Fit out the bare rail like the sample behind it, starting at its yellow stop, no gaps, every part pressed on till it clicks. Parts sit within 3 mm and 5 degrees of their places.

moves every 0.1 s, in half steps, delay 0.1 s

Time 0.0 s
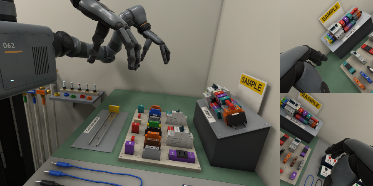C519 R486513355501600500596499473096t517487622i529606624m506607625r482607621e417497291 L520521448500600501403500526096t517513622i529394623m506393625r482393621e453526514

hold
R500496500 L500496500
R500486500e500486500 L500486500e500486500
R500472500e500472500 L500472500e500472500
R498462499e500462500 L498460499e500462500
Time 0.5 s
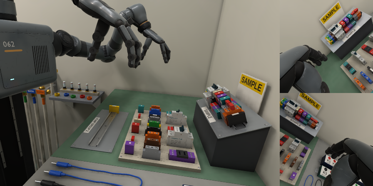C519 R486510355501600500596499473096t517487622i529606624m506607625r482607621e417495291 L521519448500600501404500526096t517513622i529394623m506393625r482393621e453525514

R498452499e500456500 L498452499e503456499
R500450500e502454501 L498450499e503454499
R500452500e502456501 L499452502e501456498
R500458500e500456500 L502456501e500458500
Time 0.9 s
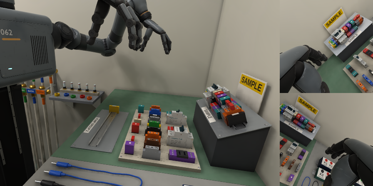C519 R486499355501600500596499473096t517487622i529606624m506607625r482607621e417484291 L520507448500600501404500526096t517513622i529394623m506393625r482393621e454513513

R500456500e500456500 L500456500e500456500
R499456502e500458500 L498458499e499456502
R499458502e500460500 L500458500e500458500
R500460500e500460500 L500460500e500460500
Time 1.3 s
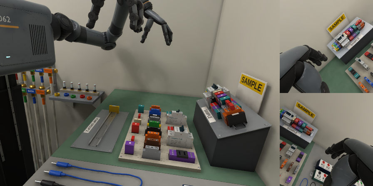C519 R486490355501600500596499473096t517487622i529606624m506607625r482607621e417477291 L520499448500600501404500526096t517513622i529394623m506393625r482393621e454506514

R500462500e498460499 L500462500e500462500
R500464500e498462499 L500464500e499464502
R500464500e500464500 L500464500e500464500
R498464499e500466500 L500464500e500464500
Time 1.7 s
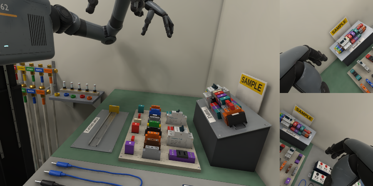C519 R486482355501600500596499473096t517487622i529606624m506607625r482607621e417468291 L520491448500600501404500526096t517513622i529394623m506393625r482393621e454498514

R498466499e500466500 L500466500e500466500
R500472500e498468499 L500472500e497470501
R500482500e499474497 L500482500e493476503
hold
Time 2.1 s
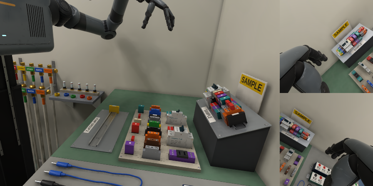C519 R486475355501600500596499473096t517487622i529606624m506607625r482607621e417461291 L520484448500600501403500526096t517513622i529394623m506393625r482393621e454490514

hold
hold
hold
hold
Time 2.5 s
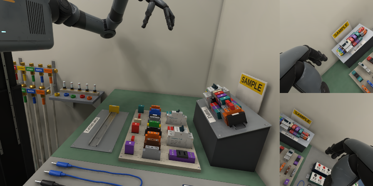C519 R486475355501600500596499473096t517487622i529606623m506607625r482607621e417459291 L521484448500600501404500526096t517513622i529394623m506393625r482393621e453489514

L497498501
Lm500513500r500505501
Lm500539491r502527499
Li500501500m500556469r505559478
Lm500545455r504557453
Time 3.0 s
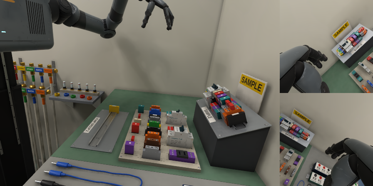C519 R486475355501600500596499473096t517487622i529606623m506607625r482607621e417459291 L520484448500600501404500526094t517513622i529394623m506411623r483403622e453489514

Lm500522462r502533450
hold
hold
Lr500500497
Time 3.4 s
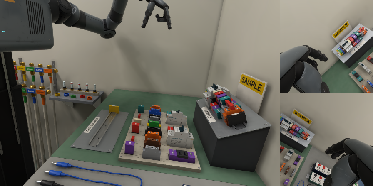C519 R486475355501600500596499473096t517487622i529606624m506607625r482607621e417459291 L520484448500600501403500526071t517513622i529395624m506456576r487460569e453489514

L499504497t500496501i499509501
L501514491t500490502i499515502
L501530479t500490501i499515501
L500552465500498500500t500488500i499511500
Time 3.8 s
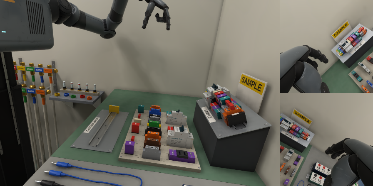C519 R486475355501600500596499473096t517487622i529606624m506607625r482607621e417459291 L520485447500600501404500526062t517508623i528404625m506457575r487460567e453489514

L500572453500496500500t500488500i500504500
L502584445500494500500t500496500i500503500
L502590443498492499500t500481500i498520498m500500498r500500498
L500590442498488499500t500498500i500501500m500499500r500500499
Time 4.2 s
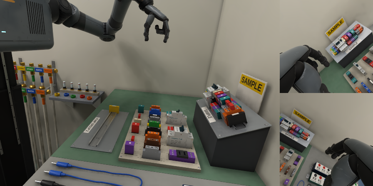C519 R486475355501600500596499473096t517487622i529606624m506607625r482607621e417459291 L521500438500600501403500523043t517495624i527414625m506457575r487460567e454494511

L499590443498486499500t500501500
L502590443499486497500t500506500m500500501r500500501
L502590443499486497500i500497500
L500590442498486499500
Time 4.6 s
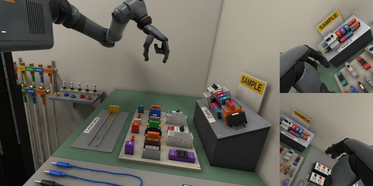C519 R486475355501600500596499473096t517487622i529606624m506607625r482607621e417459291 L521522424501600500401501513040t517492624i527415625m506456575r487460567e457505502

L500590442498486499500
L501588444500486500500
L501590444500488500500
L501592444498490499500e505534452
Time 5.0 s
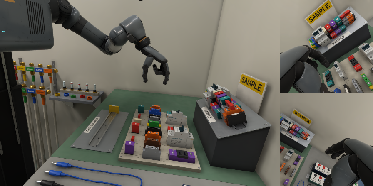C519 R486475355501600500596499473096t517487622i529606624m506607625r482607621e417459291 L521539413501600500400501503040t517492624i527415625m506456575r487460567e458513494

L501588447499494497500
L502582450
L500570458498498499500
L499550474
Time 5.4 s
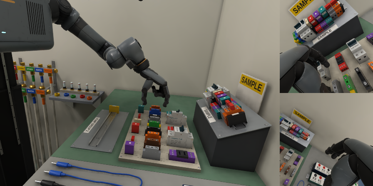C519 R486475355501600500596499473096t517487622i529606624m506607625r482607621e417459291 L522561400502600500400502498040t517492624i527415625m506456575r487460567e458521481

L499530486
hold
L500502500
hold
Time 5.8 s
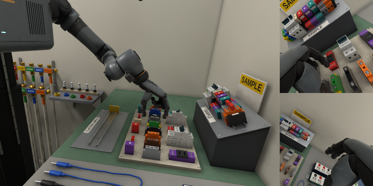C519 R486475355501600500596499473096t517487622i529606624m506607625r482607621e417459291 L522567397502600500400502497040t517492624i527415625m506456575r487460567e458523479

hold
L504522505502500501500
L507546509503500499500
L505556508e494506499
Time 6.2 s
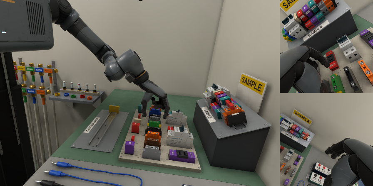C519 R486475355501600500596499473096t517487622i529606624m506607625r482607621e417459291 L522568398502600500400502497040t517492624i527415625m506456575r487460567e458523479

L502550504t500498500i500502500
L501532503500500500500t500493500i499508500
L499516502t500489500i499511500
Li499511500
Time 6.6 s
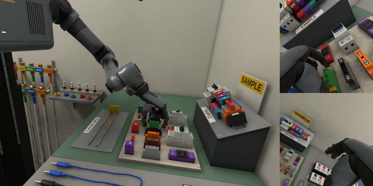C519 R486475355501600500596499473096t517487622i529606623m506607625r482607621e417459291 L523579399502600501400502497037t517490624i527418625m506456575r487460567e456524479

L500502500t500499500i500504500
Lt501489498i499513497m500500497r500500498
L500500500t502478496i498523494r500500497
L500490500t502474495i498524493m500500497r500500497
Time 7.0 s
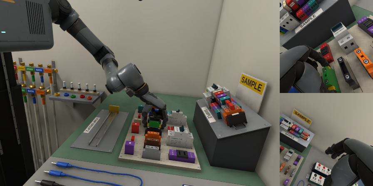C519 R486475355501600500596499473096t517487622i529606624m506607625r482607621e417459291 L523579399502600501400502498032t516488624i526423625m506456574r487460566e456525479

L497474501t503472495i498526493m500500497r500500497
L488452509t504472495m500500497r500500497
L474440520i498526493m500500497r500500497
L453444532t506472495m500500497r500500497
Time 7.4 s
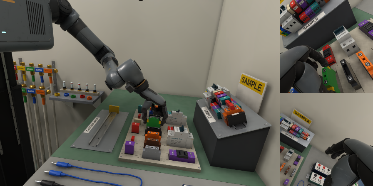C519 R486475355501600500596499473096t517487622i529606623m506607625r482607621e417459291 L521572400502600501400502498031t514487623i526424625m506456570r487460562e456523482

L434456547e476490560
L422474556m500500497r500499497e463490569
L417488560e453492570
L415498561m500500497e447490569
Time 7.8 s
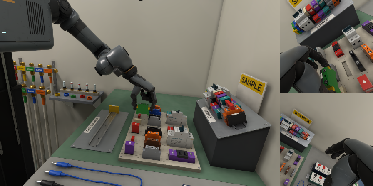C519 R486475355501600500596499473096t517487622i529606623m506607625r482607621e417459291 L509564409503600501400503498031t515487623i526424625m506456567r487460559e451522493

L416508559m500499498r500499499e442486566
L418516558e439482563
R500500500 L419524557e439478559
L427532552e444476550
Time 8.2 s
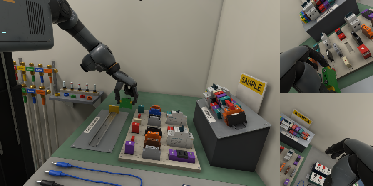C519 R486475355501600500596499473096t517487622i529606623m506607625r482607621e417459291 L489566423503600501400503498031t515487623i526424625m506455564r487458557e435518511

L439536543499498502500e450478540
L460534527e468486523
L480528514
L494516506502500501500t507472495r500499499
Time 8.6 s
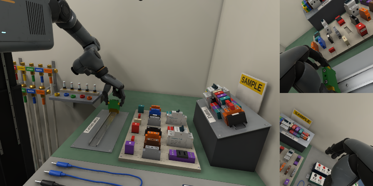C519 R486475355501600500596499473096t517487622i529606624m506607625r482607621e417459291 L478572431502600500400502497031t515487623i526424625m506455564r487458557e428514517

hold
hold
hold
L501506503502500501500t504468493i497529491
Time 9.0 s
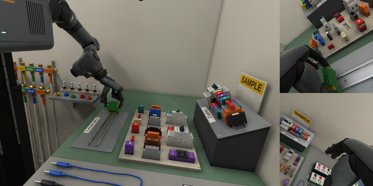C519 R486475355501600500596499473096t517487622i529606624m506607625r482607621e417459291 L477574432502600501400502497032t517487624i526424625m506455564r486457556e427514517

L503512507t504466492i497531490
L503514507i497532490
L501512505t506466492
L500510504
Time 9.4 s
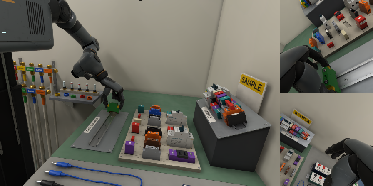C519 R486475355501600500596499473096t517487622i529606623m506607625r482607621e417459291 L478576433501600502400501497031t515487624i526424625m506455564r486457556e427514517

L500510504
L501516503
L500520500500498500500
L499524502
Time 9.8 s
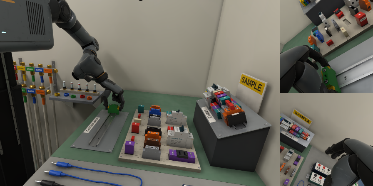C519 R486475355501600500596499473096t517487622i529606623m506607625r482607621e417459291 L478579433502600502400502497031t516487624i526424625m506455564r486457556e426515517

L501530503502498501500
L501532503t504467492
L501532503
L501530503
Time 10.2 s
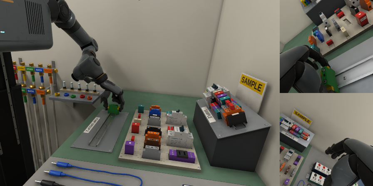C519 R485475355501600500596499473096t517487622i529606623m506607625r482607621e417459291 L478580433503600501400503496031t515487623i526425624m506455564r486457556e426516517

hold
hold
L500516504
L500508504t504474496i498524494
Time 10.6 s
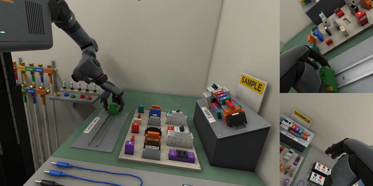C519 R485475355501600500596499473096t517487622i529606624m506607625r482607621e417459291 L478580433503600501400503496031t513487623i526425624m506455564r486457556e426516516

L500502504501502503500t501491500i499509499
L500498504t500501500i500499500
L498496503502502501500t500501500
L499494502t499501500i500499500
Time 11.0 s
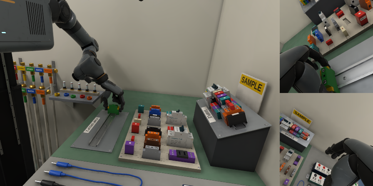C519 R486475355501600500596499473096t517487622i529606623m506607625r482607621e417459291 L478579433501600502400501497035t514490623i526423625m506455564r486457556e426516517

Lt499502500i500499500
L500494500t500504500i500495500m500500502r500501502
L500486500t502503500i501493500m500501505r500501505
L498474499t503501500m500500506r500500506e509488505
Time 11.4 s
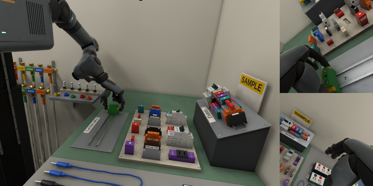C519 R486475355501600500596499473096t517487622i529606624m506607625r482607621e417459291 L478578434501600502400501497039t513492623i527419625m506455565r487458557e426515517

L500462500m500500506r500501505
L505452499m500500506r500501505
L525456497t501499500r500501504
L547466496503500499500r500501503
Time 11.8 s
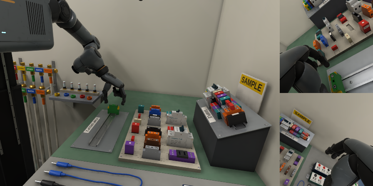C519 R486475355501600500596499473096t517487622i529606623m506607625r482607621e417459291 L479570433501600502400501497041t516493623i527415625m506456573r487459564e428512518

L572476492505500499500m500500501
L590486491508502498500e552504471
L597494490510502499500e558504465
L599500490511500497500e556506461
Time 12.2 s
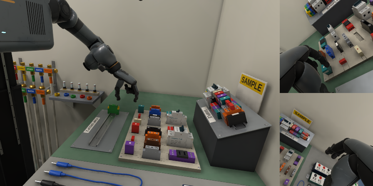C519 R486475355501600500596499473096t517487622i529606623m506607625r482607621e417459291 L498565432502600508400502497040t516492623i527415625m506456575r487460566e439513512

L598504489509500496500
L595506489509500496500
L587510491
L574512493504502498500
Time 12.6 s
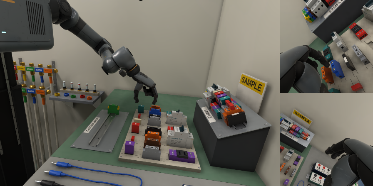C519 R486475355501600500596499473096t517487622i529606623m506607625r482607621e417459291 L516566430503599514400504497040t516492623i527415625m506456575r487460566e448514505

L551514496
L529512499
L512506500498500499500
hold
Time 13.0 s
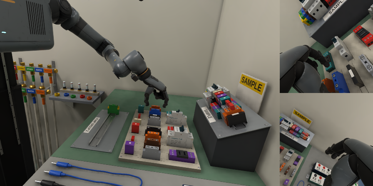C519 R486475355501600500596499473096t517487622i529606623m506607625r482607621e417459291 L526569429504599515400504498040t516492623i527415625m506456575r487460566e452515499

hold
hold
L500520500e501500498
L499540502
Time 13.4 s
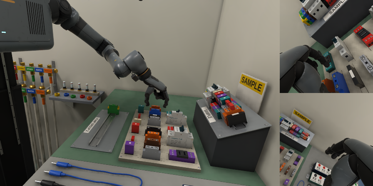C519 R486475355501600500596499473096t517487622i529606624m506607625r482607621e417459291 L527570429504599515400504498040t516492623i527415625m506456575r487460566e452515499

L499544502
L499540502t501498500i500504500
L498528499t500492500i499509500
L498514499t500489500i499512500
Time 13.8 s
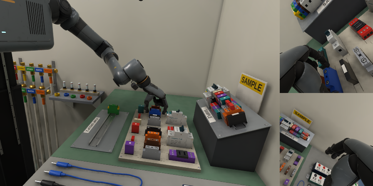C519 R486475355501600500596499473096t517487622i529606623m506607625r482607621e417459291 L526578429504599515400504498038t517491623i527417625m506456575r487460566e451518498

Lt500490500i499507500
Lt501498500i500504500
Lt502488499i499514498m500500497r500500498
L502500501t502478496i498524494r500500497
L500488500t502476496i498525494m500500497r500500497
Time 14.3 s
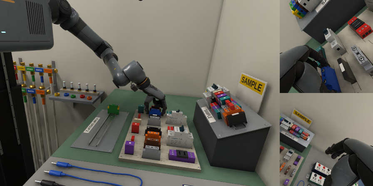C519 R486475355501600500596499473096t517487622i529606623m506607625r482607621e417459291 L526579429504599515400504498032t516487624i526422625m506456574r487460566e451518497

L497474498t503473495i498527493m500500497r500500497
L480458495m500500497r500500497
L458454491t505473495m500500497r500500497
L429464486m500500497r500500497e487496518
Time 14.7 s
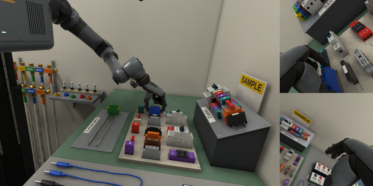C519 R486475355501600500596499473096t517487622i529606623m506607625r482607621e417459291 L525574429504599515400504498031t514486623i526423625m506456570r487460562e451517499

L406478481e481504516
L395492481t506473495m500500497r500499498e474512512
L394502483e469518509
L395510488e465520507
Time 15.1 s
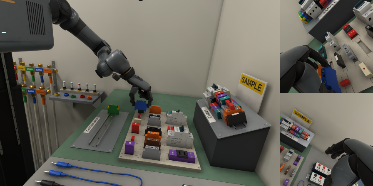C519 R486475355501600500596499473096t517487622i529606624m506607625r482607621e417459291 L506568425504599514400505498031t515486623i526423625m506456566r487460559e447518502

L395516493m500499498r500499499e464522506
L403522502e462516512
L418522512e462508517
L448518520r500499499e472496520
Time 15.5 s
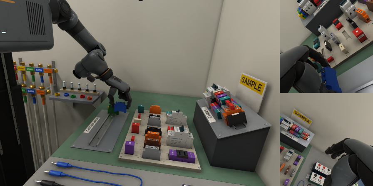C519 R486475355501600500596499473096t517487622i529606623m506607625r482607621e417459291 L482572424505599515400505498031t515487624i526423625m506455563r487458557e436522506

L477512523
L492508516
hold
hold
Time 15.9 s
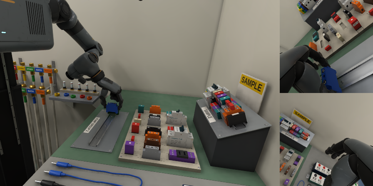C519 R486475355501600500596499473096t517487622i529606624m506607625r482607621e417459291 L477575428504599515400505498031t515487624i526423625m506455563r486457557e434520509

hold
L501504503500496500500t506469493i497530491
L501508505499492502500t506467492i497532490
L502512508
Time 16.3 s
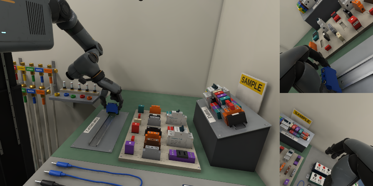C519 R486475355501600500596499473096t517487622i529606624m506607625r482607621e417459291 L477575428504599515400504496031t515486623i526423625m506455563r486457557e433521509

L502512508
L501510505t507467492
L498510503
L498516503
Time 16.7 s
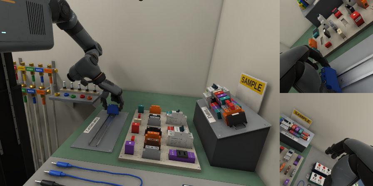C519 R486475355501600500596499473096t517487622i529606623m506607625r482607621e417459291 L477578430503599514400504495031t516486624i526423625m506455563r486457557e433521510

L498520503
L497524505500498500500
L497530505502496501500
L499532506t504468492
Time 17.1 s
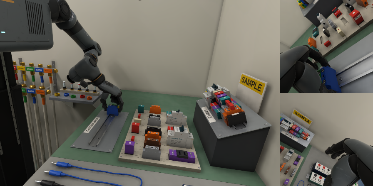C519 R485475355501600500596499473096t517487622i529606623m506607625r482607621e417459291 L477579430504599514400505494031t515486623i526423625m506455563r486457557e432521510

L499532506502496504500
L498532508
hold
hold
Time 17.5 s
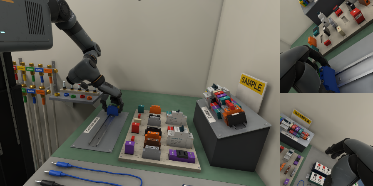C519 R485475354501600500596499473096t517487622i529606624m506607625r482607621e417459291 L477580430504599514400505492030t512486623i526424625m506455563r486457557e432522509

L499518506502502504500
L499510506502506504500t505475496i498525494
L500504504t501492499i499509499e506490506
L499498502t499500500i500499500
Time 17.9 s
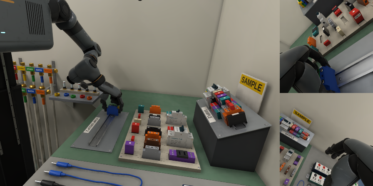C519 R486475355501600500596499473096t517487622i529606624m506607625r482607621e417459291 L477580430503599515400504494031t513486623i526423625m506455563r486457557e432522509

L499496502500502500500t499501500i500499500
L500496500t499501500i500499500
L500496500t499501500i500499500
L500492500t500505500i500495500m500501502r500501502
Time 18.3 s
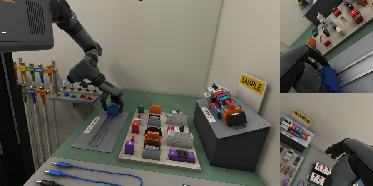C519 R486475355501600500596499473096t517487622i529606623m506607625r482607621e417459291 L477579430503599515400504495035t512489623i527421625m506455563r486457557e433521510

L500484500t503505500i501493500m500501505r500501505
L501474498t504503500i501495500m500500506r500502506
L502458497i500499500m500500506r500502506
L505448491m500500506r500501505
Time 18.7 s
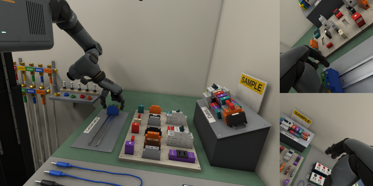C519 R486475355501600500596499473096t517487622i529606624m506607625r482607621e417459291 L477575430503599515400504495041t515493623i527415625m506456569r487459562e433520510

L516450473m500501505
L532460451t501499501r500500502e545520452
L547472433e557524432
L555484421502502501500
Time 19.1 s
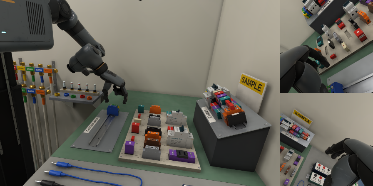C519 R486475355501600500596499473096t517487622i529606623m506607625r482607621e417459291 L483564420503599514400504495040t516492624i527415625m506457575r487460566e442523501

L558492416
L558496416
L555500416499502497500
L554504418e542498422
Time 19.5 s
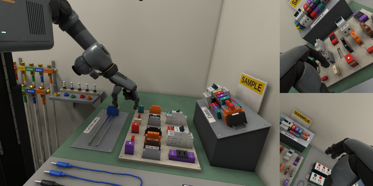C519 R486475355501600500596499473096t517487622i529606623m506607625r482607621e417459291 L496563402503599515400504496040t517492624i527415625m506457575r487460566e452527481

L557508417498502499500e540492421
L558510418498502499500e534488420
L557512417
L556514419498502499500
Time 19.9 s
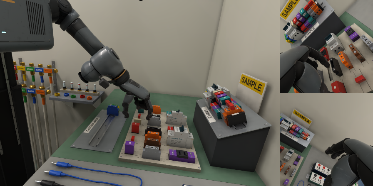C519 R486475355501600500596499473096t517487622i529606624m506607625r482607621e417459291 L507565386503599515400504497040t517492624i527415625m506457575r487460566e458526468

L551516426
L546516434
L534516455
L520512475
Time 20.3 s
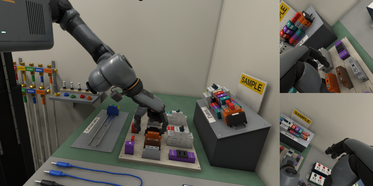C519 R486475355501600500596499473096t517487622i529606624m506607625r482607621e417459291 L517568370503599515400503497040t517492624i527415625m506457575r487460566e462522450

L509508489
hold
hold
hold
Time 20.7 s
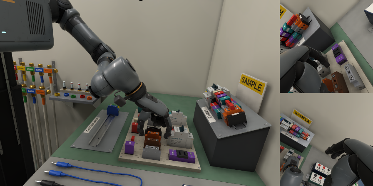C519 R486475355501600500596499473096t517487622i529606624m506607625r482607621e417459291 L519569368503599515400504497040t517492624i527415625m506457575r487460566e462521446

L500518500
L500536500
L499544502
L499540502i500503500e497504498
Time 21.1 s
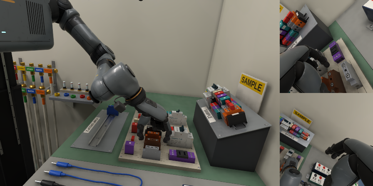C519 R486475355501600500596499473096t517487622i529606624m506607625r482607621e417459291 L519574368504599515400504497040t517492624i527415625m506457575r487460566e461522445

L500526500t500495500i499509500
L502510501t500491500i499512500
Lt500491500i499510500
Lt501499500i500504500
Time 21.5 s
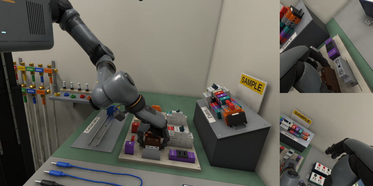C519 R486475355501600500596499473096t517487622i529606623m506607625r482607621e417459291 L519579368504599515400504497033t516488624i526423625m506457575r487460566e460522445

L499502502t502489499i499513498m500500498r500499498
L499500502t502478497i498522495m500500497r500500497
L500488500t502475496i498525493m500500497r500500497
L499472502t503472495i498528492m500500497r500500497
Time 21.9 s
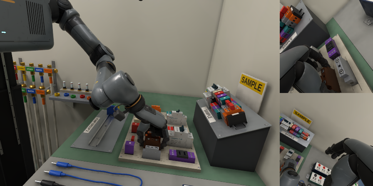C519 R486475355501600500596499473096t517487622i529606624m506607625r482607621e417459291 L519579368504599515400504497031t516487624i526424625m506457572r487460564e460522445

L492448509m500500497r500500497
L481434524m500500497r500500497
L463440546m500500497r500500497
L449454565
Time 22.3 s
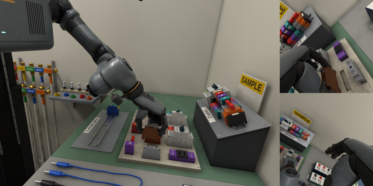C519 R486475355501600500596499473096t517487622i529606623m506607625r482607621e417459291 L516568371504599514400504497031t514487624i526424625m506456569r487460560e462522449

L441474579m500500497r500499497e486514585
L438488584
L436502587
L434510586502500501500t506472494m500499498r500499499
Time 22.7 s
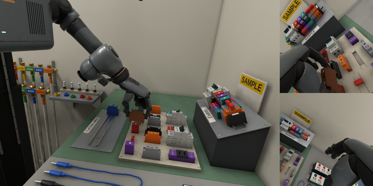C519 R486475355501600500596499473096t517487622i529606623m506607625r482607621e417459291 L504563388504599514400505498031t514487624i526424625m506456565r487459557e459525467

L435518585
L436522583e457500586
L438526584e455490587
L439530582e450486584
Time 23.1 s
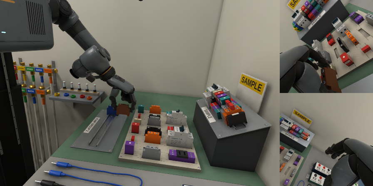C519 R486475355501600500596499473096t517487622i529606624m506607625r482607621e417459291 L490566407505599514400505498031t515487623i526424625m506455564r487458557e449527486

L443532575e449482574
L448530567e454480566
L464524548e466482545
L478520529
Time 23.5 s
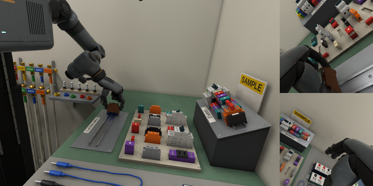C519 R486475355501600500596499473096t517487622i529606624m506607625r482607621e417459291 L478573423505599515400505498031t515487623i526424625m506455564r486458557e437523505

hold
L498504503
hold
Lt506473495r500499500
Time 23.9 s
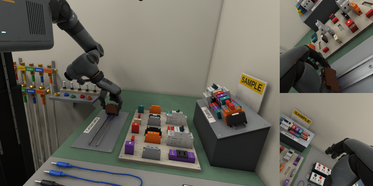C519 R486475355501600500596499473096t517487622i529606623m506607625r482607621e417459291 L476575425504599515400505498031t515487623i526424625m506455564r486458557e436522507

L500500500t506469494i497531490
L501504503501496498500t506467493i497533489
L502510504501492498500t506466492
L501512505
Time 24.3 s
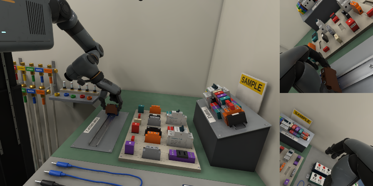C519 R486475355501600500596499473096t517487622i529606623m506607625r482607621e417459291 L477575425505599515400505496031t516487624i526424625m506455564r486457556e436522506

L501512505
L501512505
L500510504
L500514504
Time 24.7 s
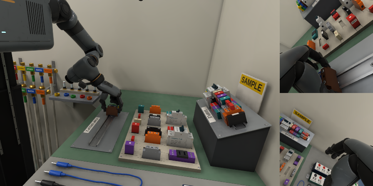C519 R486475355501600500596499473096t517487622i529606624m506607625r482607621e417459291 L477578427504599516400505494031t516487624i526424625m506455564r486457556e435523507

L500520504
L497524505500498500500
L497530505500496500500
L499532506501496503500t504467493
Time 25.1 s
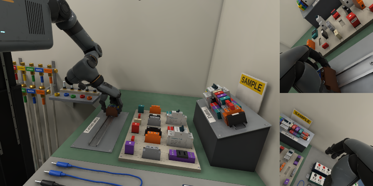C519 R485475355501600500596499473096t517487622i529606623m506607625r482607621e417459291 L477579427506599515400507494031t514487623i526424625m506455564r486457556e434523507

L498532508
L498532508502498504500
hold
hold
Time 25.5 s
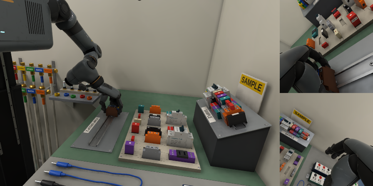C519 R485475354501600500596499473096t517487622i529606624m506607625r482607621e417459291 L477580426505599514401507491030t512487623i526425625m506455564r486457556e433524506

L498518508503504502500
L499510506503506502500t505475496i498525493
L500504504t501491500i499509499e507492504
L501498503t499500500i500499500
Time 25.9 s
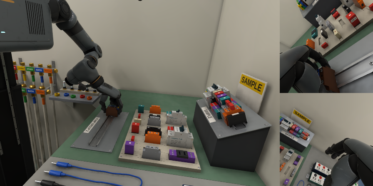C519 R486475355501600500596499473096t517487622i529606623m506607625r482607621e417459291 L477580427505599515400506494031t513487623i526425625m506455564r486457556e434524506

L501498503t499501500i500499500
L499496502500502500500i500498500
Lt499501500i500498500
L500494500t500504500i500495500m500500502r500501502
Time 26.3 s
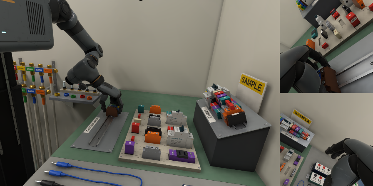C519 R486475355501600500596499473096t517487622i529606624m506607625r482607621e417459291 L477579427505599515400506494035t512490623i526422625m506455564r486457556e435523507

L500486500t503504500i501493500m500501506r500501505
L500474500t505497500i500499500m500501511r500503510
L501460498t504490500i499510499m500500508r500502507
L506452494t502498500i500502500m500499505r500501505
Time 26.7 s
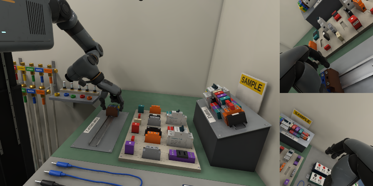C519 R486475355501600500596499473096t517487622i529606624m506607625r482607621e417459291 L477575427505599515400506494037t515491623i527418625m506457572r487460564e435522507

L523456481t501494500i499505500r500500501
L546462467t500501500i500497500m500500501r500500501e541506466
L563470454499500502500i500498500e550506455
L575474445497500501500t500502500e551508447
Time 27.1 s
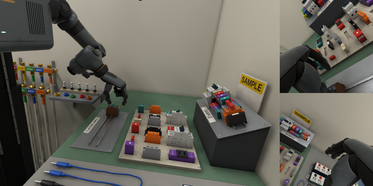C519 R486475355501600500596499473096t517487622i529606624m506607625r482607621e417459291 L484566422505599515400506494031t517486623i526422625m506456575r487460567e440522504

L579478442495502501500e547506444
L579482442493502500500e545502445
L579484442491500499500e543498444
L579488442491500499500e540494445
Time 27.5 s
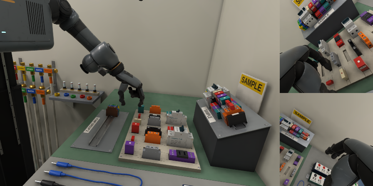C519 R486475355501600500596499473096t517487622i529606624m506607625r482607621e417459291 L501562409503599511400504495033t517487623i527420625m506456575r487460567e450523491

L579490442491502499500e538492444
L581492443491502499500e537490443
L581494443493500500500e536488440
L582498442493500500500e534484436
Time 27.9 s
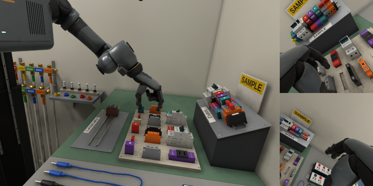C519 R486475355501600500596499473096t517487622i529606623m506607625r482607621e417459291 L518560396503600505400503495033t517487623i527420625m506456575r487460567e459522479

L582502442494502499500e531480432
L579504442494502499500e528478430
L573510448e522478432
L563516456e518480436
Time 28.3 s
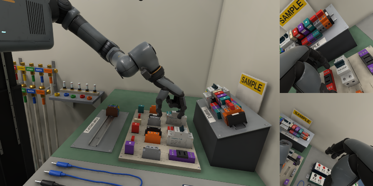C519 R486475355501600500596499473096t517487622i529606624m506607625r482607621e417459291 L535560383502600501400502496033t517487623i527420625m506456575r487460567e466517464

L541520471
L520520486
L509514496
hold
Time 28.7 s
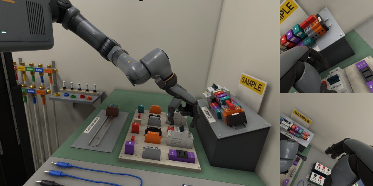C519 R486475355501600500596499473096t517487622i529606623m506607625r482607621e417459291 L543564377502600501400502496033t517487623i527420625m506456575r487460567e468514453

hold
hold
L499514502
L499526502498498499500
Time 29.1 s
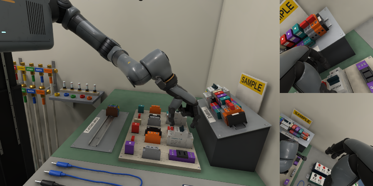C519 R486475355501600500596499473096t517487622i529606624m506607625r482607621e417459291 L544564377502600501400503496033t517487623i527420625m506456575r487460567e468514453

L497530501
L497526501t500497500i500503500
L499516502t500491500i499508500
L500508500t500488500i499512500
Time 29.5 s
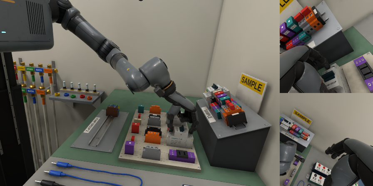C519 R486475355501600500596499473096t517487622i529606624m506607625r482607621e417459291 L543570378503600500400503495028t517484624i526424625m506456575r487460567e466517452

Lt500499500i500502500
Lt501494499i499506499m500500499r500500499
Lt502485497i499516496m500500497r500500497
Lt503475494i498524493
Lm500500497r500500497
L500500500t503473493i498526492m500500497r500500497
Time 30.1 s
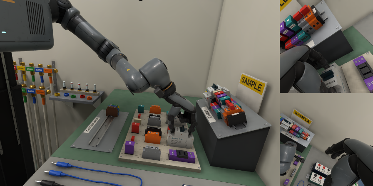C519 R486475355501600500596499473096t517487622i529606624m506607625r482607621e417459291 L543571378503600500400503495023t516480623i526427625m506456572r487460564e466517452

L500488500m500500497r500500497
L498474503m500500497r500500497
L489448507m500500497r500500497
L476432513e510490534
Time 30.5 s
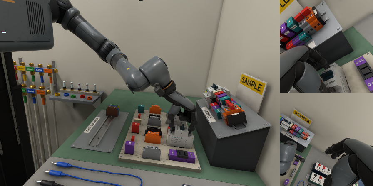C519 R486475355501600500596499473096t517487622i529606623m506607625r482607621e417459291 L543567378503600500400503495022t514480623i526427625m506456569r487460560e467516454

L452434525t506474494m500500497r500499498
L429446537
L415464545m500500497r500499498
L413480548
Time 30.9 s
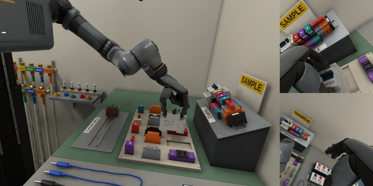C519 R486475355501600500596499473096t517487622i529606624m506607625r482607621e417459291 L533556383503600500400503495022t514480623i526427625m506456566r487459558e467517463

L409494550e468520565
L409500550t507474493m500499499r500498499e465516566
L409508550e461518561
L406514551e455518559
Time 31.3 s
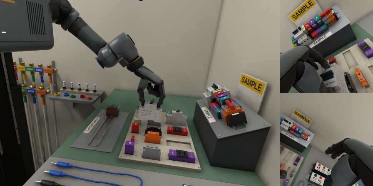C519 R486475355501600500596499473096t517487622i529606624m506607625r482607621e417459291 L512554395504600500400504495023t515480623i526427625m506455563r486457556e457523481

L409516550502500501500e452514557
L411518551e449510558
L411524551e448506560
L415528552e446500559
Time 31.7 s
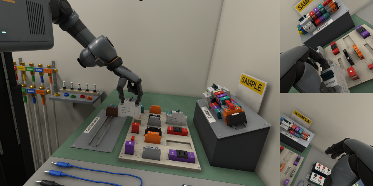C519 R486475355501600500596499473096t517487622i529606623m506607625r482607621e417459291 L492558406504600501400504495023t516480623i526427625m506455563r486457556e446525494

L422530551e447494557
L434530547
L458526535
L479520523
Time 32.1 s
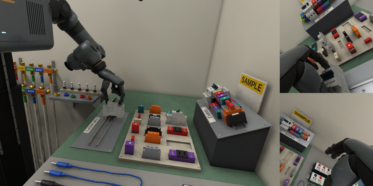C519 R486475355501600500596499473096t517487622i529606624m506607625r482607621e417459291 L478563416504600501400504495023t516480623i526427625m506455563r486457556e438524504

L493510512
hold
L500500500502500501500
hold
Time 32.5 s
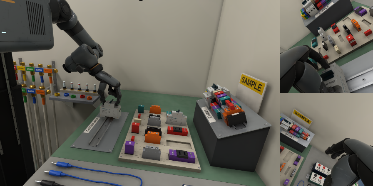C519 R486475355501600500596499473096t517487622i529606624m506607625r482607621e417459291 L476566419503600501400504495023t516480623i526427625m506455563r486457556e435522507

hold
L498502503497498501500
L496506507497494501500
L498508508
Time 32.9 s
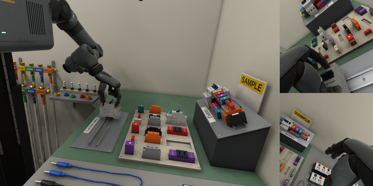C519 R486475355501600500596499473096t517487622i529606623m506607625r482607621e417459291 L476567419503600501400503495023t516480623i526427625m506455563r486457556e434523507

L499510506
L501510505
L500510504
L500512504
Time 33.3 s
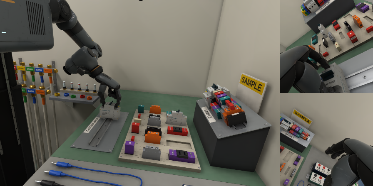C519 R486475355501600500596499473096t517487622i529606623m506607625r482607621e417459291 L475569421503600501400503493023t516480623i526427625m506455563r486457556e433523508

L498518503
L498522503
L498528503
L499530506t504474493
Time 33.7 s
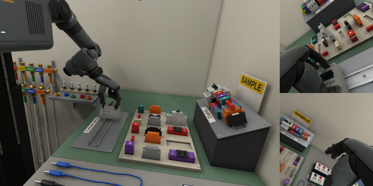C519 R485475355501600500596499473096t517487622i529606624m506607625r482607621e417459291 L475570421504600500400504493023t515480623i526427625m506455563r486457556e432522508

L499532506
hold
L497532505
hold
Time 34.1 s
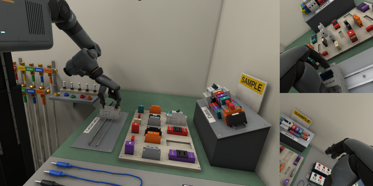C519 R485475355501600500596499473096t517487622i529606623m506607625r482607621e417459291 L475570421503600499400503492023t515480623i526427625m506455563r486457556e432522509

hold
L498524503
L498518503t503480496i498520495
L499510502t501493499i500507499e504498500
L499506502t500501500i500499500
L500504500t500502500i500499500
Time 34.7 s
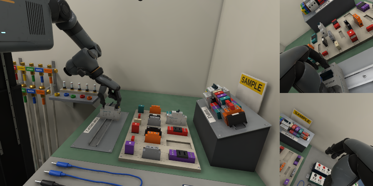C519 R486475355501600500596499473096t517487622i529606623m506607625r482607621e417459291 L475570421503600500400503492023t515480623i526426625m506455563r486457556e433522508

L500502500t500502500i500499500
L500500500t500502500i500498500
L500496500t501506500i501495500m500501502r500501502
L500484500t502507500m500501506r500502506
L503472499t501504501i500498500r500503506
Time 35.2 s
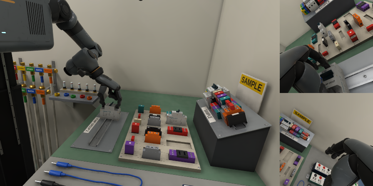C519 R486475355501600500596499473096t517487622i529606624m506607625r482607621e417459291 L475570421503600500400503493029t515484623i526422625m506455563r486457556e433522508

L515460498t501501501m500500506r500502506
L533450496m500500506r500501505
L562456493m500500505e538486488
L588466490500502500500r500500502e548484482
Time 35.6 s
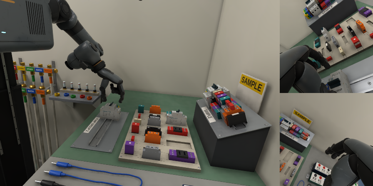C519 R486475355501600500596499473096t517487622i529606624m506607625r482607621e417459291 L479562421503600500400503493034t516488624i527420625m506456572r487460564e436521507

L604476490e548486478
L604486490500502500500m500500501r500500501e545488476
L606492491e543488472
L606496491e542488469
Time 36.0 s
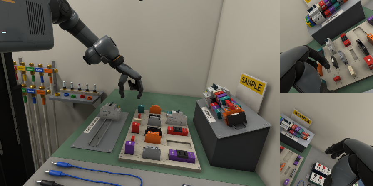C519 R486475355501600500596499473096t517487622i529606623m506607625r482607621e417459291 L500556418502600501400502494033t516488624i527420625m506456574r487460566e446518503

L606502491501502498500
L607506489
L607512489
L604516490498502499500
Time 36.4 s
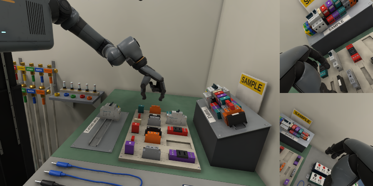C519 R486475355501600500596499473096t517487622i529606623m506607625r482607621e417459291 L526556416502600501400502495033t516488624i527420625m506456575r487460567e457516492

L596522492e535488458
L583528494
L556530496
L527526498501500498500
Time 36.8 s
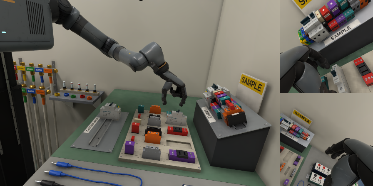C519 R486475355501600500596499473096t517487622i529606624m506607625r482607621e417459291 L544560414501600501400502495033t516488624i527420625m506456575r487460567e463514485

L509516501
hold
hold
hold
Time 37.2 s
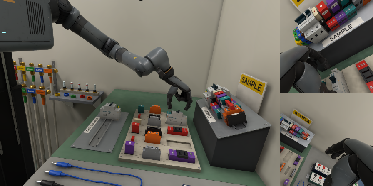C519 R486475355501600500596499473096t517487622i529606624m506607625r482607621e417459291 L548564414502600501400502495033t516488624i527420625m506456575r487460567e464514482

L500514500
L502526501
L500530500
L500526500t501498500i500503500
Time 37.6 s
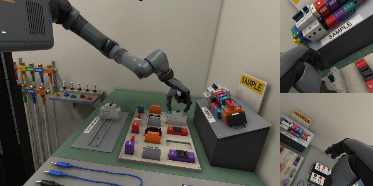C519 R486475355501600500596499473096t517487622i529606624m506607625r482607621e417459291 L548568414502600501400502495033t516488624i527420625m506456575r487460567e463516481

L500516500t500492500i499508500
L500508500t500488500i499512500
Lt500489500i499507500
Lt501497499i500504499
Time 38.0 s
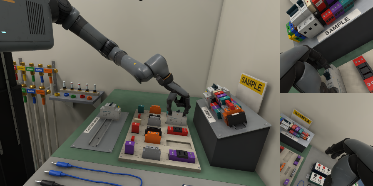C519 R486475355501600500596499473096t517487622i529606624m506607625r482607621e417459291 L548570414502600501400502496026t516483624i526426625m506456575r487460567e463516481

Lt502488497i499514496m500500497r500500498
Lt502478495i498524493r500500497
Lt503474494i498525492m500500497r500500497
L499500502t503473493i498526491m500500497r500500497
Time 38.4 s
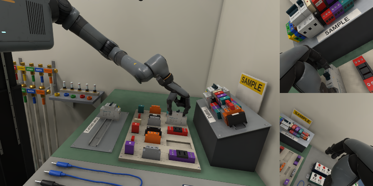C519 R486475355501600500596499473096t517487622i529606623m506607625r482607621e417459291 L548571414502600501400502495024t516482623i526428625m506456572r487460564e463517481

L499492502m500500497r500500497
L497476501m500500497r500500497
L491452499m500500497r500500497
L477436496500500500500e505482519
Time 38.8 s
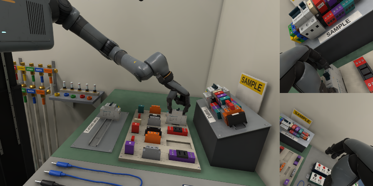C519 R486475355501600500596499473096t517487622i529606623m506607625r482607621e417459291 L548567414502600501400502495023t514481623i526428625m506456569r487460561e463516481

L451436492t506474494m500500497r500499497e498486527
L428446487e490496529
L412462487m500500497
L403480486m500499498r500499499
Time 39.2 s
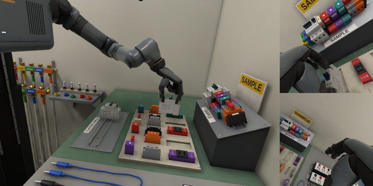C519 R486475355501600500596499473096t517487622i529606624m506607625r482607621e417459291 L536555412503600501400503495023t514481623i526428625m506456565r487459558e462514487

L402492485
L401502487
L400508489e472518516
L398512488500500500500e473518514
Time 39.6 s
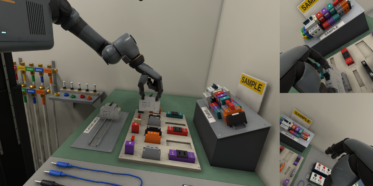C519 R486475355501600500596499473096t517487622i529606624m506607625r482607621e417459291 L512554409503600501400503495023t515481623i526428625m506455564r487458557e455519492

L398518490e471520510
L401524494e469524509
L403526498e466524510
L406530502t507474493i498526491r500499499e463522511
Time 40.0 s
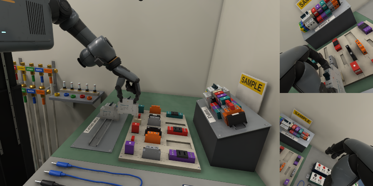C519 R486475355501600500596499473096t517487622i529606623m506607625r482607621e417459291 L493558408503600501400503495023t515481623i526428625m506455564r487458557e450522494

L415532510e462516517
L430534516e464510521
L455526520
L480518518
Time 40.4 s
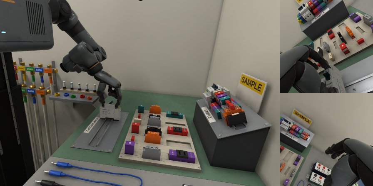C519 R486475355501600500596499473096t517487622i529606623m506607625r482607621e417459291 L475565411503600501400503495024t516482623i526428625m506455564r486457556e440526499

L496510511
hold
L500498500
hold
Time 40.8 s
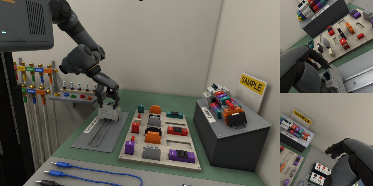C519 R486475355501600500596499473096t517487622i529606624m506607625r482607621e417459291 L475566412503600501400503495024t516482623i526428625m506455564r486457556e439525501

hold
hold
L501504503
L501508505500498500500
L502510508
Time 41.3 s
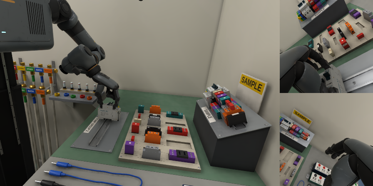C519 R486475355501600500596499473096t517487622i529606624m506607625r482607621e417459291 L475567413503600501400503495024t516482623i526428625m506455564r486457556e439525501

L500510507
L500510504
L500510504
L500514504
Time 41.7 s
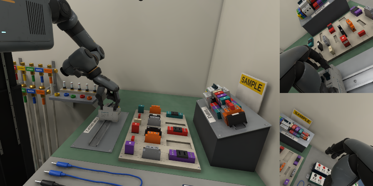C519 R486475355501600500596499473096t517487622i529606624m506607625r482607621e417459291 L475569414503600501400503495024t516482623i526428625m506455564r486457556e438525502

L498518503500498500500
L498522503
L500528504501498503500
L499532506t503473494i498525492
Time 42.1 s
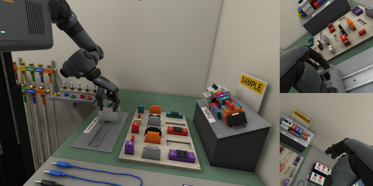C519 R485475355501600500596499473096t517487622i529606623m506607625r482607621e417459291 L475570414504600500400504494024t516482623i526429624m506455564r486457556e437525502

L499532506
hold
hold
L500526504
L498518503504502500500t502480496i498520494
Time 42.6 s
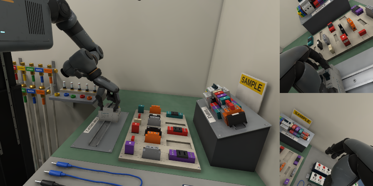C519 R485475355501600500596499473096t517487622i529606624m506607625r482607621e417459291 L475571414502600500400502493024t515482623i526429624m506455564r486457556e437525502

L499512502t501493499i500507499e507496500
L499506502t500501500i500499500e507496500
L499502502503502499500t500501500i500499500
L500502500t500502500i500499500
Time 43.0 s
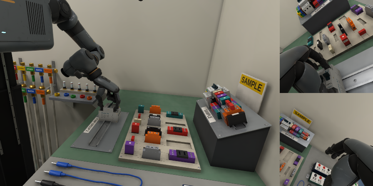C519 R486475355501600500596499473096t517487622i529606623m506607625r482607621e417459291 L475570414502600501400502494026t515483623i526427625m506455564r486457556e438525502

L500500500t500503500i500499500
L500496500t500504500i500497500
L500484500t501509500i501490500m500501505r500502504
L501470498t501506500m500500506r500503506
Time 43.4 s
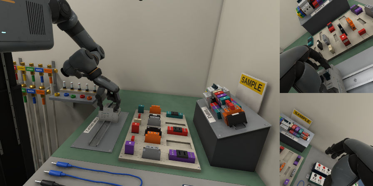C519 R486475355501600500596499473096t517487622i529606623m506607625r482607621e417459291 L475569414502600501400502494033t516488623i526422625m506455565r487458557e438525502

L510452492503500499500m500500506r500502507
L524442484505500499500t501500501m500500506r500501506
L550454467515502498500r500500504e558502442
L572474454527502498500m500501503r500500503e575500414
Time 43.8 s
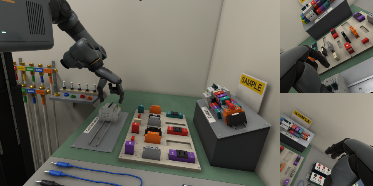C519 R486475355501600500596499473096t517487622i529606623m506607625r482607621e417459291 L481559411503600507400504495039t517492624i527416625m506456573r487460565e445525495

L578492449534502497500m500500502e573496402
L573506448537502497500e563490403
L568516452535502496500e554484406
L566520456535502496500e546480408
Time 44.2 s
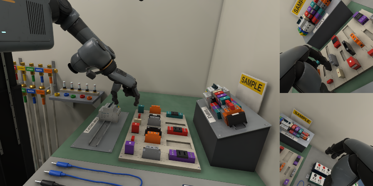C519 R486475355501600500596499473096t517487622i529606624m506607625r482607621e417459291 L497559401505594533400507497039t517491624i527416625m506456575r487460567e459523474

L572524454536502494500e539476404
L576532450534502495500e529474401
L578538451525502497500
L573538455515502498500
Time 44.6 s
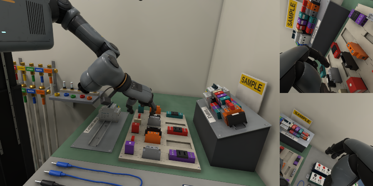C519 R486475355501600500596499473096t517487622i529606623m506607625r482607621e417459291 L511564392508584554400510500039t517491624i527416625m506456575r487460567e465519457

L552532471
L530524485
L512514496
L503506499
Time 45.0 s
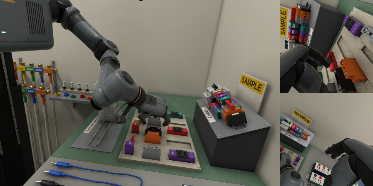C519 R486475355501600500596499473096t517487622i529606624m506607625r482607621e417459291 L521570386509581558401510501039t517491624i527416625m506456575r487460567e465516444

hold
hold
L500510500
L500522500
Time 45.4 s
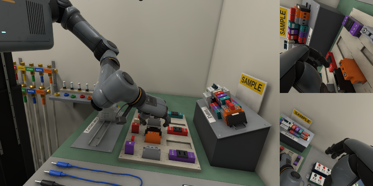C519 R486475355501600500596499473096t517487622i529606624m506607625r482607621e417459291 L521571386509581557401510501039t517491624i527416625m506456575r487460567e465517444

L500526500
L498522499i500503500
L498514499t500494500i499509500
L500508500t500490500i499512500
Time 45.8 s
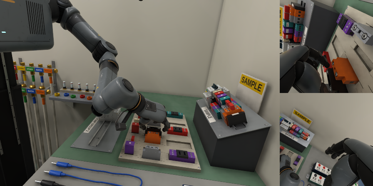C519 R486475355501600500596499473096t517487622i529606623m506607625r482607621e417459291 L521575386509581557401510501038t517491624i527418625m506456575r487460567e464518443

Lt500491500i499510500
Lt501499500i500503500
L499500502t502489499i499513498m500500498r500499498
L499498502t502478496i498522494m500500497r500500497
L499490502t502475495i498525493m500500497r500500497
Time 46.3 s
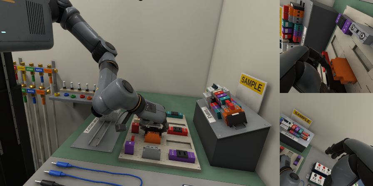C519 R486475355501600500596499473096t517487622i529606624m506607625r482607621e417459291 L521576386509582557401511501031t516487624i526424625m506456574r487460566e464518443

L499476502t503472494i498527492m500500497r500500497
L492452502m500500497r500500497e514486515
L483436506m500500497r500500497e519484523
L463438515m500500497r500500497
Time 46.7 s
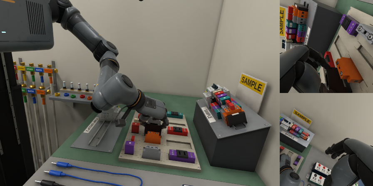C519 R486475355501600500596499473096t517487622i529606624m506607625r482607621e417459291 L520568387509582557401511501029t514486623i526425625m506456570r487460561e466516446

L443450524
L433470525t506473495m500500497r500499497e517480541
L431488526e554416530
L429502532m500500497e562388516
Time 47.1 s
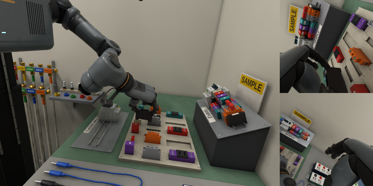C519 R486475355501600500596499473096t517487622i529606623m506607625r482607621e417459291 L510560391510582556401511501029t514486624i526425625m506456567r487459559e468515453

L421514541504498500500t506473494r500499499e544404505
L413524544e526428495
L411530543e516450489
L415534540e509468485
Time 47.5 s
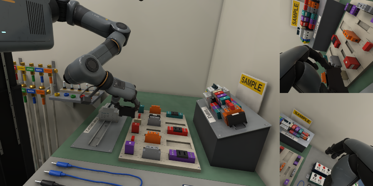C519 R486475355501600500596499473096t517487622i529606623m506607625r482607621e417459291 L493562398511581557401512502029t516486624i526425625m506456564r487458557e478495455

L426536535e504484481
L440534527e501492479
L459526517e500496481
L479516508e499498486
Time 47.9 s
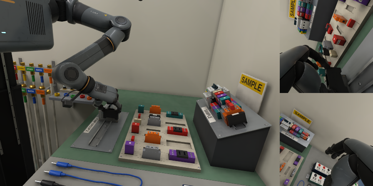C519 R486475355501600500596499473096t517487622i529606623m506607625r482607621e417459291 L477569406511581557401512502029t516486623i526425625m506456564r487458557e479490452

L491508504e500498493
hold
hold
hold
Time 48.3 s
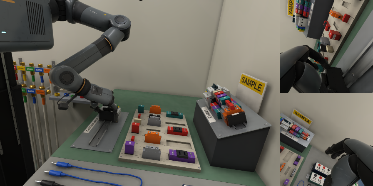C519 R486475355501600500596499473096t517487622i529606624m506607625r482607621e417459291 L474571407510581558401511502029t516486623i526425625m506456564r487458557e479490450

L503506499499496502500
L504510500499494502500e501492494
L503510502e501488487
L502510504e501488487
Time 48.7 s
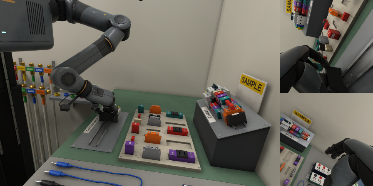C519 R486475355501600500596499473096t517487622i529606623m506607625r482607621e417459291 L474573407508582557401511499029t516486623i526425625m506456564r487458557e479489449

L500510504e502488489
L500510504e500492488
L500514504500498500500e498498487
L500518507500494500500e498498487
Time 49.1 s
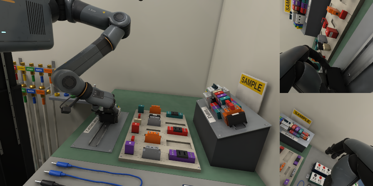C519 R486475355501600500596499473096t517487622i529606623m506607625r482607621e417459291 L475575408508581557401511499030t516486623i526425625m506456564r487458557e479487447

L499524509500492500500t507473495i498527492m500499499r500499500e498500485
L500530512500492500500e497504486
L499532513499494502500t505473495e497504489
L499534513500494504500e498504492
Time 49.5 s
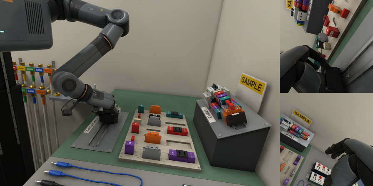C519 R485475355501600500596499473096t517487622i529606624m506607625r482607621e417459291 L475576407507582557401513494030t513486623i526426624m506455563r486457557e479485443

hold
hold
L499524513502504508500
L498516511502510508500t505480497i498520495
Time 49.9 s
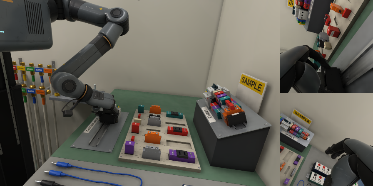C519 R485475355501600500596499473096t517487622i529606624m506607625r482607621e417459291 L475576407507582557401514492029t511486623i526426624m506455563r486457557e479484442

L499508509502510508500t501493500i499507499
L499504506501510505500t498500500i500499500
L500502504t497501500
L500500504t497501500i500499500
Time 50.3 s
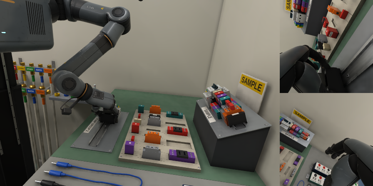C519 R486475355501600500596499473096t517487622i529606624m506607625r482607621e417459291 L475576407508582557401512498032t514488623i526424624m506455563r486457557e479483442

Lt497502500i500498500
L500496504t496504499i500497500
L500484504t499509499i501490500m500501505r500502504e502472492
L502470504t500515499i501485500m500502507r500501505e502454485
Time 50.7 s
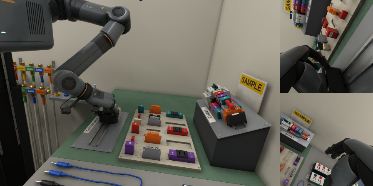C519 R486475355501600500596499473096t517487622i529606624m506607625r482607621e417459291 L475575407508582557401511498036t514490623i526421624m506455563r486457557e479482442

L511448502t502518499i502485500m500502507r500501505e506450506
L525434497t503509500i501491500m500500506r500501505e508458526
L556440489t502501501m500499505r500501505e508456530
L584456485502502501500t501496501
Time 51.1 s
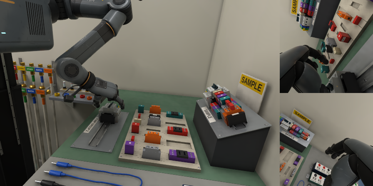C519 R486475355501600500596499473096t517487622i529606623m506607625r482607621e417460291 L479563407508582557401511499060t516507623i528405625m506457572r487459564e481472444

L599478483
L603496480499502502500
L606506479499502502500e499496497
L607514480500504500500
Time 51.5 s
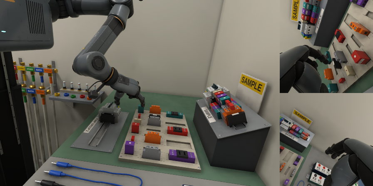C519 R486475355501600500596499473096t517487622i529606624m506607625r482607621e417459291 L500559403508582557400510500057t516503623i528405625m506456575r487459566e481467448

L605520481500504500500
L604526483
L602532482499504502500e496536472
L600536481e491540464
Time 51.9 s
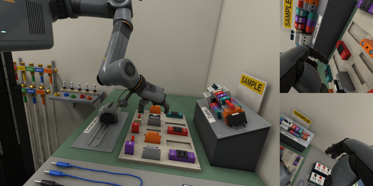C519 R486475355501600500596499473096t517487622i529606624m506607625r482607621e417459291 L523564399507581558400508501057t516503623i528405625m506456575r487459566e481471444

L593536481e488550462
L582534484e484556460
L558530488
L533522492
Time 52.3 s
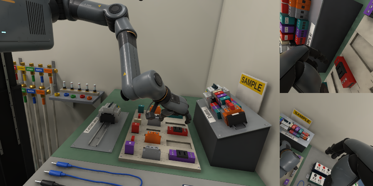C519 R486475355501600500596499473096t517487622i529606624m506607625r482607621e417459291 L544572395507581558400507502057t516503623i528405625m506456575r487459566e477483434

L514512497
L503504499
L498502499
hold
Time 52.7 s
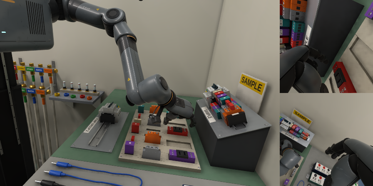C519 R486475355501600500596499473096t517487622i529606624m506607625r482607621e417459291 L546573395508581558400508502057t516503623i528405625m506456575r487459566e476486433

hold
hold
L499512497
L499524495498500499500
L499530495
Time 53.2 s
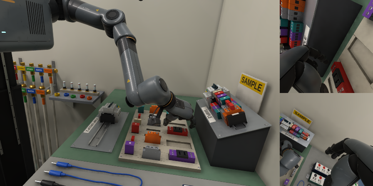C519 R486475355501600500596499473096t517487622i529606624m506607625r482607621e417459291 L545575394508581558400508502057t516503623i528405625m506456575r487459566e476487433

L500526500t500497500i499505500
L500518500t500491500i499510500
Lt500488500i499512500
L500502500t501496500i500502500
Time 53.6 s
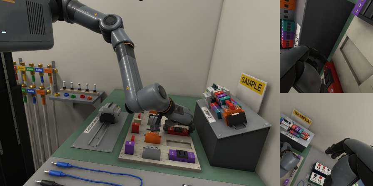C519 R486475355501600500596499473096t517487622i529606624m506607625r482607621e417459291 L546580394508582557400508502049t516498623i527411624m506456575r487459566e474492431

Lt502486501i499515500m500500499r500500499
Lt502470499i497530497m500500497r500500497
L500500500t503458495i496541492
L500490500m500500497r500500497
L497474501t505458493i496541491m500500497r500500497
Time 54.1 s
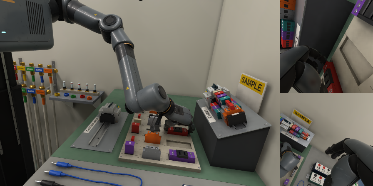C519 R486475355501600500596499473096t517487622i529606624m506607625r482607621e417459291 L546580394508582557400509502047t515497624i527412625m506456572r487459564e474492431

L489450503t506458493m500500497
L476434504m500500497r500500497
L453432504
L430440504t508459494m500500497r500499497
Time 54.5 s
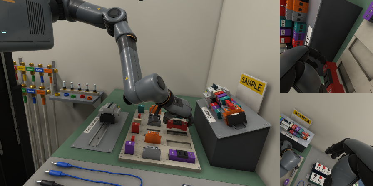C519 R486475355501600500596499473096t517487622i529606623m506607625r482607621e417459291 L543571394509582557400509503046t513496623i527412625m506456568r487459560e477483436

L414456504
L405472503t509458494m500500497r500499498e507460520
L399484505
L400492508
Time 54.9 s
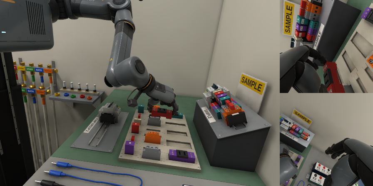C519 R486475355501600500596499473096t517487622i529606624m506607625r482607621e417459291 L523560395509582556400509503047t515497624i527412625m506456565r487458557e481470444

L399502509
L397508508502500501500e500500496
L399514509
L399520509
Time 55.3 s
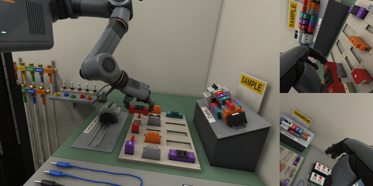C519 R486475355501600500596499473096t517487622i529606624m506607625r482607621e417459291 L504560397509582556400509503047t515497624i527412625m506456564r487458557e481470445

L402530511e496526476
L408536513e491512460
L424540515e489518461
L438544514e490530473
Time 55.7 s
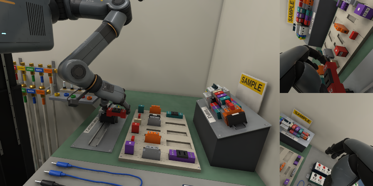C519 R486475355501600500596499473096t517487622i529606624m506607625r482607621e417460291 L483567399509582557400509503047t515497624i527412625m506456564r487458557e480474440

L461542514
L484530511
L497512505
L499504502
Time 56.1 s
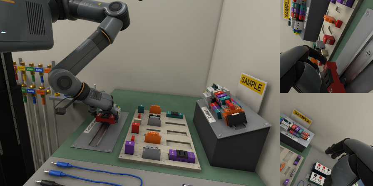C519 R486475355501600500596499473096t517487622i529606623m506607625r482607621e417459291 L474575402509582557400509503047t515497624i527412625m506456564r487458557e478479436

hold
hold
L501506503500498500500
L501512503500496500500
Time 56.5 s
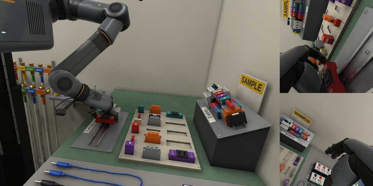C519 R486475355501600500596499473096t517487622i529606623m506607625r482607621e417459291 L474575402509582557400509503047t515497624i527412625m506456564r487458557e478480436

L500512504500496500500
L501510505
L501510505
L500512504
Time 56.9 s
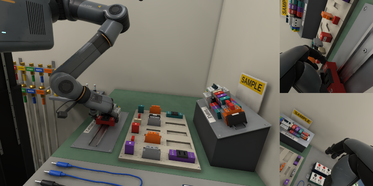C519 R486475355501600500596499473096t517487622i529606623m506607625r482607621e417459291 L474578403508582557400509501047t515497624i527412625m506456564r487458557e478482437

L498516503500498500500
L500518504500496500500
L498524508500494500500t509458493m500499499r500499499
L497530510499494502500
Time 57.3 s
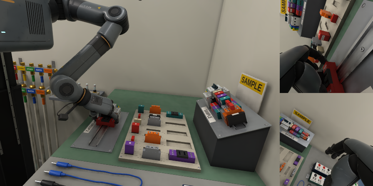C519 R486475355501600500596499473096t517487622i529606623m506607625r482607621e417459291 L474580403507582557400510499046t513496623i527412625m506456564r487458557e478483436

L498532511501494503500t507459494
L498532511
hold
L499526513500498504500
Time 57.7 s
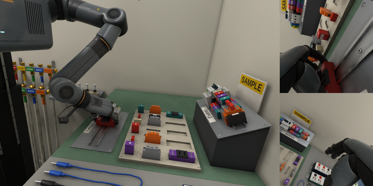C519 R485475355501600500596499473096t517487622i529606623m506607625r482607621e417459291 L474581403506582557401511496045t507495623i527412625m506455563r486457556e477486436

hold
hold
L499516513501506505500
L498506511502510504500t509470498i498532496
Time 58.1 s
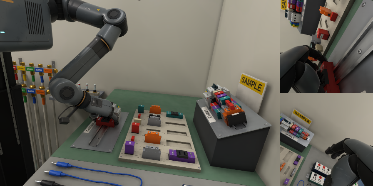C519 R485475354501600500596499473096t517487622i529606623m506607625r482607621e417459291 L473582403506582557401511495045t507495623i527412625m506455563r486457556e477485436

L500500507501508503500t502490500i499511500e501490498
L501496505501508503500t497500500i500499500
L501494505t497500500
L501494503t497500500i500499500
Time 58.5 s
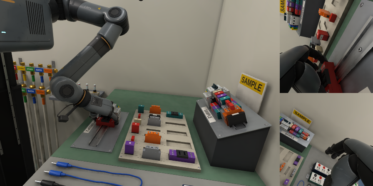C519 R486475355501600500596499473096t517487622i529606623m506607625r482607621e417459291 L474581404507582557400509500049t508498623i527410625m506455563r486457556e478483436

L500494500t499501500i500498500
L501492498t501504500i501495500m500501502r500501502
L501484498t506506500i501494500m500501505r500501505
L501472498t507504501i500496500m500500506r500501505
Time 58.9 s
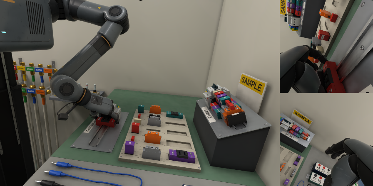C519 R486475355501600500596499473096t517487622i529606623m506607625r482607621e417459291 L474579404508582557400509501052t507500623i528407625m506455564r486457556e478482437

L508458495t507502501i500499500m500500506r500501505
L520446486498500499500m500500506r500501505e506458506
L544448470496500500500t503499500m500501505r500501505
L566460456492500502500
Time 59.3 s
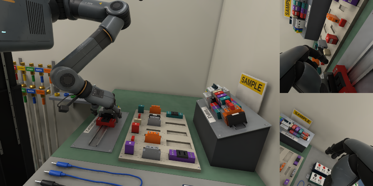C519 R486475355501600500596499473096t517487622i529606623m506607625r482607621e417459291 L476571402508582557400509501058t515504624i528404625m506456572r487459563e479476438

L579476450485500502500t501500500
L586486447480500502500
L586496447477502503500e502492508
L585502448475502503500e503498507
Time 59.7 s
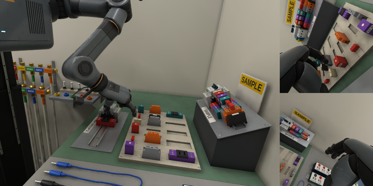C519 R486475355501600500596499473096t517487622i529606623m506607625r482607621e417459291 L492565391507587548400507500057t517503624i528404625m506457574r487460566e480471441

L587506448473502502500e501506505
L587508448473502502500
L586512447473502502500
L584516445476500502500
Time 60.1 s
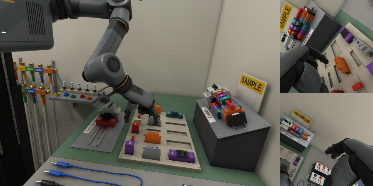C519 R486475355501600500596499473096t517487622i529606623m506607625r482607621e417459291 L511566379505595532400505500057t517503624i528404625m506457574r487460566e480472442

L586520447478500501500e491536472
L584522445483502501500e484536460
L578522449488502500500e478546447
L566522453e468552441
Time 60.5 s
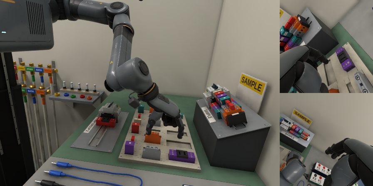C519 R486475355501600500596499473096t517487622i529606623m506607625r482607621e417459291 L530570367502598517400502500057t517503624i528404625m506457574r487460566e478480436

L547520465e466544444
L527514479
L511508490
hold
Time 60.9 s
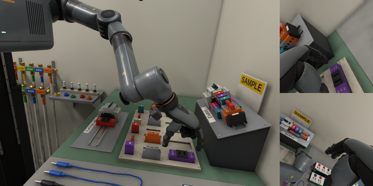C519 R486475355501600500596499473096t517487622i529606623m506607625r482607621e417459291 L541573359502599515400502500057t517503624i528404625m506456574r487460566e471489425

hold
L500502500498500499500
hold
L500500500
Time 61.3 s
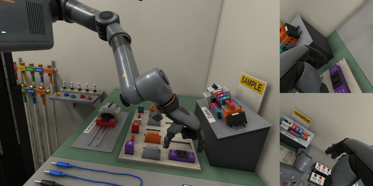C519 R486475355501600500596499473096t517487622i529606623m506607625r482607621e417459291 L541574359503599514400503500057t517503624i528404625m506456574r487460566e471490424

L500502500
L501512498
L499522497
L499526497
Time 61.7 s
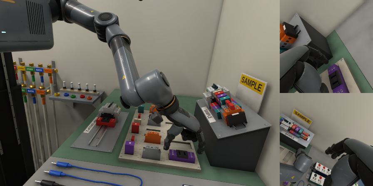C519 R486475355501600500596499473096t517487622i529606623m506607625r482607621e417459291 L541576359503599514400503500057t517503624i528404625m506456574r487460566e470491423

L501526498t500497500i500504500
L499518497t500492500i499509500
L498508499t500488500i499513500
Lt500498500i500502500
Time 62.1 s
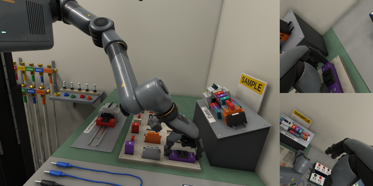C519 R486475355501600500596499473096t517487622i529606623m506607625r482607621e417459291 L541580358503599514400503500049t517499624i528410625m506456574r487460566e466496420

Lt501486501i499515501m500500499r500500499
Lt502470499i498529498m500500497r500500497
L500498500t503459495i497540493
L500488500m500500497r500500497
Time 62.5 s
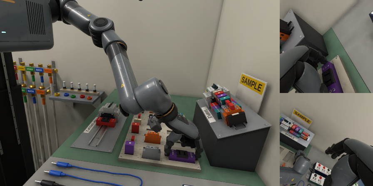C519 R486475355501600500596499473096t517487622i529606623m506607625r482607621e417459291 L541580358503599514400503500047t515497624i527412625m506456572r487459564e466496420

L501472503t505459494i497539492m500500497r500500497
L493446508m500500497r500500497
L480428514m500500497r500500497e546424551
L458424524e546418563
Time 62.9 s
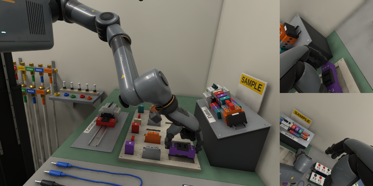C519 R486475355501600500596499473096t517487622i529606623m506607625r482607621e417459291 L540572359503599514400503500046t513496624i527412625m506456569r487459561e471490424

L436434536t508460494m500500497r500499497e539424570
L419454545e529436569
L412474550i497540491m500500497e519454565
Re502502501 L405492553m500499498r500499499e513470557
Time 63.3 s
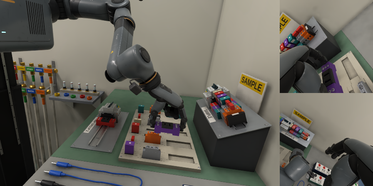C519 R486475355501600500596499473096t517487622i529606623m506607625r482607621e417459291 L523559368504599514400504500046t514496624i527412625m506456565r487459557e480472442

Re502500501 L405502553e507480546
L405512553e505490543
Re498498499 L405520553503500502500e504500533
L406526551e502504524
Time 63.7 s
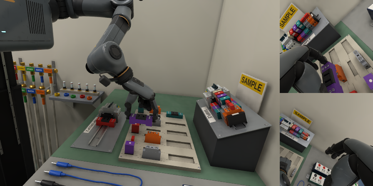C519 R486475355501600500596499473096t517487622i529606623m506607625r482607621e417459291 L506561378504599514400504500046t514496624i527412625m506455564r486458557e482469450

L408530552e503512523
L411534551e501520517
L412538550t508459494e500524512
L420540543e499532506
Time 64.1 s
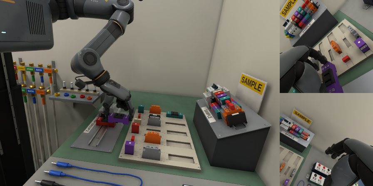C519 R486475355501600500596499473096t517487622i529606623m506607625r482607621e417459291 L486567389504599514400504500046t515496624i527412625m506455564r486458557e482471456

L431540538e497536501
L452534525e498528496
L473524514e498518492
L489512507
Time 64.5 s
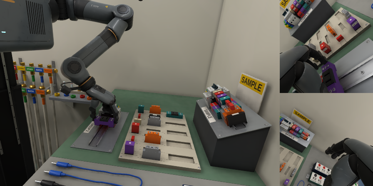C519 R486475355501600500596499473096t517487622i529606623m506607625r482607621e417459291 L474575396504599515400504500047t516497624i527412625m506455564r486458557e482478456

hold
L500500500
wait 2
L501504498
L501508498
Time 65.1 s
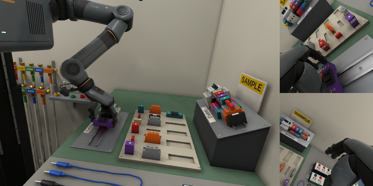C519 R486475355501600500596499473096t517487622i529606623m506607625r482607621e417459291 L473576397503599515400503500047t516497624i527412625m506455564r486458557e481479456

L500510500503498499500
L500510504
L501510505500500500500
L501512505
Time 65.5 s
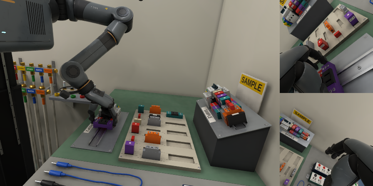C519 R486475355501600500596499473096t517487622i529606623m506607625r482607621e417459291 L473578397504599516400504500047t516497624i527412625m506455564r486458557e481481455

L500516504498498499500
L498520503498496499500
L497526505500494500500
L499532506t504459494i497539492
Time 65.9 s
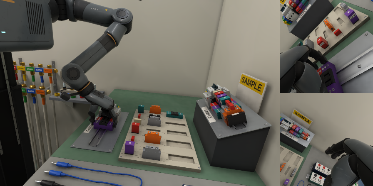C519 R486475355501600500596499473096t517487622i529606623m506607625r482607621e417459291 L473580398504599515400505499047t515497624i527412625m506455564r486458557e481482455

L498534508502496504500
L499534509
hold
L498530511
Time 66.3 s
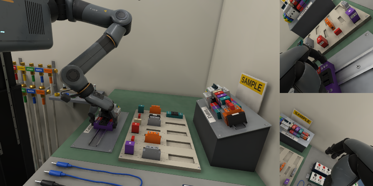C519 R485475355501600500596499473096t517487622i529606623m506607625r482607621e417459291 L473581397504599514400505495046t511496623i527412625m506455564r486458557e481484455

hold
hold
L499520509503502502500
L500512507503504502500t506470498i498530496
L500504504503506502500t501490500i499510500e502490497
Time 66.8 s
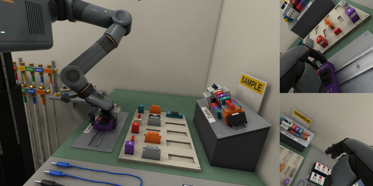C519 R485475355501600500596499473096t517487622i529606623m506607625r482607621e417459291 L473581397504599515400505496046t511496623i527412625m506455564r486458557e481484455

L500498504502508501500t499500500i500499500
L501496503t498501500i500499500
Lt498501500i500499500
L500496500t499501500i500498500
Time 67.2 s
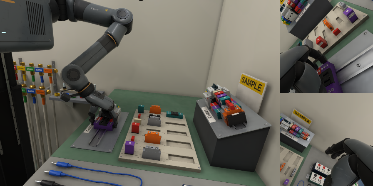C519 R486475355501600500596499473096t517487622i529606623m506607625r482607621e417459291 L473581398504599516400504500050t511499623i527410625m506455564r486458557e481482455

L500492500t501504500i501494500m500500502r500501501
L500482500t503505500m500501505r500501505
L500470500t504502500m500501507r500502506
L510450503t504500500m500501507r500501506
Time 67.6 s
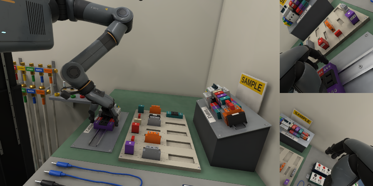C519 R486475355501600500596499473096t517487622i529606623m506607625r482607621e417459291 L473577398504599516400504500057t514504623i528404625m506456569r487459561e481480456

L523434512m500500505r500501505e504442533
L549436523497500501500m500500503
L574448533t501500500m500499502r500500502
L589468542495500501500
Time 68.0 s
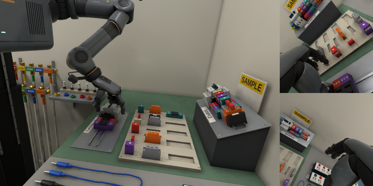C519 R486475355501600500596499473096t517487622i529606623m506607625r482607621e417459291 L483564402504599514400504500056t516503623i528404625m506456574r487460566e481468467

L596484546495500501500e483464571
L598496547495500501500e482472561
L599502545493500500500e481484554
L600508546490500501500e481494551
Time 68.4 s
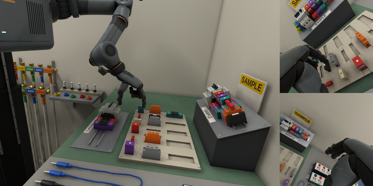C519 R486475355501600500596499473096t517487622i529606623m506607625r482607621e417459291 L505562412502600510400502500057t517503623i528404625m506456575r487460566e477462481

L598512547490500501500e484502539
L598516547493500500500e489506526
L599520548493500500500e493512519
L598524547493500500500e499512506
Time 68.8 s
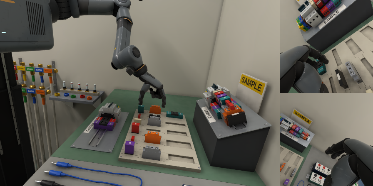C519 R486475355501600500596499473096t517487622i529606623m506607625r482607621e417459291 L526565422501600504400501500057t517503623i528404625m506456575r487460566e475463488

L593526544
L588526539497500498500
L580526534
L557522525
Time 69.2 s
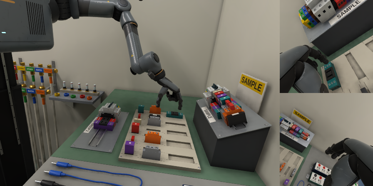C519 R486475355501600500596499473096t517487622i529606623m506607625r482607621e417459291 L544570430501600501400501500057t517503623i528404625m506456575r487460566e476466487

L533516515
L513510505
hold
hold
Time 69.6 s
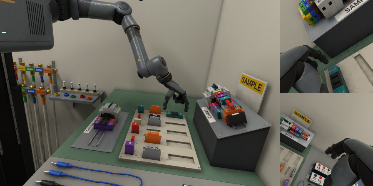C519 R486475355501600500596499473096t517487622i529606623m506607625r482607621e417459291 L550574433501600501400501500057t517503623i528404625m506456575r487460566e477470485

hold
L499512497
L500524496
L500530496
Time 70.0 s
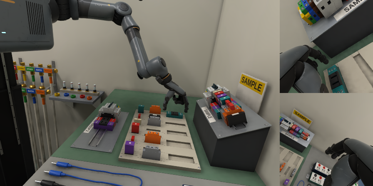C519 R486475355501600500596499473096t517487622i529606623m506607625r482607621e417459291 L550576432501600501400501500057t517503623i528404625m506456575r487460566e477472484

L499526497t500496500i500503500e503518490
L498516499t500490500i499509500e501508494
L500508500t500488500i499512500e500502496
Lt500496501i500503501
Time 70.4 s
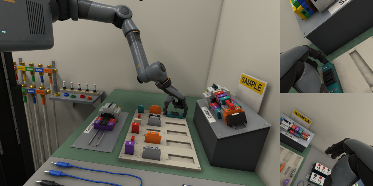C519 R486475355501600500596499473096t517487622i529606623m506607625r482607621e417459291 L550580432501600501400501500049t517498623i528409625m506456575r487460566e477474482

Lt501482500i499516500m500500498r500500498
Lt502466497i497532497m500500497r500500497
L500500500t503459494i497539493m500500497r500500497
L500490500m500500497r500500497
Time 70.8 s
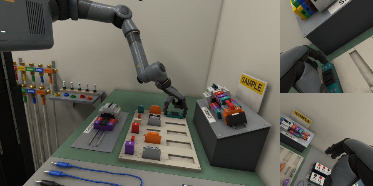C519 R486475355501600500596499473096t517487622i529606623m506607625r482607621e417459291 L550580432502600501400502500046t515496624i527411625m506456572r487460564e478474482

L497474501t505458493i497540492m500500497r500500497
L483456490m500500497r500500497
L461448476500500500500t507459493m500500497r500500497
L438448463
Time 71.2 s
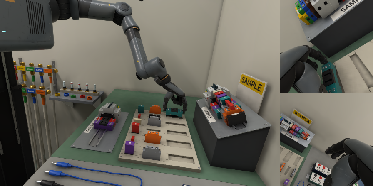C519 R486475355501600500596499473096t517487622i529606623m506607625r482607621e417459291 L548574430502600501400502500046t513495623i527411625m506456569r487460560e477471484

L423454454m500500497r500499498e493460508
L416464450
L414470449t508459493m500500497r500499498
L411476446
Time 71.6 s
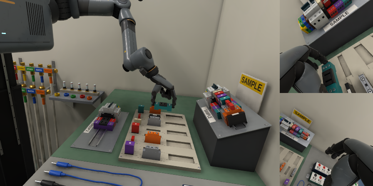C519 R486475355501600500596499473096t517487622i529606623m506607625r482607621e417460291 L529563419502600501400502500046t514495624i527411625m506456565r487459558e475462487

L408482447
L410484448m500499499r500498499e510492476
L410488448
L408494447
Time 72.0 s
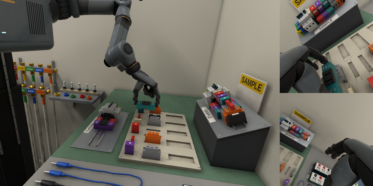C519 R486475355501600500596499473096t517487622i529606623m506607625r482607621e417459291 L511560409502600501400502500046t515495624i527411625m506455563r486457556e476461484

L407500449
L409504450e516518449
L409512450e518520436
L409522453
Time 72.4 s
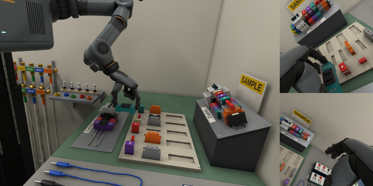C519 R486475355501600500596499473096t517487622i529606623m506607625r482607621e417459291 L489561396502600501400502500046t515495624i527411625m506455563r486457556e481466471

L415534458t508459493
L432550469
L452558483e500552453
L473550495e499534471
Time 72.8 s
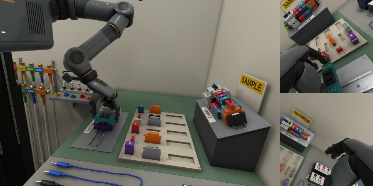C519 R486475355501600500596499473096t517487622i529606623m506607625r482607621e417459291 L475569390502600501400502500046t516495624i527411625m506455563r486457556e482474461

L488536500
L497518501
hold
hold
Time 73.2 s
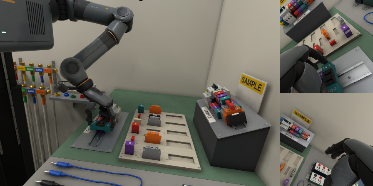C519 R486475355501600500596499473096t517487622i529606623m506607625r482607621e417459291 L472576389502600501400502500047t516495624i527411625m506455563r486457556e481480457

L501504503
L500508504
L499510506
L499510506
L500510504
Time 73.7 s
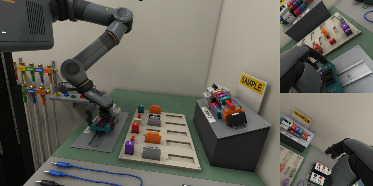C519 R486475355501600500596499473096t517487622i529606623m506607625r482607621e417459291 L472577390502600501400502500047t516495624i527411625m506455563r486457556e481481457

L500510504502498501500
L500514504
L501518503
L500524504500498500500
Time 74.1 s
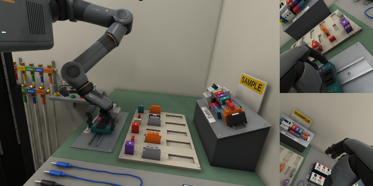C519 R486475355501600500596499473096t517487622i529606623m506607625r482607621e417459291 L472580391501600501400502499047t516496624i527411625m506455563r486457556e481483457

L499532506e495528504
L499534506t504459493e493536508
L499534506e492536509
hold
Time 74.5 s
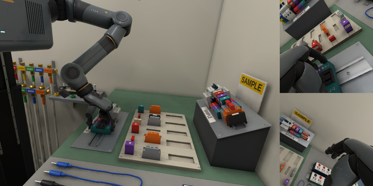C519 R485475355501600500596499473096t517487622i529606623m506607625r482607621e417459291 L472580391503600500400503498046t514495624i527411625m506455563r486457556e480485459

hold
hold
hold
L499522506
L500512504t504468497i497530497
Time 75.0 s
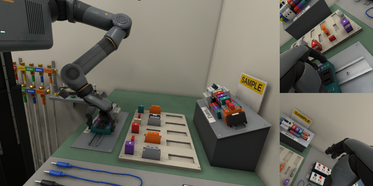C519 R485475355501600500596499473096t517487622i529606623m506607625r482607621e417459291 L472581391503600500400503497046t513495623i527411625m506455563r486457556e480487459

L501506503503504502500t501489500i499511500
L501500503t500501500i500499500
L499498502t500501500i500499500
L500496500t499501500i500499500
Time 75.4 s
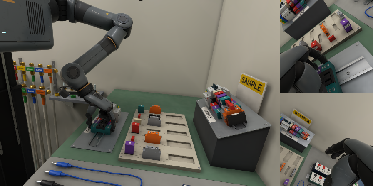C519 R486475355501600500596499473096t517487622i529606623m506607625r482607621e417459291 L472580391502600501400502499049t514498623i528409625m506455563r486457556e480487460

L500496500t499501500i500499500
L500494500t500506500i500495500m500501502r500501502
L500486500t502506500i500494500m500501505r500502505
L502476501t504497500i500504500m500501511r500503510
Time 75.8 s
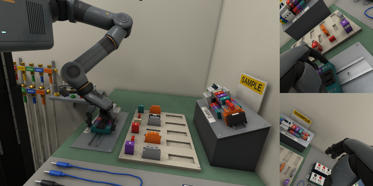C519 R486475355501600500596499473096t517487622i529606623m506607625r482607621e417459291 L472579391502600501400502499055t513502623i528405625m506455564r486457557e480486460

L508466502t503491500i499509500e504474512
L520460505t502496501i500504501e504466516
L545464515t501483500i499516500m500500499r500500499e503458534
L570470523t500496500i499504500m500500501r500500501e499456544
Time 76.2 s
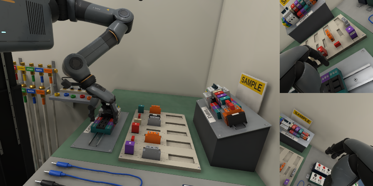C519 R486475355501600500596499473096t517487622i529606623m506607625r482607621e417459291 L475572392502600501400502499047t517497624i527411626m506456574r487460566e481481462

L583480529i500500499r500500501e497458545
L591486531498498499500i501496500
L593492532i500499500
L593494532500498500500
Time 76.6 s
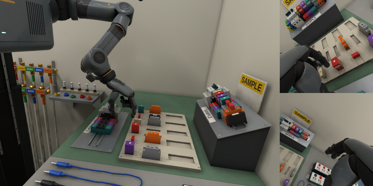C519 R486475355501600500596499473096t517487622i529606623m506607625r482607621e417459291 L494568398502600501400502498040t516492624i527415625m506456575r487460567e480473472

L593498532500498500500e493480526
L592500530e494488517
L584504527e496492514
L573508525e498500508
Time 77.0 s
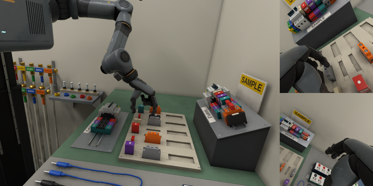C519 R486475355501600500596499473096t517487622i529606623m506607625r482607621e417459291 L516568406501600501400501497040t516492624i527415625m506456575r487460567e479469479

L552508518e499504502
L529508510e500504500
L511504504
hold
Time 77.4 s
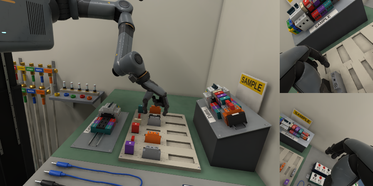C519 R486475355501600500596499473096t517487622i529606623m506607625r482607621e417460291 L524569408501600501400502498040t516492624i527415625m506456575r487460567e479469479

hold
hold
L499520497498500499500
L501538494
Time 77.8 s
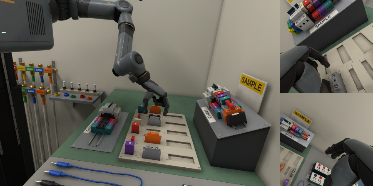C519 R486475355501600500596499473096t517487622i529606623m506607625r482607621e417459291 L524569408502600501400502497040t516492624i527415625m506456575r487460567e479469479

L500544496
L501538498t501498500i500502500
L500526500t500492500i499507500
L499512502t500489500i499511500
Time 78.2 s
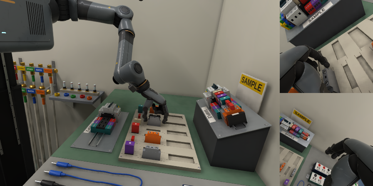C519 R486475355501600500596499473096t517487622i529606623m506607625r482607621e417459291 L524578407502600500400502497039t517491624i527417625m506456575r487460567e479476477

Lt500490500i499511500
Lt501498500i500503499m500500499
Lt501488498i499513497m500500497r500500497
L500500500t502478496i498522494
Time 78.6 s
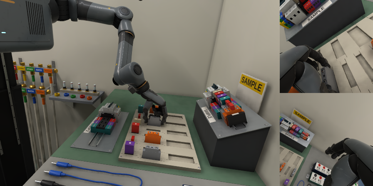C519 R486475355501600500596499473096t517487622i529606623m506607625r482607621e417459291 L524579408502600500400502497033t516488624i526422625m506456574r487460567e479477477

L500490500t502475495i498523494m500500497r500500497e501486498
L500476500t503472494i498526493m500500497r500500497
L498456499m500500497r500500497
L491442495t505473495m500500497r500500497
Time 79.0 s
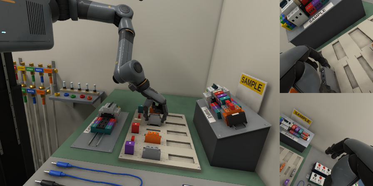C519 R486475355501600500596499473096t517487622i529606623m506607625r482607621e417459291 L524576408502600500400502497030t514486623i526423625m506456570r487460562e479474477

L473440486i498527493m500500497r500500497
L450452475e499474497
L429464462m500500497r500499498e504480486
L417476455e507492476
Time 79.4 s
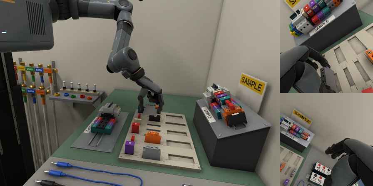C519 R486475355501600500596499473096t517487622i529606623m506607625r482607621e417459291 L516564404503600500400503497030t514486623i526423625m506456567r487460559e479468479

L412488452e510502464
L409496453m500499498r500499499e511510458
L410504455500500500500e510520452
L409510457e510528448
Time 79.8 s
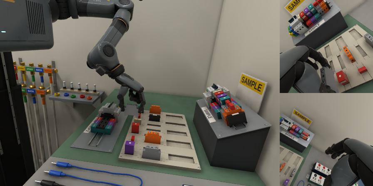C519 R486475355501600500596499473096t517487622i529606623m506607625r482607621e417459291 L497562393503600500400503497031t515486623i526423625m506455564r487458558e480468472

L411518458e507532441
L413528462t507473494r500499499
L424538471
L440544483
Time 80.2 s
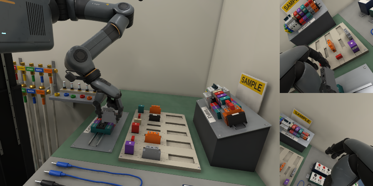C519 R486475355501600500596499473096t517487622i529606623m506607625r482607621e417460291 L476568384503600500400503497031t516486623i526423625m506455563r486457557e482478457

L465540496
L487528502
L496516502e499504495
hold
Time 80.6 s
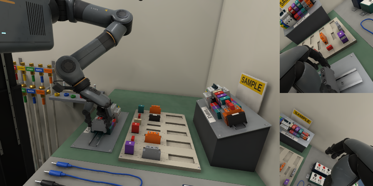C519 R486475355501600500596499473096t517487622i529606623m506607625r482607621e417460291 L472574384502600500400502497031t517486623i526423625m506455563r486457556e481483454

hold
hold
L501504503502500501500t504470494i497530492
L501510505503498502500t504468493i497532491
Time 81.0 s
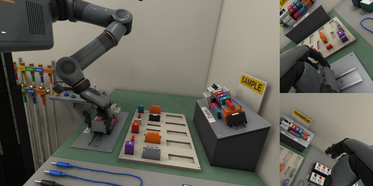C519 R486475355501600500596499473096t517487622i529606623m506607625r482607621e417459291 L472575384502600500400502497031t517486623i526423625m506455563r486457556e481483453

L500514507503498502500t505467492i497532490
L499512506502500501500
L500510504
L501510503
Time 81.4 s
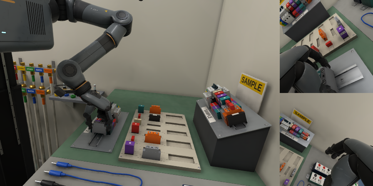C519 R486475355501600500596499473096t517487622i529606623m506607625r482607621e417459291 L472578385501600502400501497031t515486623i526423625m506455563r486457556e481485453

L500514504
L500520504500498500500
L499524506500496500500
L499530506
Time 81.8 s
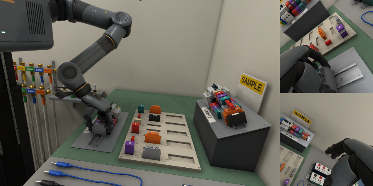C519 R486475355501600500596499473096t517487622i529606623m506607625r482607621e417459291 L472579386502600501400502496031t515486623i526423625m506455563r486457556e480486453

L499532506t504467492
L499532506502498504500
hold
hold
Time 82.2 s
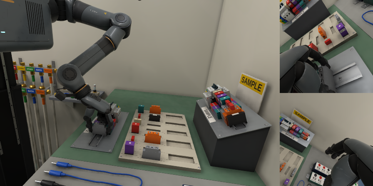C519 R486475355501600500596499473096t517487622i529606623m506607625r482607621e417459291 L472580385502600501400502494030t513486623i526424624m506455563r486457556e480487453

hold
L499516506503502502500e500500493
L499508506t505475496i498524494
L500502504502504501500t501491499i499509499
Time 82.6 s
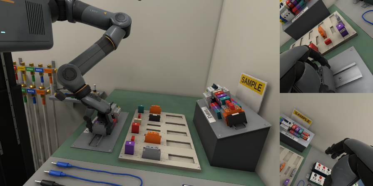C519 R486475355501600500596499473096t517487622i529606623m506607625r482607621e417459291 L472580385502600501400502495031t513486623i526423624m506455563r486457556e480486453

L501496503502504501500t499500500i500499500
L499496502t499501500
L499494502t499501500i500499500
L499494502t499501500i500498500
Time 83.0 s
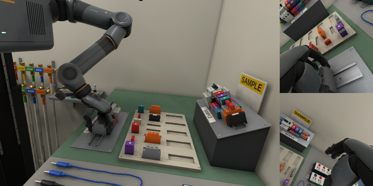C519 R486475355501600500596499473096t517487622i529606623m506607625r482607621e417459291 L472580385501600502400501496034t514488623i526421625m506455563r486457556e480486453

L500492500t500506499i501495500m500500502r500501502
L500484500t501506500i500493500m500501505r500501505
L499474502t502505500i500496500m500502507r500503506
L503460499t503501500m500501507r500502506e505472508
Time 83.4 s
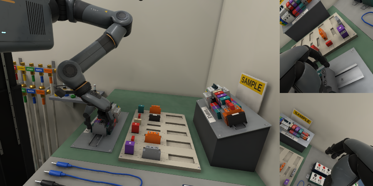C519 R486475355501600500596499473096t517487622i529606623m506607625r482607621e417459291 L472576386501600502400501496042t515494623i527415625m506456568r487459561e481484454

L508450495t502499500m500500506r500501505e506462506
L527454481503500499500t501498500
L550466467507500500500r500500502
L573480453515500498500m500500501
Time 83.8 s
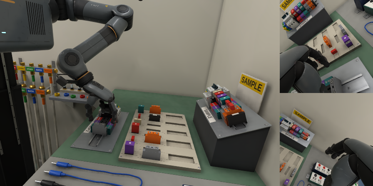C519 R486475355501600500596499473096t517487622i529606623m506607625r482607621e417459291 L478567382501600504400502496041t517493623i527415625m506456574r487460566e482477454

L584490445521502496500e495488439
L586494442524502496500e490492427
L586500442525500497500e484502425
L585504444524500496500e478516419
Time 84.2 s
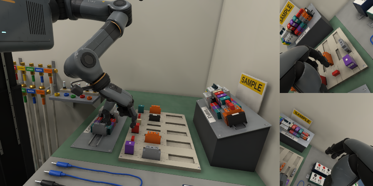C519 R486475355501600500596499473096t517487622i529606623m506607625r482607621e417459291 L494565372503598519400504497040t517492623i527415625m506456575r487460566e480475443

L585508444522502495500e471522420
L580512448515502495500e468528432
L574512454509500496500e466532440
L551514470e474528458
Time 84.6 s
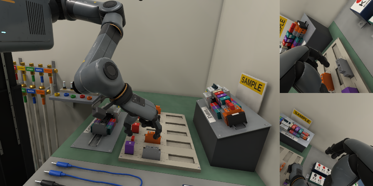C519 R486475355501600500596499473096t517487622i529606623m506607625r482607621e417459291 L512567360505594534400506498040t517492623i527415625m506456575r487460566e474480426

L529512483
L513508494
hold
hold
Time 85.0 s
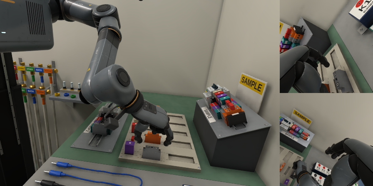C519 R486475355501600500596499473096t517487622i529606623m506607625r482607621e417459291 L517569357506594535400507498040t517492623i527415625m506456575r487460566e470485420

hold
L501518498498502499500
L502536497
L499542497
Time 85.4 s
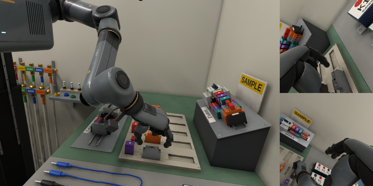C519 R486475355501600500596499473096t517487622i529606623m506607625r482607621e417459291 L518573357506594534400507499040t517492623i527415625m506456575r487460566e469487419

L498538499t500498500i499504500
L500526500t500492500i499509500
L500512500t500488500i499512500
Li499507500
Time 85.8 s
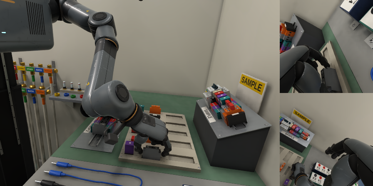C519 R486475355501600500596499473096t517487622i529606623m506607625r482607621e417459291 L518578357507594534400507499034t516489623i526421625m506456575r487460566e467492418

Lt501498501i500504500
L502502501t502489499i499514497m500500498r500499498
L502500501t503479497i498524495m500500497r500500497
L499490502t503475496i498525494m500500497r500500497
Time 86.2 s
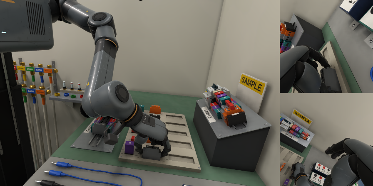C519 R486475355501600500596499473096t517487622i529606623m506607625r482607621e417459291 L518578357507594534400507499032t516488624i526423625m506456574r487460565e467492418

L499472502t503472495i498527493m500500497r500500497
L496442502m500500497r500500497e522454513
L490420505m500500497r500500497e528436519
L472420516t506472495m500500497r500500497
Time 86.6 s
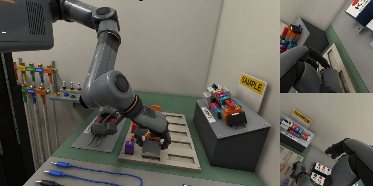C519 R486475355501600500596499473096t517487622i529606623m506607625r482607621e417459291 L517570357507594534400508499031t514487623i526424625m506456570r487460561e469487420

L450434526
L428460538m500500497r500499498
L411484547e519472542
L405508550e512488526
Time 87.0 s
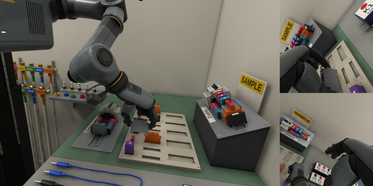C519 R486475355501600500596499473096t517487622i529606623m506607625r482607621e417459291 L502558364507594533400508499031t515487624i526424625m506456566r487459558e477474431

L405524550m500499498r500499499e508504519
L406534548e503514514
L409542546e500526507
L418548544e497534501
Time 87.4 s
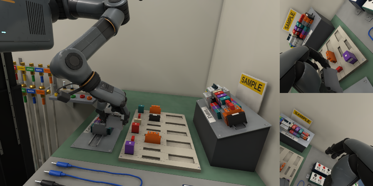C519 R486475355501600500596499473096t517487622i529606623m506607625r482607621e417459291 L482565375507594533400508499031t515487624i526424625m506455564r487458557e478476434

L429550537e497532498
L453540523
L476530513
L490516505
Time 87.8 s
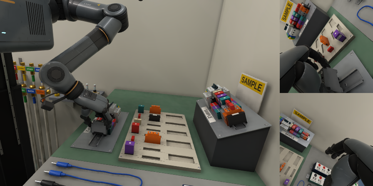C519 R486475355501600500596499473096t517487622i529606623m506607625r482607621e417459291 L472574381507594533400508499031t515487624i526424625m506455564r487458557e477482433

hold
Lt507472495r500499499
hold
Lt506469493i497529491
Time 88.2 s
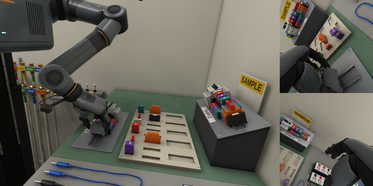C519 R486475355501600500596499473096t517487622i529606623m506607625r482607621e417459291 L471574381507594534400508499032t516487624i526424625m506455564r486457556e477483433

L501504503500496500500t505466492i497531490
L501508503500492500500
L500510504i497532490
L501510505
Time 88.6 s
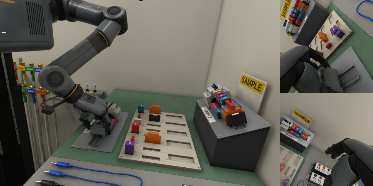C519 R486475355501600500596499473096t517487622i529606623m506607625r482607621e417459291 L471576381506594534400508496031t515487624i526424625m506455564r486457556e477484433

L501510505
L500510504
L500514504500498500500
L500520504
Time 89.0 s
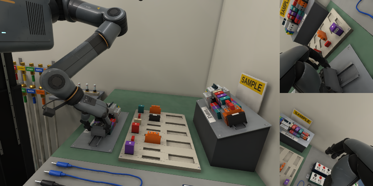C519 R486475355501600500596499473096t517487622i529606623m506607625r482607621e417459291 L471578382506594534400508495031t514487623i526424625m506455564r486457556e476485434

L500524504500494500500
L499528506500492500500
L500530507501492503500t506468493
L499532509501494503500
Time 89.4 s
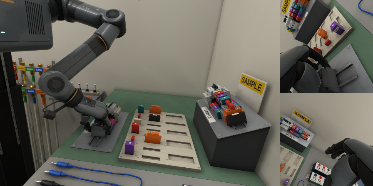C519 R485475355501600500596499473096t517487622i529606623m506607625r482607621e417459291 L471579382506594533401509491030t511486623i526424625m506455564r486457556e476487433

hold
hold
hold
L499514509502504504500
L500506507502510504500t507476496i498524494
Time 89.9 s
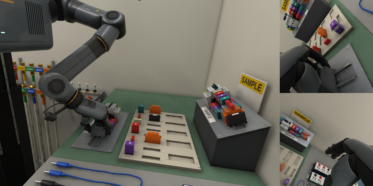C519 R485475355501600500596499473096t517487622i529606623m506607625r482607621e417460291 L471580382505594533401509490030t510486623i526424625m506455564r486457556e476488433

L500500504501510503500t502492500i500509499
L501494503500506500500t498500500i500499500e503484499
L501494503500504500500t498500500i500499500
L500494500t498500499i500498500
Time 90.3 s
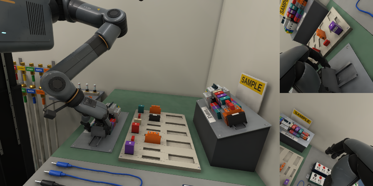C519 R486475355501600500596499473096t517487622i529606623m506607625r482607621e417459291 L471579382506594533400508495033t510488623i526423625m506455564r486457556e476486434

L500494500t499501500i500498500
L500492500t501505500i501495500m500500502r500501502
L501484498t505506500i501493500m500501505r500501505
L500472500t508496501i500502500m500501511r500503510
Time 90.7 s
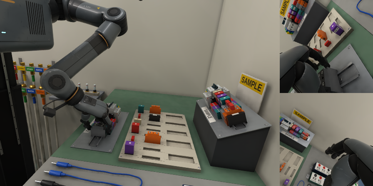C519 R486475355501600500596499473096t517487622i529606623m506607625r482607621e417459291 L471577382506594533400508495040t511492623i527417625m506456566r487458558e477484434

L501456503i500506500m500501508
L507446509t504483499i499516498m500500503r500501503
L526450527t501497500i500502500m500499502r500500502
L548462548497500501500t500493499i499506499m500499500r500499500e518454560
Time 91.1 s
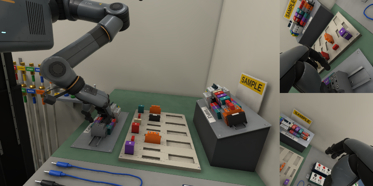C519 R486475355501600500596499473096t517487622i529606623m506607625r482607621e417459291 L473568384506594533400508496023t518482623i526428624m506457573r487460566e478480437

L564474564492500502500t499504501i500494501m500500501r500500501e518452583
L571486575487500502500t499504500e511458602
L572494578485500502500e502464609
L572498578483500501500t500502500e492470610
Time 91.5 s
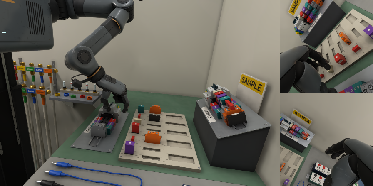C519 R486475355501600500596499473096t517487622i529606623m506607625r482607621e417459291 L487563398505596526400506495029t517484624i526423625m506456575r487460567e482470454

L572502578481500500500e482476611
L574506579480500502500e473482607
L575508578480500502500e467484597
L574510579483500501500
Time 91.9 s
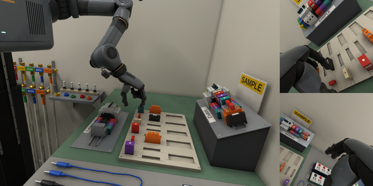C519 R486475355501600500596499473096t517487622i529606623m506607625r482607621e417459291 L505564416503599511400504495030t517486624i526422625m506456575r487460567e477463483

L573512577486500501500
L575512578487500502500
L570514570491500499500e474498543
L562516560e485500526
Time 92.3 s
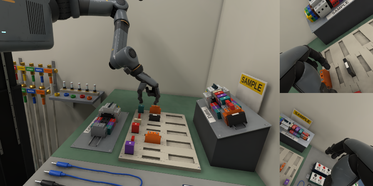C519 R486475355501600500596499473096t517487622i529606623m506607625r482607621e417459291 L519566431502600502400502495030t517485624i526422625m506456575r487460567e471463495

L543514542498500499500e492500514
L527510525
L512506512
hold
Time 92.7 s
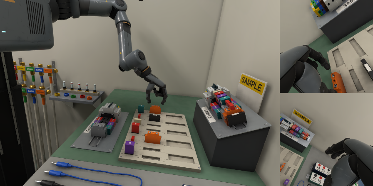C519 R486475355501600500596499473096t517487622i529606623m506607625r482607621e417459291 L528569439503600501400503495030t517485624i526422625m506456575r487460567e469463498

hold
hold
L499510497
L500522496
L499526497498500499500
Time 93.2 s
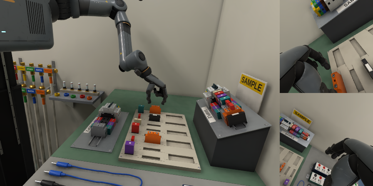C519 R486475355501600500596499473096t517487622i529606623m506607625r482607621e417459291 L528570439503600501400503495030t517485624i526422625m506456575r487460567e469464498

L499522497t500496500i500503500
L500514500t500491500i499509500
L500506500t500488500i499512500
Lt500497500i500503500
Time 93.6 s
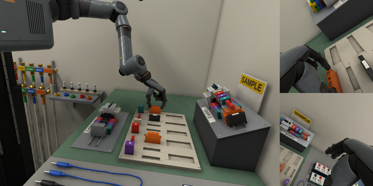C519 R486475355501600500596499473096t517487622i529606623m506607625r482607621e417459291 L528574438503600500400503495023t516481624i526427625m506456575r487460567e470467497

Lt501489498i499509497m500500498r500500498
Lt502480495i498519494m500500497r500500497
L502500501t503475493i498524492m500500497r500500497
L500490500i498524492m500500497r500500497
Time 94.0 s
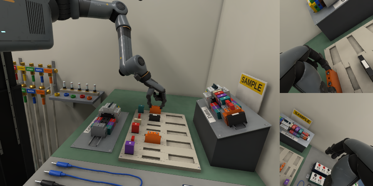C519 R486475355501600500596499473096t517487622i529606623m506607625r482607621e417459291 L528574438503600500400503495021t516479624i526428625m506456572r487460564e470467497

L500474500t504473493i498527491m500500497r500500497
L498454496t504474493m500500497r500500497
L492440490m500500497r500500497e489460507
L473438472
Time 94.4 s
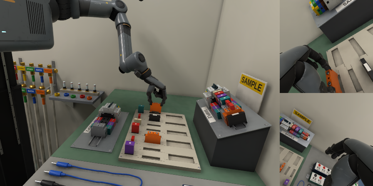C519 R486475355501600500596499473096t517487622i529606623m506607625r482607621e417459291 L528569438503600500400503495020t515478623i526428625m506456569r487460561e469464499

L453446451m500500497r500499498
L440456436
L433466429
L430474426t506475493m500499498r500499498e524490461
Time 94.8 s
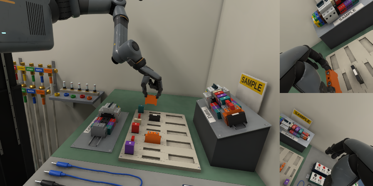C519 R486475355501600500596499473096t517487622i529606623m506607625r482607621e417460291 L519557429504600500400504495020t515478623i526428625m506456566r487459558e468458498

L429480425e529492452
L429484425e530502446
L428486422e532504440
L428490422e532506428
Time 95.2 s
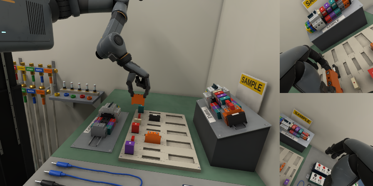C519 R486475355501600500596499473096t517487622i529606623m506607625r482607621e417459291 L503553413504600500400504495020t516478623i526428625m506455564r487458557e474458489

L428492422e529510424
L429498425e525514415
L429502425
L429510425
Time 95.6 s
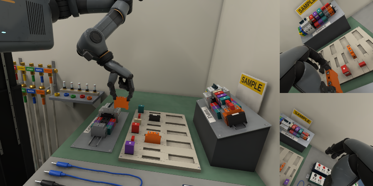C519 R486475355501600500596499473096t517487622i529606623m506607625r482607621e417459291 L487551396503600500400503495020t516478623i526428625m506455564r487458557e480460471

L433518429e508534409
L444530441e503532420
L462542458
L482558480499500502500
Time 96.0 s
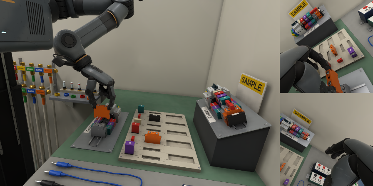C519 R486475355501600500596499473096t517487622i529606623m506607625r482607621e417459291 L473555380503600500400503495020t516478623i526428625m506455564r487458556e482467452

L496566495
L501554503
L499536502e497516489
L500518500e498506492
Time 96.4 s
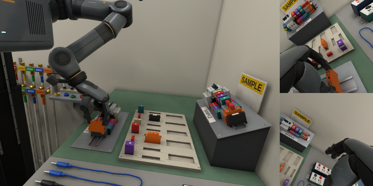C519 R486475355501600500596499473096t517487622i529606623m506607625r482607621e417459291 L471569378502600500400502494020t516478623i526428625m506455564r487458556e481477446

hold
hold
hold
hold
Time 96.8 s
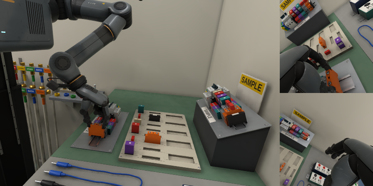C519 R486475355501600500596499473096t517487622i529606623m506607625r482607621e417459291 L471570378503600500400503494020t516478623i526428625m506455564r487458556e481477445

hold
L498504503498502499500
L496510507497502498500
L497512510
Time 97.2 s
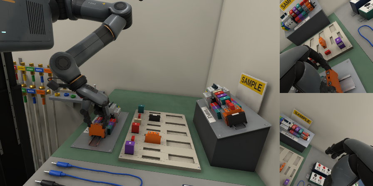C519 R486475355501600500596499473096t517487622i529606623m506607625r482607621e417459291 L471571378503600499400503495020t516478623i526428625m506455564r487458556e481478446

L500510507
L501510505
L500512504
L498516503500498500500
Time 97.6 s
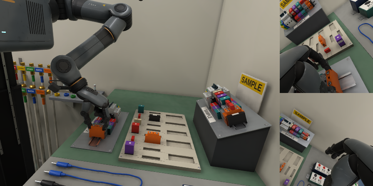C519 R486475355501600500596499473096t517487622i529606623m506607625r482607621e417459291 L471573380503600498400503495020t516478623i526428625m506455564r487458556e481479447

L499518502500496500500
L500524504500496500500
L499530506502496501500
L500534507t504474493r500499500
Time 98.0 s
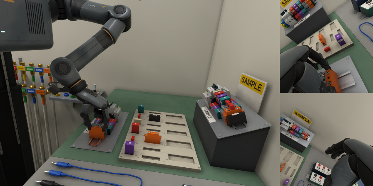C519 R485475355501600500596499473096t517487622i529606623m506607625r482607621e417459291 L470574380505600497400505493020t515477623i526427625m506455564r487458556e480481446

L500534507
L500536507
hold
hold
L501528505e498508492
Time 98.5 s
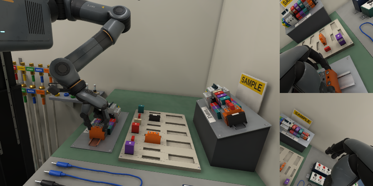C519 R485475355501600500596499473096t517487622i529606623m506607625r482607621e417459291 L470574380505600497400505492020t515477623i526427625m506455564r486457556e480481446

L501520505503502502500t503481496i498521494e500498493
L502512504503504502500t501493499i499507499
L502506504502506501500t500501500i500499500
L502504501i500498500
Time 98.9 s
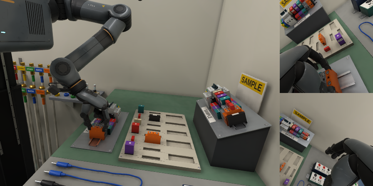C519 R486475355501600500596499473096t517487622i529606623m506607625r482607621e417459291 L470574380504600498400504494020t515478623i526427625m506455564r486457556e480480446

L502502501t499502500i500497500
L502500501t499502500i500497500
L502496501t499503500i500497500
L502486501t500510500i501493500m500501504r500501504
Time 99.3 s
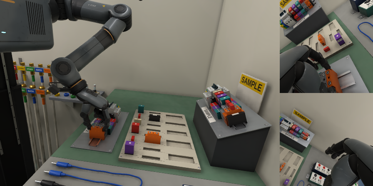C519 R486475355501600500596499473096t517487622i529606623m506607625r482607621e417459291 L470574380504600498400504495024t515480623i526424625m506455564r486457556e481479446

L503474499t501513500i501491500m500501507r500501505
L514460499502500501500t502510501i501494500m500501507r500501505
L533454499t501504501m500500506r500501505
L563462496504502500500t501501500m500500504r500501505e505458519
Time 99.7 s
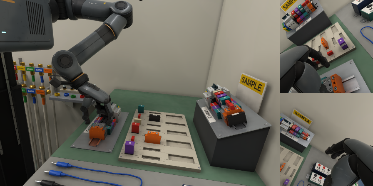C519 R486475355501600500596499473096t517487622i529606623m506607625r482607621e417459291 L473567380504600498400504495040t516492624i527416625m506457571r487459562e481476448

L587476494510502499500m500500503e503462511
L602490494512500500500e499476502
L606500494513500501500e499488497
L603508496514502499500e499500490
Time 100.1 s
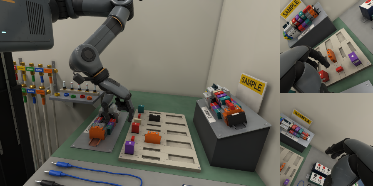C519 R486475355501600500596499473096t517487622i529606623m506607625r482607621e417459291 L492563379503600506400504496040t517492623i527416625m506457574r487459566e482469451

L601514495513502498500e498506480
L594520496507500500500e499514483
L584522497504500500500e499520486
Re502502501 L559520498e497518489
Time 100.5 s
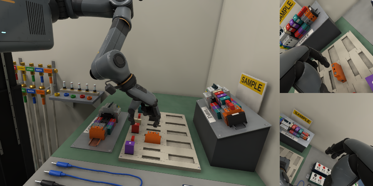C519 R486475355501600500596499473096t517487622i529606623m506607625r482607621e417459291 L513566378503599514400503497040t517492623i527416625m506457575r487459566e481470448

L533514499r500500501
L513508498
hold
hold
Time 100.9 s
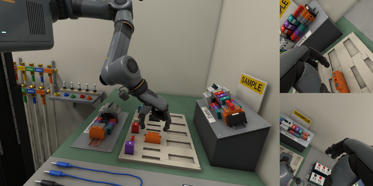C519 R486475355501600500596499473096t517487622i529606623m506607625r482607621e417460291 L520569378503599515400503497040t517492623i527415625m506457575r487459567e481472446

hold
L501518498499500497500
L502536497
L499544497
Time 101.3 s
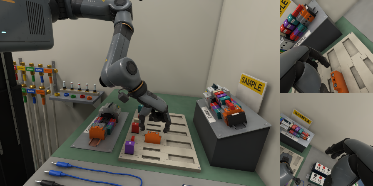C519 R486475355501600500596499473096t517487622i529606623m506607625r482607621e417460291 L520573377504599514400505497040t517492623i527415625m506457575r487459567e481476445

L499540497t500498500i500502500
L500526500t500492500i499507500
L499512502t500489500i499511499
Lt500490500i499511499
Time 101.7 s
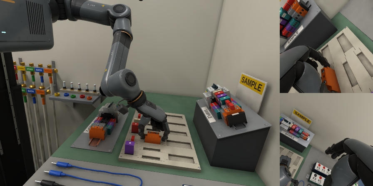C519 R486475355501600500596499473096t517487622i529606623m506607625r482607621e417460291 L520579377504599514400505497034t517488623i527420625m506457575r487459567e480480443

L500500500t501498500i500504499r500500499
Lt501488499i499513498m500500498r500500497
L500500500t502477496i498522495m500500497
L500488500t502475496i498523495m500500497r500500497e501484503
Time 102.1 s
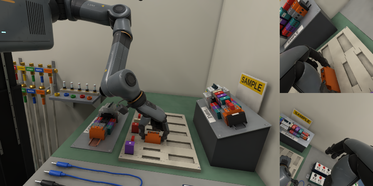C519 R486475355501600500596499473096t517487622i529606623m506607625r482607621e417460291 L520579377504599514400505497031t516487624i526423625m506457573r487459565e480480443

L496474500t503472494i498527493m500500497r500500497e502474504
L477464496m500500497r500500497
L452464490t505473495m500500497r500500497
L426470484m500500497r500500497
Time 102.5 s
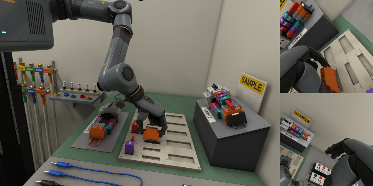C519 R486475355501600500596499473096t517487622i529606623m506607625r482607621e417460291 L515572376504599514400505497030t514486623i526423625m506456569r487459561e481475444

L407480479e497484489
L397488478m500500497r500499497e496494476
L395496481e494502475
L393502485e492510467
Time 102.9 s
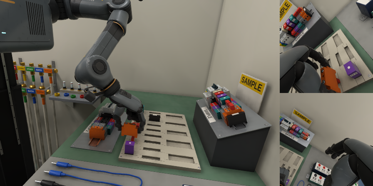C519 R486475355501600500596499473096t517487622i529606623m506607625r482607621e417460291 L496569372505599514400505497030t515486623i526423625m506456566r487459558e480473442

Re497494498 L397508492t506473494m500499498r500499499e491514472
L405514503e491522476
L420520513e493522484
L448522520e497514493
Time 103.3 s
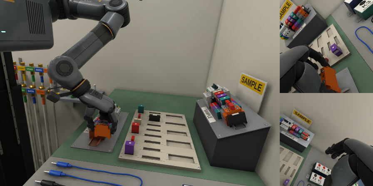C519 R486475355501600500596499473096t517487622i529606623m506607625r482607621e417459291 L473572372505599514400505497031t516486623i526423625m506455564r486458556e478478435

L479516520e501508505
L495508513
hold
hold
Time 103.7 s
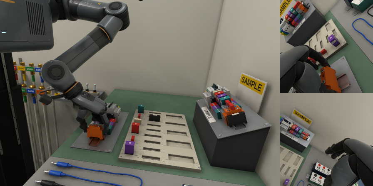C519 R486475355501600500596499473096t517487622i529606623m506607625r482607621e417459291 L470574375504599514400505497031t516486623i526423625m506455564r486458556e478479435

L500500500
Lt506470494i498530492
L501506503500498500500t506468492i497532490
L500512504502494501500t506467492
L500514504
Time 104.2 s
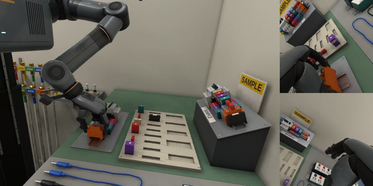C519 R486475355501600500596499473096t517487622i529606623m506607625r482607621e417459291 L470575375504599514400505497031t516486623i526423625m506455564r486458556e478479435

L500512504
L500510504
L500510504
L500514504
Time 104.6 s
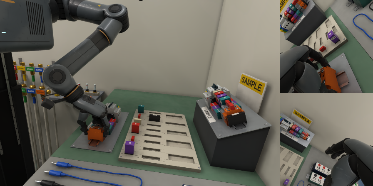C519 R486475355501600500596499473096t517487622i529606623m506607625r482607621e417459291 L470578376504599515400504495031t516486623i526423625m506455564r486458556e478482435

L500518504
L499524506499498502500
L499530506501496503500
L499530506502496501500t505468492
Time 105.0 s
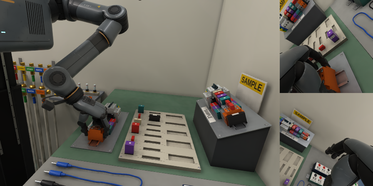C519 R485475355501600500596499473096t517487622i529606623m506607625r482607621e417459291 L470579376504599514400505494030t514485623i526423625m506455564r486458556e478483436

L499532506502496501500
hold
L498526508
L498526508502500504500
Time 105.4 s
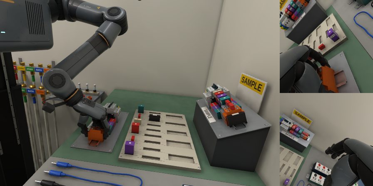C519 R485475355501600500596499473096t517487622i529606623m506607625r482607621e417459291 L470580376505599514400506492030t512486623i526424624m506455564r486458556e477484435

hold
hold
L499518506502502504500
L499510506502506504500t505475496i498524494e499496497
L500504504t501492499i499509499e501490498
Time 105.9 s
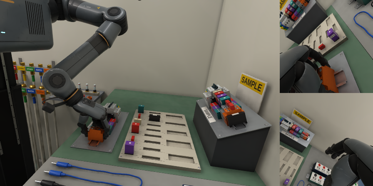C519 R486475355501600500596499473096t517487622i529606623m506607625r482607621e417459291 L470580376504599514400505493030t512485623i526423624m506455564r486458556e477483435

L499498502t499500500i500500501
L499496502t499501500i500499500
L499496502t499501500i500499500
L499494502t500502500i500499500
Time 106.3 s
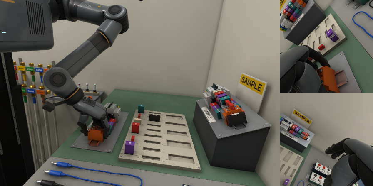C519 R486475355501600500596499473096t517487622i529606623m506607625r482607621e417459291 L470579376503599515400504494033t512488623i526421625m506455564r486458556e477482435

L500494500t501506500i501495500m500500502r500501502
L500490500t503505500i501493500m500501506r500501505
L500484500t503503501i500495500m500500506r500501505
L500472500t503500501i500499500m500500506r500501506
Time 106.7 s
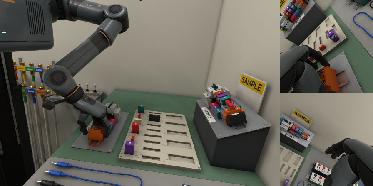C519 R486475355501600500596499473096t517487622i529606623m506607625r482607621e417459291 L470578377503599515400504494040t513492623i527416625m506456566r487458559e478481435

L500464500m500500505r500501505
L500468500m500500504r500501504
L500480500m500500503
L500490500t501500500r500500501
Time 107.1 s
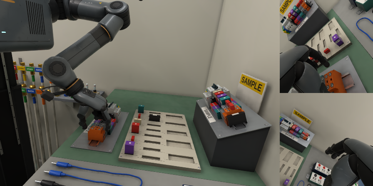C519 R486475355501600500596499473096t517487622i529606623m506607625r482607621e417459291 L470571376503599515400504494041t516493624i527415625m506456573r487460565e479478437

hold
hold
hold
L506494506t500498500i500503500
L517488515e505482515
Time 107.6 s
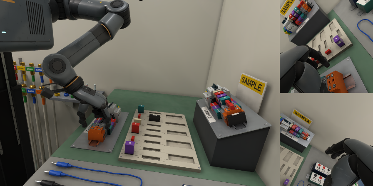C519 R486475355501600500596499473096t517487622i529606623m506607625r482607621e417459291 L470570376503599515400504494041t517492624i527415625m506456575r487460566e479477437

L538486530t500498500i500503500e510472534
L559490545t500501500i500501500e512470549
L574494556t500494500i499508500m500500499r500500499
L581496560500502500500t500501500i500501500m500501500r500500501
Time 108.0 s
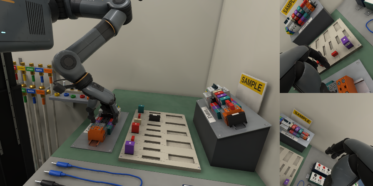C519 R486475355501600500596499473096t517487622i529606623m506607625r482607621e417459291 L480567384503599515400504495038t517491624i527418625m506456575r487460566e481471448

L583500564t500496500i500504500m500501500r500500501
L581502563t500501500i500496500m500500501e500474566
L580506564498502499500e496478558
L581506563
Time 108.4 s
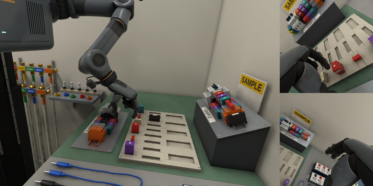C519 R486475355501600500596499473096t517487622i529606623m506607625r482607621e417459291 L496567396503599515400504496033t517488624i526422625m506457575r487460567e482467460

L581508563
L581508563
L573510558e492496537
L564510548e493496526
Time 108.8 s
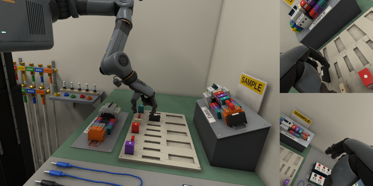C519 R486475355501600500596499473096t517487622i529606623m506607625r482607621e417459291 L516569411504599514400504496036t517489624i527418625m506456575r487460567e480464473

L548510533e497500512
L527508521e499504506
L511504509
L502502504
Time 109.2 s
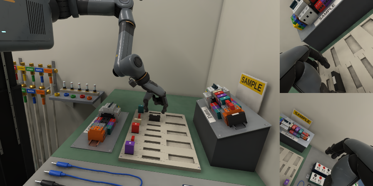C519 R486475355501600500596499473096t517487622i529606623m506607625r482607621e417459291 L525571417504599514400504496036t517489624i527418625m506456575r487460567e479464475

hold
hold
L499514497498502499500
L500528496
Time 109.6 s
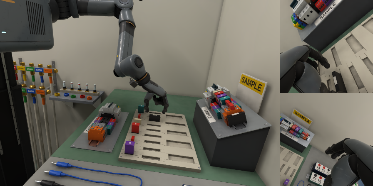C519 R486475355501600500596499473096t517487622i529606623m506607625r482607621e417459291 L525572418504599514400505496036t517489624i527418625m506456575r487460567e479465476

L499532497e502532501
L501528498t500498500i500503500e500538507
L500520500t500492500i499508500
L500510500t500489500i499512500
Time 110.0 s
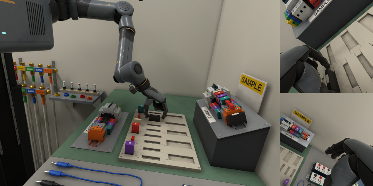C519 R486475355501600500596499473096t517487622i529606623m506607625r482607621e417459291 L525579417504599514400505497032t517487624i526422625m506456575r487460567e480472476

L498502499t500490500i499510500
Lt501497499i500503499m500500499r500500499
Lt501490498i499511497m500500497r500500497
L500500500t502483496i498518495
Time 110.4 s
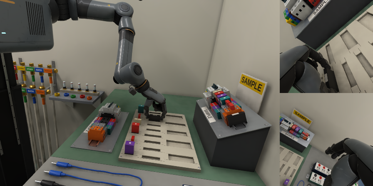C519 R486475355501600500596499473096t517487622i529606623m506607625r482607621e417459291 L525579417505599514400505497028t516485624i526425625m506456575r487460567e480472476

L500488500t502482497m500500497r500500497
L497472498t503479496i498520495m500500497r500500497
L481458484m500500497r500500497
L466450468m500500497r500500497
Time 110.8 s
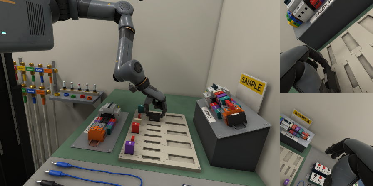C519 R486475355501600500596499473096t517487622i529606623m506607625r482607621e417459291 L525575417504599513400505497026t515484623i526426625m506456571r487460562e479471477

L449448449m500500497r500500497e504472481
L438452437e507478469
L431458433t504480497m500500497r500499497e509482458
L427462431e508488451
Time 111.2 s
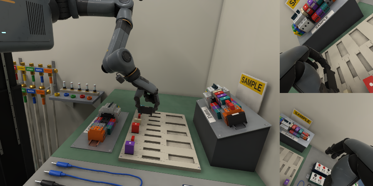C519 R486475355501600500596499473096t517487622i529606623m506607625r482607621e417459291 L511563403505599513400505497026t515484623i526426625m506456567r487459559e480465471

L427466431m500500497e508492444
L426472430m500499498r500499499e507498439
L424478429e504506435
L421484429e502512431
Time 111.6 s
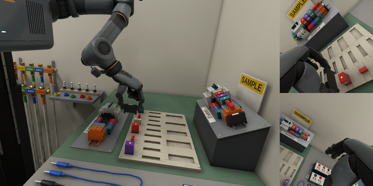C519 R486475355501600500596499473096t517487622i529606623m506607625r482607621e417459291 L496557390505599513400505497027t515484623i526426625m506456564r487458557e482464462

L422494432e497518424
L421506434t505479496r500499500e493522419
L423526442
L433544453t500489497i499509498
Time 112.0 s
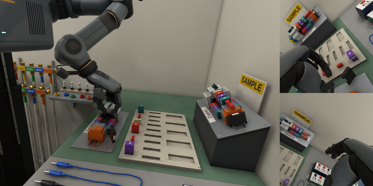C519 R486475355501600500596499473096t517487622i529606623m506607625r482607621e417459291 L479557375505599513400505497000t519466621i524444620m506455564r486457557e481467445

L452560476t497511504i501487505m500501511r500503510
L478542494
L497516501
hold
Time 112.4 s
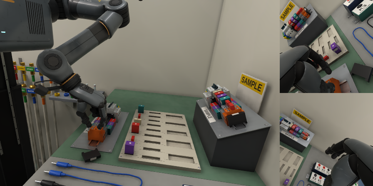C519 R486475355501600500596499473096t517487622i529606623m506607625r482607621e417459291 L471567370504599513400505497012t517473624i525434625m506457574r487460565e478477435

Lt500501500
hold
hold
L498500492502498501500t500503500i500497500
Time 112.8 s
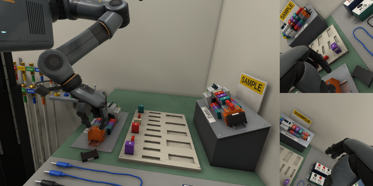C519 R486475355501600500596499473096t517487622i529606623m506607625r482607621e417459291 L471567371504599513400505497015t516475624i525432625m506456575r487460566e478477435

L498500485503494499500t500508500i501492500
L499504478506486501500t500513500i501487500
L500510477509478501500t500512500i501488500
L499514478511472502500
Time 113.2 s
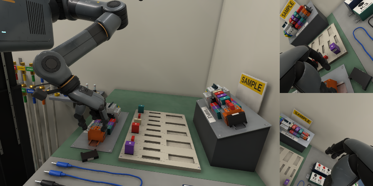C519 R486475355501600500596499473096t517487622i529606623m506607625r482607621e417459291 L471568367502599517401504489029t516485624i526422625m506456575r487460566e477479432

L499514478512470503500
L500512481512470503500
L499512483513470501500
L500514481513468501500
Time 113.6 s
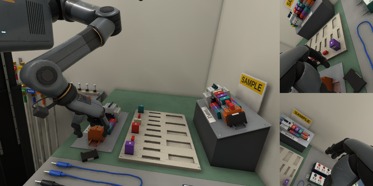C519 R486475355501600500596499473096t517487622i529606623m506607625r482607621e417459291 L470571363496596526405504468037t516490624i527417625m506456575r487460566e471485423

L500516481512468503500
L500516481511472502500e460522457
L500520481511476502500e456520460
L500520484506484501500
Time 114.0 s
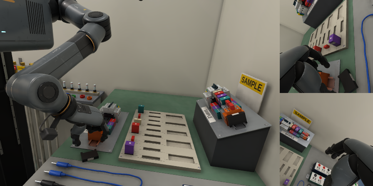C519 R486475355501600500596499473096t517487622i529606623m506607625r482607621e417459291 L470574359487593533415507448037t516490624i527417625m506456575r487460566e463492413

L500520488503492499500
L500512496
hold
hold
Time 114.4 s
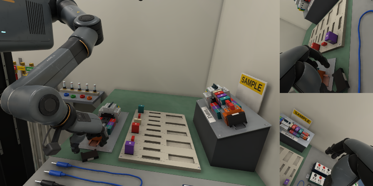C519 R486475355501600500596499473096t517487622i529606623m506607625r482607621e417459291 L470577358485593535418508443037t516490624i527417625m506456575r487460566e457495408

hold
L498512499
L497522501500502500500
L496526502e489526503
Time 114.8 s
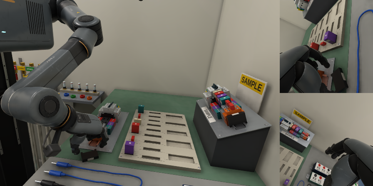C519 R486475355501600500596499473096t517487622i529606623m506607625r482607621e417459291 L470579357485593535418508443037t516490624i527417625m506456575r487460566e456496408

L499524502t501495500i500503500e488528504
L499518502t500490500i499508500e490518501
L500508500t500487500i499512500
Li499512500
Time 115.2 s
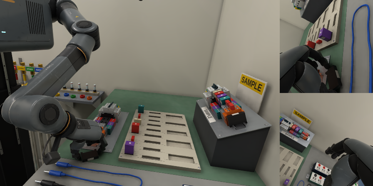C519 R486475355501600500596499473096t517487622i529606623m506607625r482607621e417459291 L469583358485593535418508444028t515484624i526424625m506456575r487460566e454501408

Lt502500500i500502500
Lt503496499i500506498m500500498r500499499
Lt503491498i499510497m500500497r500500497
L501504503t503489498i499510498m500500497
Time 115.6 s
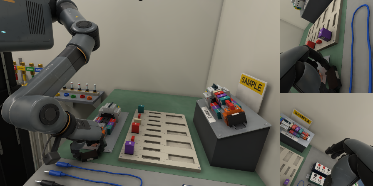C519 R486475355501600500596499473096t517487622i529606623m506607625r482607621e417459291 L469583358485593535418508444028t515484624i526425625m506456573r487460566e454501408

L501502503t503487498i499511498m500500497r500500497
L501490503m500500497r500500497
L502480501501502498500m500500497r500500497
L500480500501512498500m500500497r500500497
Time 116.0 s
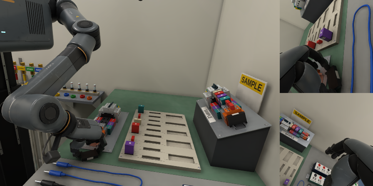C519 R486475355501600500596499473096t517487622i529606623m506607625r482607621e417459291 L469582358485593535418508444027t515484623i526426625m506456569r487460562e454500409

L500486500500524500500
L500492500500532500500m500500497r500499497e520494517
L500494500500534500500e518502520
L501496498500536500500
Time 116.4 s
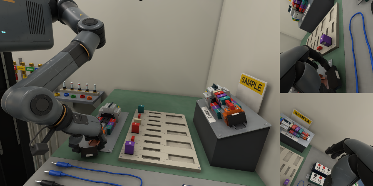C519 R486475355501600500596499473096t517487622i529606623m506607625r482607621e417459291 L470579358494593537407509463027t515484623i526426625m506456566r487459558e459498412

L501498498500536500500m500499498r500499499e518500520
L501498498500536500500e518508525
L502498501500536500500e519506527
L503500499500536500500
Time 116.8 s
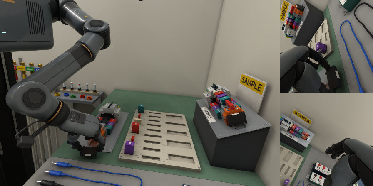C519 R486475355501600500596499473096t517487622i529606623m506607625r482607621e417459291 L471579357503593538401509487027t515484623i526426625m506455564r487458557e462498416

L501502498499534502500
L501500498499534502500
L502502501500536500500
L502504501500536500500e517492522
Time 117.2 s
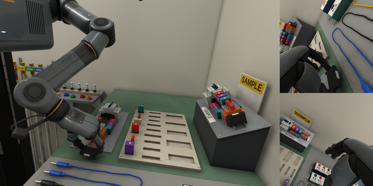C519 R486475355501600500596499473096t517487622i529606623m506607625r482607621e417459291 L471579357512593536401508513027t515484623i526426625m506455564r487458557e466496420

L503504499500534500500
L502504501500532500500
L502504501500530500500
L502506501499520502500
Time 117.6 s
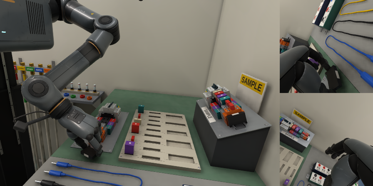C519 R486475355501600500596499473096t517487622i529606623m506607625r482607621e417459291 L472580357522592532408508538027t515484623i526426625m506455564r487458557e470494424

L500508500499512502500
L500506500
hold
hold
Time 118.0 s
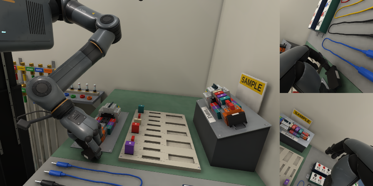C519 R486475355501600500596499473096t517487622i529606623m506607625r482607621e417459291 L472581357523593529411508545027t515484623i526426625m506455564r487458557e471492426

hold
L500504500
L503508499498502499500
L503508499
L500508500
L498506499
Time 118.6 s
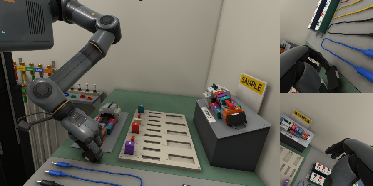C519 R486475355501600500596499473096t517487622i529606623m506607625r482607621e417459291 L473582357524593529412509546027t515484623i526426625m506455564r487458557e471493426

L500504500t501490499i499509499r500499500
Lt501497500i500503500
Lt500501500i500499500r500501500
Lt500502500r500501500
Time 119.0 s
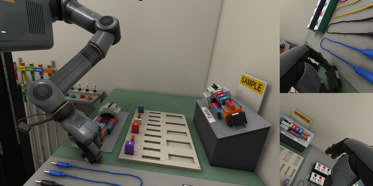C519 R486475355501600500596499473096t517487622i529606623m506607625r482607621e417459291 L473583356524593529412509546029t515484623i526424625m506455564r486458557e471494426

Lt500502500i500499500
L499500502t500503500i500498500
Lt501506500i501494500m500500502r500500502
Lt502509500i501492500m500501505r500501505
Lt503509500m500502507r500502506
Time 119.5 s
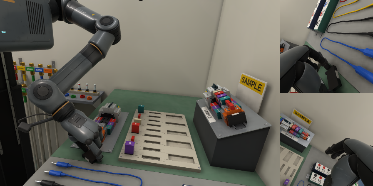C519 R486475355501600500596499473096t517487622i529606623m506607625r482607621e417459291 L473583357524593529412509546033t515487623i526421625m506455564r487458557e471494426

Lm500501507r500501506
Lt503505500m500500506r500500505
hold
Lt502502501
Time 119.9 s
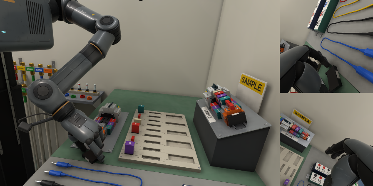C519 R486475355501600500596499473096t517487622i529606623m506607625r482607621e417459291 L473583357524593529412508546043t516495623i527415625m506457573r487460565e471494426

Lt502501501
Lt502500501
Lt502499500
L500502500
L498496499t502499500
L499490497t502498500
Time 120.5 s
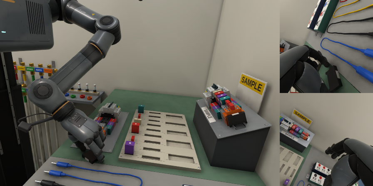C519 R486475355501600500596499473096t517487622i529606623m506607625r482607621e417459291 L473582356524593529412508546043t518495624i527415625m506456574r487460566e471493426

L498478496t500498500
L494470494t499498500
L492464493
L493464491
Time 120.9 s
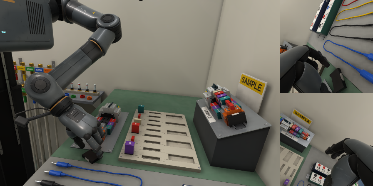C519 R486475355501600500596499473096t517487622i529606623m506607625r482607621e417459291 L472577355524593528412509546041t517493624i527415625m506456574r487460566e472491426

L496478495e504482498
hold
hold
L500500500
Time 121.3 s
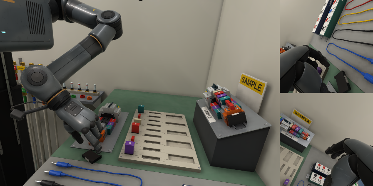C519 R486475355501600500596499473096t517487622i529606623m506607625r482607621e417459291 L471574355524593528412509546041t517493624i527415625m506456574r487460566e472489426

Li500502500
L500496500503500499500i500503500
L500494500505500496500t500496500i500507500m500500499r500500499
L500496500508500495500t499498500i500501500m500500501r500500501
L500500500510500495500t500497500i500503500m500499500r500501500
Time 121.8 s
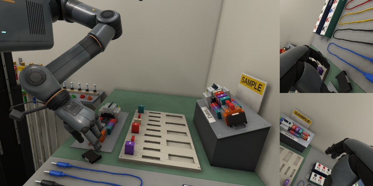C519 R486475355501600500596499473096t517487622i529606623m506607625r482607621e417459291 L471573355525592531412509546036t517491624i527420625m506456574r487460566e472489425

L501504498515500490500t499500500i500497500m500500501r500500501
L499508497520500486500
L499510497524500484500t500501500
L499512497525500482500e464528462
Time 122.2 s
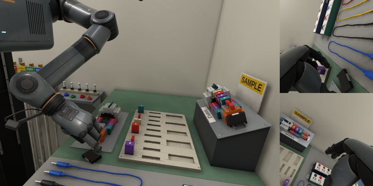C519 R486475355501600500596499473096t517487622i529606623m506607625r482607621e417459291 L472574355532585542412510547037t516490624i527417625m506456575r487460567e468490420

L499512497522500483500e466536475
L498512499520500486500e467542480
L500512500515500490500e476534490
L500510500509500493500e484522495
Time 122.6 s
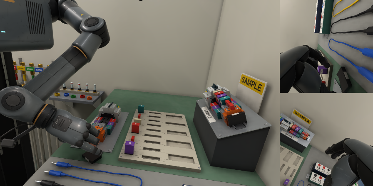C519 R486475355501600500596499473096t517487622i529606623m506607625r482607621e417459291 L472576355541573555413512549038t517490624i527417625m506456575r487460567e461497414

Le492510498
hold
hold
L499502502
hold
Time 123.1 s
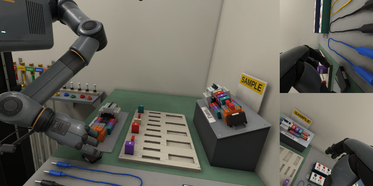C519 R486475355501600500596499473096t517487622i529606623m506607625r482607621e417459291 L472577355543570557414513549038t517490624i527417625m506456575r487460567e459500413

L500512500499502502500
L499522502e495522509
L499526502e490530508
L500524500t500498500i500503500e489526507
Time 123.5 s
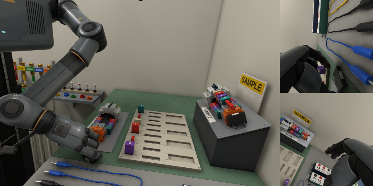C519 R486475355501600500596499473096t517487622i529606623m506607625r482607621e417459291 L472580355543571556414512550038t517490624i527417625m506456575r487460567e458502414

L498516499t500492500i499508500e491520507
L498508499t500489500i499512500e494514506
L500504500t500490500i499512500e497508505
Lt501502500i500501500
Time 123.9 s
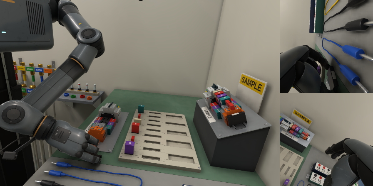C519 R486475355501600500596499473096t517487622i529606623m506607625r482607621e417459291 L471583355542571557414512549029t516485624i526424625m506456575r487460567e456507415

Lt502498499i500504499m500500499r500500499
Lt502492499i500509498m500500497r500500497
Lt502488499i499511498
L499500502t502489499m500500497r500500497
L497490501t502487498i499513497m500500497r500500497e504504509
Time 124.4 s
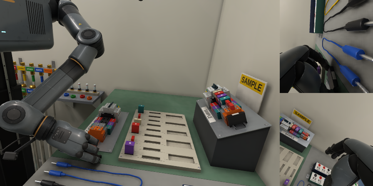C519 R486475355501600500596499473096t517487622i529606623m506607625r482607621e417459291 L472583355543571556414512550028t516485624i526426625m506456573r487460565e456507415

L497476501497500501500m500500497r500500497e509510520
L496468502489496503500m500500497r500500497e515514530
L495466504481492505500e517516538
L491474507473488507500m500500497r500500497
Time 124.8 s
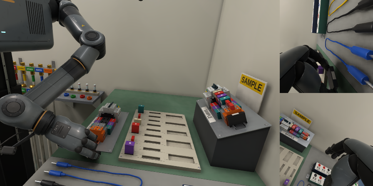C519 R486475355501600500596499473096t517487622i529606623m506607625r482607621e417459291 L471579355541573554413513548027t515485623i526426625m506456569r487460561e458509419

L489482507470488508500
L490486505470488508500m500500497r500499498
L491490507468486507500
L491492507468486507500
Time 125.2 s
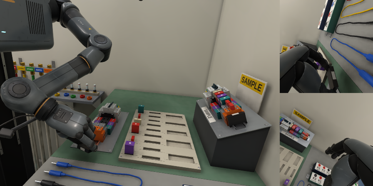C519 R486475355501600500596499473096t517487622i529606623m506607625r482607621e417459291 L469575356533586540409517537027t515485623i526426625m506456566r487459558e462512427

L489494507467488508500m500499498r500499499
L489496507469488509500
L491496507470488508500
L491496507468488507500
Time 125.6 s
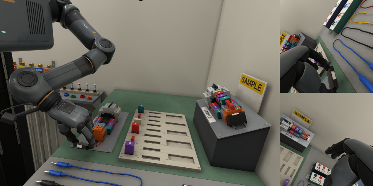C519 R486475355501600500596499473096t517487622i529606623m506607625r482607621e417459291 L466574357524595520405519524028t515485623i526426625m506455563r487458557e463515436

L491498507468488507500
L489500507469486509500
L489500507469486509500
L491500507468488507500
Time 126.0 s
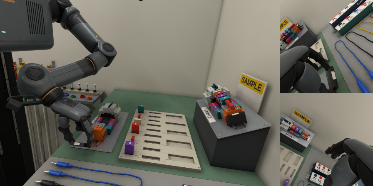C519 R486475355501600500596499473096t517487622i529606623m506607625r482607621e417459291 L464574357517599496402517508028t515485623i526426625m506455563r487458557e462520446

L491500507468488507500
L489500507467488508500
L489502507467488508500
L489504507468488507500
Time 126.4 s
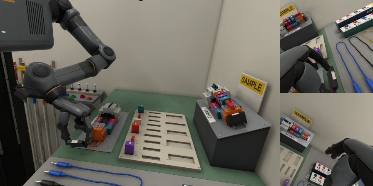C519 R486475355501600500596499473096t517487622i529606623m506607625r482607621e417459291 L462574358512596473401512495028t515485623i526426625m506455563r487458557e460525455

L489504507470488508500e488512535
L489506507469488509500e487512534
L489506507467488508500e484514535
L486508508468486507500e480516533
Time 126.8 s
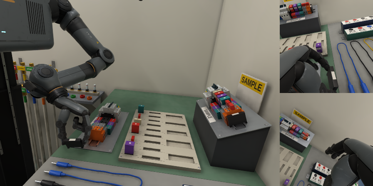C519 R486475355501600500596499473096t517487622i529606623m506607625r482607621e417459291 L459574359511589455401504485028t515485623i526426625m506455563r487458557e458527461

L484508507468486507500
L483510506470488508500e463524534
L483514506473490507500e453530535
L485518505484494504500e458526524
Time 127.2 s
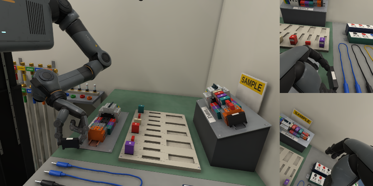C519 R486475355501600500596499473096t517487622i529606623m506607625r482607621e417459291 L456576360511575434403493475028t515485623i526426625m506455563r487458557e449533470

L488522504493498500500e468518514
L495514501
hold
hold
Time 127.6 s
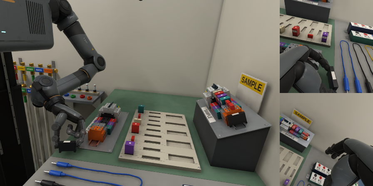C519 R486475355501600500596499473096t517487622i529606623m506607625r482607621e417459291 L454580360512571431404491474028t515485623i526426625m506455563r487458557e445535472

hold
L501508503496500500500e490506505
L501516503492500498500e481508512
L501516503e479510511
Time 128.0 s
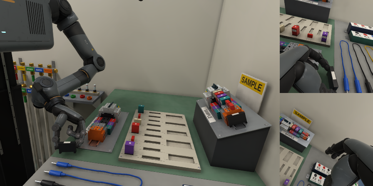C519 R486475355501600500596499473096t517487622i529606623m506607625r482607621e417459291 L454581360512570429404491474028t515485623i526426625m506455563r487458557e444536472

L501510503e481508508
L500508500e483508506
Lt502491499i499509498e482508503
Lt501497500i500503500e481510505
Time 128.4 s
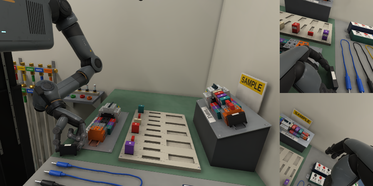C519 R486475355501600500596499473096t517487622i529606623m506607625r482607621e417459291 L454583361513569428404491474028t515485623i526426625m506455563r487458557e440537474

Lt500501500i500499500
Lt500501500i500499500
Lt500502500i500499500
Lt500502500i500498500
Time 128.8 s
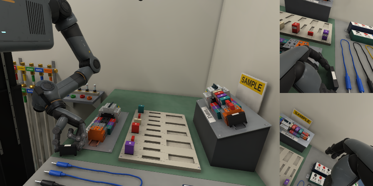C519 R486475355501600500596499473096t517487622i529606623m506607625r482607621e417459291 L454583361513569428404491474031t515487623i526424625m506455563r487458557e438539475

Lt500505500i500493500m500500502r500501502
Lt501506500i501491500m500501506r500501505
Lt501504500m500502507r500502506
Lm500501507r500501506
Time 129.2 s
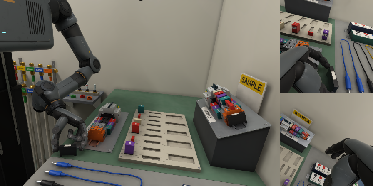C519 R486475355501600500596499473096t517487622i529606623m506607625r482607621e417459291 L454583361513569428404491474040t516492623i527416625m506457568r487459561e438539475

Lm500500506r500500505
Lr500500503
hold
Lr500500501
Le491502504
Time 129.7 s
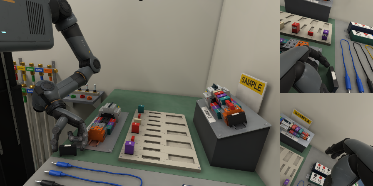C519 R486475355501600500596499473096t517487622i529606623m506607625r482607621e417459291 L454583361513569428404491474041t516493623i527415625m506457574r487460566e438539475

L500494504
L499488506e487504511
L498482511e489502514
L498476515
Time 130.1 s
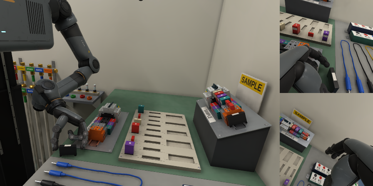C519 R486475355501600500596499473096t517487622i529606623m506607625r482607621e417459291 L454581361512569428404491475041t516493623i527415625m506457574r487460567e435539477

L498472520
L496472519
L497482512
hold
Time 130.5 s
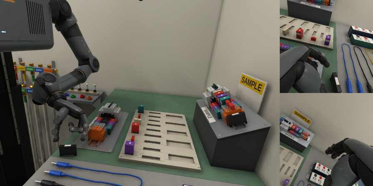C519 R486475355501600500596499473096t517487622i529606623m506607625r482607621e417459291 L453576365513569428404491474041t516493623i527415625m506457574r487460567e435538480

hold
L501500498
hold
hold
Le518494497
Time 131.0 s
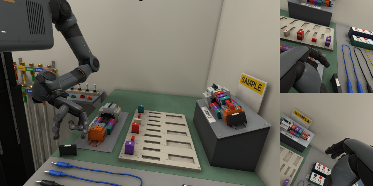C519 R486475355501600500596499473096t517487622i529606623m506607625r482607621e417459291 L453575365513569428404491474041t516493623i527415625m506457574r487460567e435538480

Le546482490
L500500500e560472485
Le562466481
L499502502e562464479
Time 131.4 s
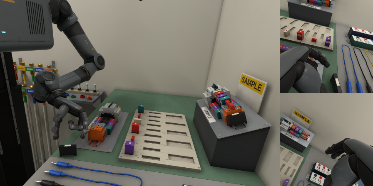C519 R486475355501600500596499473096t517487622i529606623m506607625r482607621e417459291 L453575365513568428404491474041t516493623i527415625m506457574r487460567e446533477

Le559464475
L500496500502500501500t501496500i500503500e544472477
L499492497506500501500t501497500i500504500e524484484
L500488496515500502500t501499500i500502500
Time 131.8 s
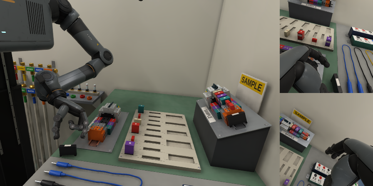C519 R486475355501600500596499473096t517487622i529606623m506607625r482607621e417459291 L453575365513569429404491474038t517491623i527417625m506457574r487460567e455528474

L501488491524500503500t500499500i500502500
L502488489528500503500t500494500i499506500m500500499r500500499
L501488487532500505500t499500500i500501500m500500501r500501500
L501490487535500507500t500501500i500498500r500500501e508500449
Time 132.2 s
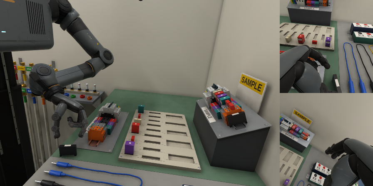C519 R486475355501600500596499473096t517487622i529606623m506607625r482607621e417459291 L454572364511583445404494472032t517487623i526422625m506457574r487460566e456528465

L500492488536500505500t500502500r500500501e506498443
L502492489536498505500e502498443
L503492488535498504500
L501492487535500504500
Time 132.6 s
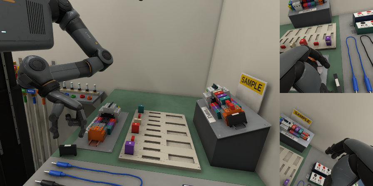C519 R486475355501600500596499473096t517487622i529606623m506607625r482607621e417459291 L454571362507595469405497470036t517489623i527418625m506457575r487460567e457527453

L500494488535500504500
L499494486535500507500e526458429
L501496487535500507500e556414415
L505496487535498504500e548406417
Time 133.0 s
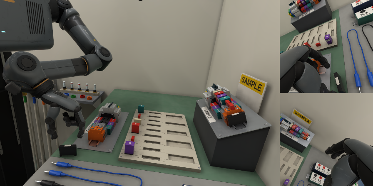C519 R486475355501600500596499473096t517487622i529606623m506607625r482607621e417459291 L453570360503600491405500470036t517489623i527418625m506457575r487460567e458524443

L505498487533498503500e522424425
L500502488526500504500e506446440
L499506490517500503500e499468462
L500506496508500502500e498486480
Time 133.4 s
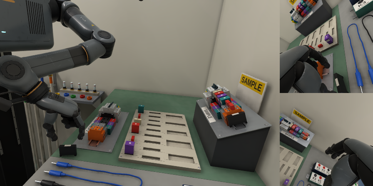C519 R486475355501600500596499473096t517487622i529606623m506607625r482607621e417459291 L454571358501599514405505470036t517489623i527418625m506457575r487460567e464506425

L501502498e500496493
hold
hold
hold
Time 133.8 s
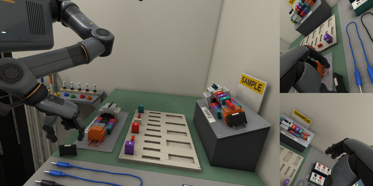C519 R486475355501600500596499473096t517487622i529606623m506607625r482607621e417459291 L454571357500599515405505470036t517489623i527418625m506457575r487460567e464505424

L499518502e502492497
L499534502497502501500e502486492
L502538501e499494495
L499536502t500497500i500503500e495506497
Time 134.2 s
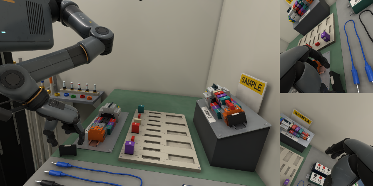C519 R486475355501600500596499473096t517487622i529606623m506607625r482607621e417459291 L454576357500599514404504471036t517489623i527418625m506457575r487460567e464504423

L499524502498500499500t500491500i499508500
L497512501t500488500i499512500
L500502500t500489500i499510500
Lt501496500i500506499m500500499r500500499
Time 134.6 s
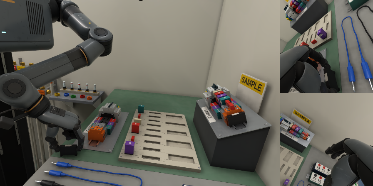C519 R486475355501600500596499473096t517487622i529606623m506607625r482607621e417459291 L454580357501599513404504471027t516483624i526424626m506457575r487460567e463505422

Lt502489498i499513497m500500497r500500497
L500500500t502482496i498519495
L500490500m500500497r500500497
L501476503t503479496i498520495m500500497r500500497
L508464510500504500500m500500497r500500497
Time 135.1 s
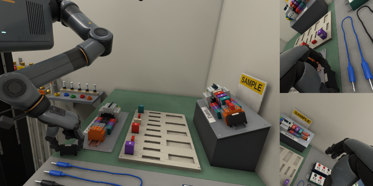C519 R486475355501600500596499473096t517487622i529606623m506607625r482607621e417459291 L454579357500599513404504471026t515483623i526425625m506456572r487460564e464505423

L521460520500508500500m500500497r500500497
L539468533502518501500
L549480543502528501500m500500497r500500497e544456555
L555494549502530501500
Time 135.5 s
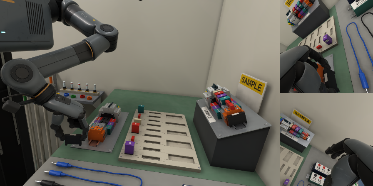C519 R486475355501600500596499473096t517487622i529606623m506607625r482607621e417459291 L459572361501599513403504478026t515483623i526425625m506456568r487460560e469500429

L551506547500526500500t505479496m500500497r500499498
L535516535501516498500
L517520517
Li498521495m500499498r500499499
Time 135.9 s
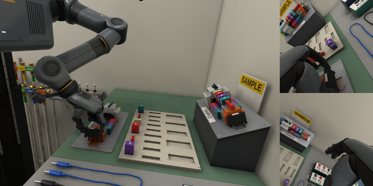C519 R486475355501600500596499473096t517487622i529606623m506607625r482607621e417459291 L469573371504599514400505496026t516483623i526425625m506456565r487459558e476493441

L502504501500500500500
hold
hold
L500506504502498501500t504475495i498524494r500499500
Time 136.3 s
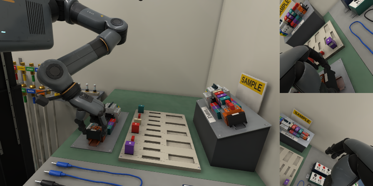C519 R486475355501600500596499473096t517487622i529606623m506607625r482607621e417459291 L470574371504599514400505497026t516483623i526425625m506455563r487458557e476494441

L500512507502494501500t505471493i498528491
L500514507t505470492i498529491
L500512507
L501510505
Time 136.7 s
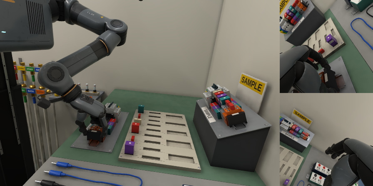C519 R486475355501600500596499473096t517487622i529606623m506607625r482607621e417459291 L470576373503599515400504494026t515482623i526426625m506455563r486457557e476495442

L500510504
L498516503e498504496
L498520503500498500500e497504493
L500522504500494500500
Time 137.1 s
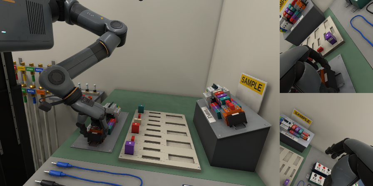C519 R486475355501600500596499473096t517487622i529606623m506607625r482607621e417459291 L470578374504599514400504494026t515482623i526426625m506455563r486457557e476496441

L499526506502494501500
L499526506501494503500t505471493
L500528507
hold
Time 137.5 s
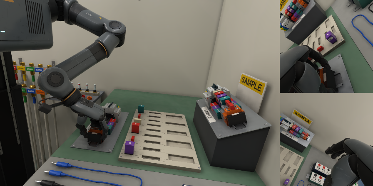C519 R485475355501600500596499473096t517487622i529606623m506607625r482607621e417459291 L470579373504599513401505490025t513482623i526426625m506455563r486457557e475497441

L499524509503498502500
hold
hold
L500514507502504504500
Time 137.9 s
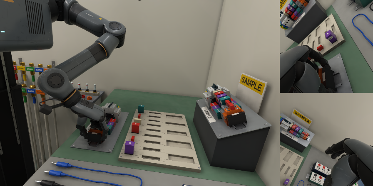C519 R485475355501600500596499473096t517487622i529606623m506607625r482607621e417459291 L470580373504599514401505489025t512482623i526426625m506455563r486457557e475497441

L499508506502508504500t505478496i498522494
L500502504502508501500t501492499i499508499
L501498503502506501500t499500500i500499500
L501496503t498500500i500499500
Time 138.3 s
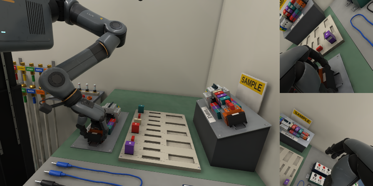C519 R486475355501600500596499473096t517487622i529606623m506607625r482607621e417459291 L470579373503599514400504493027t513483623i526425625m506455563r486457557e476496441

Lt498501500i500498500
L499496502t498501499i500498500
L499492502t499505499i500495500m500500502r500501501
L502482501t502506500i501494500m500500506r500501505
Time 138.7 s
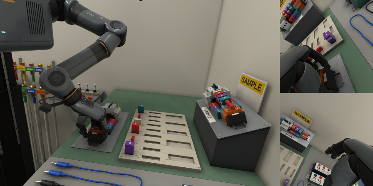C519 R486475355501600500596499473096t517487622i529606623m506607625r482607621e417459291 L470579374503599515400504494030t513485623i526422625m506455563r486457557e476496442

L502468501t505497501i500503500m500501511r500502510
L506450506t504494501r500502508e512472514
L517438515e518456525
L539444535t501495500i500505500
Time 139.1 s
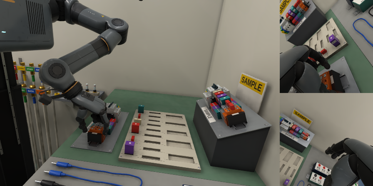C519 R486475355501600500596499473096t517487622i529606623m506607625r482607621e417459291 L471572374503599514400504494030t516485624i526422625m506457573r487460566e477492443

L559462557501498498500
L573484569t501496499i500506499
L580502573498498499500t501484497i499516496m500500498r500500498e504470582
L580516573498498499500t500499500i500503500m500500501r500499500e499476576
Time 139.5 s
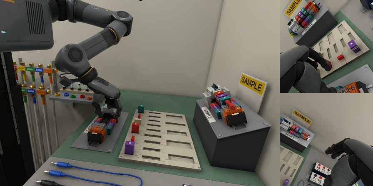C519 R486475355501600500596499473096t517487622i529606623m506607625r482607621e417459291 L485563387504599514400505493020t517479623i526429624m506456574r487460566e481482462

L578524572t500504501i501495501m500500501r500500501e494484569
L571530568501498498500e491492558
L564530560e491494546
L544526543
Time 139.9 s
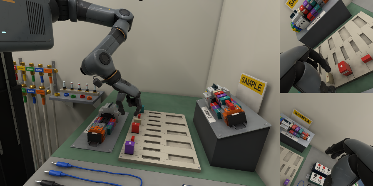C519 R486475355501600500596499473096t517487622i529606623m506607625r482607621e417459291 L499568401504599514400505492020t517479623i526429625m506456575r487460567e480480472

L527520525
L511512509
L503504502
hold
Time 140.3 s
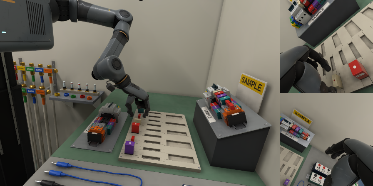C519 R486475355501600500596499473096t517487622i529606623m506607625r482607621e417459291 L506572407504599514400506492022t517480624i526428625m506456575r487460567e479480477

hold
L500512500
L501524498498500499500
L499530497
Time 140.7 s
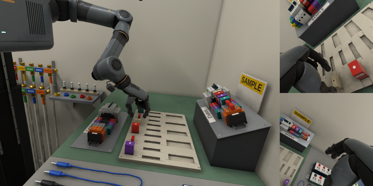C519 R486475355501600500596499473096t517487622i529606623m506607625r482607621e417459291 L506573407505599514401506492022t517480624i526428625m506456575r487460567e479481476

L498528499t500496500i500502500
L500516500t499490500i499507500
L499508502t500487500i499511500
Lt500492500
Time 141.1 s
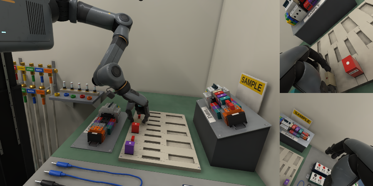C519 R486475355501600500596499473096t517487622i529606623m506607625r482607621e417459291 L507579407505599514401506492017t517476624i526430625m506456575r487460567e479484475

Lt502494498i500504498m500500499r500500499
L502502501t502487495i499511495m500500497r500500497
L502500501t503481493i499517493
L500490500i499516495m500500497r500500497e502488501
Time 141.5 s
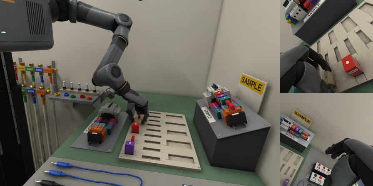C519 R486475355501600500596499473096t517487622i529606623m506607625r482607621e417459291 L506579407505599514401506492013t516474624i525433624m506456574r487460566e479485475

L498476499t503481495i499517495m500500497r500500497e502480504
L485462498m500500497r500500497e501476510
L466450498m500500497r500500497e500476512
L444450497e500480507
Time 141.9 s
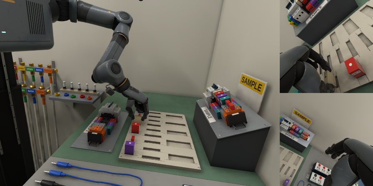C519 R486475355501600500596499473096t517487622i529606623m506607625r482607621e417459291 L505574407505599514401506492012t515472623i525433624m506456570r487460562e479481476

L423456496i498518494m500500497r500499497e501488503
L412464496502500501500e501498498
L409474499m500500497r500499498e502506489
L416488503e502512489
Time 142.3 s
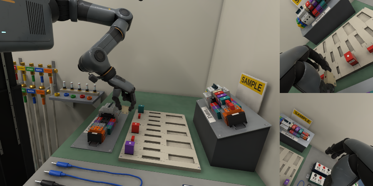C519 R486475355501600500596499473096t517487622i529606623m506607625r482607621e417459291 L490565406505599513401506492012t515472623i525433624m506456566r487459558e479479477

L431500510t505482495m500499498r500499499e500516488
L455508513e499516495
L478514513
hold
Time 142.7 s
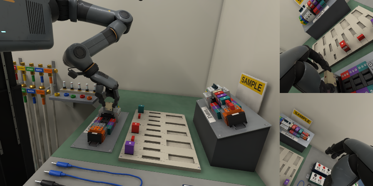C519 R486475355501600500596499473096t517487622i529606623m506607625r482607621e417459291 L475564408505599514401506492012t516472623i525433624m506455564r487458557e479481476

hold
L500500500
hold
L500502500501500498500
L497508501503496495500
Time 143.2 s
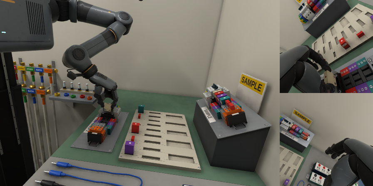C519 R486475355501600500596499473096t517487622i529606623m506607625r482607621e417459291 L474565409505599514401506492012t516472623i525433624m506455564r487458557e479482476

L496512500504494493500
L497512501503496495500
L499510502
L499508502
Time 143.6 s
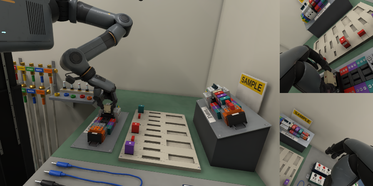C519 R486475355501600500596499473096t517487622i529606623m506607625r482607621e417459291 L474567409508598516401510489012t516472623i525433624m506455564r487458557e479485473

L499510502
L501514503
L500518504498498499500
L500514504
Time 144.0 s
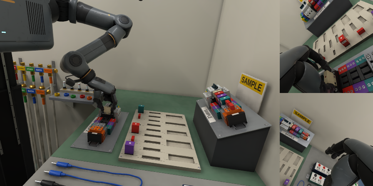C519 R486475355501600500596499473096t517487622i529606623m506607625r482607621e417459291 L474569409509598516401510489012t516472623i525433624m506455564r487458557e479487473

hold
L500508504502500501500
hold
Lt504478493i498522492r500499500
L500512504t506467487i497533485
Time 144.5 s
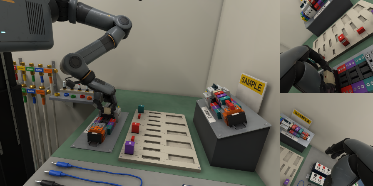C519 R486475355501600500596499473096t517487622i529606623m506607625r482607621e417459291 L474570409509598516401511489012t516472623i525433624m506455564r487458557e479487473

L500518504t506465485i497534483
L499526509502498501500t507465485i497535483
L500532512
L500532512t506465485r500500499e499508495
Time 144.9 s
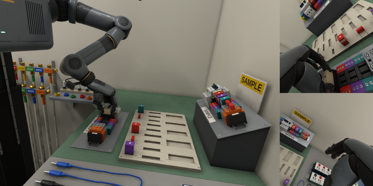C519 R486475355501600500596499473096t517487622i529606623m506607625r482607621e417459291 L474571409510598516401512488011t515471622i525433624m506455564r486457557e478489473

L501534514
hold
hold
hold
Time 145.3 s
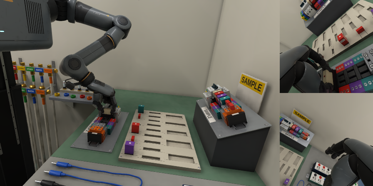C519 R485475354501600500596499473096t517487622i529606623m506607625r482607621e417459291 L474572409509598515401511487010t514470622i525433624m506455564r486457556e478488472

L501534514
hold
L502526513
L501518510503502502500t506474491i498528489
L501510505502504501500t501491498i499510498
L502504504t499500500i500499500
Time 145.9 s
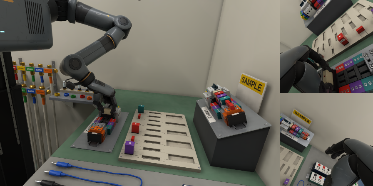C519 R485475354501600500596499473096t517487622i529606623m506607625r482607621e417459291 L474572409509598516401511487010t514470622i525432624m506455564r486457556e478488472

L501502503t500501500i500499500
L501500503503502499500t499501500i500498500
Lt499501500i500498500
L501496503t499506500i500496500m500500502r500501502
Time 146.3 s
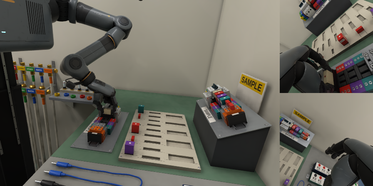C519 R486475355501600500596499473096t517487622i529606623m506607625r482607621e417459291 L474571409509598516401511489014t514473623i526430625m506455564r486457556e478488472

L501488503t501508500m500501505r500501505
L500478500t502508500i500499500m500500506r500501505
L500462500t502505501m500500506r500501505
L500452500t501500501m500500506r500501505e504470509
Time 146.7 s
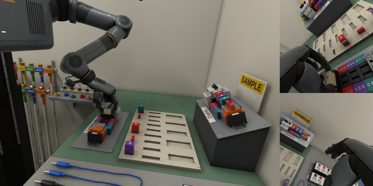C519 R486475355501600500596499473096t517487622i529606623m506607625r482607621e417459291 L474569409509598516401511489023t515480623i526427625m506456568r487458560e479487473

L498458499r500501505e504472505
L498472499
L500488500m500500501
hold
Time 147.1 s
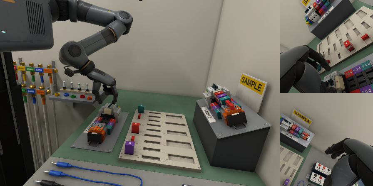C519 R486475355501600500596499473096t517487622i529606623m506607625r482607621e417459291 L474560409509598516401511489023t516480624i526427625m506456574r487459566e479482474

L500500500
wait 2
Lt500503500i500495501m500500504
Lt500513501i501484502m500495522
Lt500524500i502477500m500473542
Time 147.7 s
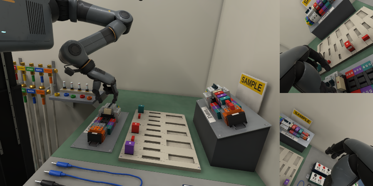C519 R486475355501600500596499473096t517487622i529606623m506607625r482607621e417459291 L474560409509598516401511489023t516481624i526426625m506456576r487459567e479481474

Lt501527498i503474497m500448543
Lt501520497m500445525
Li501491498m500466506
Lt500504499m500484499
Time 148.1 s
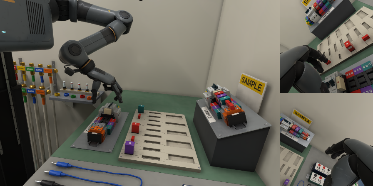C519 R486475355501600500596499473096t517487622i529606623m506607625r482607621e417459291 L474560409509598516401511489096t517511622i529395624m506402626r487459567e479481474

hold
hold
L508492502t500497501i500503501m500503500
L519486507t500492502i499508501m500510500
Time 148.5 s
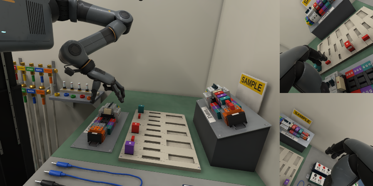C519 R486475355501600500596499473096t517487622i529606623m506607625r482607621e417459291 L474560409509598517401511489096t517513622i529394623m506393624r487459567e479481475

L542488516496504502500t500489501i499511501m500512500
L563496524492510505500t500489501i499512500m500512500
L581508532490516505500t500489500i499512500m500512500
L588520536488520509500t500489500i499512500m500512500e464462576
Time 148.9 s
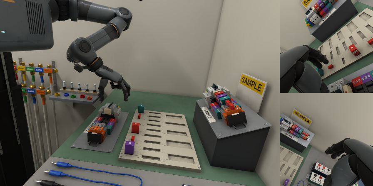C519 R486475355501600500596499473096t517487622i529606623m506607625r482607621e417459291 L482558412508599514401509492079t517502624i528406625m506406624r487459567e477476483

L590532537487522511500t500489500i499512500m500512500e466468568
L585540533485522510500t500489500i499512500m500512500e469484551
L570550528489518507500t499490500i499512500m500512500e480506530
L551556519493510503500t500490500i499512500m500512500e495522509
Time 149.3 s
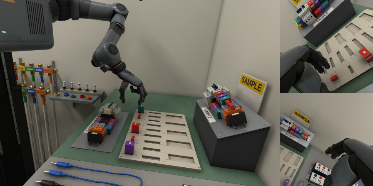C519 R486475355501600500596499473096t517487622i529606623m506607625r482607621e417459291 L503565420501600503400501509047t517487624i526424625m506424625r487459567e470471498

L529548510496504500500t500491500i499511500m500511500e502522497
L511534504t500490500i499506500m500505500
L502516501t500499500i500502500m500501500
Lt501491497i500506498m500506498r500500499
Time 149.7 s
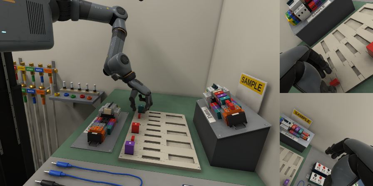C519 R486475355501600500596499473096t517487622i529606623m506607625r482607621e417459291 L509574422501600501401500512025t517476624i525435625m506435625r487459567e470474497

Lt500498500i500501500m500502500r500501500
Lt500496500
L500502500r500500501
L502510501t501488497i500506498m500505498r500499499
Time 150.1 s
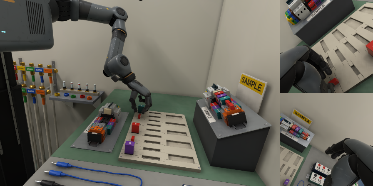C519 R486475355501600500596499473096t517487622i529606623m506607625r482607621e417459291 L508575422501600501401501512018t517471623i525437625m506437625r487460567e470474497

L501518498t500499500i500499500m500499500r500499500
L501522498
L500520500t499503502i500500501m500501501r500500501
L500514500t499498500i500504500m500504500
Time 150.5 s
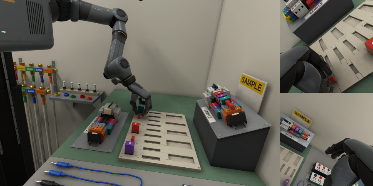C519 R486475355501600500596499473096t517487622i529606623m506607625r482607621e417459291 L509578421501600501401501512015t517468623i525437624m506437624r487459566e471477496

L500506500t500496500i499505500m500505500
Lt500495500i499505500m500505500
Lt500496500i500505500m500505500
Lt500499500i500501500m500501500
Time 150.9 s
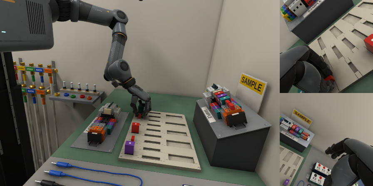C519 R486475355501600500596499473096t517487622i529606623m506607625r482607621e417459291 L509580422501600501401501512008t517466624i524442625m506442625r487459567e471478496

L500498500t501488495i500506497m500505497r500500498
L500488500t503476490i499511495m500510494r500500497
L498476496t504469485i499516493m500514492r500500497
L483464483t504471487r500500497
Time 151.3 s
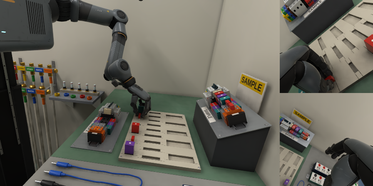C519 R486475355501600500596499473096t517487622i529606623m506607625r482607621e417459291 L509579422501600501401501512005t517464623i524443624m506443624r487459565e471477496

L466456468t504471487r500500497e509480489
L448458448r500500497e516490473
L435466433r500500497e522504460
L430474426e527510446
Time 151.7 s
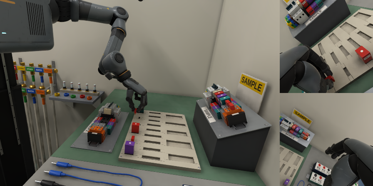C519 R486475355501600500596499473096t517487622i529606623m506607625r482607621e417459291 L502570415501600500401501512004t517464623i524443624m506444624r487459561e472474494

L427478423r500499497e528518438
L425482422e527522432
L427484423e524526426
L430490430i499516493r500499499e518530424
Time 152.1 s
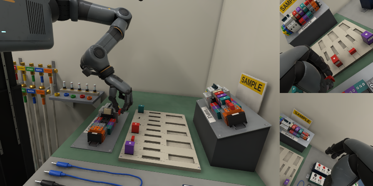C519 R486475355501600500596499473096t517487622i529606623m506607625r482607621e417459291 L486565398501600500401501512004t517464623i524443624m506444624r487458558e478478481

L438494437e513526428
L455502454
L474504473
L488504488499502502500
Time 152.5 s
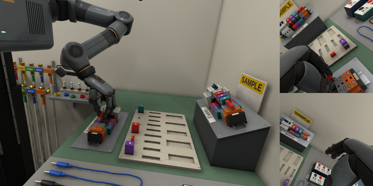C519 R486475355501600500596499473096t517487622i529606623m506607625r482607621e417459291 L473564385501600501401501512004t517464623i524443624m506444624r486458557e480484466

hold
hold
hold
L497508501499506495500
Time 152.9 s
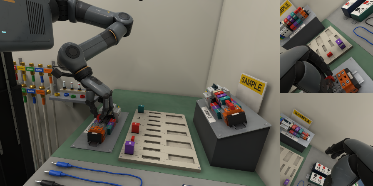C519 R486475355501600500596499473096t517487622i529606623m506607625r482607621e417459291 L472565383500600500401500513004t517464623i524443624m506444624r486457557e480485464

L496514502497510489500
L499514502498508492500
L499510502
L500510500
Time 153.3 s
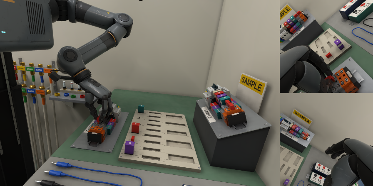C519 R486475355501600500596499473096t517487622i529606623m506607625r482607621e417459291 L471567384505600499402506518004t517464623i524443624m506444624r486457557e480486464

L500510500
L499512502
L499514502
L499510502
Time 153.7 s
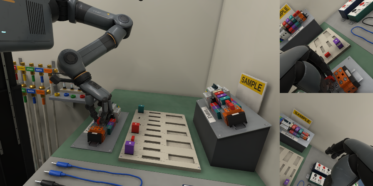C519 R486475355501600500596499473096t517487622i529606623m506607625r482607621e417459291 L471569384505600499402506518004t517464623i524443624m506444624r486457557e480487464

hold
hold
L499506502
L501512503
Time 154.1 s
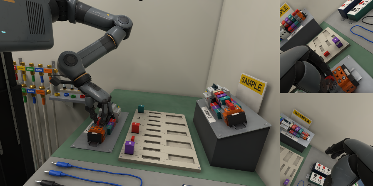C519 R486475355501600500596499473096t517487622i529606623m506607625r482607621e417459291 L471570384506600499402506518004t517464623i524443624m506444624r486457557e480488464

L500520504e500502496
L500526504
L500530504
L499530506
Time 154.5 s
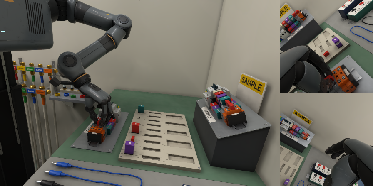C519 R485475355501600500596499473096t517487622i529606623m506607625r482607621e417459291 L471571383507600498402507518004t516463623i524443624m506444624r486457557e480488463

L500530507
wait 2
L501522505
L502516504t503478491i499512495m500511495
L501510503t501492498i500504499m500504499
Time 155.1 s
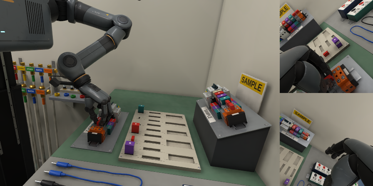C519 R485475355501600500596499473096t517487622i529606623m506607625r482607621e417459291 L471571384506600498402506518004t516463623i524443624m506443624r486457557e480488464

L501504503t500501500i500499500m500499500
L502502501i500499500m500499500
L502502501t500501500i500498500m500498500
L500498500t500502500i500498500m500498500
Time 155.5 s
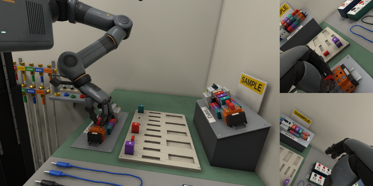C519 R486475355501600500596499473096t517487622i529606623m506607625r482607621e417459291 L471571384505600499402505518008t517465623i525441625m506442624r486457557e480488464

L500494500t500503500i500497500m500497500
L500484500
L503474499t500502500i500498500m500498500r500501503
L512466496m500498500r500502506e504476505
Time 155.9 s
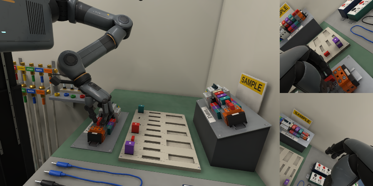C519 R486475355501600500596499473096t517487622i529606623m506607625r482607621e417459291 L471569384505600499402505518013t517468623i525438625m506439624r486457557e480487464

L525462494501498503500t500501500i500499500r500502506e504470505
L552476487t500501501r500501505e504470505
L574500481501496503500r500500504
L588520478501494505500
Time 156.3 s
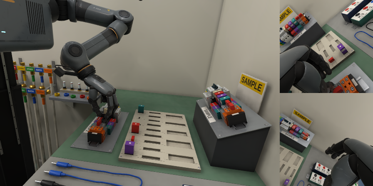C519 R486475355501600500596499473096t517487622i529606623m506607625r482607621e417459291 L477562382504600499402504517016t516469623i525437625m506437624r487460564e481481465

L590534479501494505500e500508484
L581542481501496503500e500514481
L569542483e499518478
L547534488500498500500
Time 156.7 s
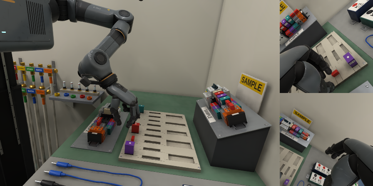C519 R486475355501600500596499473096t517487622i529606623m506607625r482607621e417459291 L496569378501600501401501513017t516470624i525437625m506437624r487460566e481483463

L525524494m500500501
L508514498
hold
L499500502
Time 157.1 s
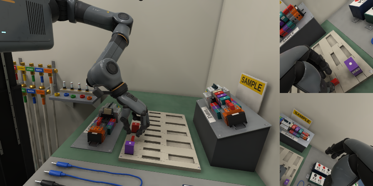C519 R486475355501600500596499473096t517487622i529606623m506607625r482607621e417459291 L503575376500600501401500512017t516470624i525437625m506437625r487460566e480486460

hold
L500502500
L501510498
L501518498
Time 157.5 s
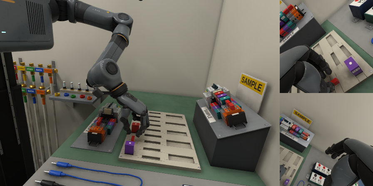C519 R486475355501600500596499473096t517487622i529606623m506607625r482607621e417459291 L503575376501600501401500512017t516470624i525437625m506437625r487460566e480486460

L500522500
L500520500t500496500i500503500m500504500
L498514499t500494500i500505500m500506500
L500506500t500494500m500506500
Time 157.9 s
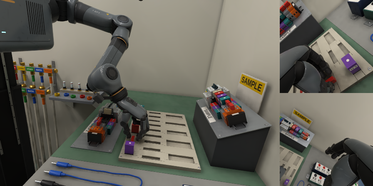C519 R486475355501600500596499473096t517487622i529606623m506607625r482607621e417459291 L503579376501600501401500512015t516469624i525437625m506438625r487460566e480489459

L500502500t500494500i500505500m500506500
Lt501498499i500501500m500502499
Lt502486495i500506498m500506496r500500499
L500500500t503474489i499511495m500511493r500500497
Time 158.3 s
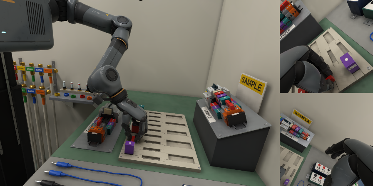C519 R486475355501600500596499473096t517487622i529606623m506607625r482607621e417459291 L503580376501600501401501512007t516465625i525441625m506443626r487460566e480489459

L500490500t504468484i499516493m500515492
L497478501t504469485r500500497e503482502
L486462501r500500497e506472506
L468450502
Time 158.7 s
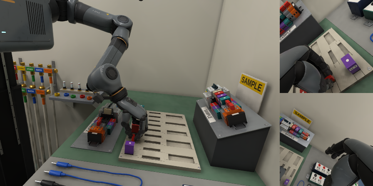C519 R486475355501600500596499473096t517487622i529606623m506607625r482607621e417459291 L503578376501600501401501512004t516463623i524442624m506443624r487459563e480488459

L447446503r500500497
L425454504
L415462505r500499497e501490498
L414470504500500500500e501496491
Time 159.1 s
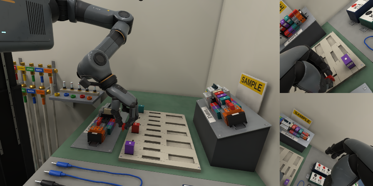C519 R486475355501600500596499473096t517487622i529606623m506607625r482607621e417459291 L489566376501600500401501512004t516463623i524442624m506443624r487459559e481482462

L416484503e500502484
L426496502r500499499
L452506502
L474514501
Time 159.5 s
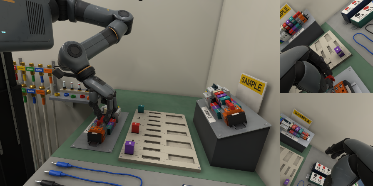C519 R486475355501600500596499473096t517487622i529606623m506607625r482607621e417459291 L474563377501600500401501512004t516463623i524442624m506443624r487458557e481483459

L492510502
L497504501
hold
hold
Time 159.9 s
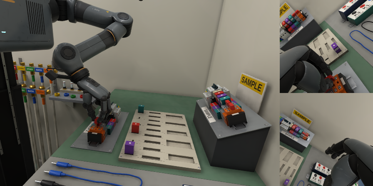C519 R486475355501600500596499473096t517487622i529606623m506607625r482607621e417459291 L471565377501600500401501512004t516463623i524442624m506443624r486458557e480485458

L497508501498508496500
L495514504496516491500
L496514502
L499510502497504498500
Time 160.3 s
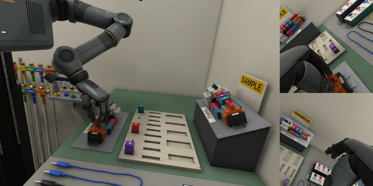C519 R486475355501600500596499473096t517487622i529606623m506607625r482607621e417459291 L470567378505600498402505519004t516463623i524442624m506443624r486458557e480486459

L500510500498500499500
L500510500
L500512500
L499514502
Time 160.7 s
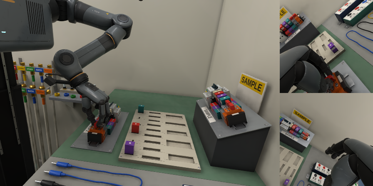C519 R486475355501600500596499473096t517487622i529606623m506607625r482607621e417459291 L470569378505600498402506519004t516463623i525442624m506443624r486458557e480487459

hold
hold
L499508502e501498498
L499512502e500500496
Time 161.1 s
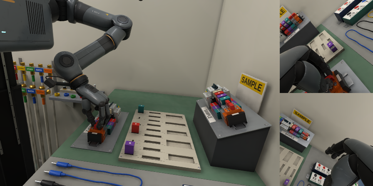C519 R486475355501600500596499473096t517487622i529606623m506607625r482607621e417459291 L470570378506600497402506519004t516462623i525442624m506443624r486458557e480488458

L500520504
L500528504
L499530506
L499530506
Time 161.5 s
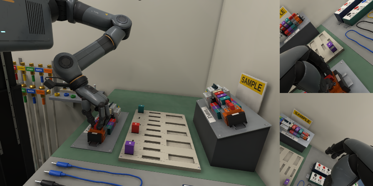C519 R485475355501600500596499473096t517487622i529606623m506607625r482607621e417459291 L470571377507600497402507519004t516462623i525442624m506443624r486458557e480488458

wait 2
L500524504
L501516503t503477491i499512496m500512495
L501510503t501492498i500504499m500504499
L501506503t500501500i500499500m500499500
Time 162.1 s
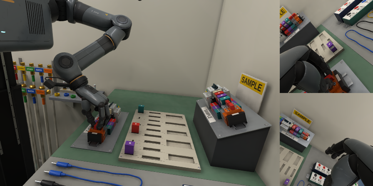C519 R486475355501600500596499473096t517487622i529606623m506607625r482607621e417459291 L470571377506600497402507519004t516462623i525442624m506443624r486458557e480489458

L499504502i500499500
L499502502t500501500i500498500m500498500
L500500500t500502500i500498500m500498500
L500496500i500498500
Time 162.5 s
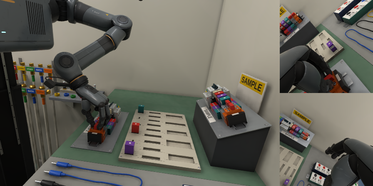C519 R486475355501600500596499473096t517487622i529606623m506607625r482607621e417459291 L470571378505600498402506519009t516464623i525439625m506440625r486458557e480489458

L500486500t500510500i501493500m500493500r500501504
L504474500t500514500i501488500m500488500r500501505e506476506
L519464507i501491500r500501505
L537462513504498500500r500501505
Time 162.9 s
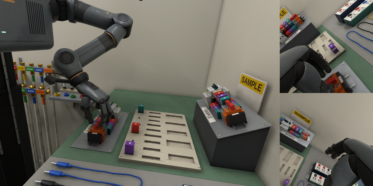C519 R486475355501600500596499473096t517487622i529606623m506607625r482607621e417459291 L472566378505600498402506519032t516477623i526428625m506429625r487459562e481484460

L563470524509496501500r500501504
L586482531512494503500r500501503
L596500534516492505500t501500500r500500502e501468522
L596512534517492503500e501474510
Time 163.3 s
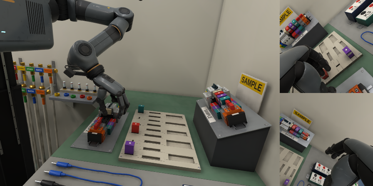C519 R486475355501600500596499473096t517487622i529606623m506607625r482607621e417459291 L486561383504600505401503516036t516479623i526427625m506427625r487460566e481479465

L585524530513494501500
L571532526509496501500
L545534518
L521526508
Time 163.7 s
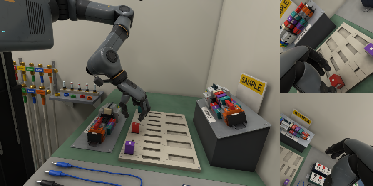C519 R486475355501600500596499473096t517487622i529606623m506607625r482607621e417459291 L503567390502599514401500512036t517479623i526427625m506427625r487460567e481477467

L505516503
hold
hold
hold
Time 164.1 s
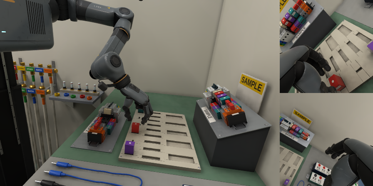C519 R486475355501600500596499473096t517487622i529606623m506607625r482607621e417459291 L505570391502599514401500512036t517479623i526427625m506427625r487460567e481479467

L500514500
L501528498
L499534497e500514484
L498530499t500498500i500503500m500503500e499516490
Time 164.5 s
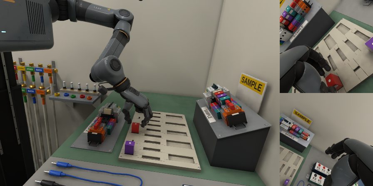C519 R486475355501600500596499473096t517487622i529606623m506607625r482607621e417459291 L505575390502599514401500512036t517479623i526427625m506427625r487460567e481481465

L500520500501500498500t500492500i499509500m500508500e499512495
Lt500489500i499512500m500512500
L500502500t500490500i499506500m500510500
Lt501495499i500503499m500502499
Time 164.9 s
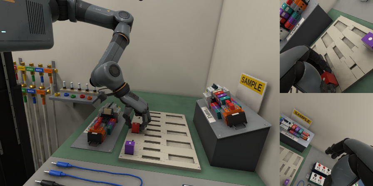C519 R486475355501600500596499473096t517487622i529606623m506607625r482607621e417459291 L505577390503599515401501512024t517475624i525434626m506435626r487460567e481483464

Lt502479493i499510496m500508495r500500498
Lt504466486i499517494m500514492r500500497
L500490500t504464484i498519493m500517492r500500497
L497478501t505463484i498521492m500519491r500500497
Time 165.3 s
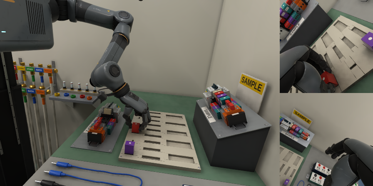C519 R486475355501600500596499473096t517487622i529606623m506607625r482607621e417459291 L505577390502599515401501512022t517473623i525435625m506434624r487460564e481483464

L484464507r500500497
L468456514r500500497
L444456523r500500497e499474529
L428466531e498476527
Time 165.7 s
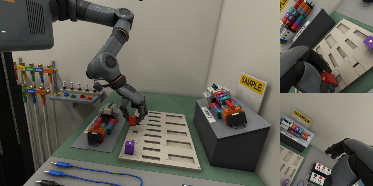C519 R486475355501600500596499473096t517487622i529606623m506607625r482607621e417459291 L498568393503599514401501512022t516473623i525435625m506434624r487460560e481478469

L418476535m500519492r500499497
L416486536
L422498533
L434508528r500499499e498512508
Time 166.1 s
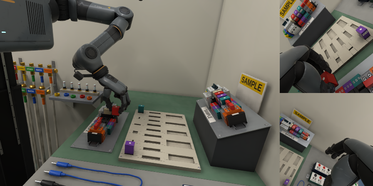C519 R486475355501600500596499473096t517487622i529606623m506607625r482607621e417459291 L480565401503599514401501512022t516473623i525435625m506434625r487459557e480478475

L454514519e500508500
L477516507
L492510502
L499504502
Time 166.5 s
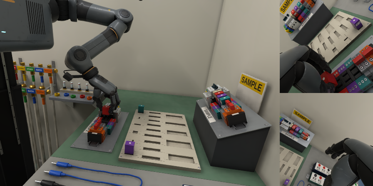C519 R486475355501600500596499473096t517487622i529606623m506607625r482607621e417459291 L474568403503599514401501512022t516473623i525435625m506435625r487458557e479480474

hold
hold
L500506500
L499512497498500499500
L499514497
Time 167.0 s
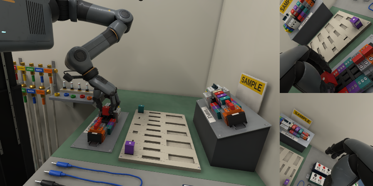C519 R486475355501600500596499473096t517487622i529606623m506607625r482607621e417459291 L474569403503599514401501512022t516473623i525435625m506434625r487458557e479481474

L500512500
L500510500
L500510500
L501516503
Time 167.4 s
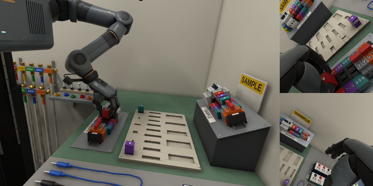C519 R486475355501600500596499473096t517487622i529606623m506607625r482607621e417459291 L474571403503599514401501512022t516473623i525435625m506435625r487458557e479482474

L500524504
L500532507
L499536509
L499536509
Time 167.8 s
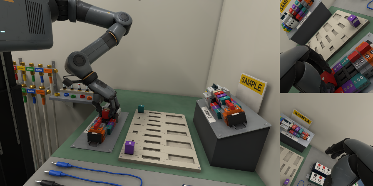C519 R485475355501600500596499473096t517487622i529606623m506607625r482607621e417459291 L474572403504599513401502512022t516473623i525435624m506435624r487458557e479484474

L499534509
L499536509
hold
hold
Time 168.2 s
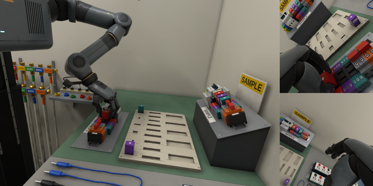C519 R485475355501600500596499473096t517487622i529606623m506607625r482607621e417459291 L474573403505599513401503512022t516473623i525436624m506435624r487458557e479484474

L500526507
L499518506t504471490i499515495m500514495e500502496
L500512504t501490498i500505499m500505499
L501506503t500501500i500499500m500500499
L499502502t500501500m500499500
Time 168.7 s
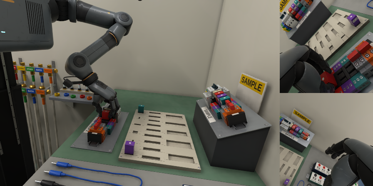C519 R486475355501600500596499473096t517487622i529606623m506607625r482607621e417459291 L474573403504599514401502512023t516474623i525435624m506435624r487458557e479483473

L499502502t500501500i500498500m500498500
L499500502t500501500i500498500m500498500
L499496502t500505500i501494500m500494500r500501502
L500486500t501504500m500493500r500501505
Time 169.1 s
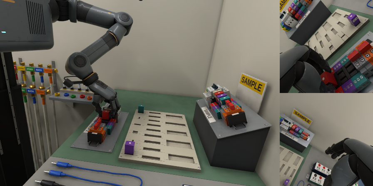C519 R486475355501600500596499473096t517487622i529606623m506607625r482607621e417459291 L474573403503599514401501512028t516477623i525432624m506432624r487458557e479483473

L501476498t501502500m500496500r500502506
L502468497r500501506
L507462488r500500505
L520466467r500500503e508478484
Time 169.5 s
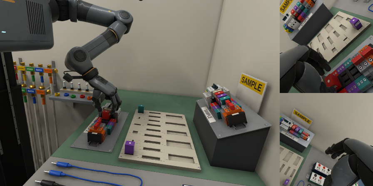C519 R486475355501600500596499473096t517487622i529606623m506607625r482607621e417459291 L474567402503599514401501512036t516480623i526428624m506427624r487460564e479481475

L534478448497500501500r500500502e509484466
L544490431495500501500e509494458
L548500424492500502500e507504462
L552504421488500500500e504510458
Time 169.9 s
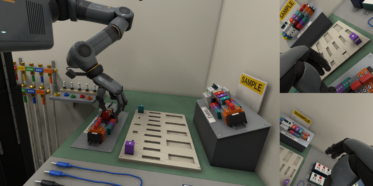C519 R486475355501600500596499473096t517487622i529606623m506607625r482607621e417459291 L482563390502599511401501512036t516480623i526427624m506427624r487460567e481478469

L552510421487500502500e502514457
L550514420487502502500e500518453
L549516422490502501500e498522450
L547518430493500500500e496520449
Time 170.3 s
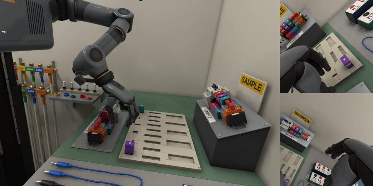C519 R486475355501600500596499473096t517487622i529606623m506607625r482607621e417459291 L493565373500600503401500513036t516480623i526427624m506427624r487460567e481481459

L540520440
L528518456
L514514476
L505508491498500499500
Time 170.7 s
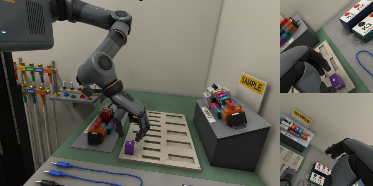C519 R486475355501600500596499473096t517487622i529606623m506607625r482607621e417459291 L500569361500600501401500512036t516479623i526427624m506427624r487460567e480485448

hold
hold
hold
L502518501
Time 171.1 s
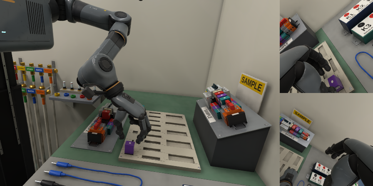C519 R486475355501600500596499473096t517487622i529606623m506607625r482607621e417459291 L501570360500600501401500512036t516480623i526427624m506427624r487460567e480486447

L503536499499502497500
L500542500
L500536500t500498500i500502500m500502500e495516490
L500524500t500492500i499508500m500507500
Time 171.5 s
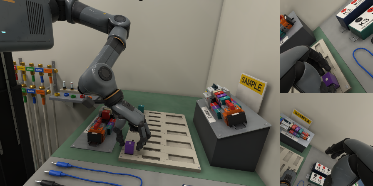C519 R486475355501600500596499473096t517487622i529606623m506607625r482607621e417459291 L501577360501600500401501513036t516479623i526428624m506427624r487460567e479490446

L500512500t500489500i499511500m500511500
Lt500489500i499511500m500511500
Lt501495498i500502499m500500499
Lt503479493i499507496m500505496r500500497
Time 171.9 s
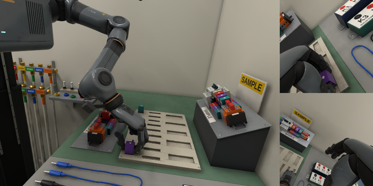C519 R486475355501600500596499473096t517487622i529606623m506607625r482607621e417459291 L501579360501600500401501513024t516475624i525435625m506434625r487460567e478491445

L500500500t504466486i499514494m500512494
L500488500t504465485i499517494m500514494r500500497
L498474503t505465485i498520493m500516493r500500497
L487460518m500517493r500500497
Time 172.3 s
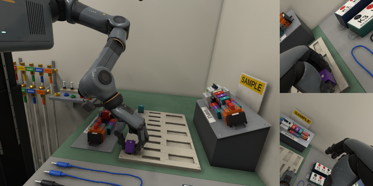C519 R486475355501600500596499473096t517487622i529606623m506607625r482607621e417459291 L501578360501600500401501513022t516472623i525434624m506433624r487460563e478491446

L471452536r500500497
L457452556r500500497e512464554
L447456569e509462559
L442464577501500503500r500499498
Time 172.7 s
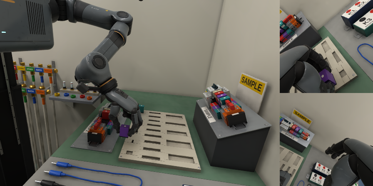C519 R486475355501600500596499473096t517487622i529606623m506607625r482607621e417459291 L493566371502600500401502513022t516472623i525434624m506433624r487460559e481483457

L438474580
L438486580502498501500
L439496578r500499499e492494556
L447512569e491500546
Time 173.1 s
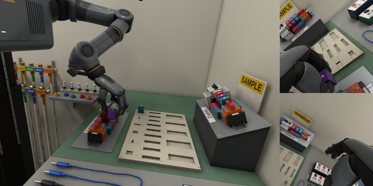C519 R486475355501600500596499473096t517487622i529606623m506607625r482607621e417459291 L481563386501600500401501513022t516472623i525434624m506433624r487459558e480481469

L456526558e489514538
L472532535e492520521
L488528516e497514505
L496518502
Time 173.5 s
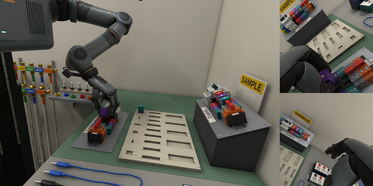C519 R486475355501600500596499473096t517487622i529606623m506607625r482607621e417459291 L473568397501600500401501513022t516472623i525434624m506433624r487458557e478483477

hold
hold
hold
L499506502
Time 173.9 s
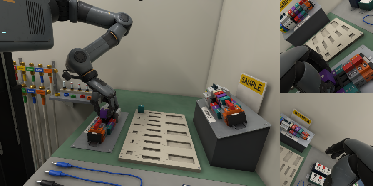C519 R486475355501600500596499473096t517487622i529606623m506607625r482607621e417459291 L473569397501600500401501513022t516472623i525434624m506433624r487458557e478484476

L497514501499498497500
L498514499
L500512500
L500510500
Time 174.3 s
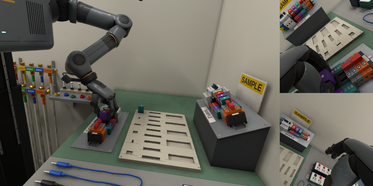C519 R486475355501600500596499473096t517487622i529606623m506607625r482607621e417459291 L473572397502600500401502512022t516472623i525434624m506433624r487458557e478486475

L499510502
L499516502
L500524504
L499530506
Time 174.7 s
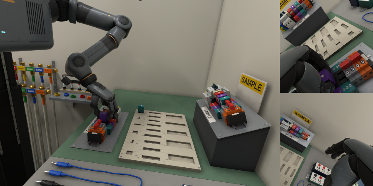C519 R486475355501600500596499473096t517487622i529606623m506607625r482607621e417459291 L473573397503600500401503512022t516472623i525434624m506434623r487458557e478487475

L499536506e498514492
L500538507
L500534507
hold
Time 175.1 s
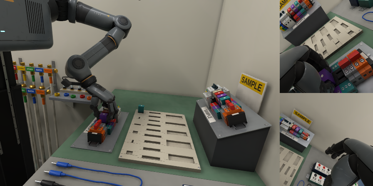C519 R485475355501600500596499473096t517487622i529606623m506607625r482607621e417459291 L473575397504600499401504512022t516472622i525434624m506434623r487458557e478487475

hold
hold
L499526506
L500518504t504473490i499514496m500512496r500499499
L501510503t501491498i500505499m500505499r500500499
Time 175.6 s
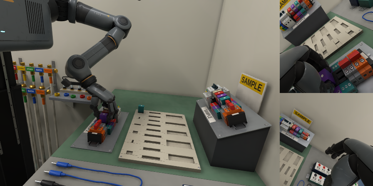C519 R486475355501600500596499473096t517487622i529606623m506607625r482607621e417459291 L473574397503600499401503512022t516472622i525434624m506434623r486458557e478487475

L499504502t500501500i500499500m500499500r500501500
L499502502t500501500i500499500r500501501
L499502502t500501500i500498500m500498500
L500500500t500501500i500498500m500498500
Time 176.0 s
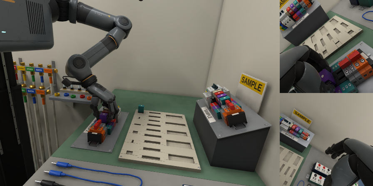C519 R486475355501600500596499473096t517487622i529606623m506607625r482607621e417459291 L473574397502600500401502512027t516475623i525432624m506432623r487458557e478487475

L500496500t500503500i500497500m500497500
L500484500
L500472500t500503500i500499500m500499500r500500502e503480502
L502456504t501502500i500499500r500501505e504468509
L508446510t501502501m500499501r500501505e500462523
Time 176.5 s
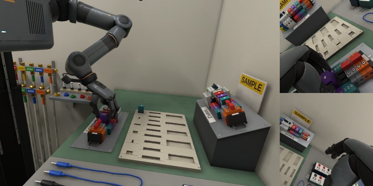C519 R486475355501600500596499473096t517487622i529606623m506607625r482607621e417459291 L473571397502600500401502512032t516477623i526429624m506429623r487458558e478485475

L526450530i500499500r500501505e490458543
L545464550m500499501r500500504e480450568
L561480565i500499500r500500503e470450578
L568494573r500500502
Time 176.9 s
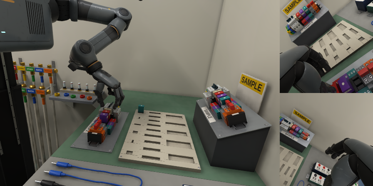C519 R486475355501600500596499473096t517487622i529606623m506607625r482607621e417459291 L479561403502600500401502512035t517479624i526428624m506428624r487460564e476476485

L571504575501500503500
L571510575
L571518575e461478553
L568524573e468484537
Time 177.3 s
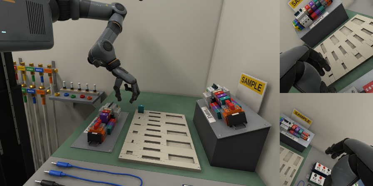C519 R486475355501600500596499473096t517487622i529606623m506607625r482607621e417459291 L496562421501600501401501512036t517479624i526428624m506428625r487460566e466467503

L563526566500502500500e475494527
L555530561e481498519
L536528540
L523520521
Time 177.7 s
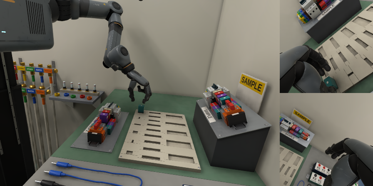C519 R486475355501600500596499473096t517487622i529606623m506607625r482607621e417459291 L508567434500600501401500513036t517479624i526428624m506428625r487460566e462466508

L508512507
hold
hold
L500500500
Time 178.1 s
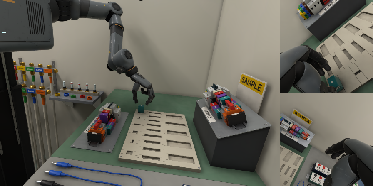C519 R486475355501600500596499473096t517487622i529606623m506607625r482607621e417459291 L510570437501600501401501513036t517479624i526428624m506428625r487460566e462467508

L500502500
L500512500500498500500
L500520500
L501524498
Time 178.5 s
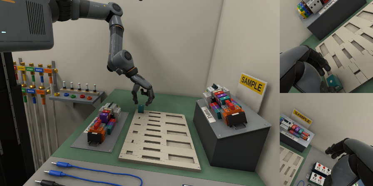C519 R486475355501600500596499473096t517487622i529606623m506607625r482607621e417459291 L511572437501600501401500512036t517479624i526428624m506428625r487460566e463469507

L501524498t500496500i500502500m500503500
L500516500t500491500i499507500m500509500
L500506500t500488500i499511500m500512500
L500502500t500490500i499511500m500505500
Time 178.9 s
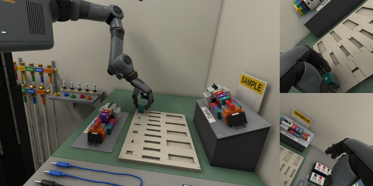C519 R486475355501600500596499473096t517487622i529606623m506607625r482607621e417459291 L511576437501600501401500512026t517474624i525432624m506433625r487460566e463471506

Lt501492497i500500499m500502498
Lt503477492i500505497m500508495r500500498
L499500502t505464484i499513494m500516492r500500497
L500488500t505464484i499517494m500518491
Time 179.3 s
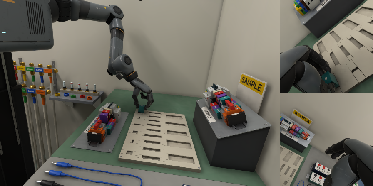C519 R486475355501600500596499473096t517487622i529606623m506607625r482607621e417459291 L511576437500600501401500512022t517471623i525432624m506433625r487460564e463471506

L500472500i498519494m500520491r500500497
L498450496r500500497
L489436487e489464507
L473432467r500500497e496468500
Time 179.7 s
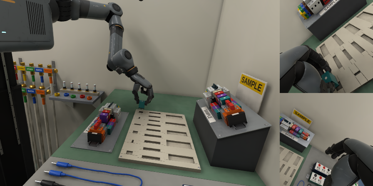C519 R486475355501600500596499473096t517487622i529606623m506607625r482607621e417459291 L510568436501600501401501512022t517471623i525433624m506433624r487460561e462468508

L456436448e505476491
L445444432e519486476
L439454423r500499498e531494465
L437464422e537502457
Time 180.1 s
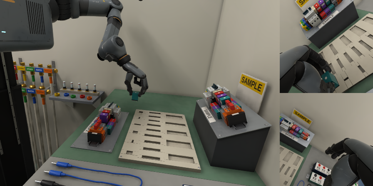C519 R486475355501600500596499473096t517487622i529606623m506607625r482607621e417459291 L500555424501600500401501512022t517471623i525433624m506433624r487459559e463462506

L436470420e545502445
L435478419t504465485r500499499e548510431
L435482419e548514424
L435494419500502500500e545522410
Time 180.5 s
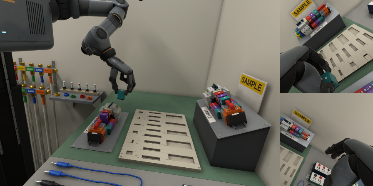C519 R486475355501600500596499473096t517487622i529606623m506607625r482607621e417459291 L486549407501600500401501512022t517471623i525433624m506433624r487458557e472464494

L437506422e538526402
L449522437
L465538458
L482558480
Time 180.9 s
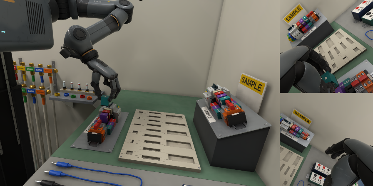C519 R486475354501600500596499473096t517487622i529606623m506607625r482607621e417459291 L474552391501600500401501513022t516471623i525433624m506433624r486458557e480469475

L496568495e502544478
L499558502e501530491
L499538502e500518493
L500516500
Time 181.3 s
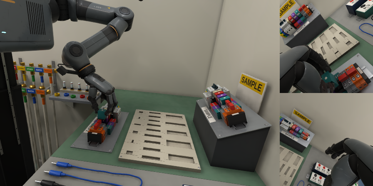C519 R486475355501600500596499473096t517487622i529606623m506607625r482607621e417459291 L473564390501600500401501513022t516471623i525433624m506433624r486458557e481478468

hold
L500500500
hold
hold
L497506501498502496500
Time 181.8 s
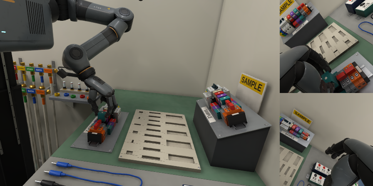C519 R486475355501600500596499473096t517487622i529606623m506607625r482607621e417459291 L473566390501600500401501513022t516471623i525433624m506433624r486458557e481479468

L496514500497504493500
L496516500
L497512501499500497500
L499510502
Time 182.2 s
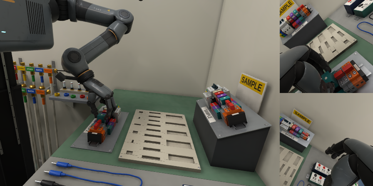C519 R486475355501600500596499473096t517487622i529606623m506607625r482607621e417459291 L472569390504600499401504514022t516471623i525433624m506433624r486458557e480482467

L500510500
L499516502
L500524504
L500530504
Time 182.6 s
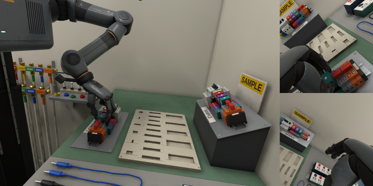C519 R486475355501600500596499473096t517487622i529606623m506607625r482607621e417459291 L472570390505600498401505514022t516471623i525433624m506433624r486458557e480483467

L500538507
L500538507
L500534507
L500534507502500504500
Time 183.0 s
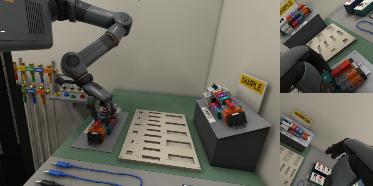C519 R485475355501600500596499473096t517487622i529606623m506607625r482607621e417459291 L472571390506600497401506514022t516471623i525433624m506434624r486458557e480484467

Le500508493
hold
hold
L501526505
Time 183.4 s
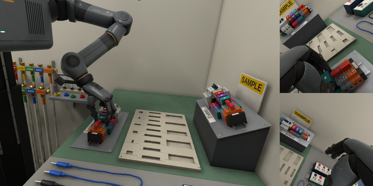C519 R485475355501600500596499473096t517487622i529606623m506607625r482607621e417459291 L472571390506600497401506515022t516471623i525433624m506434624r486458557e480484467

L500518504t504472490i499514496m500514495
L501510503t501490498i500505499m500505499
L502506501t500501500i500499500m500500499
L502504501t500501500i500499500m500499500
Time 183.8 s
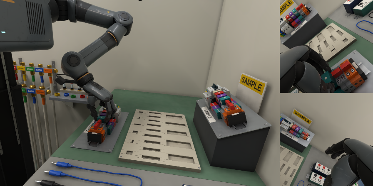C519 R486475355501600500596499473096t517487622i529606623m506607625r482607621e417459291 L472571390505600498401505514024t516473623i525432624m506433624r486458557e480483467

L500502500t500501500i500498500m500498500
L500498500t500501499i500498500m500498500
L500496500t500505499i500495500m500495500r500501502
L500488500t500506500r500501505
L500476500t501504500i500498500m500498500r500502506
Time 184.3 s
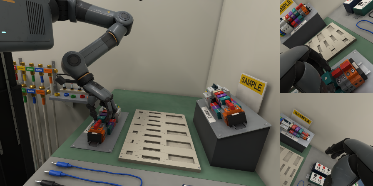C519 R486475355501600500596499473096t517487622i529606623m506607625r482607621e417459291 L472571390504600499401504514030t516476623i526429624m506430624r487458557e480483467

L500456500t501501501m500500501r500501506e503470507
L497438501r500501505e503462511
L493424500r500500503e502454513
Re500498500 L487420502r500500502e499454513
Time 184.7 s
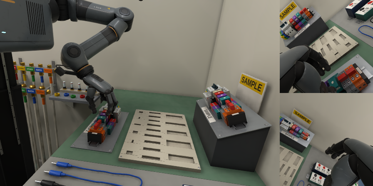C519 R486475355501600500596499473096t517487622i529606623m506607625r482607621e417459291 L472560390504600498401504514036t517479624i526427624m506428625r487460565e481475470

L487442502
L490470501
L490482501e501502503
L490484501e498516508
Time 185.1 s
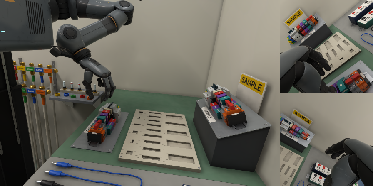C519 R486475355501600500596499473096t517487622i529606623m506607625r482607621e417459291 L469549390504600498401504514036t517479624i526427624m506428625r487460567e481471471

L483484494500504500500e492564521
L483482490498504499500e476630537
L490484501498500499500e453662544
L492486509500498500500e446634531
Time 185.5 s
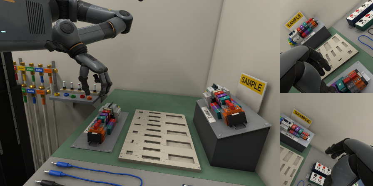C519 R486475355501600500596499473096t517487622i529606623m506607625r482607621e417459291 L466545389504600498401504516036t517479624i526427624m506428625r487460567e475494478

L488492509500498500500e455594513
Le475548503
hold
L499500497
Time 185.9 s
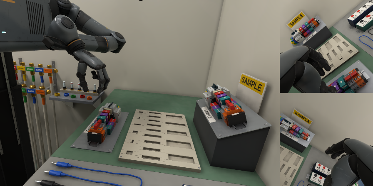C519 R486475355501600500596499473096t517487622i529606623m506607625r482607621e417459291 L464543391504600498401504515036t517479624i526427624m506428625r487460567e470506480

L500500500
hold
hold
hold
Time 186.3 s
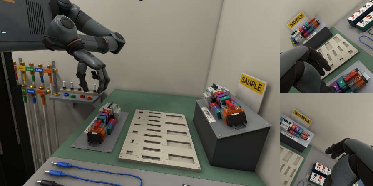C519 R486475355501600500596499473096t517487622i529606623m506607625r482607621e417459291 L464543391504600498401504515036t517479624i526427624m506428625r487460567e469507480

hold
hold
hold
hold
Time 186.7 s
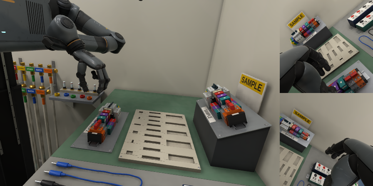C519 R486475355501600500596499473096t517487622i529606623m506607625r482607621e417459291 L464543391504600498401504515036t517479624i526427624m506428625r487460567e469507480

hold
hold
hold
hold
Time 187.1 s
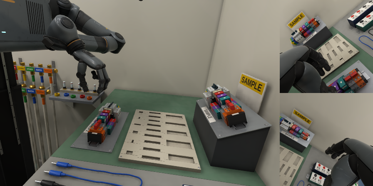C519 R486475355501600500596499473096t517487622i529606623m506607625r482607621e417459291 L464543391504600498401504515036t517479624i526427624m506428625r487460567e469507480

done
